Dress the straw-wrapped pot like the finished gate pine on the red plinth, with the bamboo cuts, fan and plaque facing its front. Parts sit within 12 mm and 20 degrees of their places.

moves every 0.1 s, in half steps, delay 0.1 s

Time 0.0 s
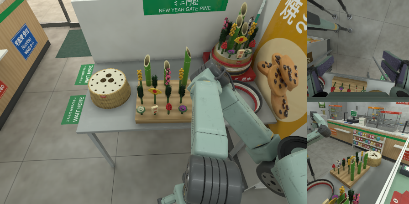C552 R519629266500600500403500478120e542596349

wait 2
B500502499
B500505498
B501508497
B501511495
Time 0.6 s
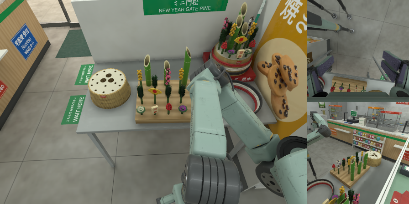C552 R518629266500600500402500478120e540596349

B501513494
B501516493
B502518493
B502521492
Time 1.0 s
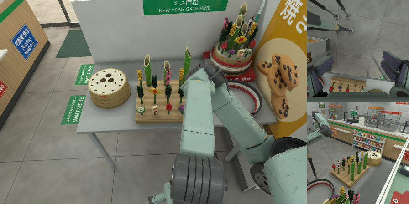C552 R512629267500600500402500480120e536596350

B502522491
B502525489
B502527488
B502530487
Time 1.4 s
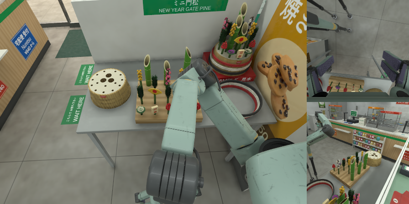C552 R503629269500600500401500483120e529596350

B503531487
B503533486
B503535486
B503537485
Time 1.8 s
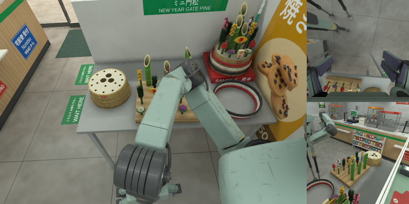C552 R490629271500600500401500487120e520596352

B504539484
B504539483
B504541482
B503541482
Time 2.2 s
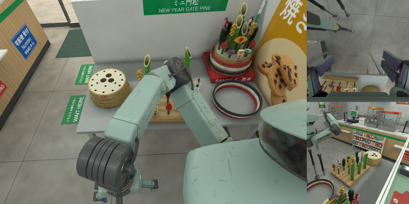C552 R475629275500600500400500492120e509596354

B504544482
B504545481
B504546481
B504546480
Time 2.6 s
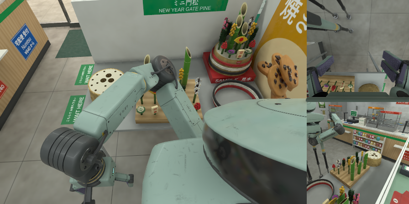C552 R459629280500600500400500498120e497596357

B504545481
B504546481
B505547480
B505548479
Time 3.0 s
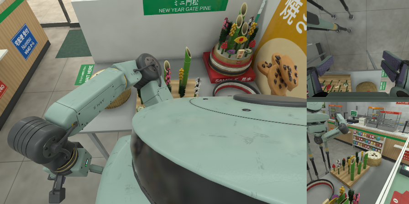C552 R442629286500600500400500503120e485596360

B504547480
B504546481
B504546480
B504546481
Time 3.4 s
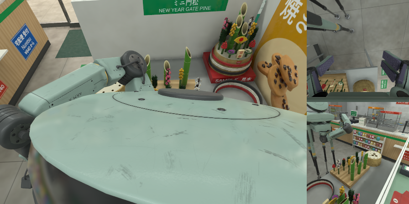C552 R424629294500600500401500510120e473596365

B504546481
B505545481
B504543482
B504542482
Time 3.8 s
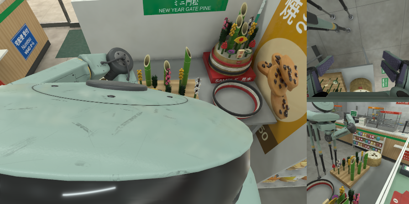C552 R410629301500600500401500515120e461596370

B504540483
B504539483
B503538484
B503537484
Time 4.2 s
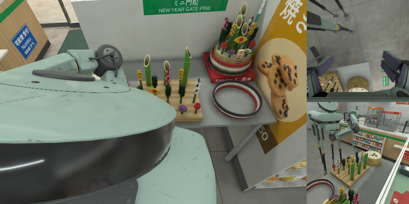C552 R397629309500600500402500520120e451596375

B503536485
B503533486
B503531487
B502530487
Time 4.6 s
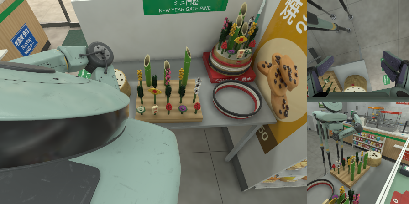C552 R386629316500600500403500524120e443596380

B502528488
B502525490
B502522491
B502521491
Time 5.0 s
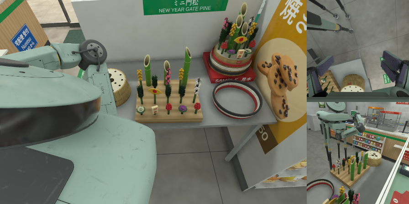C552 R377629322500600500404500527120e437596383

B502518492
B501516493
B501513494
B501511496
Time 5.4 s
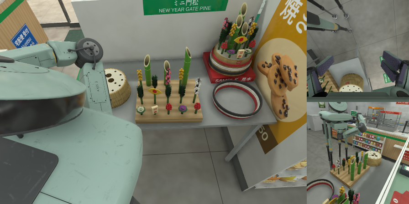C552 R373629325500600500404500529120e433596386

B501508497
B500505498
B500503498
hold
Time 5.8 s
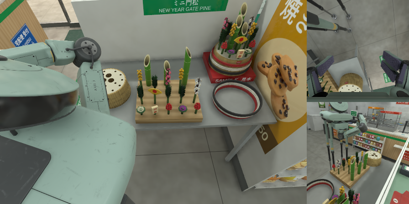C552 R371629327500600500405500530120e432596387

hold
hold
hold
R510480502500500500460
R524462509500500500460
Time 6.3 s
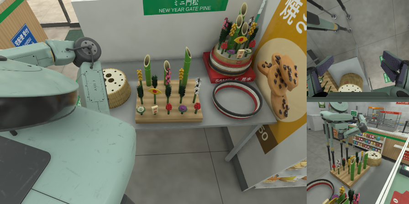C552 R371628327500600500405500530120e432595387

R543466516500506500460
R563484521500512500460
R583500528500520500460
R599508534500526498460
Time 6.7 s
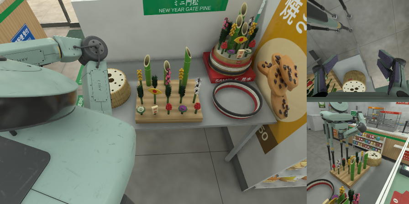C552 R382623330499600500407499536095e445596389

R604512537500528498460
R606512537500528498460e630530496
R606512539500528498460e647522475
R606510537500528498500e665512447
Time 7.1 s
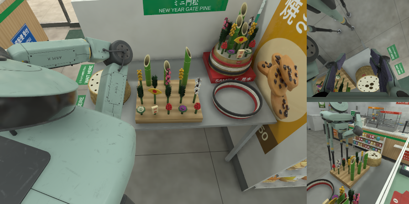C552 R404625338499600500416499554059e473602387

R606510537500528498500e672506420
R606512537500528498500e667510397
R606512537498528498500e656518379
R606512537498528498500e640522362
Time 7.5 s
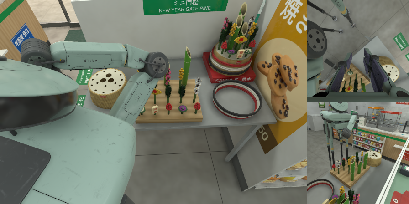C552 R426627346500600500428499570032e508606367

R606510537500528498500e621522351
R606510537502528498500e597520346
R604512537502528498500e573516345
R604512537500528498500e551510348
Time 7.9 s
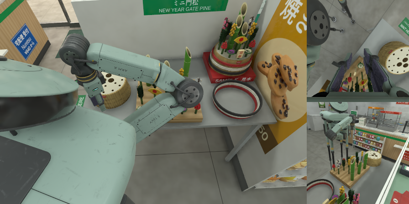C552 R448630353499600500444500583032e529611336

R608510537500528498500e533502351
R606510537500526498500e516490359
R606512537502528498500e498478370
R608512537502528498500e485468381
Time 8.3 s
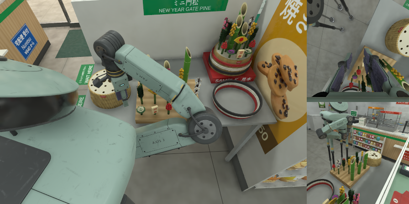C552 R471632361500600499462501593032e533609306

R606510537502528498500e476460405
R606510537502528498500e483476439
R610512537502528498500e492494466
R609512535500528498500e487484473
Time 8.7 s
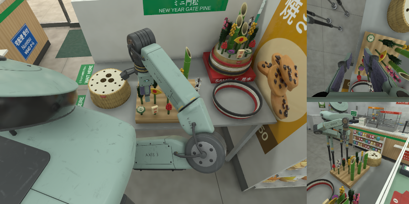C552 R493634368499600499482500598032e530605292

R609512535500528498500e487478483
R607512535502528498500
R609512535502528498500
R611514535500528498500
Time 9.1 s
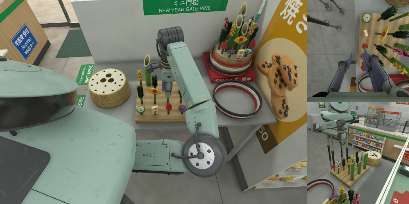C552 R516637375499600500503500600032e529603291

R609512533500528496500
R611512533502528496500
R609512531502526498500
R607514529500526498500
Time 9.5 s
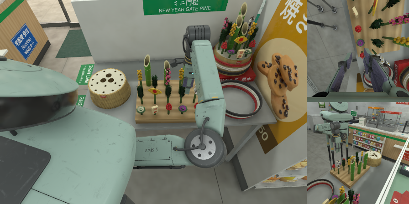C552 R539639382499600500523500597032e531605297

R593518524500524496500
R581526522500522496500
R575542517500520498500
R571558517500518498500
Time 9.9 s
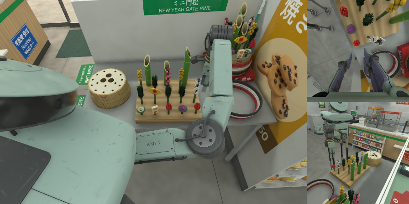C552 R558644386499600500539501592032e533608304

R571572515500518498500
R575578513500518498500
R578582512500518498500
R580582508500520496500
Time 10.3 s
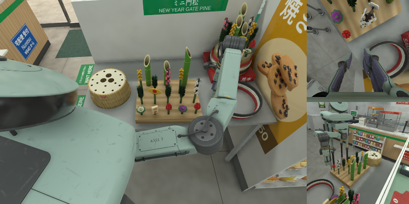C552 R573658388499600500551501586032e535616310

R576580501500518496500
R572578495500514498500
R552566492
R532552491
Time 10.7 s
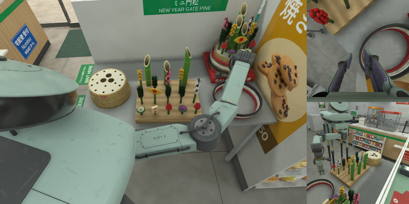C552 R589675388499600500561501579032e537624316

R514530497
R504512500
hold
R500502500
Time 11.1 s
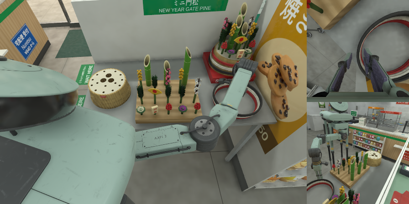C552 R591680387500600500561501580032e537626316

hold
hold
hold
R514516491
R527532481502502498500
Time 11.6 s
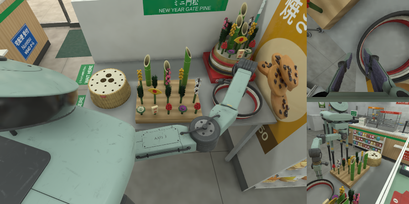C552 R591681387500600500560500580032e537627316

R523542483
R508540492500500500500
R500526500
hold
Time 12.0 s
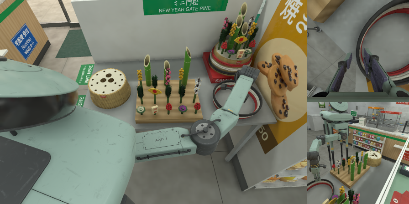C552 R595689384500600500561500579032e537631315

hold
hold
hold
R500500500500500500467
hold
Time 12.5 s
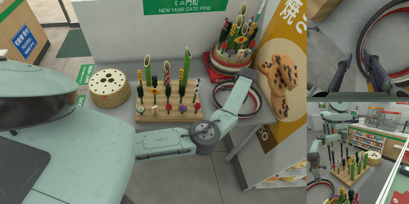C552 R595689384500600500561500579032e537631315

hold
hold
hold
hold
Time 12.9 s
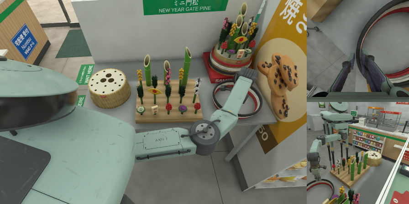C552 R595689384500600500561500579012e537631315

hold
hold
R500496500
R498472498
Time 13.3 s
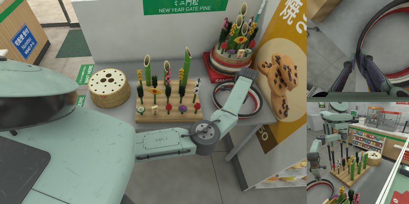C552 R595689384500600500561500579011e537631315

R494440496
R483412487
R471398481500498500500
R467394476500496500500
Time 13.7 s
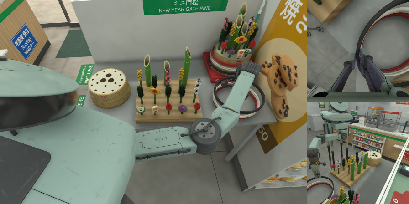C552 R593675382501600500561500579011e536622311

R467392478500494502500
R465392478500494502500
R465396480500494502500
R463408480500494500500
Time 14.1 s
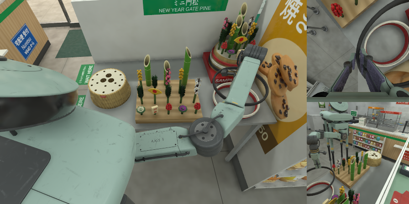C552 R585653378500600500558500582011e534611306

R457424480500494500500
R445448475500492500500
R429464473500488502500
R411478470500486502500
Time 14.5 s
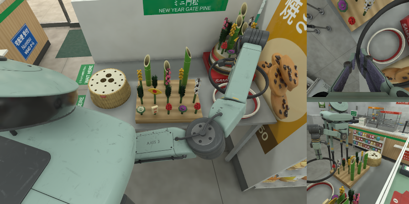C552 R572638372501600500552499586011e531604297

R397486471500484502500
R389490477500484502500
R385492483500484502500
R384492491500484502500
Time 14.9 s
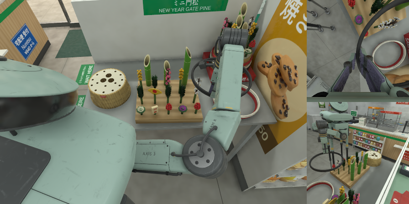C552 R553635368501600500543499590011e527602284

R382490495500482504500e485486475
R384490501500482504500e494494490
R386490505500484502500e502500502
R383490513500484502500e505500514
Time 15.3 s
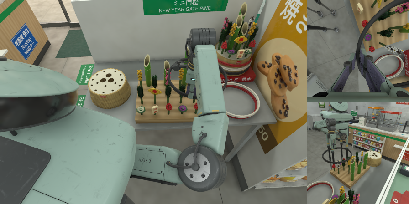C552 R528633367501600500531500595011e525600281

R385490515500482502500e507498528
R385490519500482502500e514502543
R387490523502484502500e516500555
R385492529502482502500e513494567
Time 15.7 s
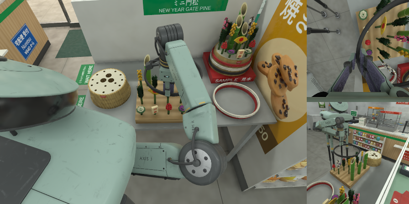C552 R501631371501600500517500598011e527599290

R388494531500482502500e508492578
R390496533500484502500e504490588
R388498537500484502500e498484596
R390500539502482502500
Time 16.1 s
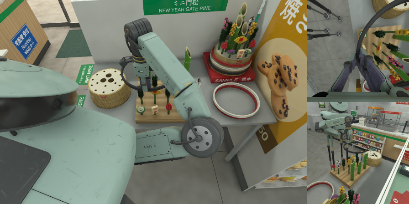C552 R481630376501600500507500600011e528596308

R394500541502482502500
R400502542502484502500e481494605
R408508542502486502500e479502605
R414522544500486504500e477514607
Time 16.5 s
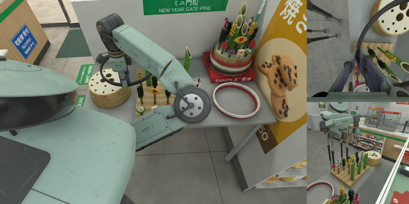C552 R459630385501600500494500600011e523593330

R418534542500488502500e473522605
R416546544502486502500e467524601
R418552546502486500500e465536603
R436556537502490500500e472542583
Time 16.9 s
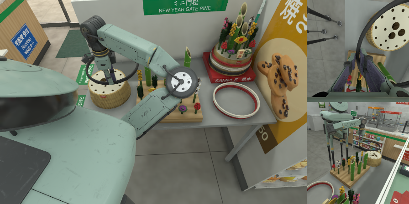C552 R441638394501600499484501599011e516598352

R455566530502492502500e481536555
R467584525
R471596521502496502500
R475590517
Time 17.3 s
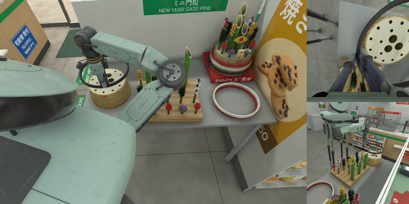C552 R431654400500600499479501598011e512605363

R483568513
R494538508
R498516502
hold
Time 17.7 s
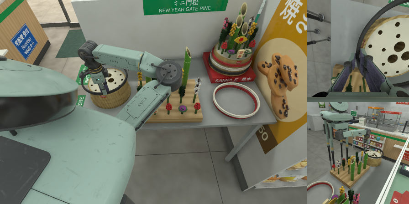C552 R428666402500600500478500598011e511609366

R500500500
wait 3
R504508502
R508516504
R510526504
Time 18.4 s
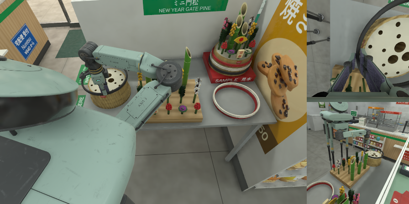C552 R429667402500600500478500598011e512610366

R506528502
R502526500
R500520500
R500510500
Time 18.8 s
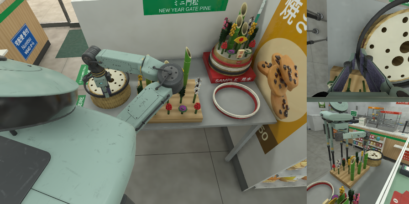C552 R430673403500600500478500598011e512613366

hold
hold
R500500500500500500521
hold
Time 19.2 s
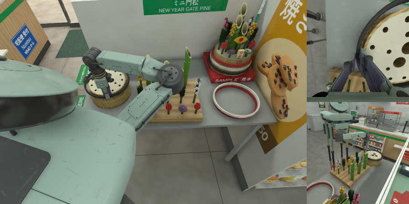C552 R430674403500600500478500598011e512613366

hold
hold
hold
hold
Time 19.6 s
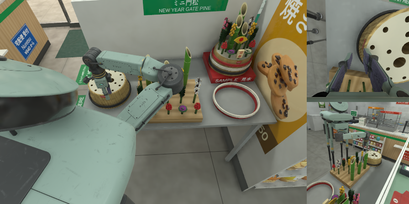C552 R430674403500600500478500598032e512613366

hold
hold
R502472500
R506446498
R523440489500504500500
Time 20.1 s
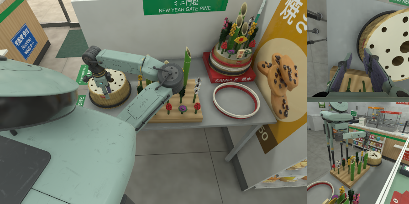C552 R430668403500600500478500598032e512610365

R545452480500508500500
R571460473500516500500
R592462468500524500500
R602462467500528500500
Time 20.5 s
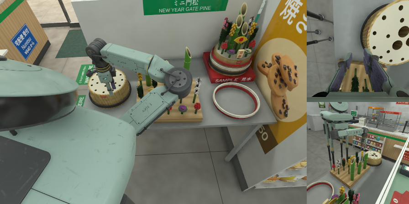C552 R444659397500600501489499599032e521608351

R604462469498528498500
R597466474498526498500
R595470476498526500500
R599478478500526500500
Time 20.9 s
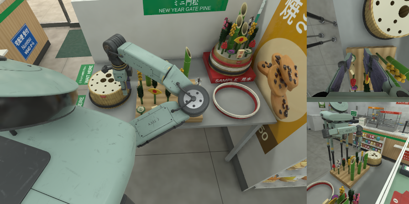C552 R465651391500600500509500600032e530608331

R605484479500528498500
R613486481498530498500
R613484483498530500500e502482410
R615484485500530500500e494474416
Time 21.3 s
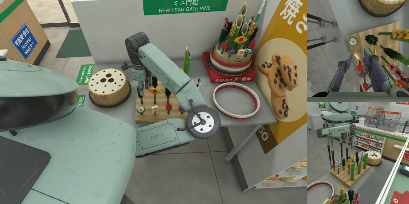C552 R491648387499600500533500594032e533609312

R611484487500528498500e495488436
R613488491500528498500
R612488495500530498500
R612486497500530498500
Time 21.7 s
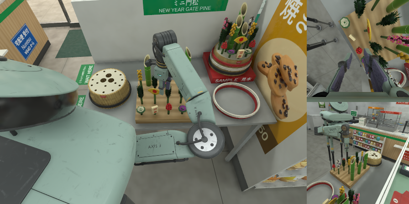C552 R512645385499600500550500587032e533608300

R614484501500530498500
R614486505500530498500
R612486507498530498500
R610486511500528498500
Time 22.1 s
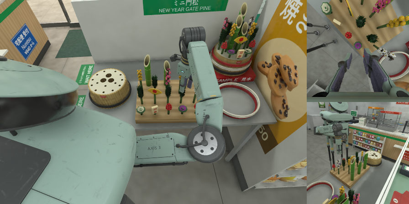C552 R537642385499600500568500573032e532608299

R605490515500526498500
R593502516500524498500
R575516517500520498500
R563536517500518498500
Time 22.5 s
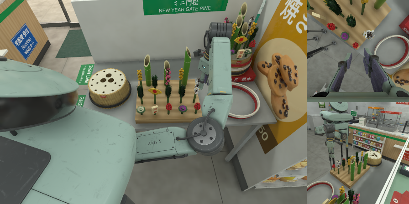C552 R557642388499600500580501560032e533608305

R557556517500516498500
R557578521500516498500
R561590523500516498500
R561596523500516498500
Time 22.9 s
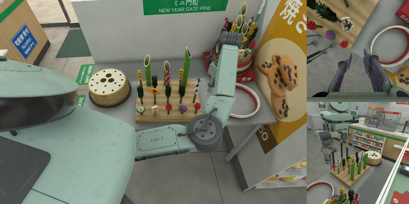C552 R571659392499600499587501549032e535615311

R559596523502516498500
R557596525502516498500
R555592527500514498500
R545582524500508498500
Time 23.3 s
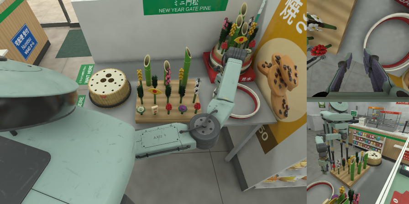C552 R582676396499600500592501539032e536625319

R529562517
R512536509
R504516504
hold
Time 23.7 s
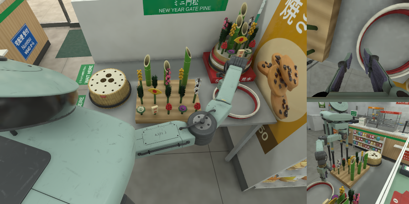C552 R586685398500600500592500538032e536630323

hold
R498500502
hold
R498502502
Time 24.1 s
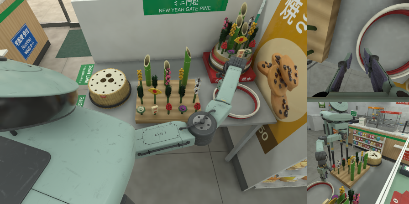C552 R586685398500600500592500539032e536630323

R498518502
R496534504
R498542504
R500536502
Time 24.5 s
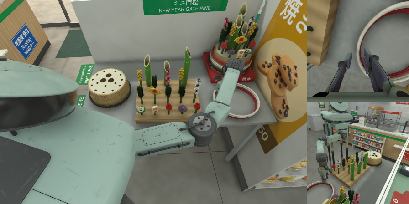C552 R586692399500600500592500538032e537633323

R500522500
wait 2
R500500500
hold
R500500500500502500468
hold
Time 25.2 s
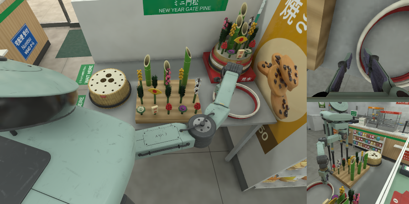C552 R586694399500600500592500538032e537634323

hold
hold
hold
hold
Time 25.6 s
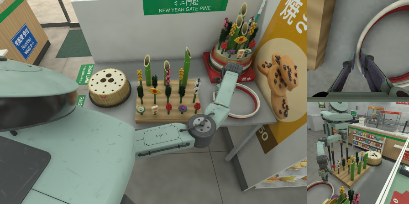C552 R586694399500600500593500538012e537634323

hold
hold
R498484498
R496456498
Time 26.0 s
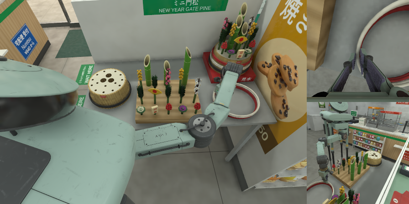C552 R585693398500600500593500538011e537633322

R488424495500498500500
R478406493
R474394493500496500500
R472394493500492500500
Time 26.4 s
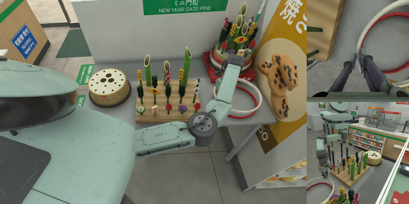C552 R582677397500600500592500539011e536624320

R472392495500490500500
R470392495500488500500
R470394495500488500500
R470402495500490500500
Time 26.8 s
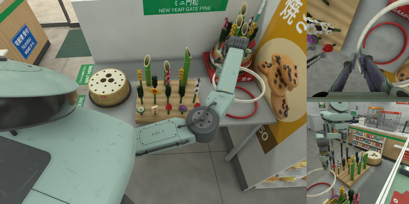C552 R575651396500600501588499547011e534612319

R462412496500488500500
R446418496500480500500
R434420497498476500500
R428418499498474500500
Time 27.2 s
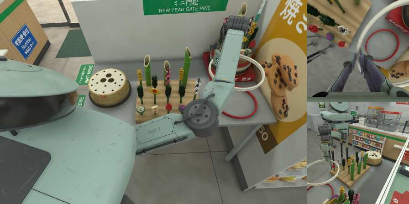C552 R567635395501600501583499556011e531603317

R426424503500474500500
R428438505500474502500
R428456507500474502500
R424476509500472500500
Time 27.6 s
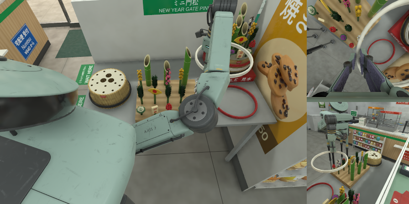C552 R551620396501600500570500571011e527597317

R411490510500470500500
R399498511500466502500
R397500515500464502500
R393502517500462502500
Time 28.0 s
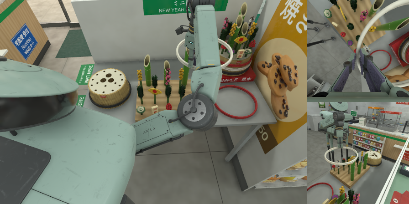C552 R531618398501600500552500586011e527596317

R393500517500462502500
R395500517500462502500
R397500519500462500500
R407502518500466500500
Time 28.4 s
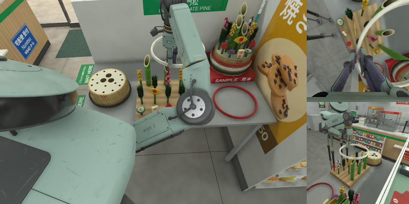C552 R509618401501600500526500597011e526595323

R407510516500468502500
R405520516502466502500
R399528515502464502500
R397530513500464502500
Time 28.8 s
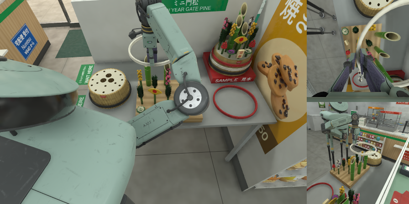C552 R489621405501600500500500600011e524596332

R395530513500462500500
R393530513500462500500
R397530509500464502500
R408530506500468502500e478504549
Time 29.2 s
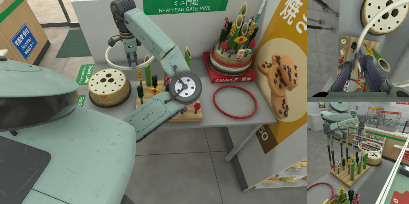C552 R466628408501600500473501596011e520598345

R422538504502472502500e480506541
R440546503502478502500
R452566502502482502500
R458586500500486500500
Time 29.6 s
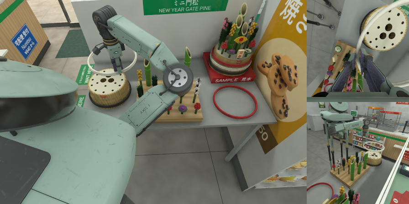C552 R451637408500600500455500589011e517601353

R462600500500488500500
R462604500500490502500
R468592499502492502500
R478572497
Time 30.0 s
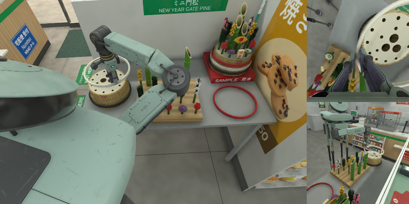C552 R442658408500600499447501585011e516609359

R486548497
R494526500
hold
hold
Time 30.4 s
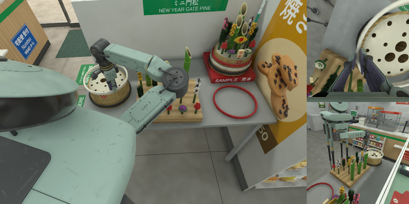C552 R440667408500600500446500584011e516612361

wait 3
R500500500
hold
hold
R498514500
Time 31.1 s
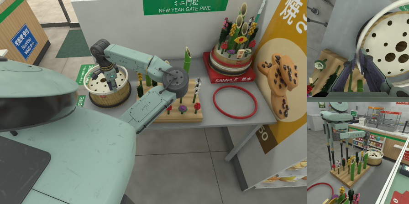C552 R440667408500600500446500584011e516612361

R498526500
R498532500
R498528500
R498516500
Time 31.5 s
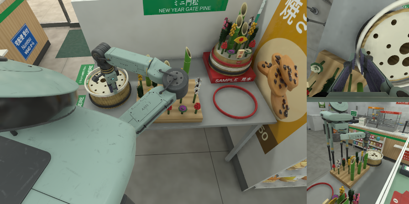C552 R439673408500600500446500584011e517615362

R500506500
hold
hold
R500500500500500500520
hold
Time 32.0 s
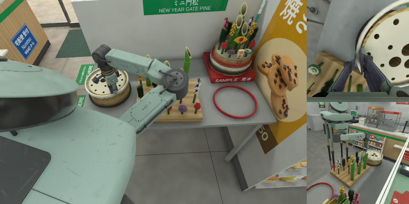C552 R439674408500600500446500584011e517615362

hold
hold
hold
hold
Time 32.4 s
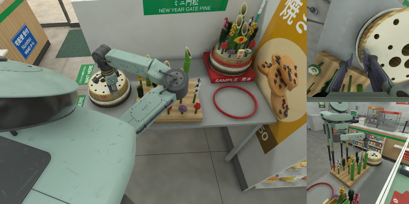C552 R439674408500600500446500584031e517615362

hold
hold
R502472498
R506446494
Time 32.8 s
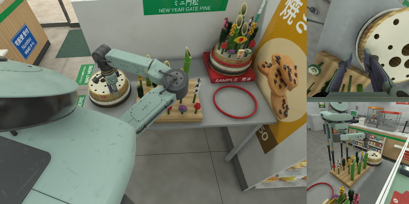C552 R439672408500600500446500584031e517614361

R521438483500504500500
R537450470500510500500
R560454457500520500500
R578454447498530500500
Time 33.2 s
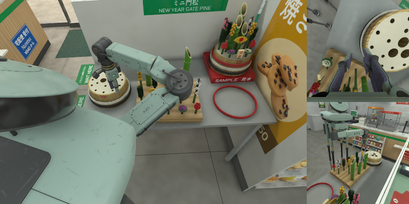C552 R447660402500600501453499588031e522609351

R586454448498534500500
R590456454498534500500
R590466462498534500500
R592478466498534500500
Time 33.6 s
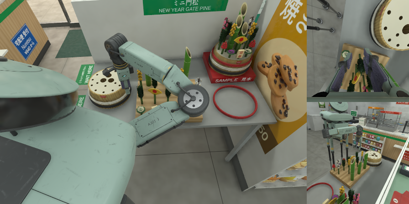C552 R466651392500600500476500597031e530608330

R597484470500534498500
R605486473500536498500
R609486477500538500500
R613486481498538500500e503500424
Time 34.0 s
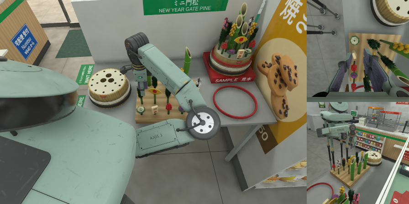C552 R488648386500600501503499600031e533610311

R613486485498538498500e499496436
R615486489498538498500e491478442
R610486493500538498500e484466451
R614484497500538498500e486472465
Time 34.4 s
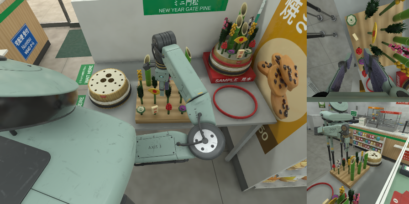C552 R512645384500600500531500595031e532607299

R616486501500538498500
R612486505500538498500
R614486509500538498500
R610486513500536498500
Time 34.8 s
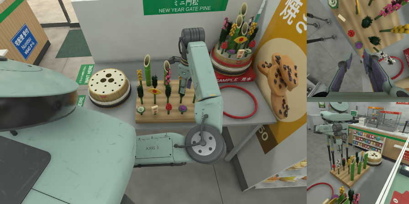C552 R536642384499600500556500583031e531605297

R599490515500534498500
R585496516500530498500
R575512515500526498500
R567530517500522498500
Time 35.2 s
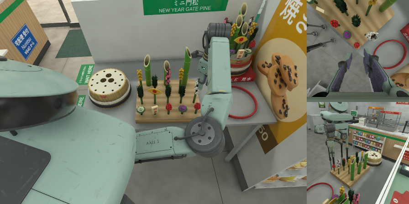C552 R556641387499600500573501568031e531605304

R559556517500520498500
R555578519500520498500
R555592521502520498500
R557596523502520498500
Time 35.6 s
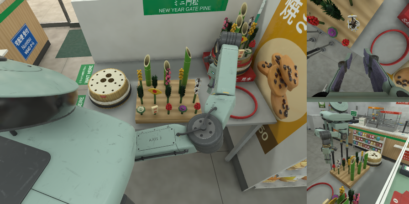C552 R568656390499600500583501556031e534612309

R555596523500520498500
R555598525500520498500
R555598529500518498500
R551594530500518498500
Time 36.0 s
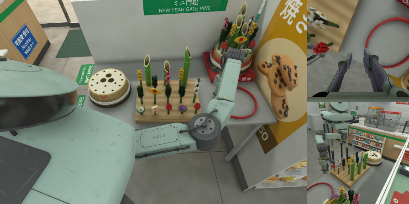C552 R581676394499600500591501543031e536623317

R539580528
R525562519
R511538513502500498500
R502518508
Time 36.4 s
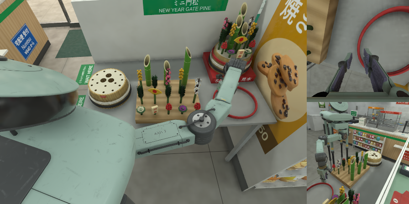C552 R587690398500600500593501538031e536630324

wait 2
R500500500
hold
R500502500
R500518500
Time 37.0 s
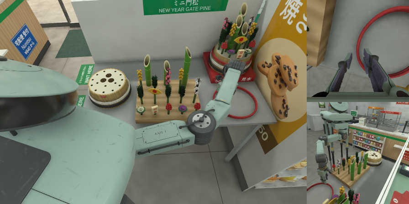C552 R587690399500600500593500538031e536630324

R500534500500498500500
R500542500
R500536502
R498522500
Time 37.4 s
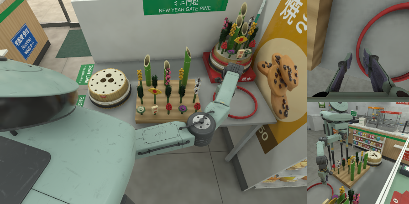C552 R587697399500600500592500539031e536634324

hold
hold
hold
R500500502500500500468
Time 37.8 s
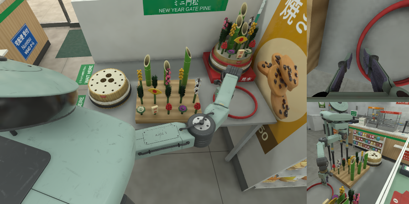C552 R587699399500600500592500539031e536634323

hold
hold
hold
hold
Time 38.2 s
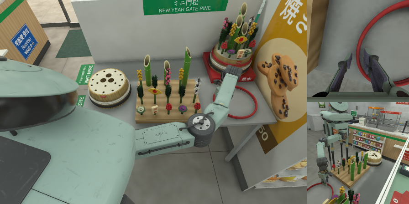C552 R587699399500600500592500539029e536634324

hold
hold
hold
hold
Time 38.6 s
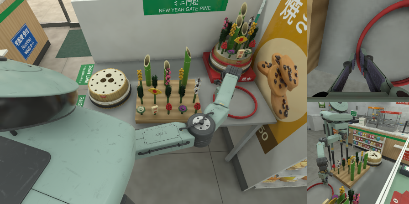C552 R587699399500600500592500539012e536634324

hold
R500494500
R498468500
R492438500
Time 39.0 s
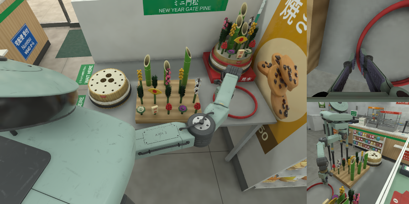C552 R587696399500600500592500539011e536633324

R482410501
R476398501500498500500
R472392503500494500500
R470394501500490500500
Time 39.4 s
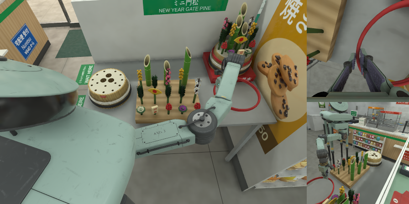C552 R581672399501600500591499541011e535622322

R468394503500488502500
R466394502500488502500
R466394502498488500500
R466396502498488500500
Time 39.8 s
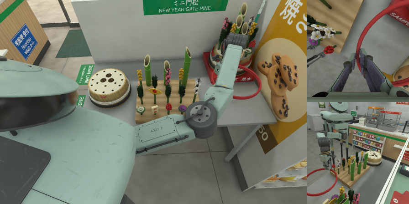C552 R575652399500600500587500548011e533611322

R458404504500486500500
R448412504500482500500
R440416503500478500500
R436416505500478500500
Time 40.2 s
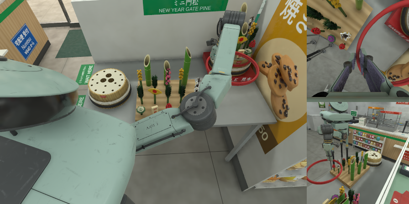C552 R564633400500600500580500560011e529601322

R434424505500478500500
R432438505500476502500
R428460505500474502500
R420478506500470500500
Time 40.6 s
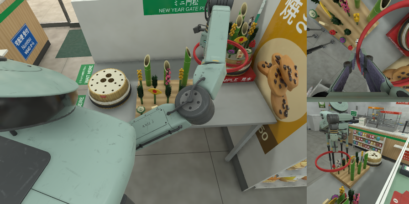C552 R549619401500600500568500573011e526595322

R406492508500466500500
R398498507500464500500
R390500507500462502500
R392500507500462502500
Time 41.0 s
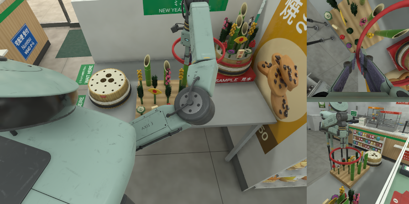C552 R528618403501600500547499588011e525593320

R391500509500462502500
R393500509500462502500
R395500509500464502500
R400502507500466502500
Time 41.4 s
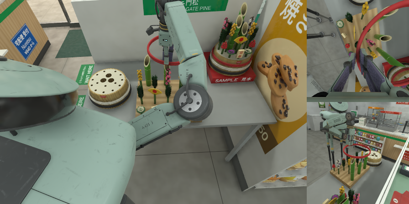C552 R502618405500600500517500598011e524593324

R404512508500466500500
R404524508500466500500e493500530
R398530507500464502500
R394530507500462502500
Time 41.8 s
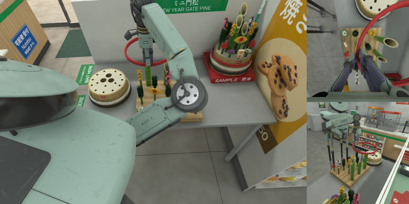C552 R484623406501600500495501600011e523593331

R391532509502462502500
R393532509502462502500
R402534508500466502500
R416536506500472502500
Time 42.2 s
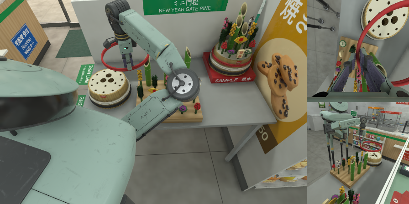C552 R462630408500600500468500595011e519595343

R426550505500474500500
R438562505502478500500
R446576504502480502500e492524534
R456582504500484502500
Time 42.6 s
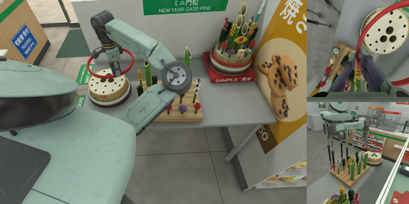C552 R447643409501600500452500588011e516599353

R464592502500488502500
R468598503502492502500
R474588501
R482562501
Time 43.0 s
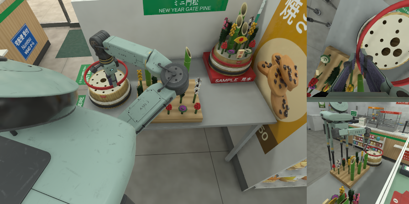C552 R440662409500600500446500584011e515606359

R490536500500500500500
R498514500
hold
R500500500
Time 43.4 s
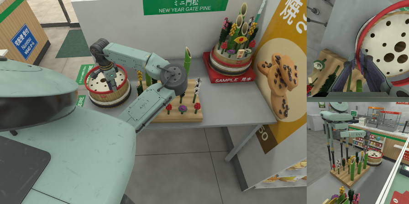C552 R439667409500600500446500584011e515608360

hold
R500500500
hold
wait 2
R500512500
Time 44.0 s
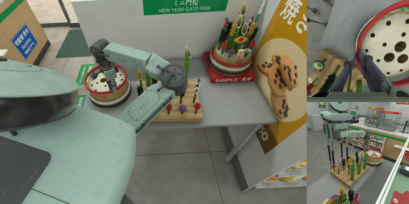C552 R439667409500600500446500584011e515608360

R500526500
R498532500
R498528500
R500516500
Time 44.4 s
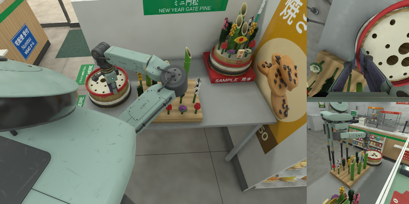C552 R439673409500600500446500584011e515611361

hold
hold
hold
R500500500500500500520
hold
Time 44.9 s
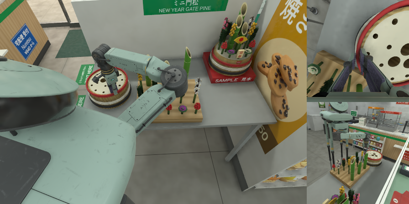C552 R439674409500600500446500584012e516611361

hold
hold
hold
hold
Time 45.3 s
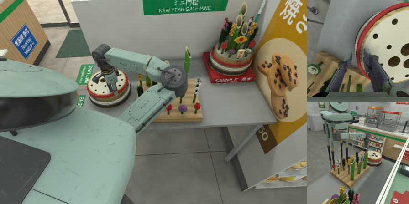C552 R439674409500600500446500584031e516611361

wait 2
R500476498
R502456494
R505460482500506500500
R505482470500510500500
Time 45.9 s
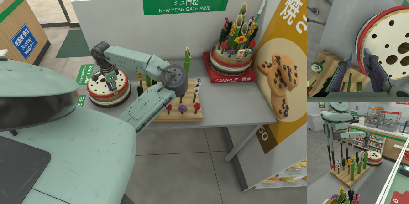C552 R440667407500600500448500585031e516608359

R505506470500510500500
R505524476500508500500
R503530486
R502530494
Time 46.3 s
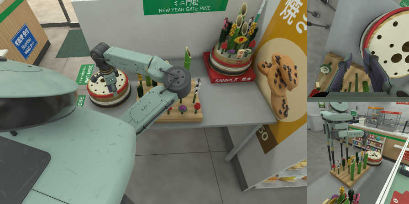C552 R440670402500600500453500588031e518608356

R500530500
R500528500
R500526500
R500522500
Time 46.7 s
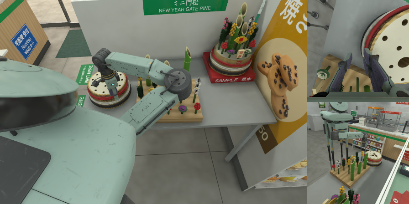C552 R441676402500600500453500588031e519611357

R500514500
hold
hold
hold
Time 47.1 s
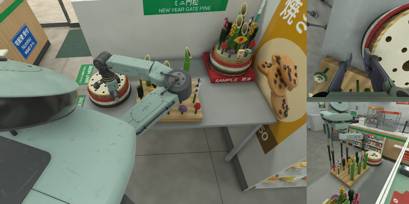C552 R441679402500600500452500588031e519612357

R500470500500500500515
R502442500
R514434495500502500500
R531442485500506500500
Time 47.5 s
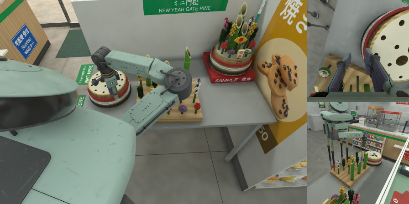C552 R442669402500600500453500588045e519608355

R553444474500512500500
R572444467500518500500
R584444464498522500500
R586446466498524500500
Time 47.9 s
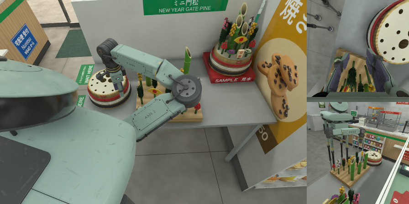C552 R458656394500600500466500594046e526605339

R581460470498522500500
R577476473500520500500
R587490476500522498500
R597498476498524498500e516510419
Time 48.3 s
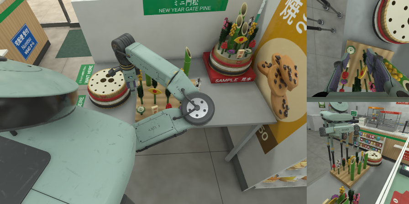C552 R473651389500600501479499598046e531606321

R595506478498524500500
R581512484500520500500
R585524486500522498500
R595534488498524498500
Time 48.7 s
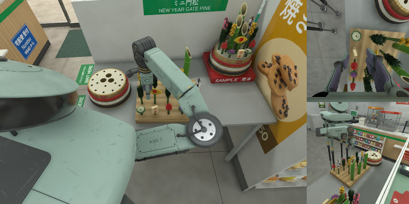C552 R492653385500600501496499600046e534611307

R599540490498524500500
R590538494500522498500
R572536495500516498500
R546530498500510498500
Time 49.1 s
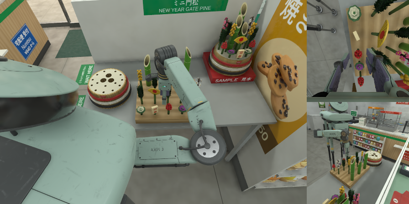C552 R511662384500600500512500599046e535617298

R522520501
R506510500
R500504500
hold
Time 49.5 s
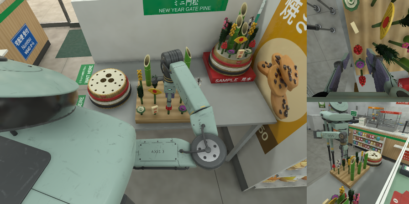C552 R514664384500600500513500599046e535618297

hold
R498524500
R498550500500498500500
R500562500
R500556500
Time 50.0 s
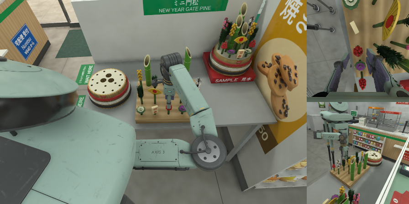C552 R514671384500600500513500599046e536623297

R498534500
R500514500
R502500500502500500500
hold
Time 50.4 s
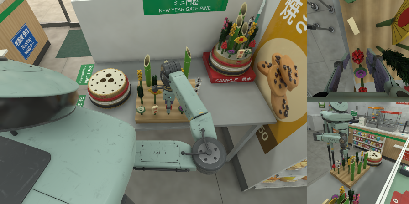C552 R514678384500600500513500599046e536625296

R500500500500500500483
hold
hold
hold
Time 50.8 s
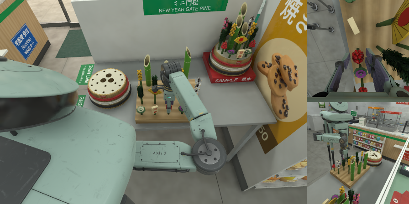C552 R514678384500600500513500599035e536625296

hold
hold
R500494500
R500468500
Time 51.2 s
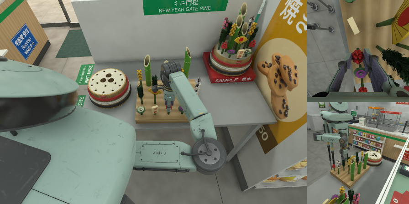C552 R514677384500600500513500599031e536625296

R500436500
R496412500500502500500
R492402502
R478408505
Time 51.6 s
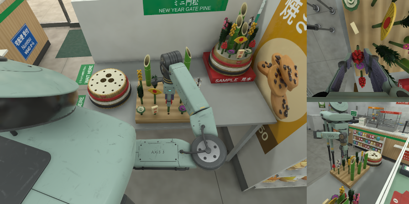C552 R513660384500600500514499599031e534616297

R460428508
R439452513
R423472515
R409486520
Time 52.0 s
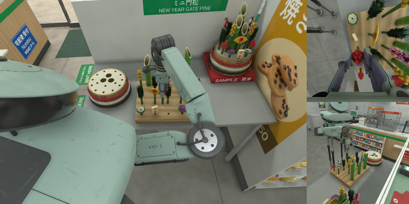C552 R501649386500600500513500599031e533608304

R397492523e487462557
R391496523e483462565
R389496525e481468575
R391496527e484494591
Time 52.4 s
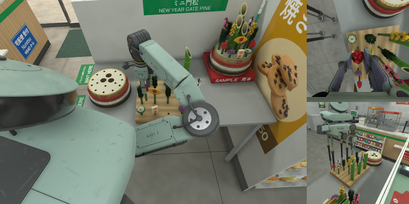C552 R478647391501600500513500599031e529600318

R393496529e480498597
R390496533e471502607
R392494535e463502608
R394494537e453498604
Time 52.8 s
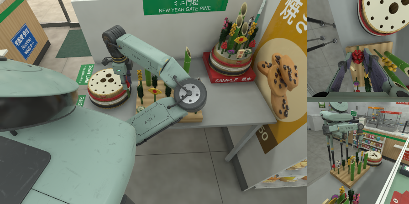C552 R455646398501600500513500599031e523600341

R396494539e447506606
R396494541e439504599
R398496543
R400496548
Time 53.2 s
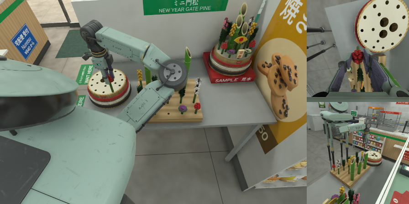C552 R433645407501600500514500599031e509599362

R400494552e418512586
R401494558e414522584
R409498558
R422500553
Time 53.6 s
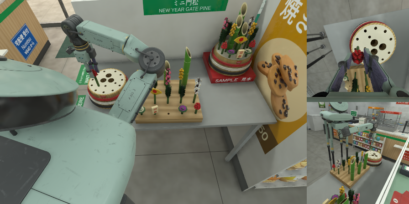C552 R412644418501600499514501599031e491601379

R436504545
R458520534
R479532521
R494528510
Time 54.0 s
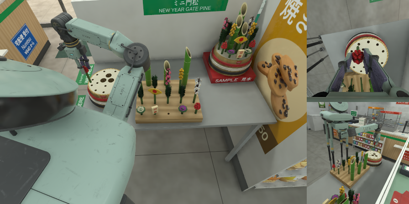C552 R402648425500600500513500599031e481602385

R498514504
hold
R502500500
hold
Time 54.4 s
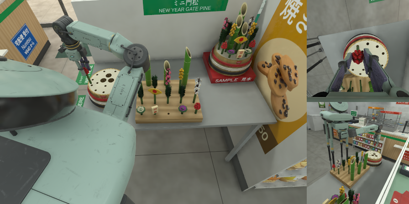C552 R402649426500600500513500599031e481603385

hold
hold
R498512498
R498528498
R500542498
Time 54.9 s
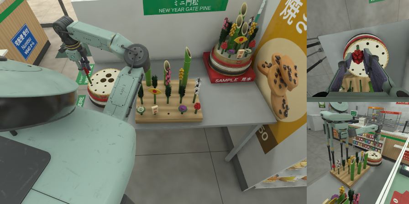C552 R402651426500600500513500599031e481604385

R500548500
R500548500
R500538500
R500520498
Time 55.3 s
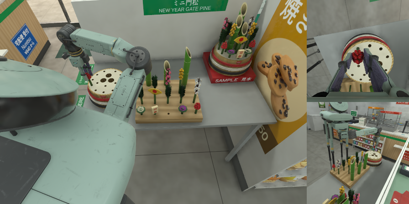C552 R402662426500600500513500599031e483608386

R500506500
hold
R500500500
R500500500500500500532
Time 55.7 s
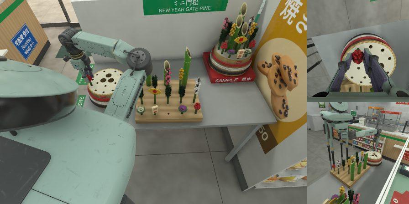C552 R402663426500600500513500599031e483609386

hold
hold
hold
hold
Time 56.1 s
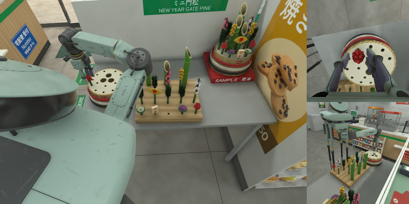C552 R402663426500600500513500599055e483609386

hold
hold
hold
R500494500
R500470500
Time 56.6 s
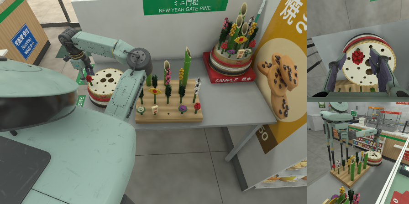C552 R402662426500600500513500599064e483609386

R500442500
R504426496
R508424494500498500500
R525442485500496500500
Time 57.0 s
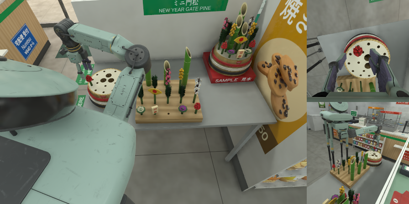C552 R403646425500600501512499599063e482602384

R541464476498492500500
R564486465498486500500
R580500458500480500500
R590506452500478500500
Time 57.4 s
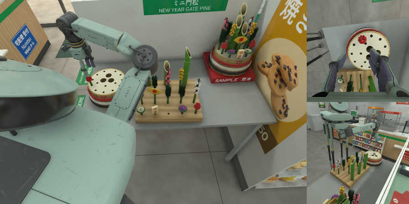C552 R415644418500600501503499600063e494602377

R594508450498476500500
R598510452498476500500
R598508454498476498500
R598508456498476498500e571516425
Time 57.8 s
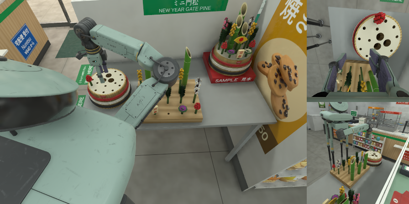C552 R436645408500600501486499599064e512607364

R598508460498476500500e568510415
R602508463498476500500e562512411
R600506462500474498500e552502404
R602508465500474498500e545492394
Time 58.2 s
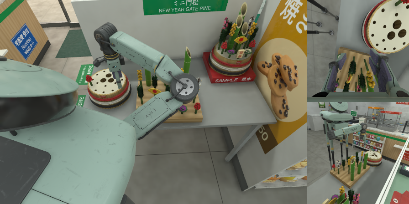C552 R457647399500600501468499595063e525609345

R604506467498476498500e539496396
R606508469498476500500e531502399
R605508471500476500500e525506401
R605508473500476498500e514498407
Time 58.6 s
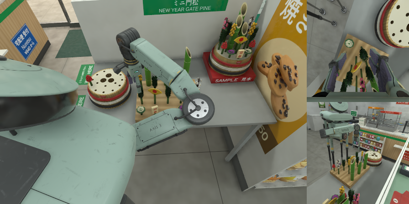C552 R479648392499600501451499587063e532610322

R603506477500476498500e508498416
R605506479498476498500e504496422
R607508479498474500500e501500428
R607508481500474498500e501508444
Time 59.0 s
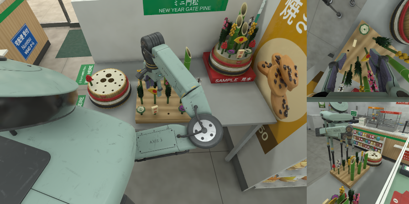C552 R501650388499600500436500577063e533610306

R605508483500476498500e494494448
R593508488500480498500e494492464
R576510491500482498500
R560526495500486498500
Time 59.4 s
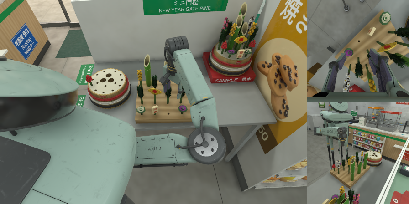C552 R521652384499600500425500566063e533611297

R546542496500490498500
R536566498500492498500
R532584497500494500500
R526582499500496500500
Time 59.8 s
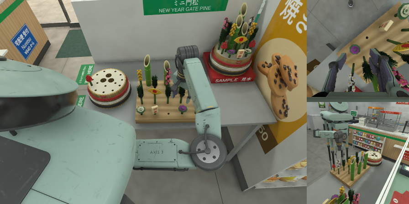C552 R530665384500600500421500561063e535619295

R518562499
R508534500
R504512500
R502502500
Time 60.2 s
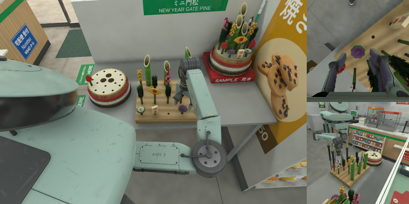C552 R533674384500600500421500561064e536624294

R500500500
hold
hold
R500518500
R500538502
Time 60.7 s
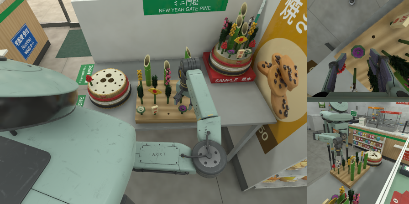C552 R533675384500600500421500561063e536624294

R500548502
R500544500
R498526500
hold
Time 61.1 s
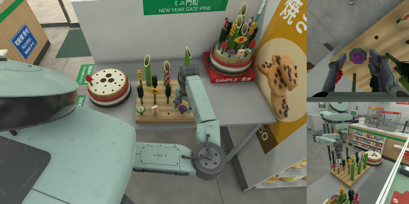C552 R532684384500600500421500561064e536629294

R500500500
hold
R500500500500500500481
hold
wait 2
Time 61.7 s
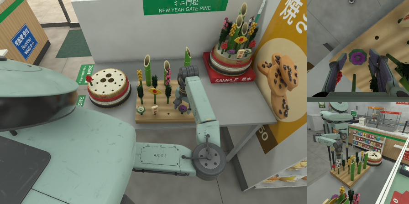C552 R532684384500600500421500561056e536629294

hold
hold
R500494498
R500470498
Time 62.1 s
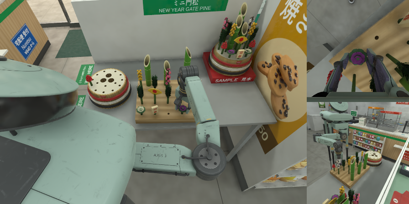C552 R532683384500600500421500561047e536628294

R500442500
R492428498
R476426495500502500500
R450436492500514500500
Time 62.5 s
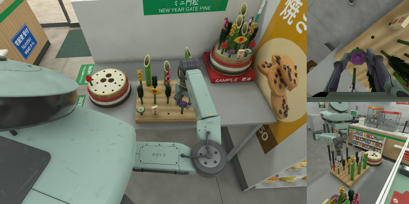C552 R530669383500600500421500561047e535621294

R428448491500524500500
R412450492500532500500
R406452494500534502500
R406460500500534502500
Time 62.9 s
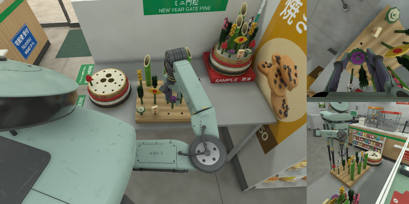C552 R513658381501600501436500576047e533612294

R410470504498534502500e487448525
R407478510498534502500e484446533
R401482516500536502500e492466550
R397484519500538502500e497482564
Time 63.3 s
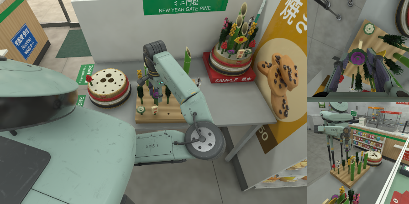C552 R493653383501600500457500590047e530603302

R397486521500538502500e497490576
R401490526500538502500e494494584
R401496528500536502500e492502594
R403498530500536500500e487506602
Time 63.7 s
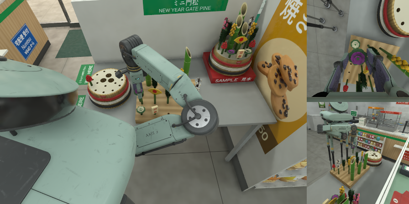C552 R471651388500600500483500599047e529601320

R402498534502538500500e479504603
R402498536502540502500e471506605
R400498538500540502500e463510610
R404500540500538502500e453504604
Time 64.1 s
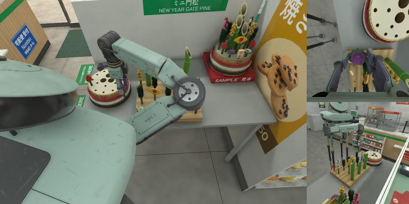C552 R450650396500600500512500599047e523601343

R406500540500538500500e446502598
R404498542502538500500e438502593
R406498544502538502500e434508587
R408498546502538502500e430508581
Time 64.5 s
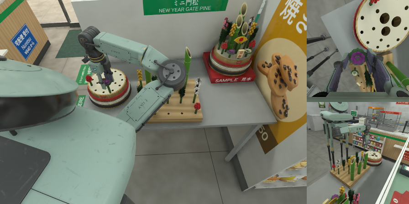C552 R430650405501600500539500592047e509602364

R412498546500536500500e425496569
R422502541500532500500
R436508535502526502500e446504544
R457520526502516502500e468532539
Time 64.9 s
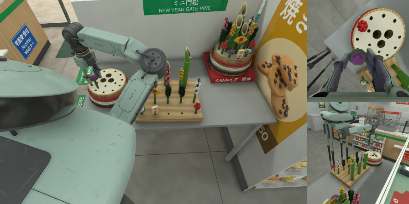C552 R413650413501600499559500581047e494601377

R475534517e483536529
R490528508e497522512
R498512502
hold
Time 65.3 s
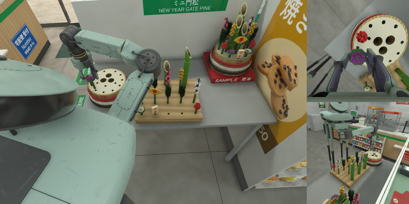C552 R410656416500600500561500579047e492607381

hold
hold
R500500498
hold
R500500500
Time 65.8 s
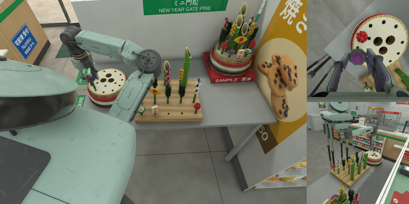C552 R410656416500600500561500579047e492607380

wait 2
R498512500
R498526500
R498540500
R500548500
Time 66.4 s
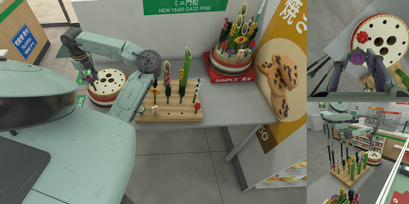C552 R410659416500600500561500579047e492609381

R500546500
R500538500
R500520500
hold
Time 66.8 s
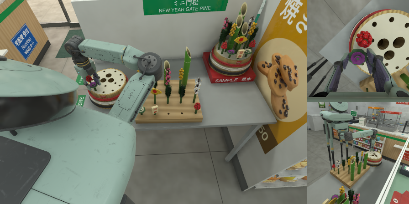C552 R410668416500600500561500579047e493612382

hold
R500500500500500500512
hold
hold
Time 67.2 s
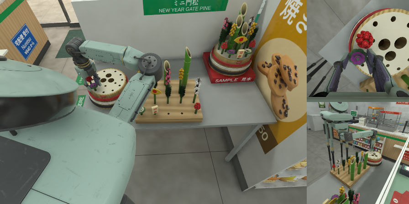C552 R410669416500600500561500579052e493612382

hold
R500494500
R500470500
R502442500
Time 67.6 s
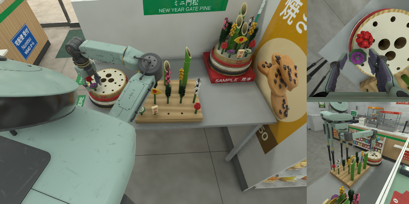C552 R410666416500600500561500579059e493611382

R510430496
R520436493500496500500
R541456488500488500500
R563476481500480500500
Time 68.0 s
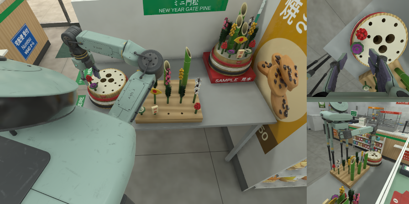C552 R414653414500600500558500582059e496606378

R585490470500472500500
R596496462500466500500
R602498459500464500500
R602498457498464498500e574506417
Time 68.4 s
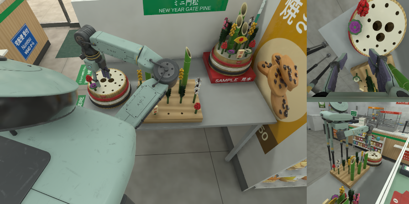C552 R434652407499600501538499593059e512610365

R600498454498464498500e568504411
R600498452498464498500e564504403
R600498454498464500500e557502396
R602498455498464500500e547488384
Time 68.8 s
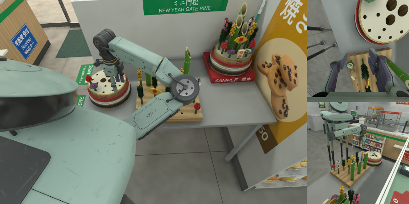C552 R458651396499600500508500600059e526611344

R602498457500464498500e539500390
R600500458500464498500e531506393
R598500464498466500500e521496393
R593502470498468500500e512496404
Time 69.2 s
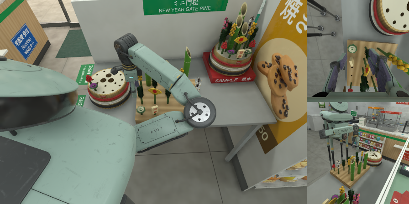C552 R479651387499600500483500599059e533611320

R575514479500474498500e507504430
R557532487500480498500e503500444
R544558490500484498500e504512458
R538574492500488498500
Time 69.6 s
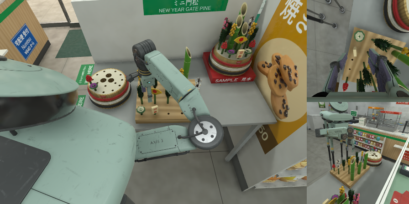C552 R490658384500600500470500595059e534612307

R530574495
R524562497500496500500
R512534499
R504514498
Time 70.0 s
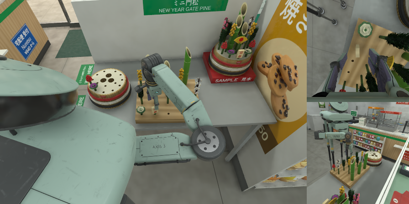C552 R495670383499600500466500594059e536620303

R500502500
hold
hold
R500520500500498500468
R500538500498496498500
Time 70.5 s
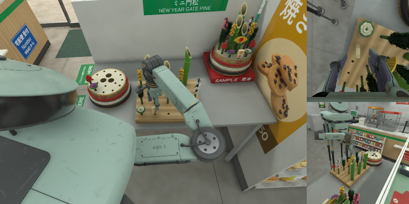C552 R495671384500600500466500594059e536621303

R500548500
R500544502500498500500
R500526500
R500510500
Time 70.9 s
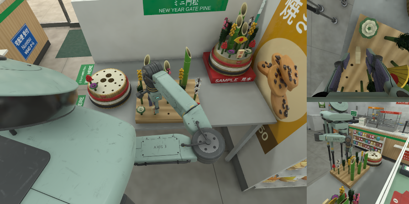C552 R495681384500600499464501593036e537625304

hold
hold
R500498500500500500482
hold
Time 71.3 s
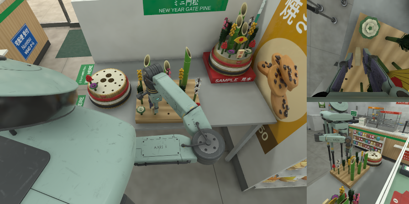C552 R495681384500600500464501593026e537625304

hold
hold
hold
hold
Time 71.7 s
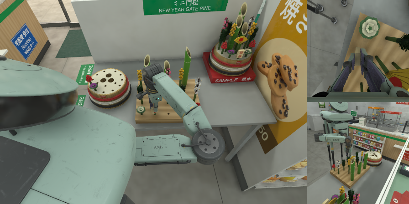C552 R495681384500600499464501593012e537625304

R500496500
R500472500
R500442500
R500416500
R496404500
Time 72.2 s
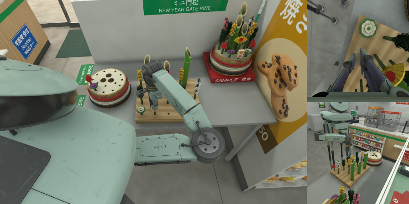C552 R495670384500600500464500593012e536620304

R482416503500502500500
R466432506500504500500
R441454513500508502500
R421466518500512502500
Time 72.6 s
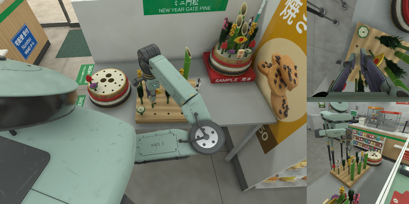C552 R488655385500600500467500595012e534611309

R413476524500514500500
R409480530500514500500e473448569
R406486534500516502500e474472585
R404490538500516502500e474490597
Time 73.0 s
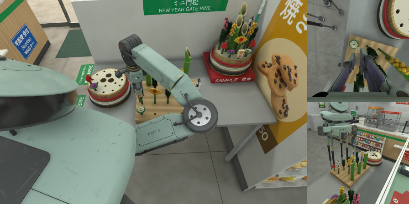C552 R471651390501600500476500597012e528601325

R402492542500516502500e469502609
R404494542500516500500e461502606
R402492544502516500500e451494600
R404492544502516500500e446502598
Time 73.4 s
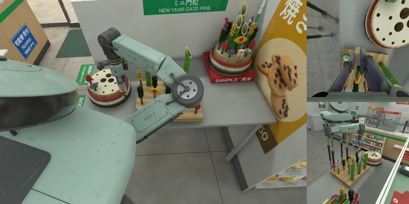C552 R450649399501600499488501599012e520600348

R404492544502516502500e438498591
R408494542502516502500e436504585
R420498536502514500500e443514575
R437506527500510500500
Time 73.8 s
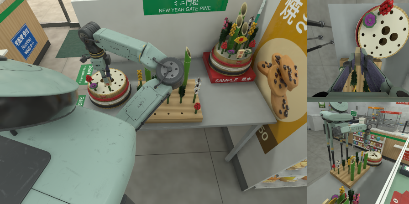C552 R430647408500600500500500600012e507602366

R459520518500506502500
R476532509
R490526504
R498514502
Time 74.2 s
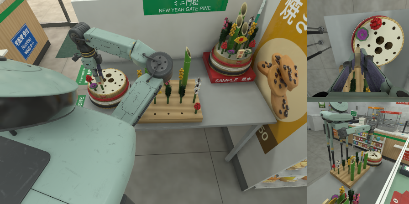C552 R422652411500600500504500600012e502604372

hold
hold
hold
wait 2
R500512500
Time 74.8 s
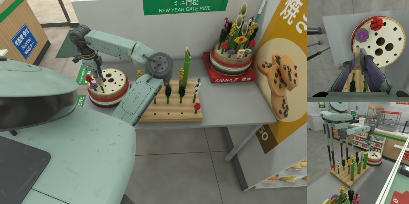C552 R422653411500600500504500600012e503604371

R500528500
R500542500
R500550500
R498546500
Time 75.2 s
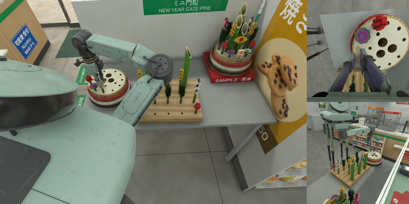C552 R422661411500600500504500600012e503607372

R500536500
R500520498
hold
R500500500
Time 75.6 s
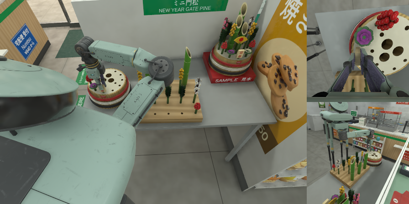C552 R422666411500600500504500600012e504609373

hold
R500500500500500500540
R500500500500500500540
R500500500500500500540
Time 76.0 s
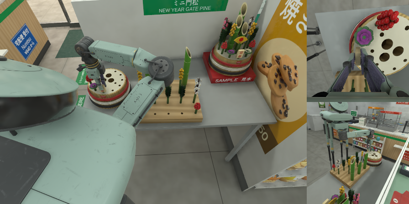C552 R422666411500600500504500600020e504609373

R500500500500500500540
R500500500500500500535
hold
hold
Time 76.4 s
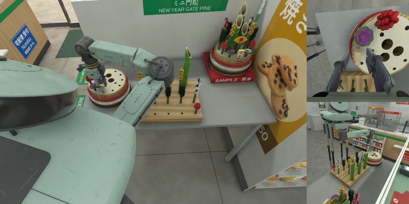C552 R422666411500600500504500600055e504609373

hold
hold
hold
R500494500
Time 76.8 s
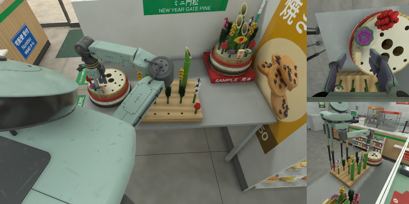C552 R422666411500600500504500600063e504609373

R500470500
R500446500
R508434496
R516436493500496500500
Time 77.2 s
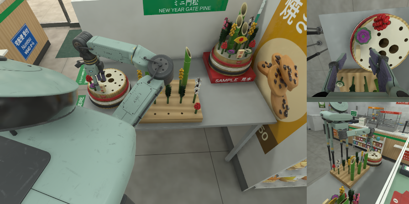C552 R423656411500600500504500600063e503605371

R531454483500486500500
R543478476500478498500
R557504471500470500500
R566522467500466500500
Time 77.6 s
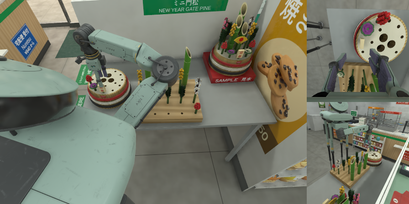C552 R432651406500600500488500599063e510606365

R568532467500464500500
R570532465498464498500
R570532465498464498500e551520434
R570532463500464500500e549516424
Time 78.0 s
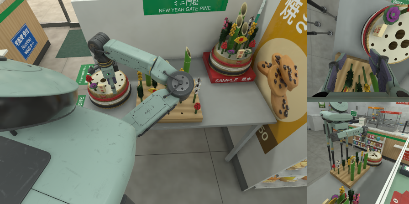C552 R446658399500600500462500593063e522614353

R570530463500464500500e543518424
R570532465500462500500e538510418
R570532465498462498500e534516421
R570530463498464498500e531534425
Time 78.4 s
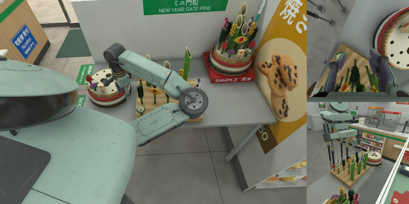C552 R461664391500600500439500579063e531617335

R570532465500464500500e528538421
R563530469500468500500e520514419
R549530474500476498500e511502434
R531526483500486498500
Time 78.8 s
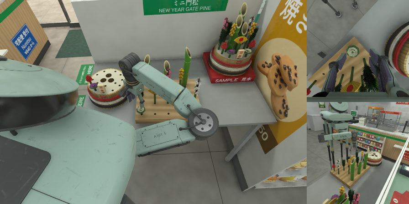C552 R474671384500600501422500563063e536622319

R514518493
R506510498
hold
hold
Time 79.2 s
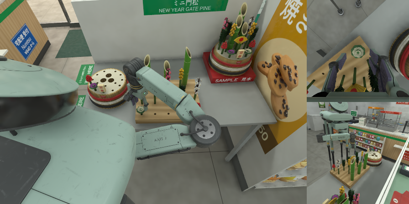C552 R476674383500600500421500561063e536624317

hold
R500518500
R500538502498498500500
R500548502
R500544500
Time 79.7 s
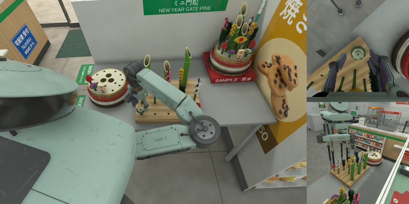C552 R476679384500600499420500561063e537627317

R500528498
hold
R500500500
hold
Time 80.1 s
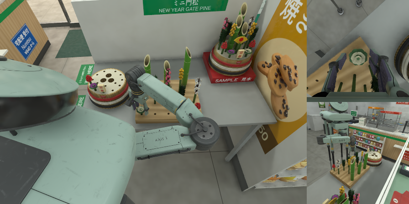C552 R476684384500600500420500561063e537629317

R500500500500500500481
hold
hold
hold
hold
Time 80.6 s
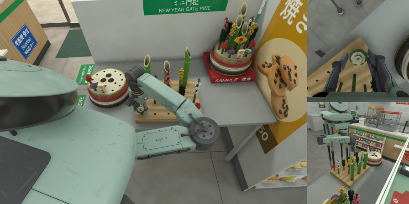C552 R477684383500600499420500561047e537629317

hold
R500494500
R500468500
R498440502502502500500
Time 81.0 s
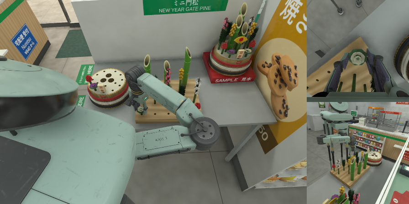C552 R477681383500600499420500561047e537628317

R490426508502504500500
R479426515500508500500
R459440530498518500500
R442454545500528500500
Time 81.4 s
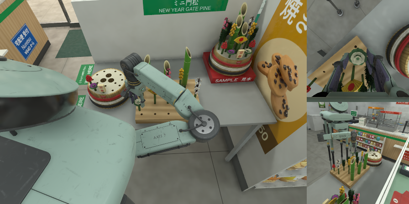C552 R472666387500600500425500566047e534618323

R429462555500536500500
R423462557500538500500
R421462556500538500500
R423462559502540502500
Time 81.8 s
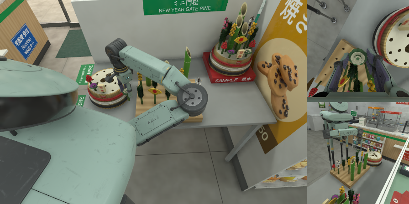C552 R456658399501600500445501584047e525606342

R421462558502540502500e446478586
R425464555500538500500e444488582
R436478549500532500500
R448492540502526500500e460498552
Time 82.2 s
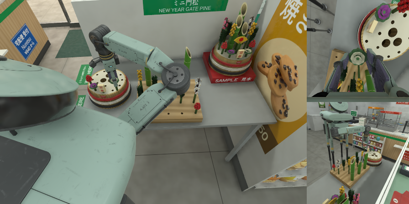C552 R440651411501600499470501596047e513601359

R465514526502516502500e480526543
R477532517500510502500e491534532
R490530510
R496512502502500500500
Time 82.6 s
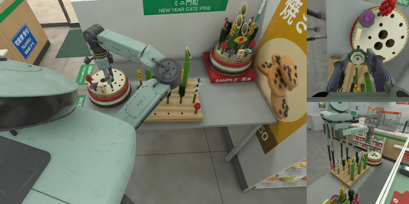C552 R435655415500600499479501598047e509606366

R500504498
hold
hold
hold
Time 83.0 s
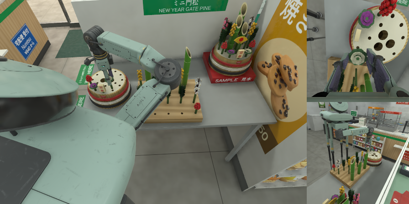C552 R435656415500600500479500598047e510606365

hold
R500512500
R498526500
R498540500
R500546500
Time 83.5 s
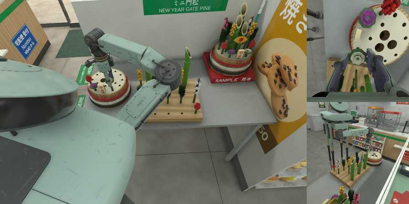C552 R435660415500600500478500598047e510608366

R500548500
R500536500
R500520500
hold
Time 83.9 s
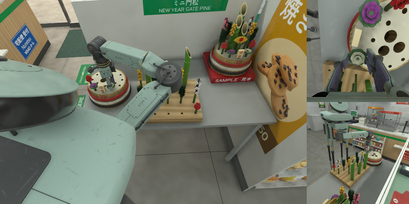C552 R435668415500600500478500598047e511611367

R500500500
hold
R500500500500500500513
hold
hold
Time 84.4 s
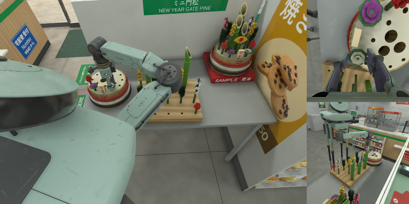C552 R435668415500600500479500598055e511611367

hold
R500496500
R500470500
R502442500
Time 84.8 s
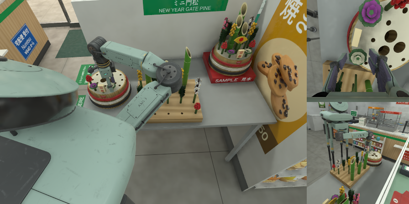C552 R435666415500600500478500598060e511610366

R510428500
R522436499
R548446496
R575456489
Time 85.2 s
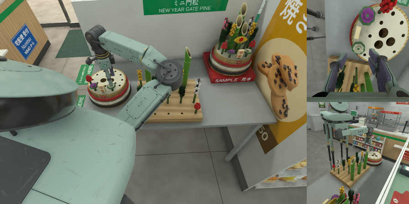C552 R440652414500600500478500598060e512605362

R593458484
R597458478
R593462474
R589468472
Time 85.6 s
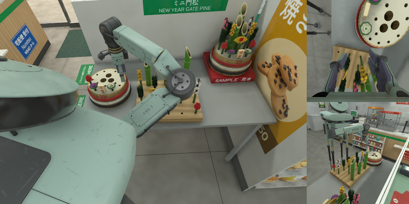C552 R460643410500600500478499598060e522605348

R588480468
R588494464
R590506462e528496415
R590514460e524494409
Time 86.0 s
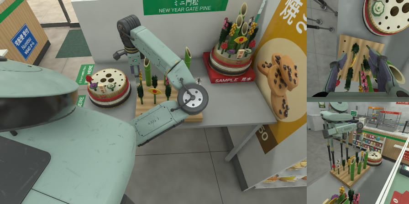C552 R479642402500600500478500598060e529607332

R594518456e522508411
R596520456e514502409
R602520457e510502408
R602518457e508510418
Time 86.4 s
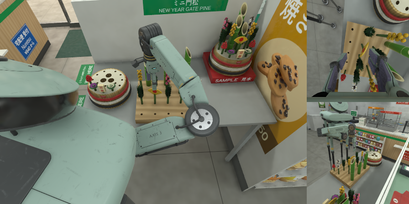C552 R499645393500600500478500598060e533608312

R604520459e500500422
R604520465e497500434
R601518471e500514450
R597520476
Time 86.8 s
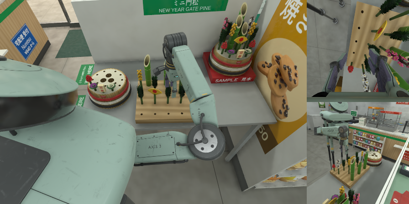C552 R521649385499600500478500598060e533610298

R593528484e499508472
R587534490e495492480
R586540498e500504494
R586544504e508524506
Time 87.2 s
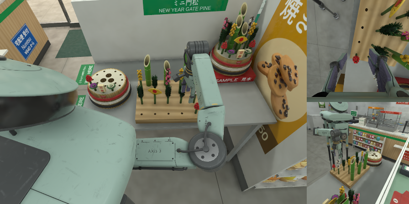C552 R540656383499600500478500598060e533612294

R572544507e508522510
R546536508e506518508
R520520507
R506508504
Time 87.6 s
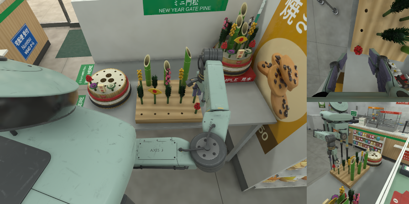C552 R552664384500600500478500598060e534616296

hold
R498502500
hold
R500500500
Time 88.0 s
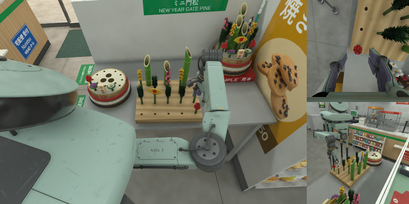C552 R551664384500600500478500598060e534616296

R500504500500500500486
R498524500
R498548500
R500560500
R500558500
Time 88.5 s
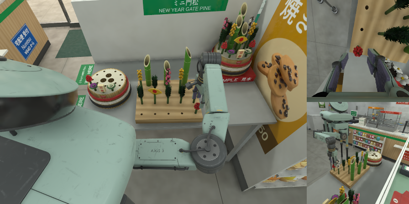C552 R551671384500600500479500598046e535620295

R500536500
hold
hold
hold
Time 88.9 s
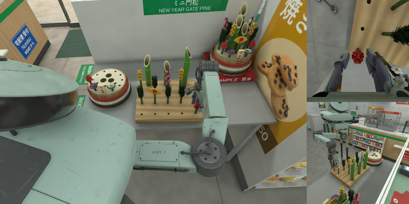C552 R551677384500600500478500598046e536623295

R500500500500500500483
hold
hold
hold
hold
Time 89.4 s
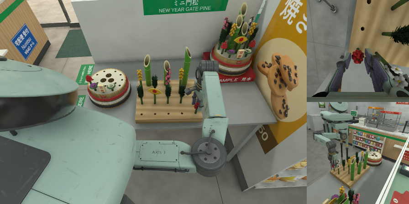C552 R551677384500600500478500598032e536623295

hold
R500484500
R500454500
R494432502
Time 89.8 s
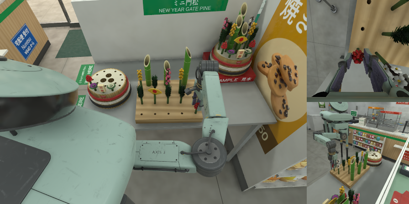C552 R551675384500600500478500598032e535621295

R486424503
R468436505500498500500
R446456506500496500500
R424472507500494500500
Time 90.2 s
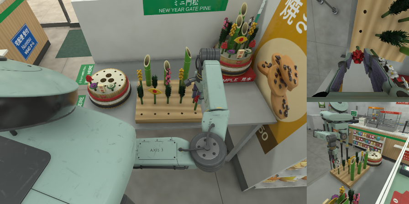C552 R546661385500600500478500597032e534614296

R406480506500492500500
R396484503500490500500
R392484501500490502500
R390484501500492502500
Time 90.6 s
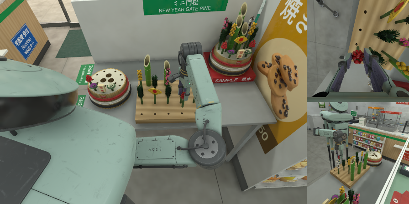C552 R523656385501600500471500596032e533610297

R394486503500492502500
R390486505500490502500
R391484509500490502500
R395484513500492502500e490468550
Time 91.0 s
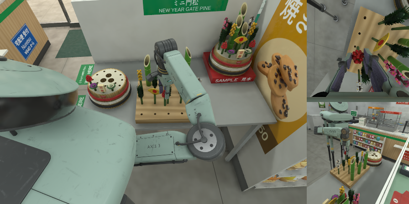C552 R503653386501600501465500594032e532605303

R395484519498492502500e487464559
R395484525500490502500e492488578
R394486531500490502500e494504594
R398486539500490502500
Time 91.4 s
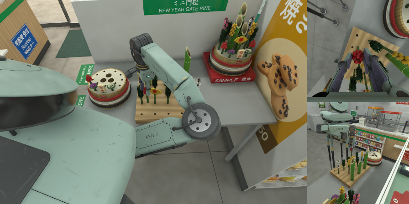C552 R480650391501600500459500591032e529601319

R406484548500492500500e475496605
R409484556500492500500e469504613
R413486566500490502500e459500610
R423486575500490502500
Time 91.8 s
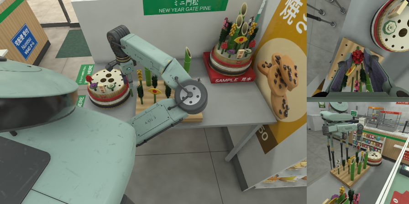C552 R460647401501600500453501588032e522600342

R432484581502490500500
R444488582502492500500
R461498570502494500500
R476512553502496500500
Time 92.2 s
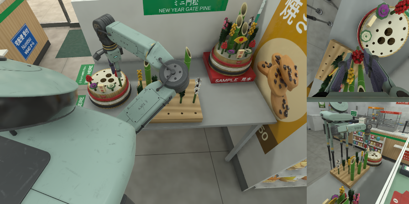C552 R445644419501600499447501585032e511598360

R486528535
R495530518
R502520508
R502508500
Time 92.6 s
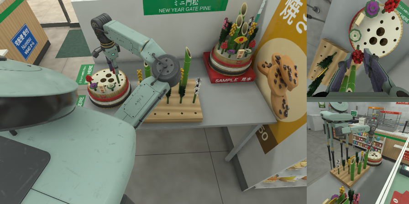C552 R444649424501600500446501584032e509601364

hold
R500500500
hold
hold
hold
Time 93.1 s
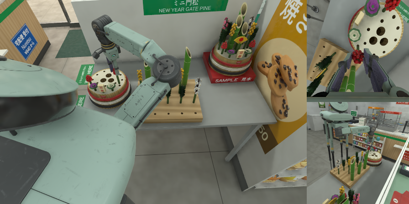C552 R444649424501600500446500584032e509601363

R500512500
R498526498
R498542498
R500548500
R500546500
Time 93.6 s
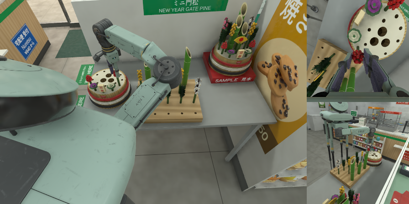C552 R443657424501600500446500584032e510604364

R500538500
R500522500
hold
hold
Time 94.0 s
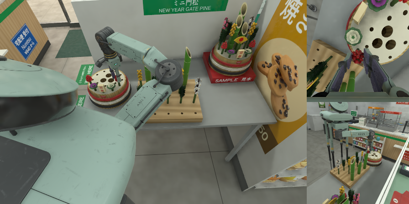C552 R443662424501600500446500584032e511607365

hold
hold
R500500500500500500511
hold
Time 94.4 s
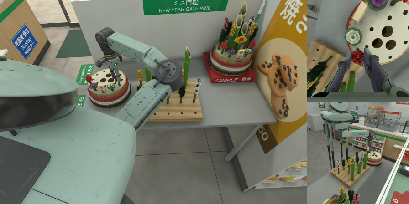C552 R443662424500600500446500584032e511607365

hold
hold
R500498500
R500476500
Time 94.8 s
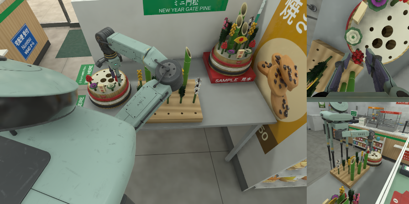C552 R443662424500600500446500584043e511607365

R500448500
R502428498
R506424494
R517436485500506502500
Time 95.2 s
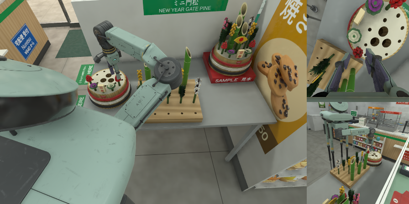C552 R444651424500600500446500584043e510601363

R531456475500516500500
R548476464500526500500
R558486459500532500500e542510450
R568492459498536500500e546520448
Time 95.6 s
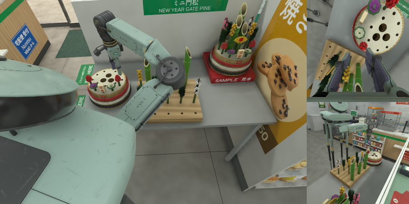C552 R451642418500600501458499591043e516599353

R572492461498538500500e541512442
R572494467498536500500e533500435
R573496469500536500500
R575498473500536500500
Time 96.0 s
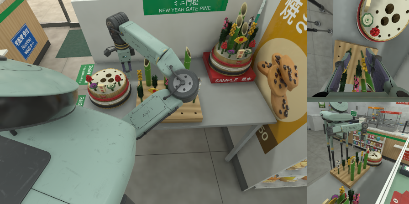C552 R466641410500600500484500599043e523601340

R575500475498536500500
R565508481498530500500
R555520486498524498500
R555542486500526498500
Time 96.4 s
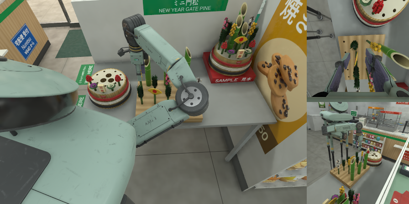C552 R481642405499600500509500600043e528602329

R561562487500528500500
R554562490500524500500
R542550494500516500500
R524530497
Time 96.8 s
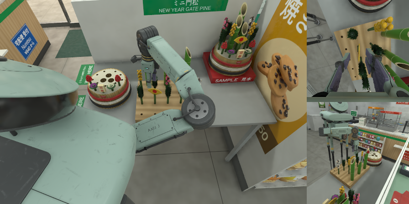C552 R493654403500600500526500596043e532608322

R510516498500502500500
hold
hold
hold
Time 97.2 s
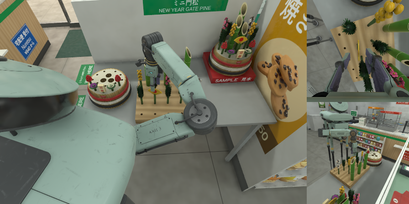C552 R495657402500600500528500596043e532609321

R498512498500494498479
R498526498500490498500
R498544500
R500550500
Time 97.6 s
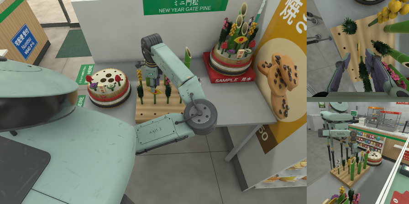C552 R495661402500600500524500597035e533611321

R500532500
R500510500
hold
R500500500500498500500
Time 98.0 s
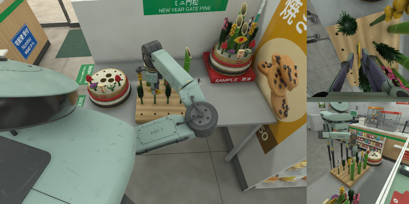C552 R495666402501600500524500597022e533613321

hold
hold
R500500500500500500478
hold
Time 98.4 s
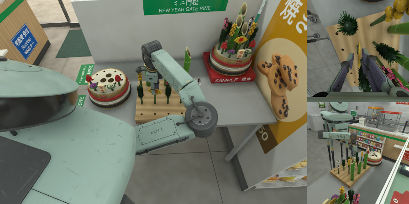C552 R495666402501600500523500597021e533613321

hold
hold
hold
hold
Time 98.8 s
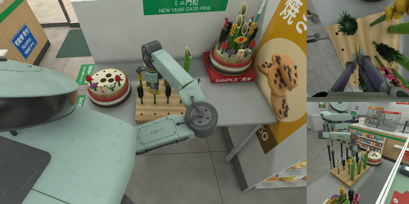C552 R495666402501600500523500597003e533613321

hold
hold
R500494500
R500470500
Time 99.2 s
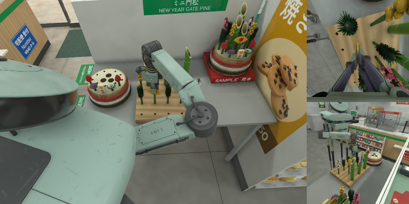C552 R495666402500600500523500597003e533613321

R500442498
R492426494
R483426485
R463436472500498500500
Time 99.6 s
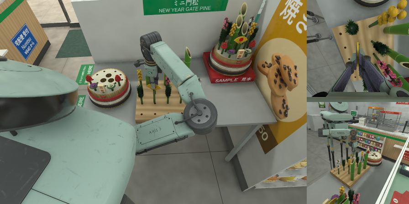C552 R493652401501600500523499597003e531606320

R442450461500496502500
R422456462498494502500
R411458470498492500500
R405458486498492500500
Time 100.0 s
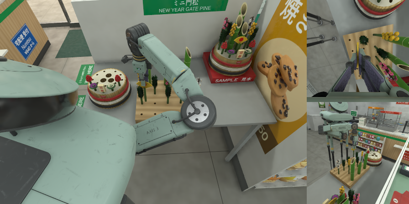C552 R478642393501600500519500598003e528600321

R404458502500494502500e473472561
R405458522500494502500e468482585
R408456538500492502500e458480594
R414456550500492500500e453492604
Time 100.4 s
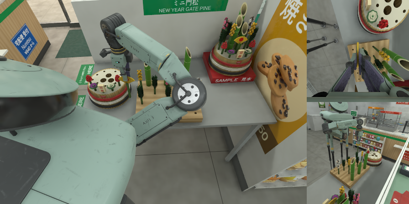C552 R458632397500600500514500599003e521594337

R419458556500494500500e446490598
R430470553500494500500e447486576
R436480551502494500500e447486566
R431492557502494500500e446512578
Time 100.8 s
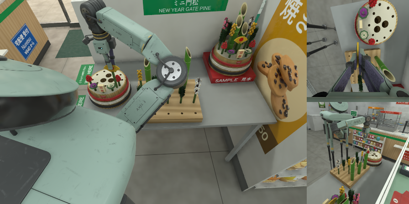C552 R442625408501600499509500600003e509591355

R425500563502494502500e438518583
R429506559500494500500
R438510547502494500500
R452526536
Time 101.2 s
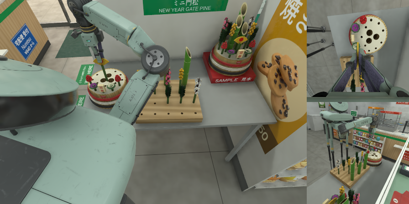C552 R427626420501600499505501600003e496593370

R467546527
R485556515
R496552504
R500534500
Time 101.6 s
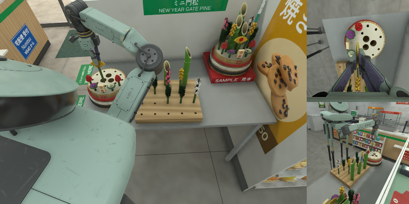C552 R423636424500600500504500600003e494597374

R500516500500498500500
R500504500
hold
hold
hold
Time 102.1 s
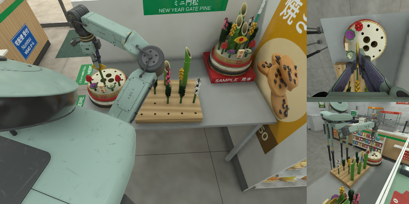C552 R422638424500600500503500600003e495598374

hold
R500512500
R500526500
R502542500
R502548500
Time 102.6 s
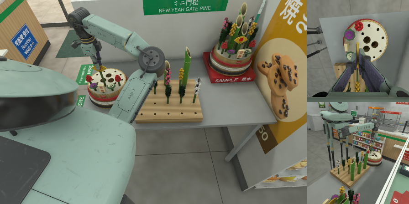C552 R423643424500600500503500600003e496601375

R500544500
R500536500
R500522500
hold
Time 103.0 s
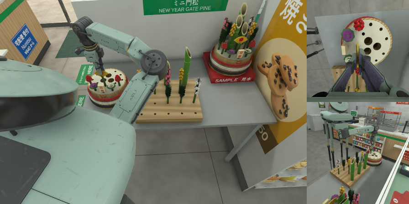C552 R423651424500600500504500600003e498604375

hold
hold
R500498500500500500540
R500498500500500500540
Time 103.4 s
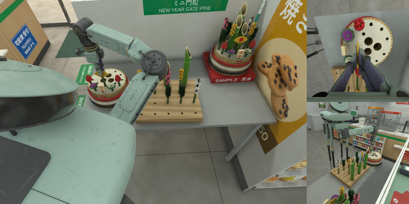C552 R423651424500600500504500600004e498604375

R500500500500500500540
R500500500500500500540
hold
hold
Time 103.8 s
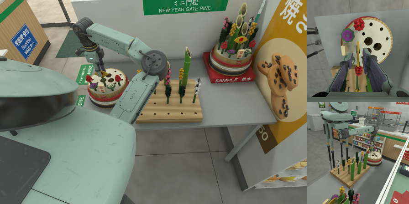C552 R423651424500600500504500600035e498604375

hold
hold
hold
hold
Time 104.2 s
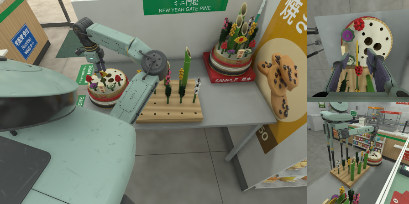C552 R423651424500600500504500600049e498604375

hold
hold
R500486500
R500458500
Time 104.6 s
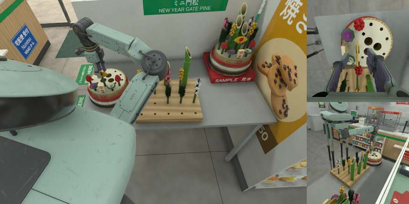C552 R423650424500600500504500600049e498604375

R504440498
R512436499
R530448499
R550468500500502500500
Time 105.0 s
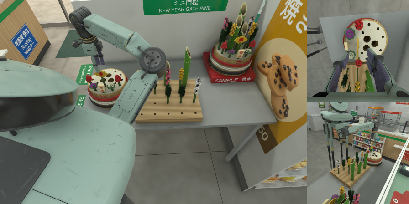C552 R426638424500600500503500600049e497599373

R572490497500504500500
R590502496500504500500
R600508497498504500500
R606510497498504498500
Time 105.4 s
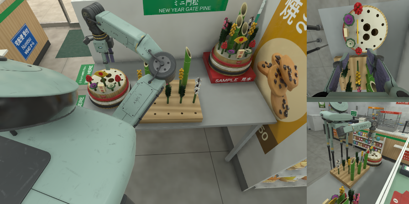C552 R444637423499600500506500600049e508601364

R606510497500504498500
R606510495500504500500
R604510495500504500500
R604510497500504498500
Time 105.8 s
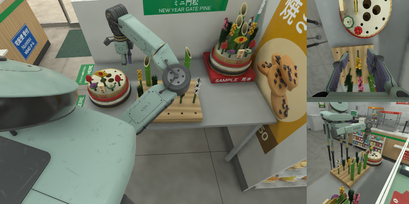C552 R466639422499600500509500600049e519605353

R602510497500504498500
R596508496500504500500
R584514498e520502461
R566526499500502498500e514490463
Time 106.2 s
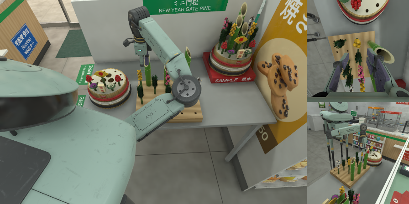C552 R487641421499600500512500599049e525608344

R546538498e511496472
R532544497500502498500
R522540499
R512524501
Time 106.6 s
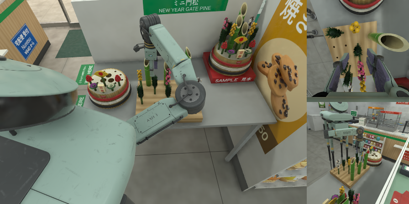C552 R494650421500600500513500599049e527610339

R504506500500500500500
R500500500
hold
hold
R498522500
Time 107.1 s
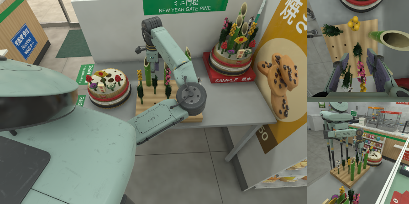C552 R495651421500600500513500599049e528610339

R496544498
R498558498
R500552500
R500532500
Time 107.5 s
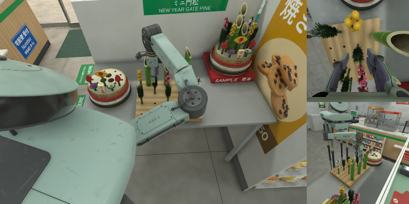C552 R495661421500600500513500599049e529615339

hold
R500500500
hold
R500500500500500500479
hold
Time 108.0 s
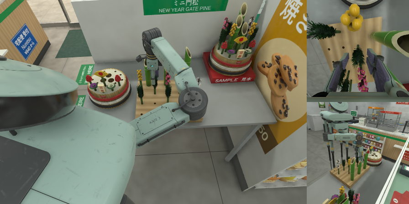C552 R495663421500600500513500599049e530616339

hold
hold
hold
hold
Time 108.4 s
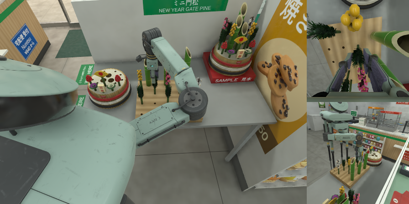C552 R495662421500600500513500599029e530616339

R500496500
R500470500
R500440502
R498414502
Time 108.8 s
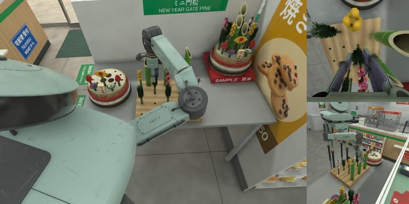C552 R495654421500600500513500599029e529613339

R498402504
R491402512
R483412519
R469430529
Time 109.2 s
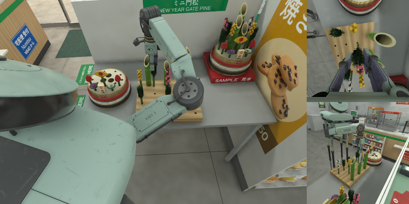C552 R493636423500600500513500599029e523603343

R456448536
R436472541
R420490538
R404498532
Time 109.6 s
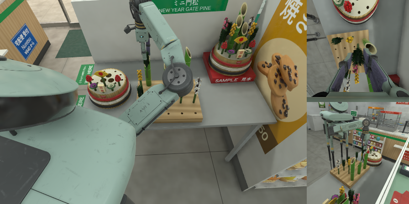C552 R480629431500600500513500599029e515598354

R397498523
R393500515
R391500509
R394500503
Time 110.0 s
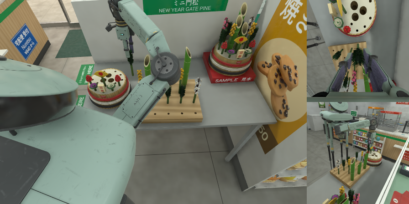C552 R457629435500600500513500599029e505596364

R394498499
R394500499
R394500499
R394500499
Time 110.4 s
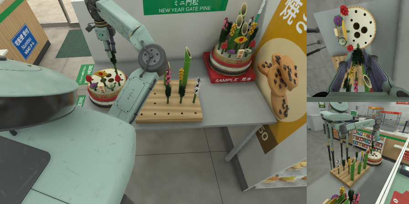C552 R435629435501600500513500599029e494594372

R392498501
R392498505e428504543
R396500507e426518547
R412504508
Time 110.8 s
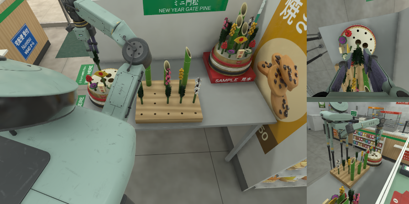C552 R412628436500600500513500599029e478594381

R429510511
R454522508
R472532507
R490526504
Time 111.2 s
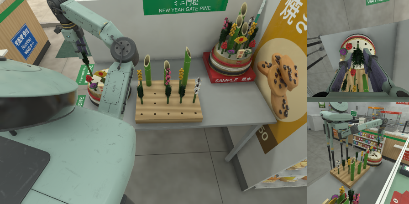C552 R400633437500600500513500599029e470597386

R498512500
R502504500
hold
hold
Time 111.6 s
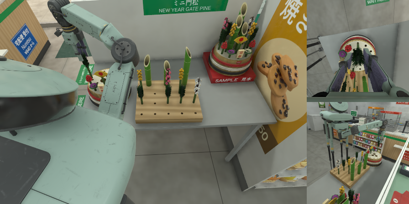C552 R400634438500600500513500599029e470597386

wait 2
R498512498
R496526498
R496540498
R498548500
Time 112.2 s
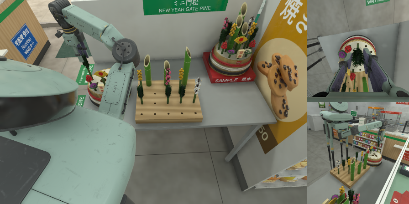C552 R400638437500600500513500599029e471599387

R500546500
R502536500
R500522500
hold
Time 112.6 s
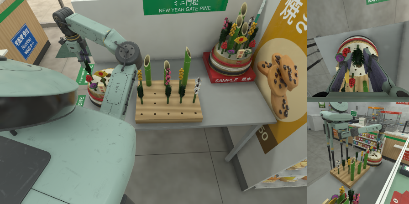C552 R400647437500600500513500599029e473603388

hold
hold
R500500500500500500517
hold
hold
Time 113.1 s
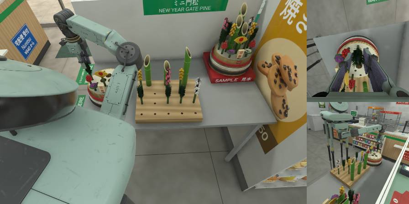C552 R400647437500600500513500599032e473603388

hold
hold
hold
R502484500
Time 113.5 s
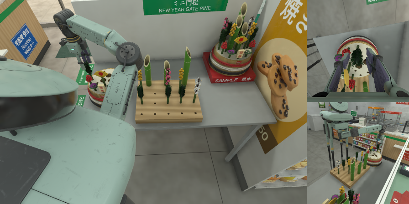C552 R400647437500600500513500599046e473603388

R502454500
R504432498
R508426498
R524440497
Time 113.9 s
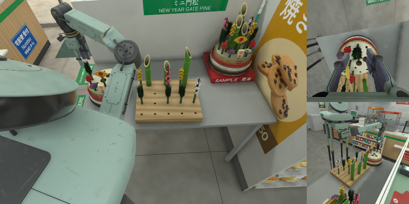C552 R400637437500600500513500599046e471598386

R544462494
R570482491
R591498488
R605506485
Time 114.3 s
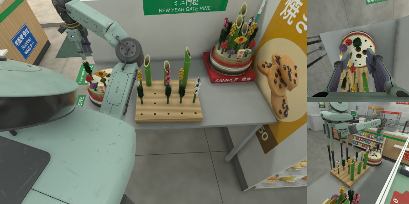C552 R412630436500600500513500599046e481596381

R611508485
R607506485
R607508485
R609508485
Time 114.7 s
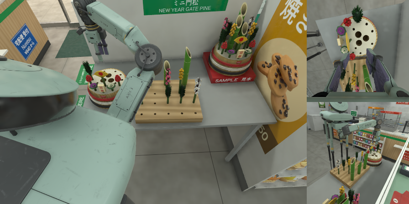C552 R435631432500600501513499599046e499598371

R609508485
R609508485
R607508485
R609506485
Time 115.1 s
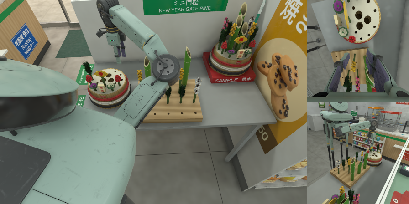C552 R458633429500600500513500599046e512602360

R609508485
R609508485
R609508485
R609508485e528500447
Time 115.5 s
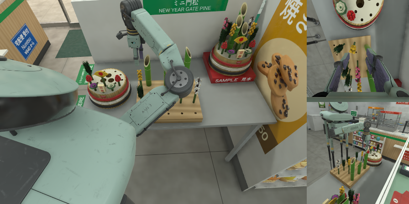C552 R481634426500600500513500599046e521605349

R609508485e523488445
R603506485e518494455
R595506486
R577512489
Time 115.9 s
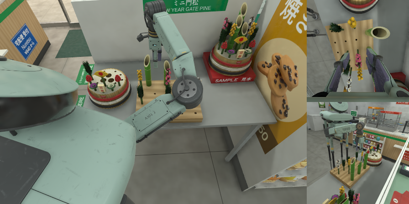C552 R504636422500600500513500599046e526605339

R552520494
R528520497
R512514499
hold
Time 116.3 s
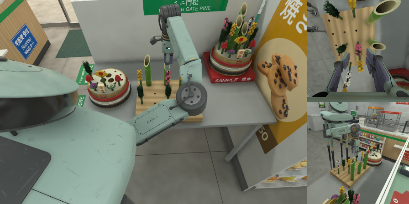C552 R514640421500600500513500599046e528608337

hold
hold
R498524500
R498546500
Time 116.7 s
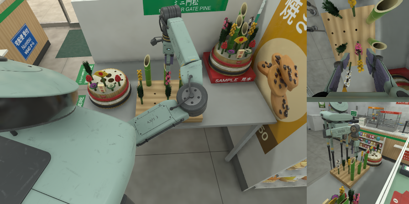C552 R514642421500600500513500599046e528608336

R500558500
R502552500
R500534500
R500512500
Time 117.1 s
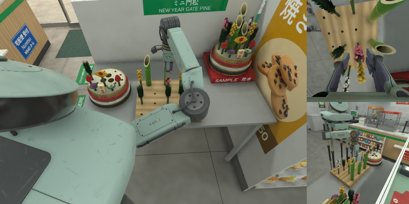C552 R514652421500600500513500599046e530613335

hold
hold
R500500500500500500479
hold
hold
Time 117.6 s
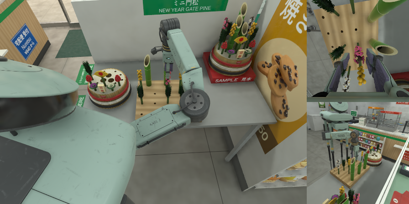C552 R514652421500600500513500599040e530614335

hold
hold
hold
R500494500
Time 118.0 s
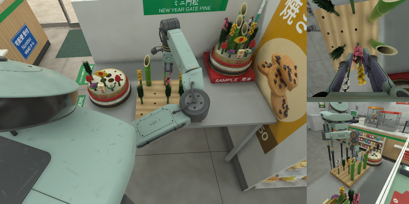C552 R514652421500600500513500599027e530614335

R500468500
R498440500
R490426502
R478426505500498500500
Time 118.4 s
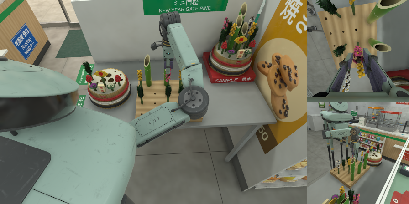C552 R513642421500600500513500599027e528608336

R453438512500492500500
R429450519500488500500
R413456522500484500500
R405456524500482500500
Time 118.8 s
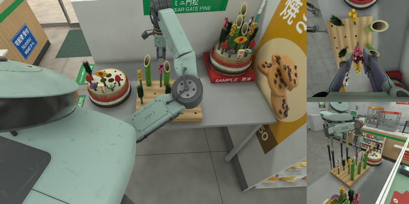C552 R500630425500600500505500600027e522602343

R405458524500482500500
R409462524500482500500
R407474524500482500500
R399486525500480500500
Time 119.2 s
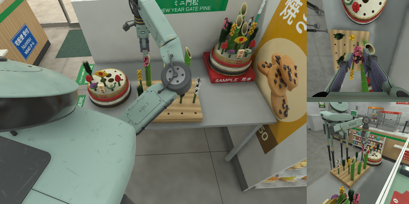C552 R480622430500600500492500600027e514597354

R395494527500480500500
R395496527500480500500
R395494525500480502500
R395494525500480502500
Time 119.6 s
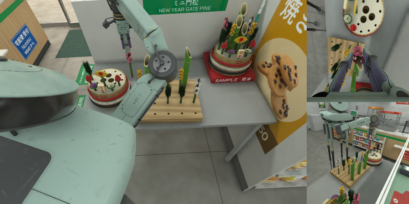C552 R457621435500600500477500597027e502595366

R391494527502480500500
R393494527502480500500
R395492527500480500500
R395494527500478500500
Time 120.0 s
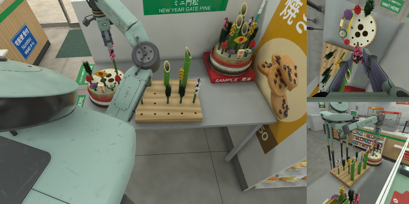C552 R434620441500600499462501593027e486594377

R393494527502478502500
R395494525502480502500
R407498524502482500500
R425506519502486500500
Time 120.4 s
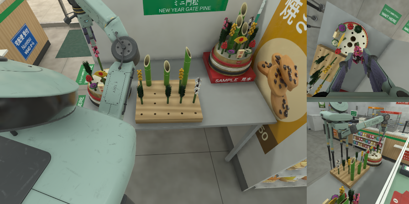C552 R412619447500600499449501586027e467594385

R451520514
R474532507
R490528504
R498514502
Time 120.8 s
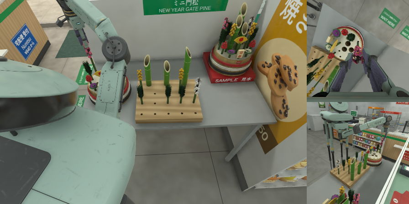C552 R405624448500600500446500584027e462597387

hold
R500500500
hold
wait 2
R500512498
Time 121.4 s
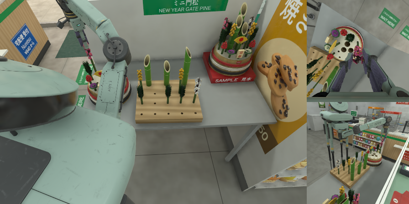C552 R405624449500600500446500584027e462597387

R500526498
R500540498
R500548498
R500548500
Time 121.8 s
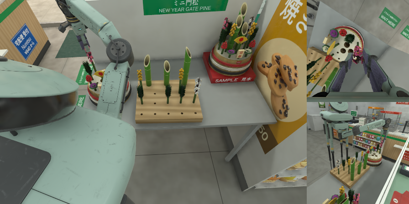C552 R405632448500600500446500584027e466600388

R500538500
R500522500
hold
hold
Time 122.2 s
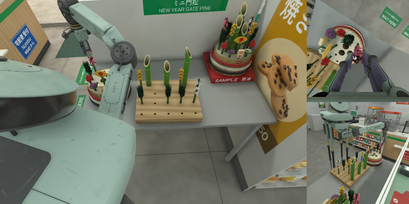C552 R405637448500600500447500584027e468603389

hold
R500498500500500500522
hold
hold
hold
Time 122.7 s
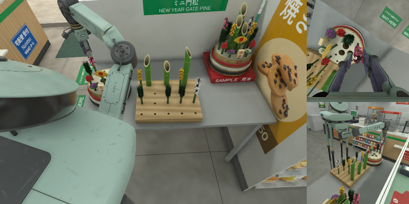C552 R405637448500600500447500585038e468603389

hold
hold
R500484500
R500456500
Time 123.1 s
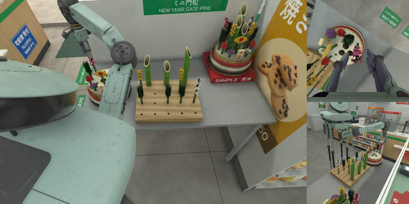C552 R405637448500600500447500585049e468602389

R500432496
R502424492
R513436481
R524456465500506500500
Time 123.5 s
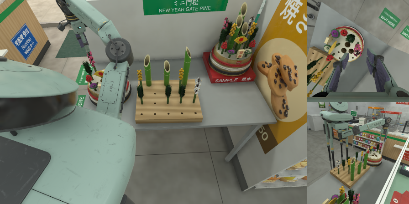C552 R406623447500600500446500584049e464595386

R536488450500512500500
R551514438498514500500
R563530435498516500500
R573538433498518500500
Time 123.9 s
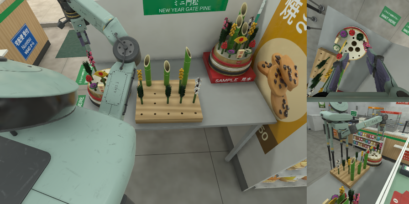C552 R414621436500600501453499588049e481594380

R581540432498520500500e605506445
R583540438498518500500
R585540444498518500500
R591540446498520500500
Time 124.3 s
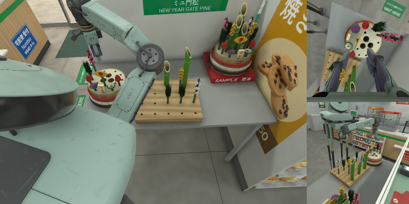C552 R431630422500600501466499594049e502597368

R592540450498520502500
R596540454498518500500
R596540458498518500500
R594538460498518500500
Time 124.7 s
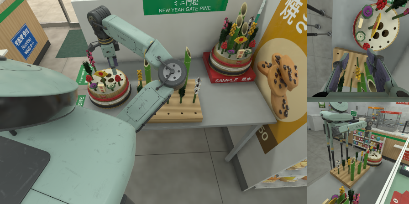C552 R451638412500600501479499598049e518603352

R594538462498518500500
R594536464498518500500
R579536472500516500500
R551532482500508498500
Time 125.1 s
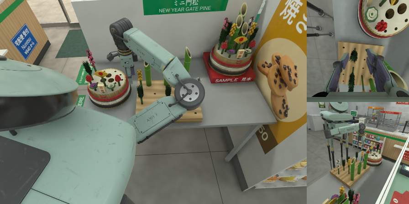C552 R471646404499600500493500600049e529610336

R526524491498502498500
R512514497
R504506498
hold
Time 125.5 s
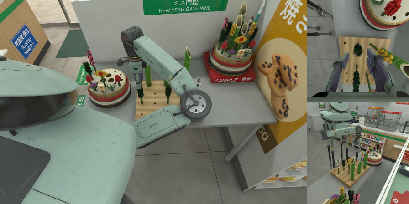C552 R476651402500600500495500600049e530612333

hold
R500522500500502500500
R500544500
R500556500
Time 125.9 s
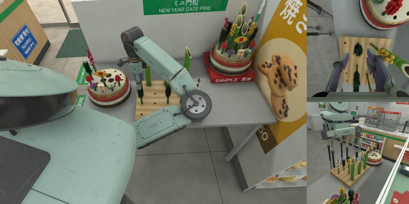C552 R476654402500600500496500600049e531614333

R498552500
R500530500
R500510500
hold
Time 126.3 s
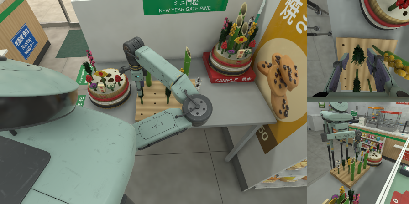C552 R476662402500600500496500600049e532618333

hold
R500498500502500500479
hold
R500500500500500500500
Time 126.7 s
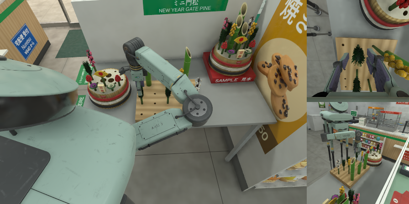C552 R476662402500600501496499600042e532618333

hold
hold
hold
R500496500
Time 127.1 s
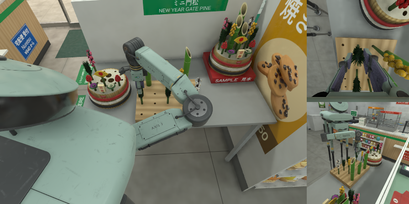C552 R476662402500600500496500600030e532618333

R500470500
R500442500
R498424504
R494418510
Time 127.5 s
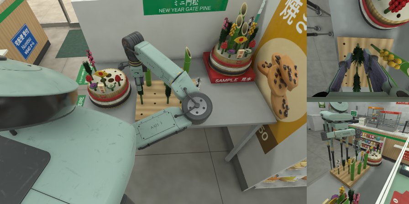C552 R476650402500600501496499600030e531613333

R481432527
R468450543
R451462562
R441468573
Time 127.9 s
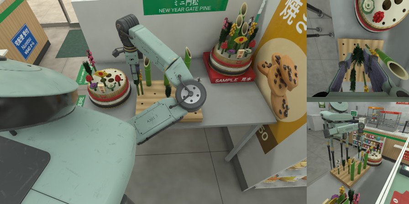C552 R470640411500600500496500600030e524605343

R432470577
R431472575
R431476571
R431484569
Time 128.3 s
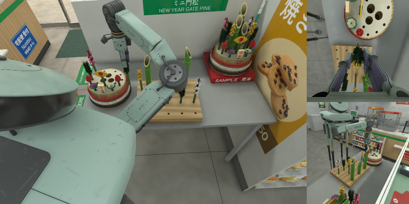C552 R455633426500600500496500600030e510599361

R427488567
R421490566
R415490566
R413490564
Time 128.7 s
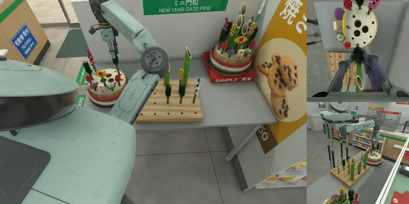C552 R439631441500600500496500600030e494597375

R411490562
R413492556
R426498547
R440506537
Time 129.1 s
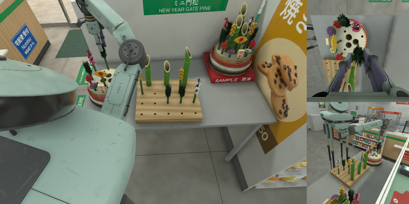C552 R419629453500600500496500600030e473597385

R461522524
R477534513
R490528506
R498512502
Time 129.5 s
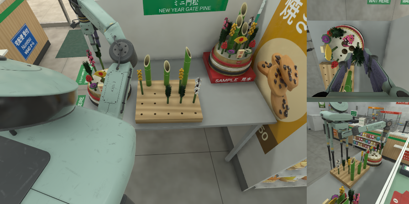C552 R415634456500600500496500600030e468600388

R502502500500500500500
hold
hold
hold
R500500500
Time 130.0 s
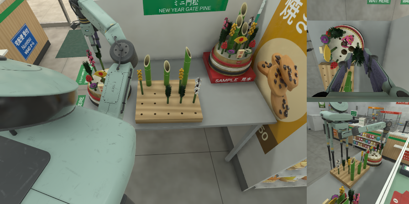C552 R415634456500600500496500600030e468600388

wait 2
R500512500
R498528500
R500542500
R500550500
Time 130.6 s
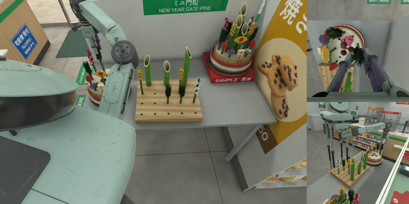C552 R415640456500600500496500600030e470603389

R500546498
R500538500
R500520500
hold
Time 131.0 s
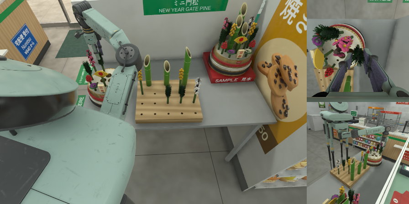C552 R415647456500600500496500600030e473606389

hold
R500502500500500500511
hold
R500500500
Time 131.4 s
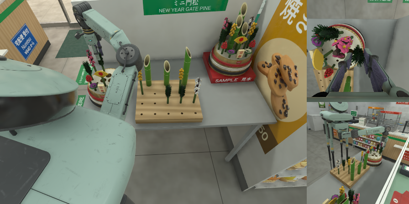C552 R415648456500600500496500600038e473606389

hold
R500482500
R500452500
R502430498
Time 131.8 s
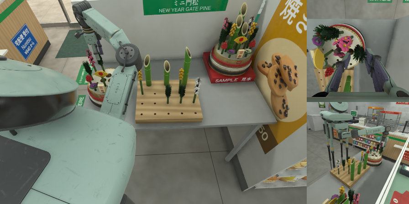C552 R415641456500600500496500600041e471604389

R508424494
R525440487500504500500
R541462478500510500500
R562486465500514500500
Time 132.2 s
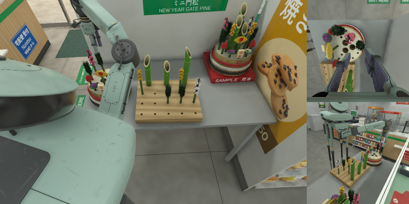C552 R419630453500600500499500600041e473598386

R582504454500520500500
R594512448498524500500
R599516444498526500500
R597516444498524500500
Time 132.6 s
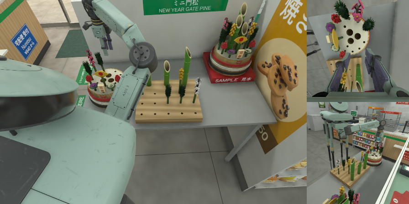C552 R438632442500600501515499599041e493597375

R599516442498524500500
R599514446498526500500
R597514446498526500500e570500423
R595514446498524500500e564500421
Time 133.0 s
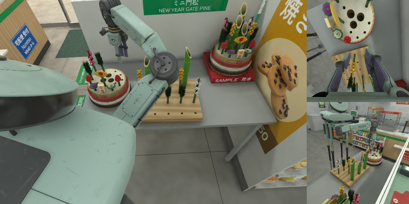C552 R459635431500600501533499594041e510598360

R592514448498522500500
R574516457498518500500
R549524472500512500500
R527522487
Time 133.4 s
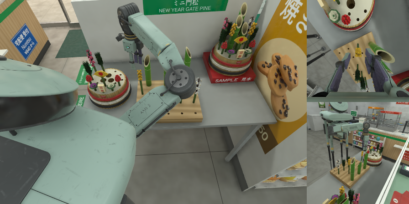C552 R475639421500600501545499589041e520599346

R512514495
R504506498498500500500
hold
hold
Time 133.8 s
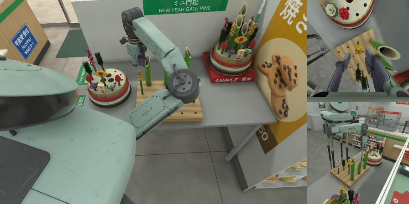C552 R476641421500600500546500589041e521600345

R498522500
R498544500
R500556500
R500552500
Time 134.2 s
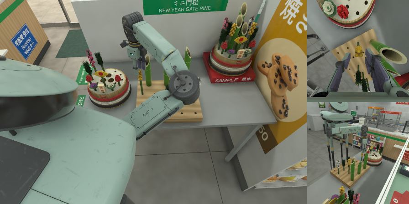C552 R476648421500600500546500589041e523604345

R500530500
R498510500
R500500500
hold
R500500500500500500479
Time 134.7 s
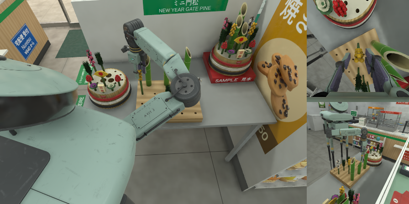C552 R476652421500600500546500589041e524605345

hold
hold
hold
hold
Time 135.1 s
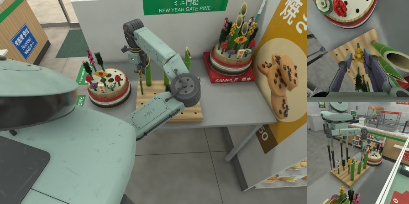C552 R476652421500600500546500589023e523605345

hold
R500496500
R500470500
R500444502
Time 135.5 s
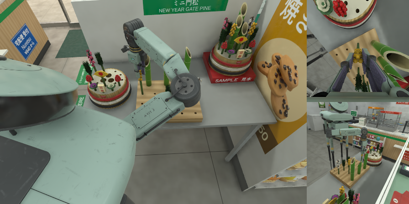C552 R476650421500600500546500589022e523604345

R494428506500502500500
R483428511500504500500
R463432524500510500500
R442438533500518500500
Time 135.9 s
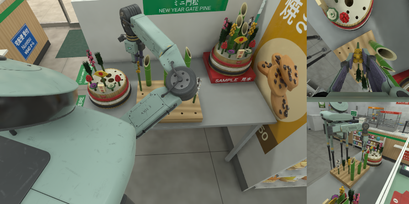C552 R472635423500600500549500587022e518597349

R430442537500522498500
R426446535500524498500e441482561
R420460532500526500500e445494560
R417476530500526502500
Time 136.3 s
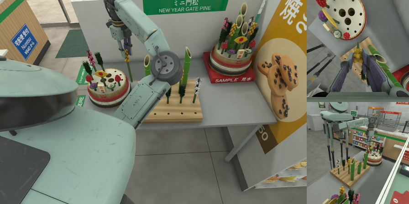C552 R457624431500600500563500577022e505592361

R407484526500528500500e440492551
R399488519502530500500e439502555
R395490513502532500500e436496547
R396488505500532500500
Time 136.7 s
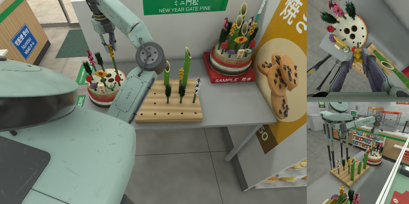C552 R436621435500600500579500562022e492591372

R394486493500532500500e436492533
R399488485502530500500e442504533
R419498482502524500500
R439506481500518502500
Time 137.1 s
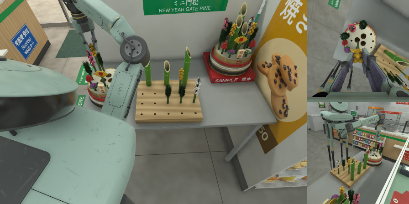C552 R413619432501600500591499542022e479590378

R459520484500512502500
R476530489
R490526496
R498514498
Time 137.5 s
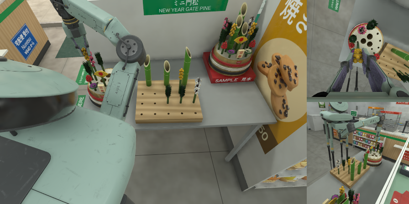C552 R409624430500600500592500539022e478591379

hold
hold
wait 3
R500512502
R498526502
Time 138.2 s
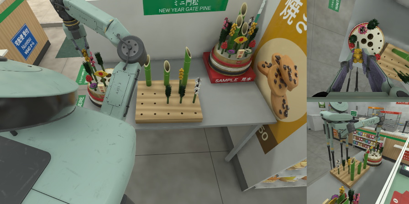C552 R409625430500600500592500539022e478591379

R498540500
R500546500
R500546500
R500536500
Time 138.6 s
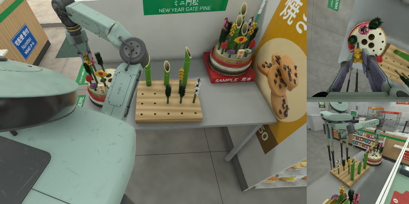C552 R409633430500600500592500539022e481595380

R500520500
hold
hold
hold
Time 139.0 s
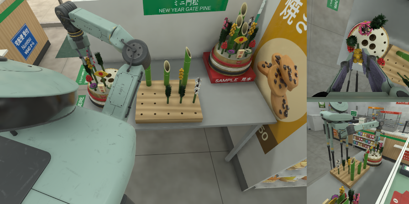C552 R409637430500600500592500539022e482596381

R500500500500500500527
hold
hold
hold
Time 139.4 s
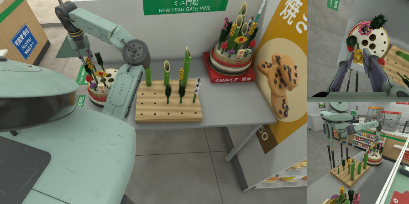C552 R409637430500600500592500539037e482596381

hold
hold
hold
hold
R500482500
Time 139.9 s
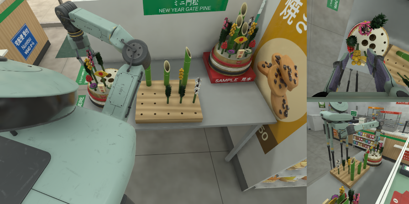C552 R409637430500600500592500539050e482596381

R500452500
R504430498
R512426499
R528442497
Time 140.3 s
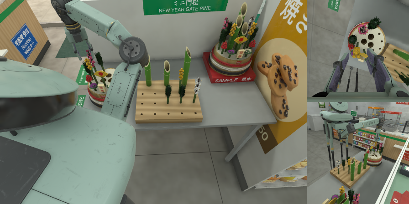C552 R410625430500600500592500539049e479591379

R550464494500496500500
R574490493500494500500
R594508492500492500500
R606518495500490500500
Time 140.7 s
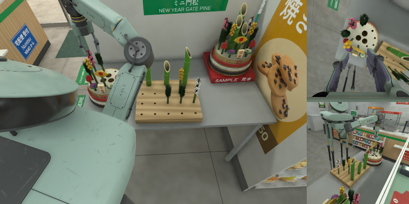C552 R424621429500600501591500542049e489591373

R612520497498488498500
R612520499498488498500
R614520501500488500500
R614520505500490500500
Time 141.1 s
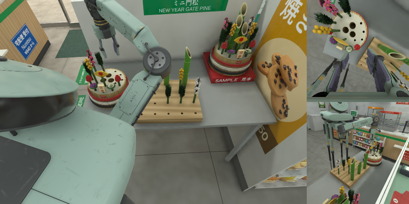C552 R448625429500600501587500550049e504596365

R612520509498490498500
R612520513498490498500
R611520515500488500500
R611520517500488500500
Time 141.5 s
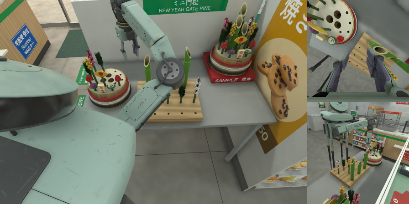C552 R472629431499600500582501557049e514602358

R609518519500490498500
R607520523500490498500e517508483
R599522525500490498500e511500482
R595528524502490498500e510508490
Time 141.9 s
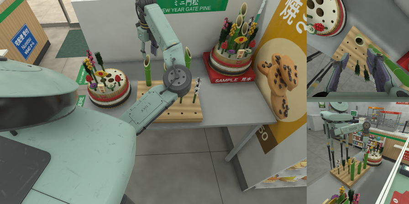C552 R495634435500600499578501563049e518604354

R593536528502490498500e508518500
R579542526500492500500
R559540521
R532528511502498498500
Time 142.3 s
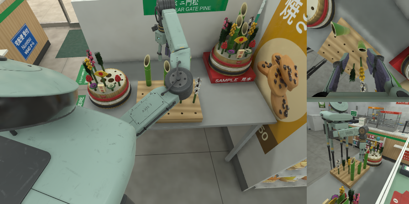C552 R512642440499600499574501567049e519609355

R512516507
R502504502
hold
hold
R498526502
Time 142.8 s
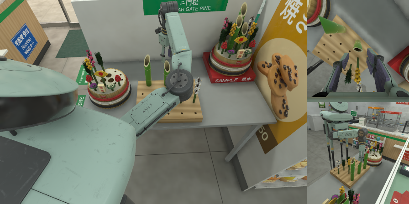C552 R514644441500600500574500568049e520610355

R498556504
R500582502
R502590500
R500584500
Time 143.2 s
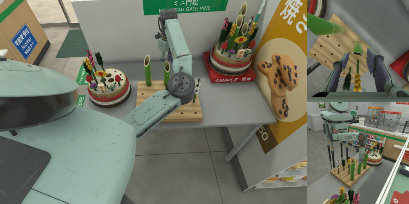C552 R513659442500600500574500568049e523617354

R500570500
R500538500
R500514498
hold
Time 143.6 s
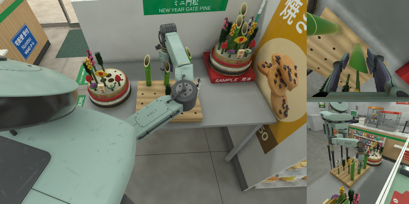C552 R513669442500600500574500568050e524622353

hold
R500498502498500500482
hold
R500500500500500500500
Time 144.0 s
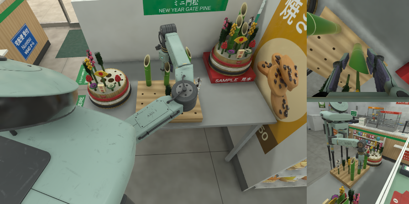C552 R513668442500600499574500568044e524621354

hold
hold
hold
R500496500
R500470500
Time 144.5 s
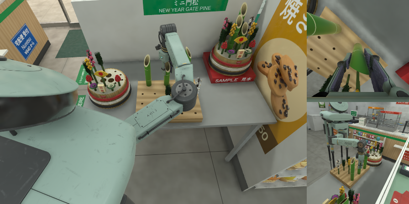C552 R513668442500600500574500568034e524621353

R500442502
R498426506
R493424516
R482440533500504500500
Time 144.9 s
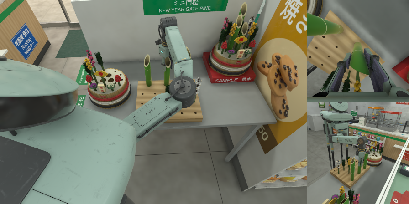C552 R513656442500600500574500568034e521615356

R470458547500506500500
R447472556500508500500
R425478555500512498500
R406482538500512498500
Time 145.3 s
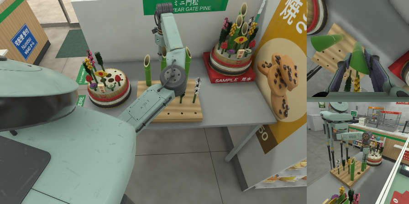C552 R505648452499600500577501564034e510611368

R399482519502512500500
R398480501502512500500
R396480489500514500500
R395482479500514500500
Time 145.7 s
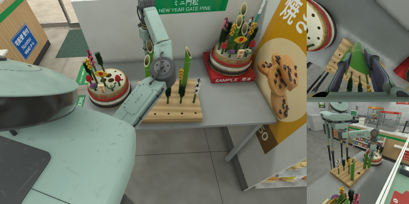C552 R481643455500600500583500555034e504608372

R397482473500512500500
R401480469500512502500
R399480465500512502500
R404482462500512502500
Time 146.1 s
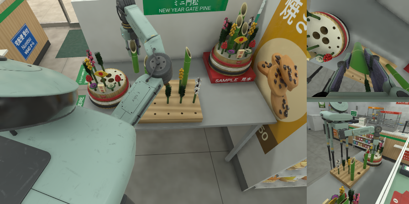C552 R461640450500600500588500548034e501604373

R404482460500512502500
R406482458498512500500
R408482458498512500500
R424490463500510500500
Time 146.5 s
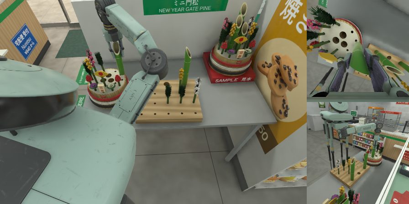C552 R441636441501600500592499540034e495599375

R441502471500508502500
R461518482
R476530491
R490526496
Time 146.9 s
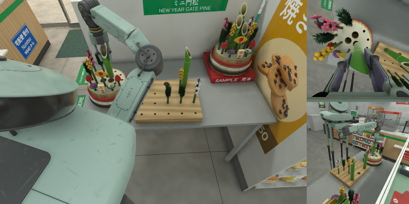C552 R430638436500600500593500536034e494599376

R498514498
hold
R500500500
hold
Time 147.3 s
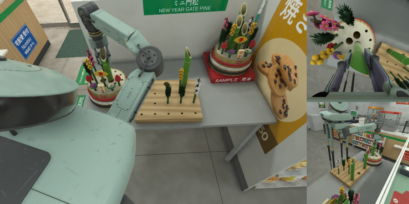C552 R429641435500600500593500536034e494600376

hold
hold
R500512500
R500526500e506518506
R500542500
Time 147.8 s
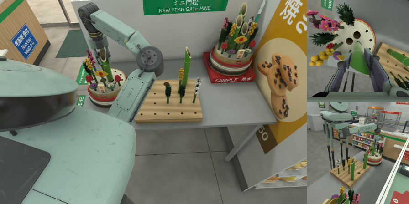C552 R429643435500600500593500536034e495602377

R500548500
R500546500
R500536500
R500520500
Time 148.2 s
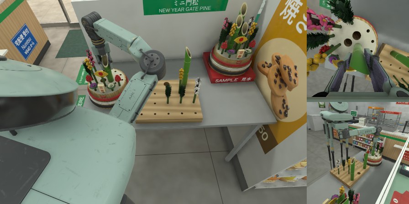C552 R429653435500600500593500536034e496606377

R500506500
hold
hold
R500500500500500500515
hold
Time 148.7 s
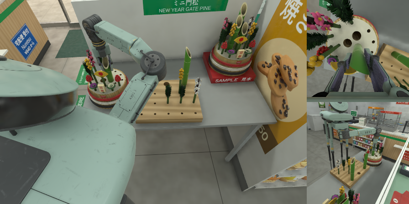C552 R429653436500600500593500536036e497607377

hold
hold
hold
hold
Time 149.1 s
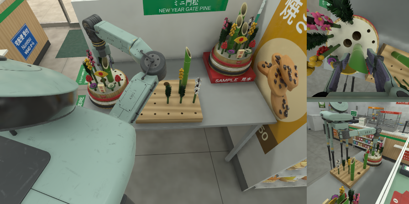C552 R429653435500600500593500536049e497607377

R500484500
R500456500
R500426500
R498406500
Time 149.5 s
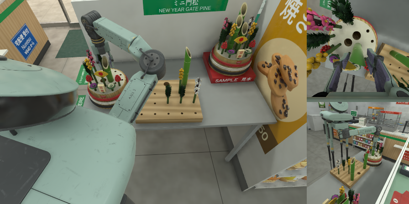C552 R429645435500600500593500536049e495603377

R500402500
R506410500
R518428503500496500500
R534452504502486500500
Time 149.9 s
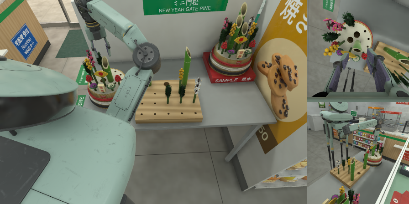C552 R430626436500600500593500537049e491595375

R552474506504478500500
R566496507506470502500
R574508507506466504500
R578510508506464504500
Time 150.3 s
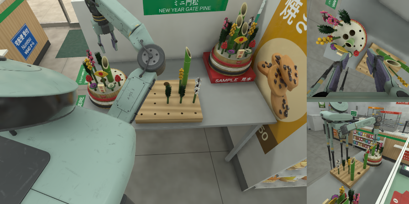C552 R443624437497600504583500555049e499597371

R574508507506464504500
R574510505504464504500
R576512507504464504500
R576510507504464504500
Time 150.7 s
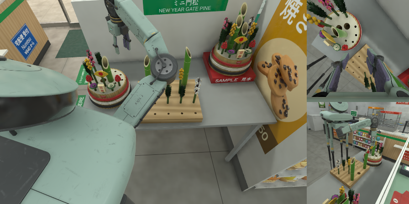C552 R459626438492600506566501575049e508603366

R576510507504464504500
R576510507504464504500e527508471
R574510507504466506500e523504473
R572508507504466506500
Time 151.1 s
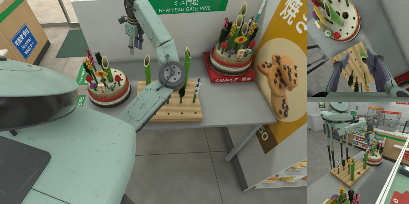C552 R476628440487599506544501590049e514606360

R558512507504472504500
R542520504502482502500e513500485
R524520501500492500500e507488486
R512512501
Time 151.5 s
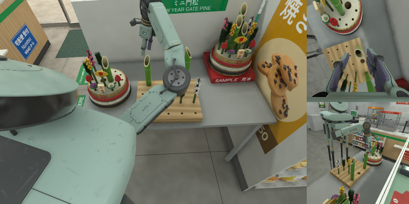C552 R485631441483598505530500595049e517607358

hold
hold
hold
R498528502
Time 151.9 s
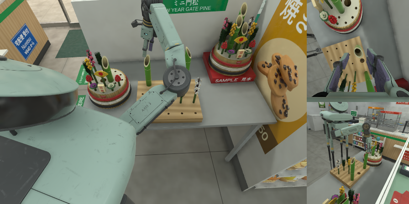C552 R486632441484599505530500595049e517607358

R498560502
R500586502
R500592500
R500584500
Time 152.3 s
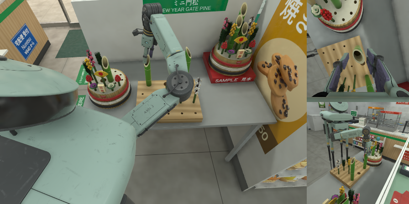C552 R486650441484599505530500595049e521615356

R500572500
R500542500
R500514500
hold
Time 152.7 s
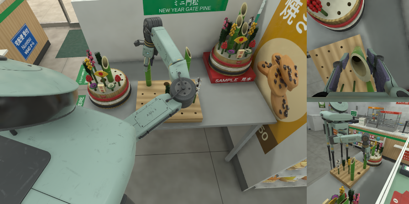C552 R486658441484599505530500595049e523620355

hold
R500498500500498500482
hold
hold
hold
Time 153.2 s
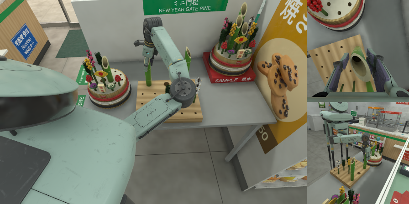C552 R485657441484599505530500596042e523620355

hold
hold
R500496500
R500478500
R500458500
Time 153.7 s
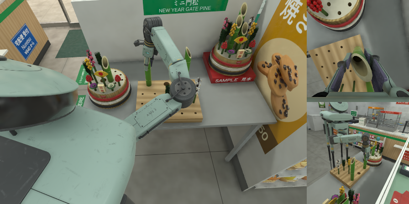C552 R486657441484599505530500596034e522619355

R500448500
R500452500
R500470500
R500492500
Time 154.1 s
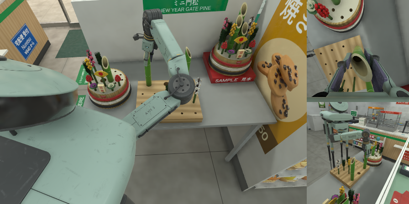C552 R485647441484599505530500596034e521615356

hold
hold
hold
R494480500
R488462499
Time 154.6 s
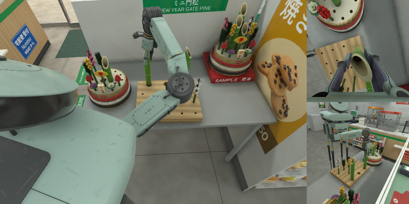C552 R485645441483599505530500596034e520614356

R474458501500498500500
R458462504500492500500
R435462511500486500500
R415460516500482500500
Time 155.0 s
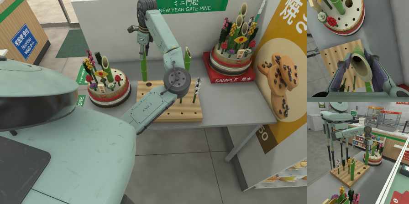C552 R477637442483599504524500597034e515609361

R409458518500480500500
R413462516500480500500
R419470514502482500500
R421480514502482500500
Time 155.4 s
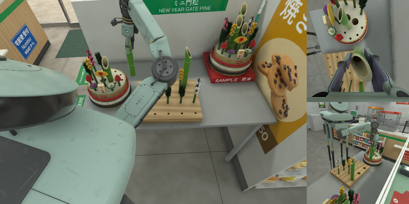C552 R458629446483599502510500599034e504604370

R415486514500480502500
R403488514500478502500
R398488507500478500500
R396488499502476500500
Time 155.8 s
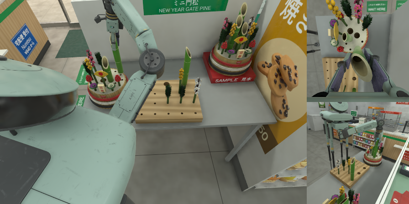C552 R438626448483598498494501600034e491603379

R410488488502480500500
R425490479500482500500
R445492467500484500500
R458494460500486502500
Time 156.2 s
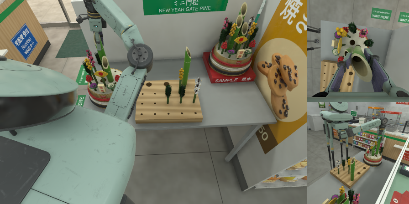C552 R421624444484599497480500598034e483601383

R476500461500490502500
R488510465498492500500
R493522476
R497530484
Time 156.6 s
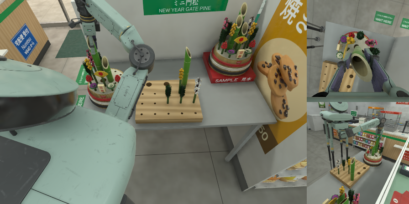C552 R417626437484599496474500597034e486602382

R500524492
R502510498
R500502500
hold
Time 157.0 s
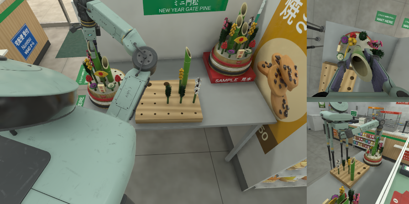C552 R417629436484599495474500597034e488604382

hold
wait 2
R500512502
R498526502
R500540500
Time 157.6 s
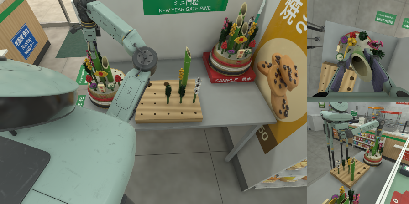C552 R417632436484599495474500597034e488605382

R500550498
R500546500
R500538500
R500520500
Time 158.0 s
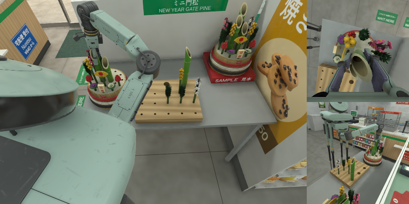C552 R417642436484599495474500597034e491610382

hold
R500500500
hold
R500500500500500500515
hold
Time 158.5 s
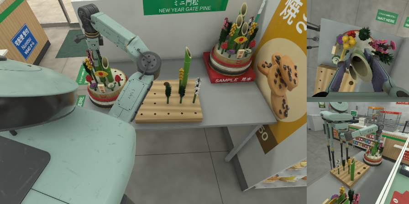C552 R417642436484599495474500597034e491610382

hold
hold
R500496500
R500470500
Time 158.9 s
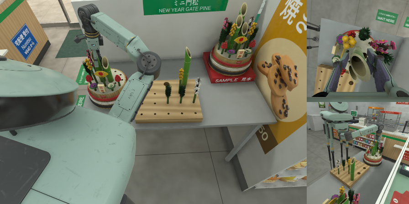C552 R417642436484599495474500597049e491610382

R500438500
R500410500
R500398500
R504402498
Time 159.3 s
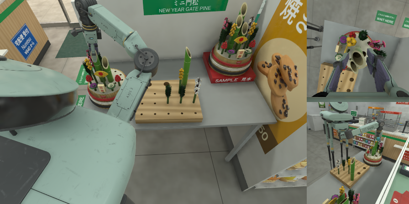C552 R417625436483599495475500597049e486602382

R512418497
R530440495500506502500
R550464492500510502500
R577488487500518502500
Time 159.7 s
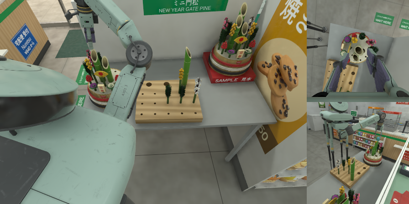C552 R421612435482598496477500597049e486596378

R595500486500524504500
R609506487500528504500
R611506487498528504500
R609504489498528504500
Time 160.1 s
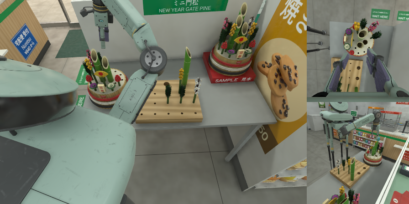C552 R442612432480598500495499600049e502598368

R606504493500528504500
R612506497500528504500
R612506499500528504500
R610504501500528504500
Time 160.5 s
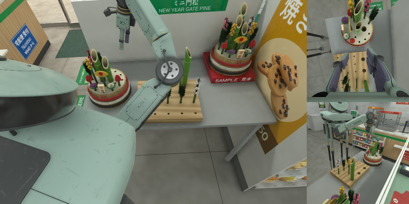C552 R465613431476597504515500599049e514601358

R610504503502528504500
R610506505502528504500
R608506507502528504500
R608506509500528502500
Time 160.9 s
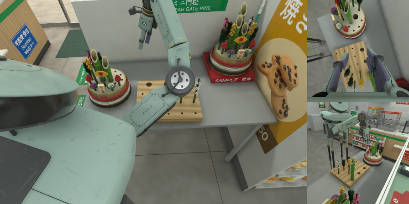C552 R489614432474596510536500593049e520604350

R610506511502528502500
R609506515502530502500
R609506517502530502500
R607504521504528502500
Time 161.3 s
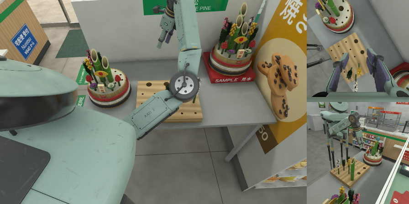C552 R512615434474595516555501584049e522604348

R609504523504528502500
R599504525504526502500
R587506524502524500500
R563514519502516498500
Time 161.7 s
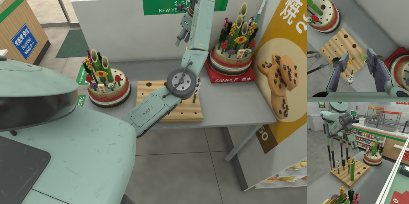C552 R535616439475594523570501571049e518603353

R540520512
R518518507
R506508504
R500502502500500500500
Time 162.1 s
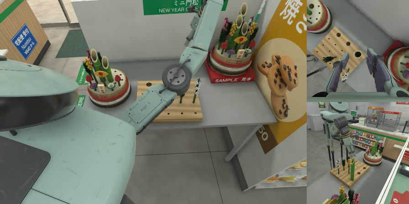C552 R542620441477594525573500568049e516604356

hold
hold
R496526502
R494554504500502498500
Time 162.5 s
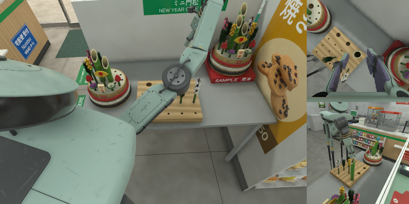C552 R542621441477594525573500568049e518605355

R498580502
R500586500
R500582500
R500568500
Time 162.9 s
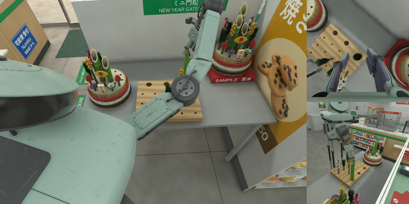C552 R541637441478594525574500567049e526615348

R500540500
hold
hold
hold
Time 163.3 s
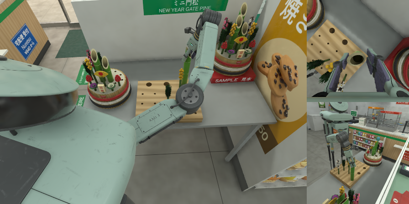C552 R542644441478594525574500567049e527619346

R500500500500500500482
hold
hold
hold
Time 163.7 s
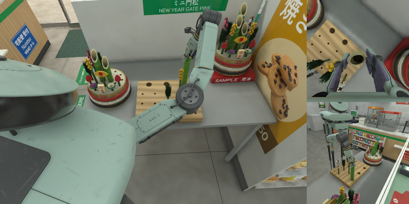C552 R541644441478594525574499567038e527619346

hold
hold
R500494500
R500470500
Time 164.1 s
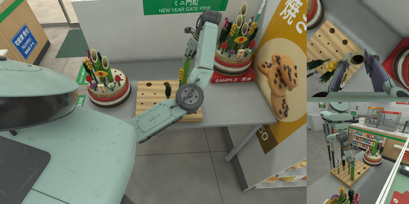C552 R542643441478594525574500567035e527618346

R498442500500498502500
R492424500
R484422499500500500500
R464440500500508498500
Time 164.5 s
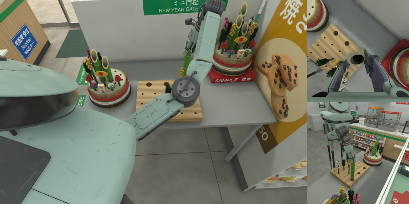C552 R540630441477594525574500568035e523610350

R442456501500516500500
R420474502500524500500
R404480504500530500500
R394486503500532502500
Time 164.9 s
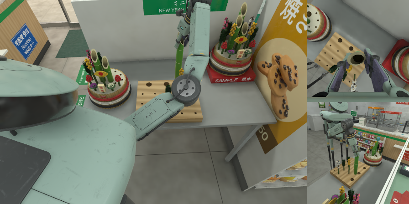C552 R524623442482594529584499554035e524607345

R396486505500532502500
R394484507500532502500
R394484507500532502500
R393484509500532502500
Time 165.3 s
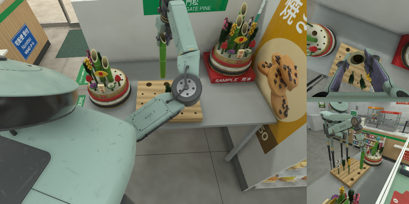C552 R501620443489594532594500533035e523602344

R393484509500532500500e477484529
R395484509500532500500e472486539
R393486509500532502500e466488547
R397486509500532500500e460486550
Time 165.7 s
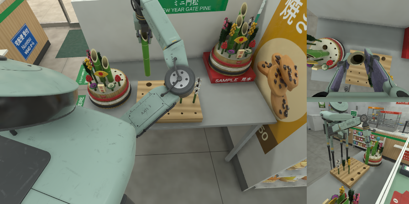C552 R479617445497594534600500510035e516598351

R397486509500532500500e452478548
R393484509500534500500e446478552
R396484505500532500500e441486557
R394484505502532502500e434480553
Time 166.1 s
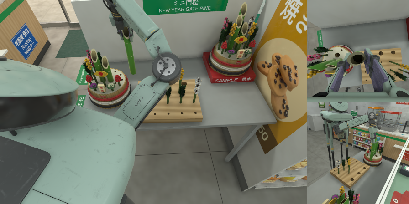C552 R456613447505594534599500486035e505594363

R396486503502532502500
R398486499500532500500e422478547
R398486497500530500500e418492552
R412494496500526500500e428494541
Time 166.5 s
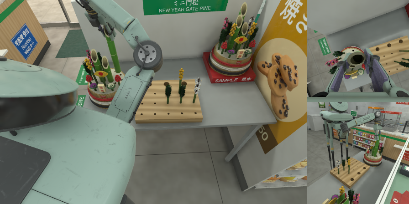C552 R431610447513594531592500461035e488590373

R436504495500520500500e449494524
R458518494
R474530495
R490526498
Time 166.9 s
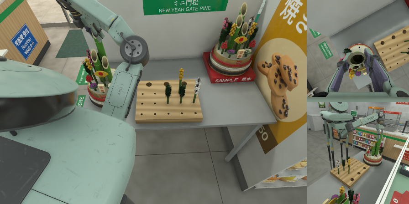C552 R424614446516594531589500455035e481590377

R498512500
R500502500
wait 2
R500500500500502500500
hold
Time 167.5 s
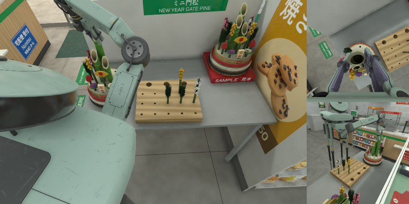C552 R423616446515594530589500455035e482591377

hold
hold
R502510500
R502526502
R502540502
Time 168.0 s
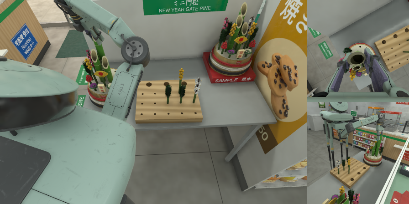C552 R423618446516594530589500454035e482592378

R500548500
R500548500
R500538500
R498520500
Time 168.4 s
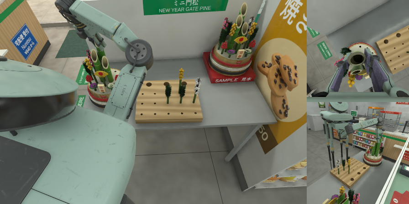C552 R423627446516594530589500454035e485595379

hold
hold
hold
R502500500502500500510
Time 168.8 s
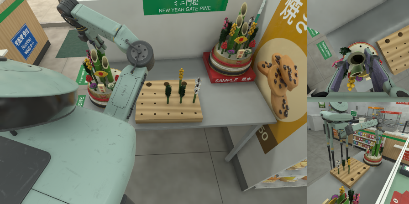C552 R423629446516594530589500454036e485596379

hold
hold
hold
R500482500
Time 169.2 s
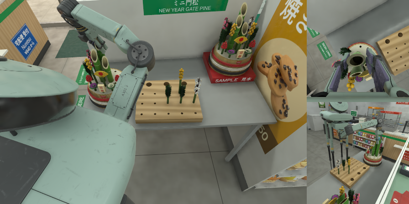C552 R423629446516594531589500454045e486596379

R500454500498500500500
R498422500
R498402500
R504402498
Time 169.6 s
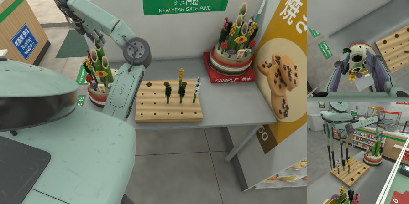C552 R423614447516594530589500454045e481590377

R514416495
R530444493500496500500e503486488
R546472490500492500500e531500487
R567500487498488500500
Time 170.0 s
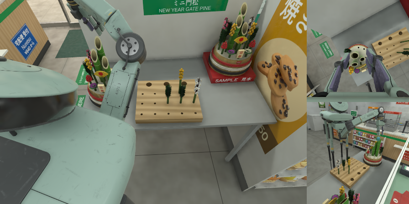C552 R429601445514594530590500457045e481586374

R585520482496484502500
R597532478496482502500
R601538477494482502500
R601538477494482502500
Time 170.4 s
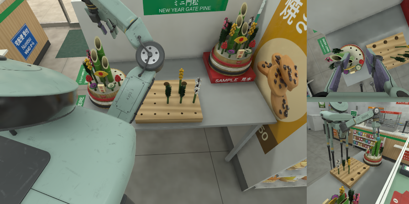C552 R449607440510595529595500468045e499592366

R601538477494480502500
R603536477494480500500e570550457
R603538477494482500500e564548453
R601538477494482500500e557524437
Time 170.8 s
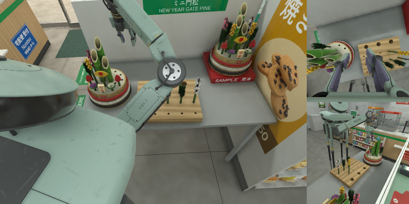C552 R471615435505596527598500482045e515602357

R599536476494480500500e549518436
R601534477494482500500e543526444
R599538478494482502500e537518442
R601538479494482500500e533516443
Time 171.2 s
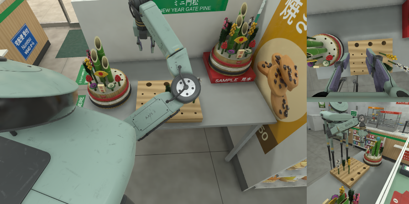C552 R492623431500597523600500497045e524606343

R603536477496480500500e528518451
R599536476496480500500e522510449
R601538477494482498500e518510455
R601536477494482498500e516518467
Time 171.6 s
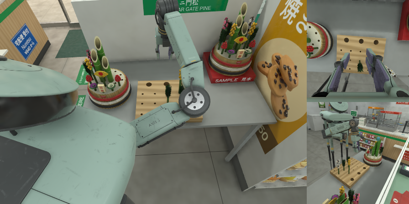C552 R514631425498598520599500511045e530609333

R597536478496482498500e515522475
R581534482496486498500e507502472
R555530486498492498500e505498476
R530524493500496500500e505504486
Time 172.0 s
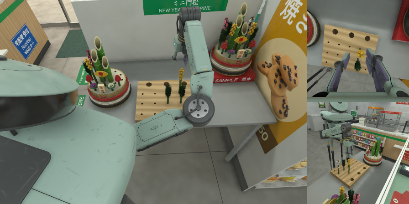C552 R531638421496598517598500521045e532611327

R512516499e502504494
hold
R500500500
hold
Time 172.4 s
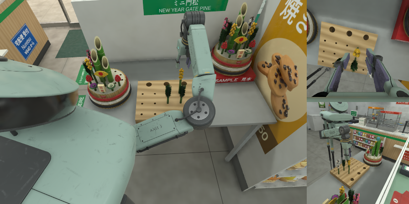C552 R532640421496598517598500522045e532612326

hold
R500524500500500498495
R498548500
R500560498498500500500
R500556500
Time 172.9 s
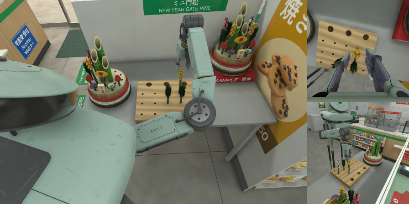C552 R532647421497598517598500522040e533616325

R500534500
hold
hold
hold
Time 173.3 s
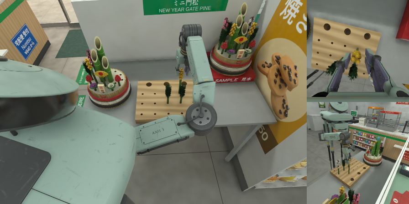C552 R532653421497599516598500522040e534618324

R500500500500500500479
hold
hold
hold
hold
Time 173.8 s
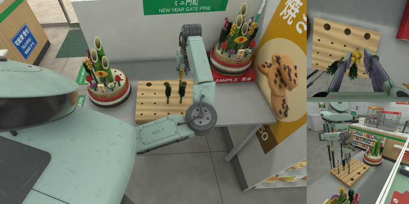C552 R532653421497599516598500522025e534618324

hold
R500494500
R500470500
R498442500502500500500
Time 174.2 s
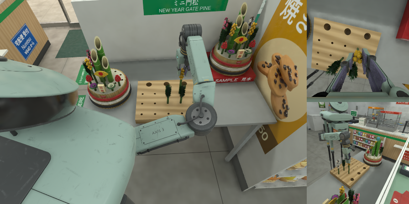C552 R532652421496599516598500522023e534617325

R490428500
R480428501
R458446504
R436460507
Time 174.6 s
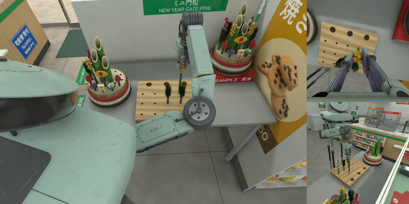C552 R529637421496598517598500522022e531609327

R413474510
R401478516
R395482521
R397482523
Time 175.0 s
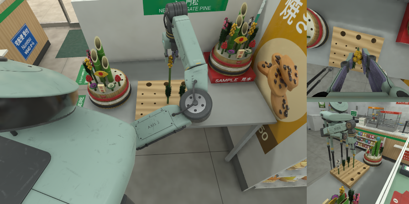C552 R510631424497598517598499522022e528604332

R399482525
R397480525
R395480525
R399480523
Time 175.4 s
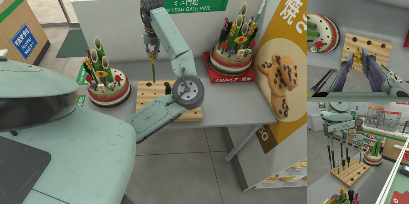C552 R488627429497598517598500522022e521598342

R399480521
R397480519e459484556
R395480515e461504564
R393482509e459504562
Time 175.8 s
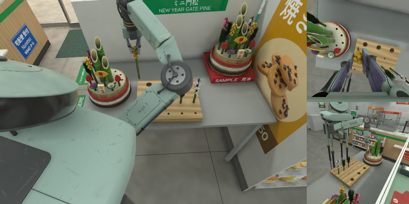C552 R466623434497599517598500522022e513595354

R394482499
R402482488
R417488480e467488527
R439502477e483514529
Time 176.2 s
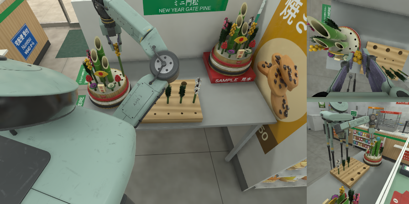C552 R444619433497598517598499522022e504592362

R461520482e497526522
R479532487
R490526494
R496512498
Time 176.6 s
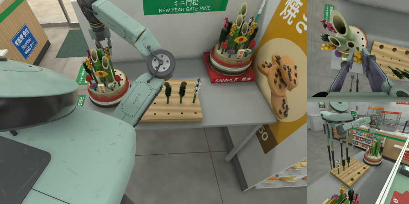C552 R437624429497598517598499522022e504596365

R500504500
hold
hold
hold
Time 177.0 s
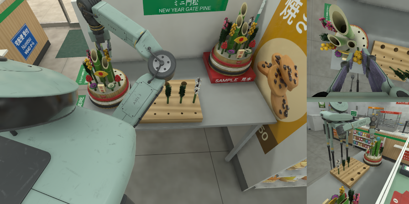C552 R437625429496598517598500522022e504597365

hold
R500510496500500502500
R500522494500500504500
R500538496
R500548498
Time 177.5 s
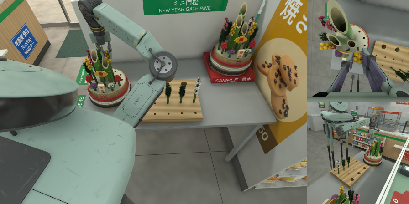C552 R437628429495598517598501522022e506599365

R500548500
R500542500
R500522500
R500508500
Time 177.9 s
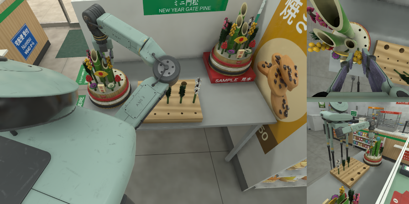C552 R437637428495598517598501522022e508603365

hold
hold
R500500500500500500527
hold
hold
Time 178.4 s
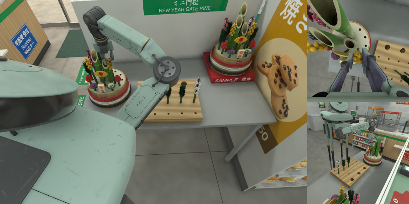C552 R437638428495598517598502522026e508603365

hold
hold
hold
hold
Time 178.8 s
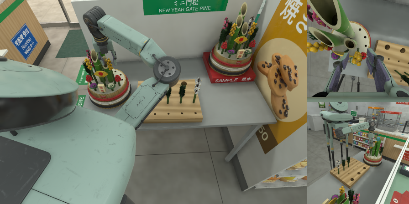C552 R437638428495598517598502522049e508603365

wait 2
R500498500
R500484500
R500458500500500498500
R502436498500500496500
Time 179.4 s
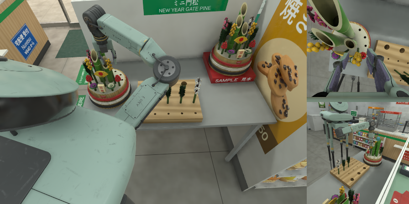C552 R437634429495598517598501522049e507601365

R506426496
R518438495498500500500
R535458490494500500500
R553484484490500498500
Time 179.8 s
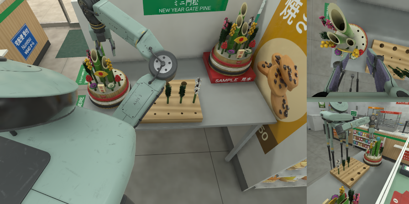C552 R440621427496599515598500522049e506595363

R569506477486500495500
R581524474484500495500e537524478
R589534472482500495500
R593538470480500495500
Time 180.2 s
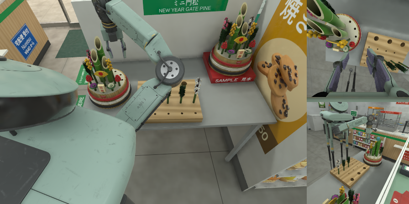C552 R457624422499600505598500522049e513599357

R596538468480500495500e534510457
R596538468480500495500e530498449
R596538468480500495500e528504455
R594536468480500495500e526510463
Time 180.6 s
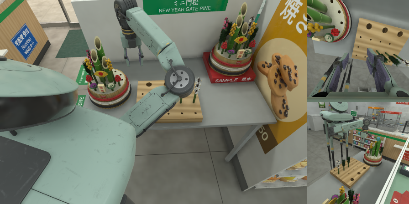C552 R480633414502599489598500522049e520601348

R595538470480500495500e518494459
R593536470482500495500e514492463
R592534468482500495500e515504469
R589534470482500495500e511502476
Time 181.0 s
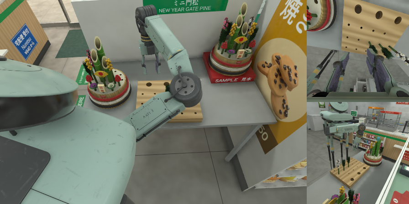C552 R497640408505597477598501522049e524602340

R587536472482500495500e507494476
R573532475486500495500e505494482
R549528484492500496500
R526522491
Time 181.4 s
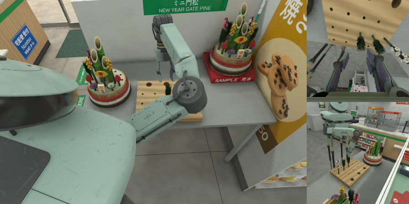C552 R512647403507594467598500522049e526601336

R510514496
R502506500
hold
hold
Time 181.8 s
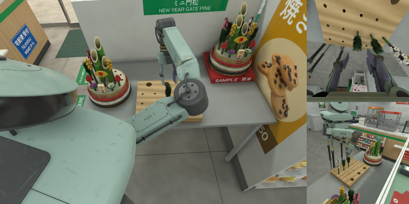C552 R514649403508594467598500522049e526602335

hold
R498526500
R498550502
R498564502
R500558500
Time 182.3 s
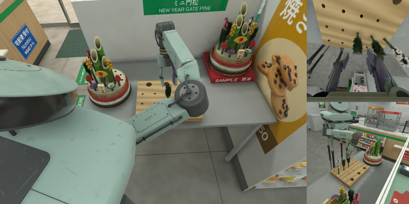C552 R514656403508594467598500522049e528606335

R500538500
R500512500
R500500500500500500500
hold
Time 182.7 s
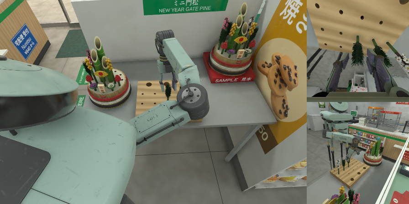C552 R514662403508594467598500522049e529608335

R500500500500500500479
hold
hold
hold
hold
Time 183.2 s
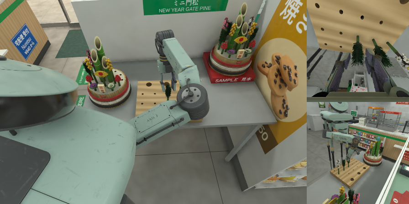C552 R513663403508594467598500522033e529608335

hold
R500494500
R500470500
R498444502
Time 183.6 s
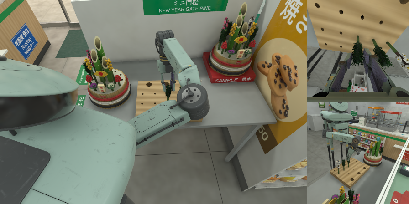C552 R513661403508594467598500522031e528607335

R492430502
R480430503500502500500
R459444510500510500500
R441462519498518500500
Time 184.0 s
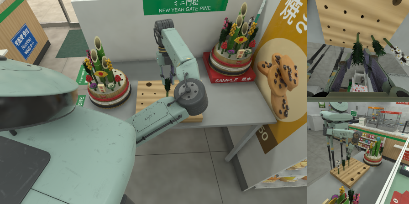C552 R511647404507594467598500520031e525601337

R422474533498528500500
R412478544500532500500
R407480554500534500500
R411480560500534500500
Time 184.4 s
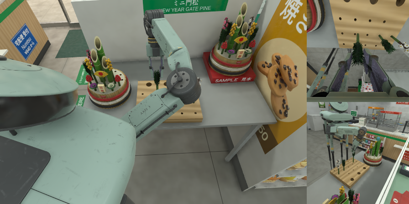C552 R494641411500594466600500500031e518597348

R417482566500536500500
R419482568500536502500
R421482568502534502500
R423482571502532500500
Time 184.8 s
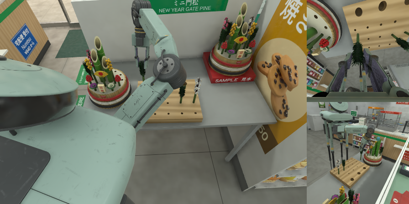C552 R476637425491594466597500474031e506596363

R423480573502534500500
R423482571500534500500
R421482568500534500500
R419482564502534498500
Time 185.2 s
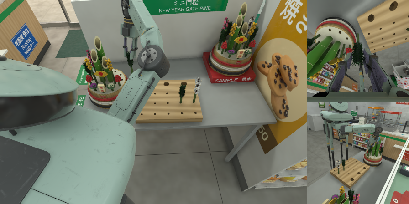C552 R459633441483594469587500451031e491597376

R415482560502534498500
R416484552502532500500
R426492539502526500500
R443502525502520500500
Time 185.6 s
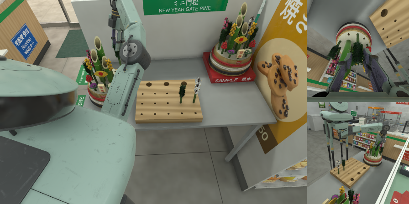C552 R441629453477594475573500432031e475598385

R461520514502512500500
R476532507
R490526504
R498512502
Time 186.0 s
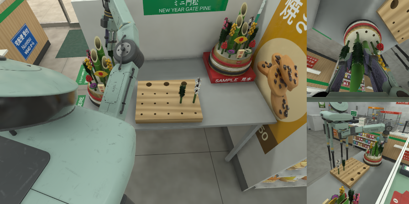C552 R433634455475594477568500426031e474600386

hold
hold
R500500500
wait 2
R498512500
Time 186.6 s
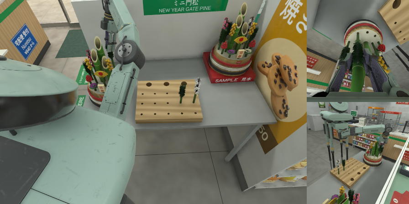C552 R433635456475594477568500426031e474600386

R498526500
R500542500
R502548500
R500546500
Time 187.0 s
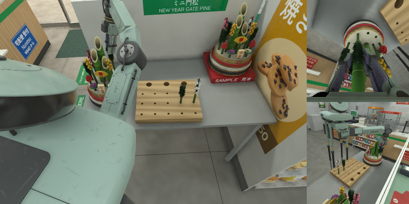C552 R433641456475594477568500426031e478603386

R500536500
R500522500
R500506500
hold
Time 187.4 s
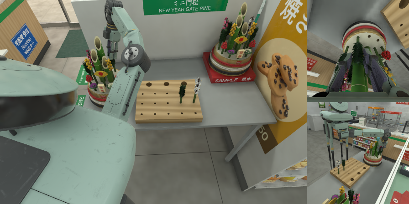C552 R433647456475594477568500426031e479605386

hold
R500500500500500500516
hold
hold
hold
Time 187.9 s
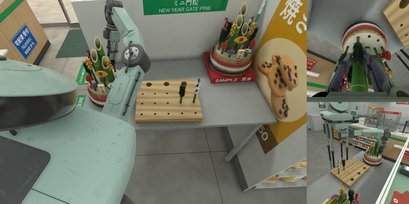C552 R433648456475594477568500426040e480605386

hold
hold
R500494500
R500468500
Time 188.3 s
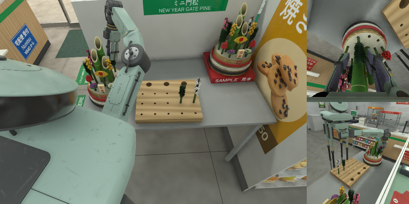C552 R433647456475594477568500426047e479604386

R500438500
R504424498
R512426495
R531442487500496500500
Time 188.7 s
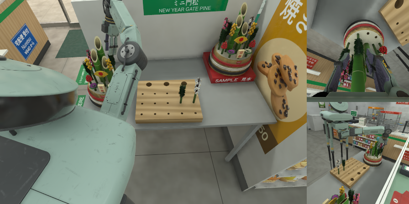C552 R434635455475594477568500427047e474599386

R551468478502492498500
R576490467504486496500e558476463
R592502458504480494500
R600506454506478494500
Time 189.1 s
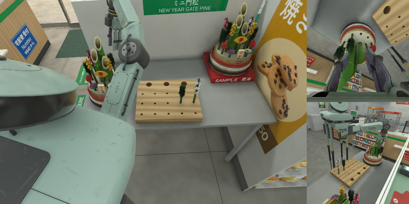C552 R446629450479595478573500432047e485595378

R602508455506478494500
R604508455506476494500
R602508455506476494500
R602508455506478494500
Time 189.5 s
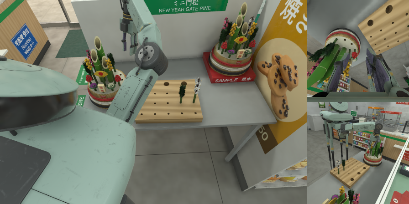C552 R468630440486597480584500445047e500592366

R604508455506478496500
R602508455506476496500
R600508456508478496500
R602508455508478496500
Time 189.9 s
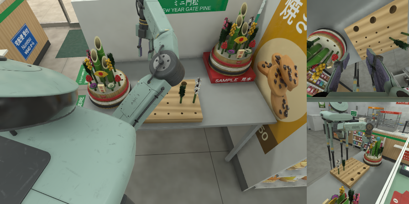C552 R490632430493598484592500461047e512592352

R602508455508478496500
R604508455508478496500
R604506455508476496500
R602508455508476498500
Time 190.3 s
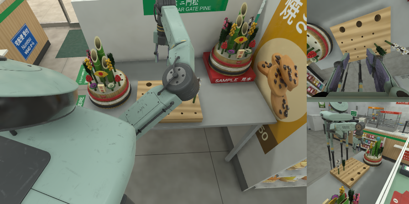C552 R512634420497599490597500476047e521594337

R602508455508478498500
R604508453508478498500e523510441
R600508454508478498500
R596508456508480498500
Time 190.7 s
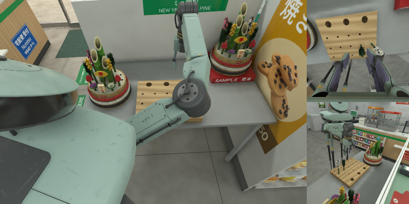C552 R534636411499600496600501493047e526597325

R584508462506482498500
R565516473504488498500
R541522484502494500500
R516518493
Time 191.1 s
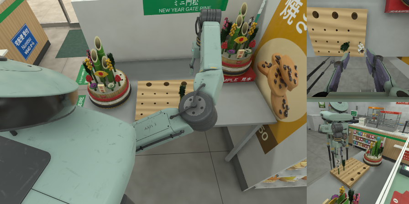C552 R550638403500600500600500504047e529601319

R506510496
R500504500
hold
hold
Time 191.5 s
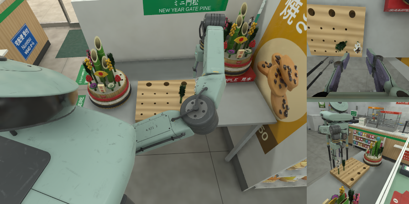C552 R551640403500600500600500504047e530602318

hold
R498522500
R496544500500500498500
R498556500
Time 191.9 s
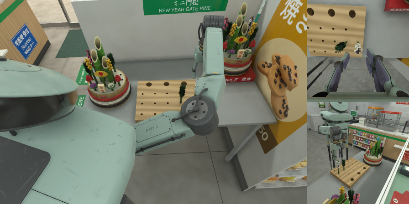C552 R551645403500600500600500504047e531603317

R500552500
R500534500
hold
hold
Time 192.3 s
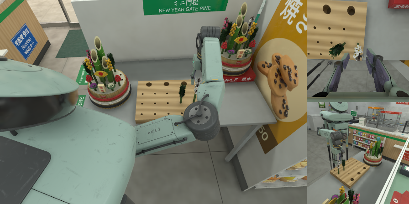C552 R551652403501600500600499504047e532606316

hold
R500500500500500500479
hold
hold
hold
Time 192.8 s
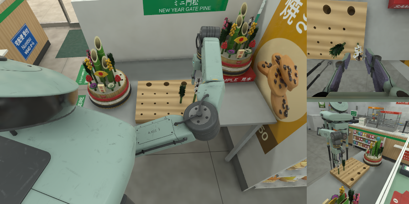C552 R551652403501600500600499504033e532606316

hold
hold
R500494500
R502468500
R500440500
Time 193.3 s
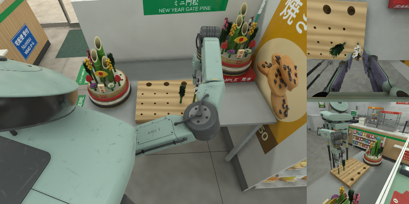C552 R551650403500600500600500504028e531605316

R490424506
R477426515
R459442528
R440462537500500502500
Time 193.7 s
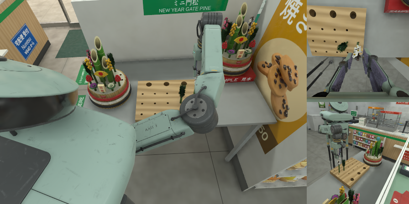C552 R548636405501600500600499504028e528599321

R418474546
R404482550
R396484549
R396484545
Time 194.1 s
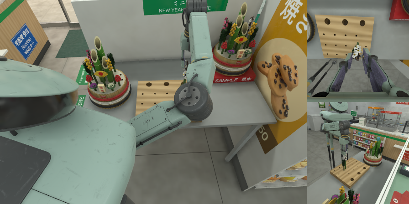C552 R530631415500600500600500504028e524595330

R398484541
R396484539e480494549
R392484539e481506555
R392484539e475500557
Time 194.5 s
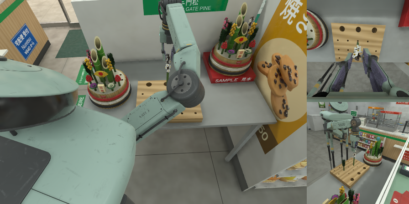C552 R507627423500600500600500504028e519593340

R394486535
R392484535
R392484537
R392484537e455506568
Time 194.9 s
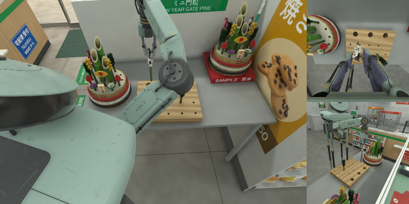C552 R482623432500600500600500504028e511590352

R394484535e453512568
R394486537
R394484537
R398486537
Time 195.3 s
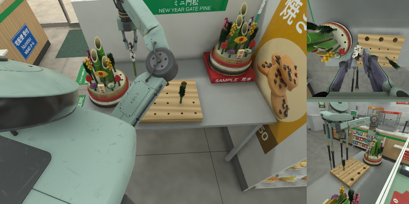C552 R462621439500600500600500504028e499591366

R412492534
R429500529
R455518520
R473532513
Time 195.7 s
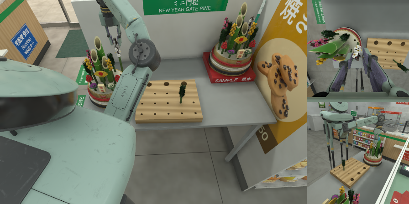C552 R443620446500600500600500504028e487591374

R492528506
R498514502
hold
hold
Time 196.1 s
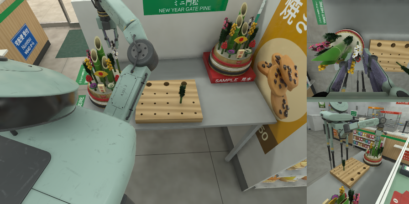C552 R442624447500600500600500504028e488592375

hold
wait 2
R500512498
R500526498
R500540500
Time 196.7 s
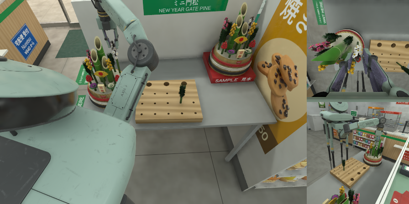C552 R442627447500600500600500504028e489593375

R500546500
R500546500
R500538500
R500520500
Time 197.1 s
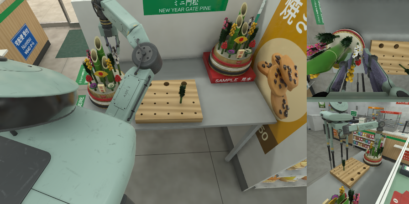C552 R442635447500600500600500504028e492597375

R500506500
hold
hold
R500500500500500500521
hold
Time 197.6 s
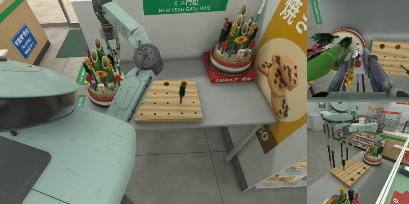C552 R442637447500600500600500504028e493597375

hold
hold
hold
hold
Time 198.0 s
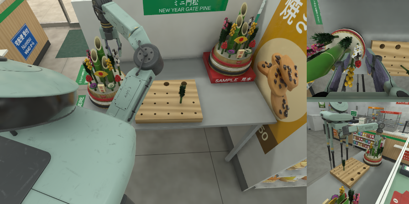C552 R442637447500600500600500504049e493597375

R500482500
R500454500
R502430498
R508426494
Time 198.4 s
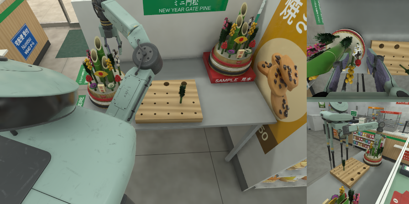C552 R442630447500600500600500504049e490594375

R523440489
R539460482
R559490473
R578514463
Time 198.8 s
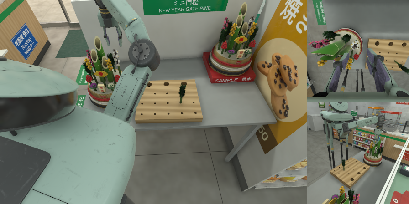C552 R448619444500600500600500504049e493590370

R590528456
R592532454
R592534454
R594534454
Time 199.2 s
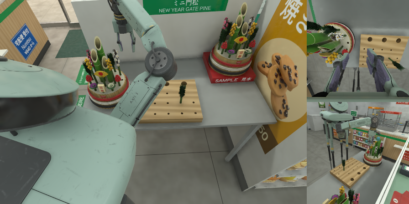C552 R469626434500600501600500505049e509593357

R596534452
R594532454
R594532454
R594534454
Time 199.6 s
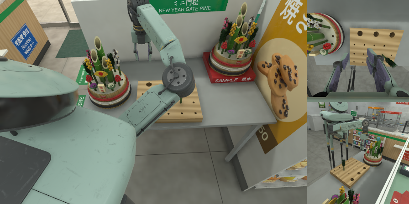C552 R487632425500600501600500504049e521598342

R596534454
R596534452
R594532452
R594534452
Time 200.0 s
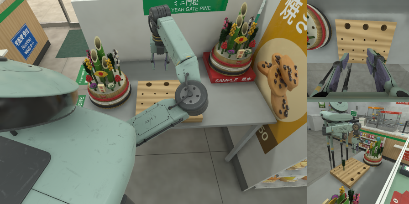C552 R508640415499600500600501504049e529604328

R594532454
R588532458
R576530463
R549530476
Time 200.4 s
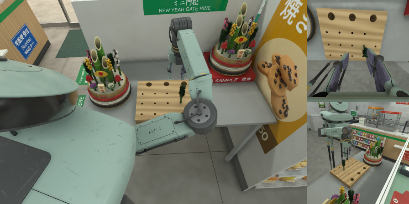C552 R527647405499600500600501504049e533610317

R529524487
R512514495
R502506498
hold
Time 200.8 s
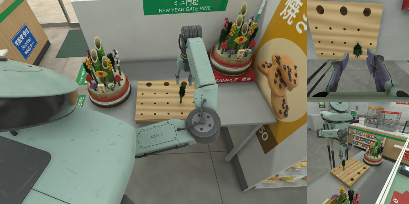C552 R533651402499600500600501504049e534612315

hold
hold
R500520500
R498542500500500498500
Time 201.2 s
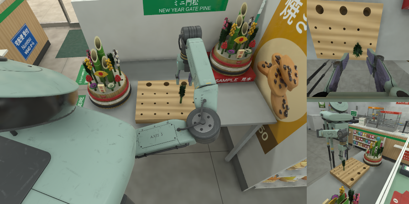C552 R532652402500600500600500504049e534612315

R498554500
R498550502
R500532500
hold
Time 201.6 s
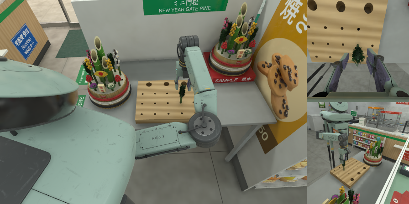C552 R532662403501600500600499504049e535617314

hold
hold
R500500500500500500479
hold
hold
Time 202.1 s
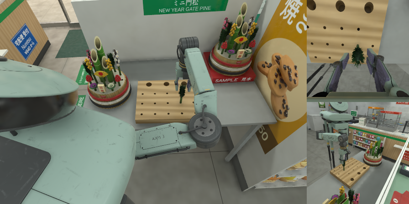C552 R532662403501600500600499504046e535617314

hold
hold
hold
R500482500
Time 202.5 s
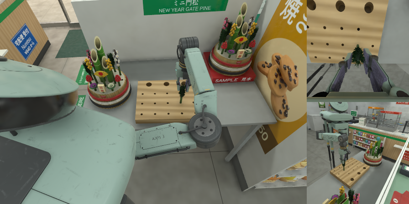C552 R532662403501600500600499504030e535617314

R500452500
R494430502e493476512
R486424507e491472518
R465438514500502502500e487466523
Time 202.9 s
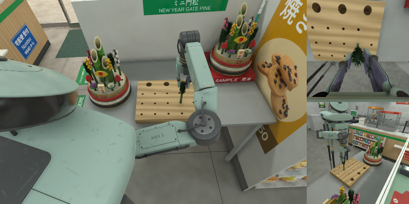C552 R531652403501600500600499504030e534612316

R441454523500506502500e487468529
R419470530500510500500
R406476538500512500500
R400480540500512500500
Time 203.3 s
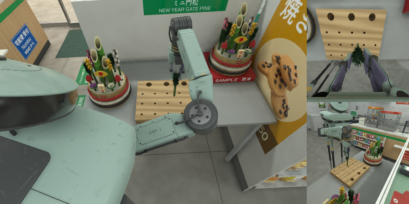C552 R518643408500600500600500499030e531606324

R396478539500512500500
R394478539500512500500
R396478539500512502500
R398478539500512502500
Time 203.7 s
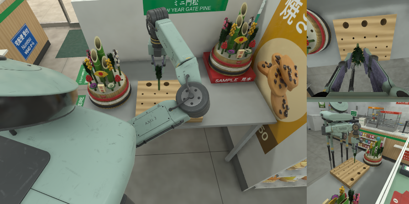C552 R496638417501600500599499490030e524599336

R398478539500514500500
R394478541500514500500
R398478539502512500500e457502576
R396478539502512502500e452508578
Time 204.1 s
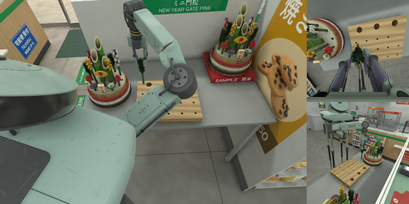C552 R473633425501600500598499480030e514595351

R400480540500512502500
R408484536500510500500
R421492530502510500500
R443508521
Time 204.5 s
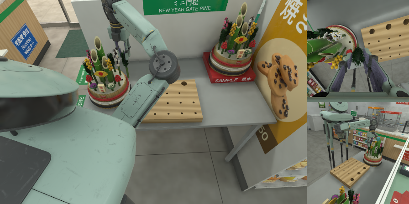C552 R453629433500600499596499472030e502593364

R463526514
R482532507
R494522502500500500500
hold
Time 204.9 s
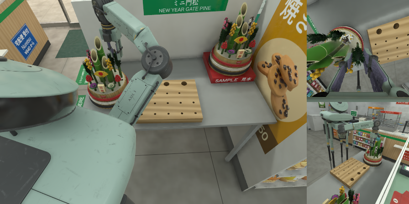C552 R446634436500600500596500470030e500594367

R500502500
hold
hold
hold
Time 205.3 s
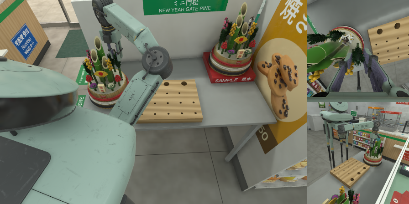C552 R446634436500600500596500470030e501594367

R500498500
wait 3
R500512500
R498528500
R498542500
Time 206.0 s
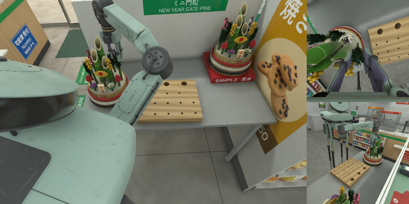C552 R446637436500600500596500470030e501595367

R500548500
R500546500
R502536500
R500522500
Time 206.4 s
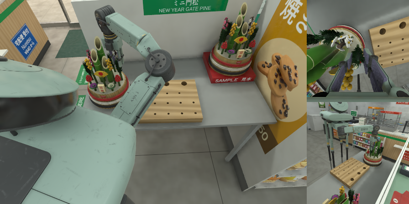C552 R446647436500600500596500470030e503599368

hold
hold
hold
R500500500500500500515
hold
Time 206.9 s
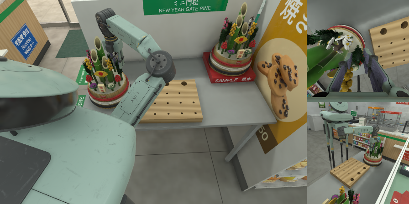C552 R446647436500600500596500470030e503599368

hold
hold
hold
hold
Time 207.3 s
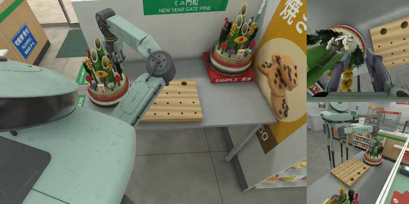C552 R446647436500600500596500470045e503599368

R500484500
R500456500
R500430498
R500416498
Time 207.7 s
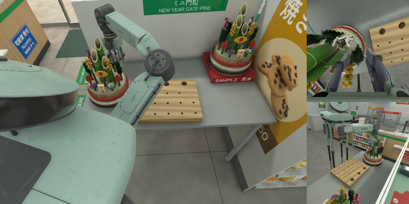C552 R446639436500600500595500470045e502596367

R498420490e486480499
R495438474e500498500
R492464454e515502489
R489486433
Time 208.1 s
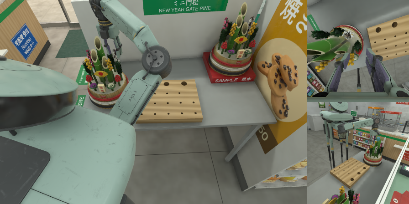C552 R445626430500600500596500470045e501594366

R486498415
R482504403
R483508395
R481508393
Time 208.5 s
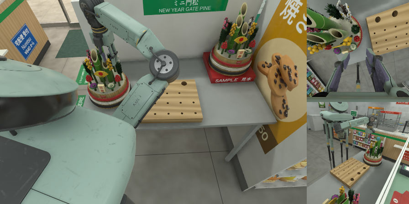C552 R441626408501600501596500470045e508591356

R481508393
R481508395e528500459
R483508397e526506467
R483508397e525524489
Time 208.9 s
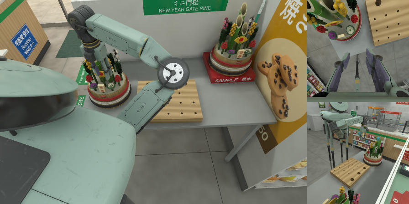C552 R437628388501600501595500470045e514591347

R486508411e520526497
R489510433
R492508460
R495506480
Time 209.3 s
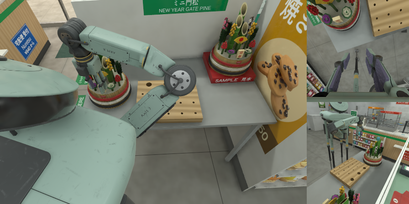C552 R435629374501600501595500470045e517593346

R498506494498500502500
hold
hold
hold
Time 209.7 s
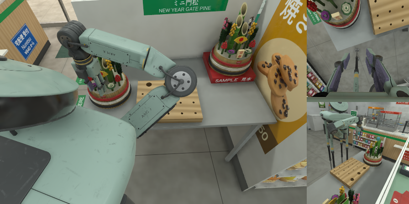C552 R435630373500600500595500470045e517594345

hold
hold
hold
hold
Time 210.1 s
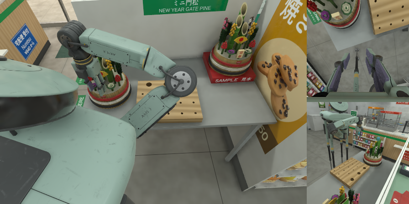C552 R435630373500600500595500470045e517594346

hold
hold
hold
hold
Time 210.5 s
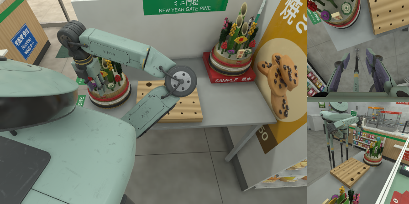C552 R435630373500600500595500470045e517594346

done
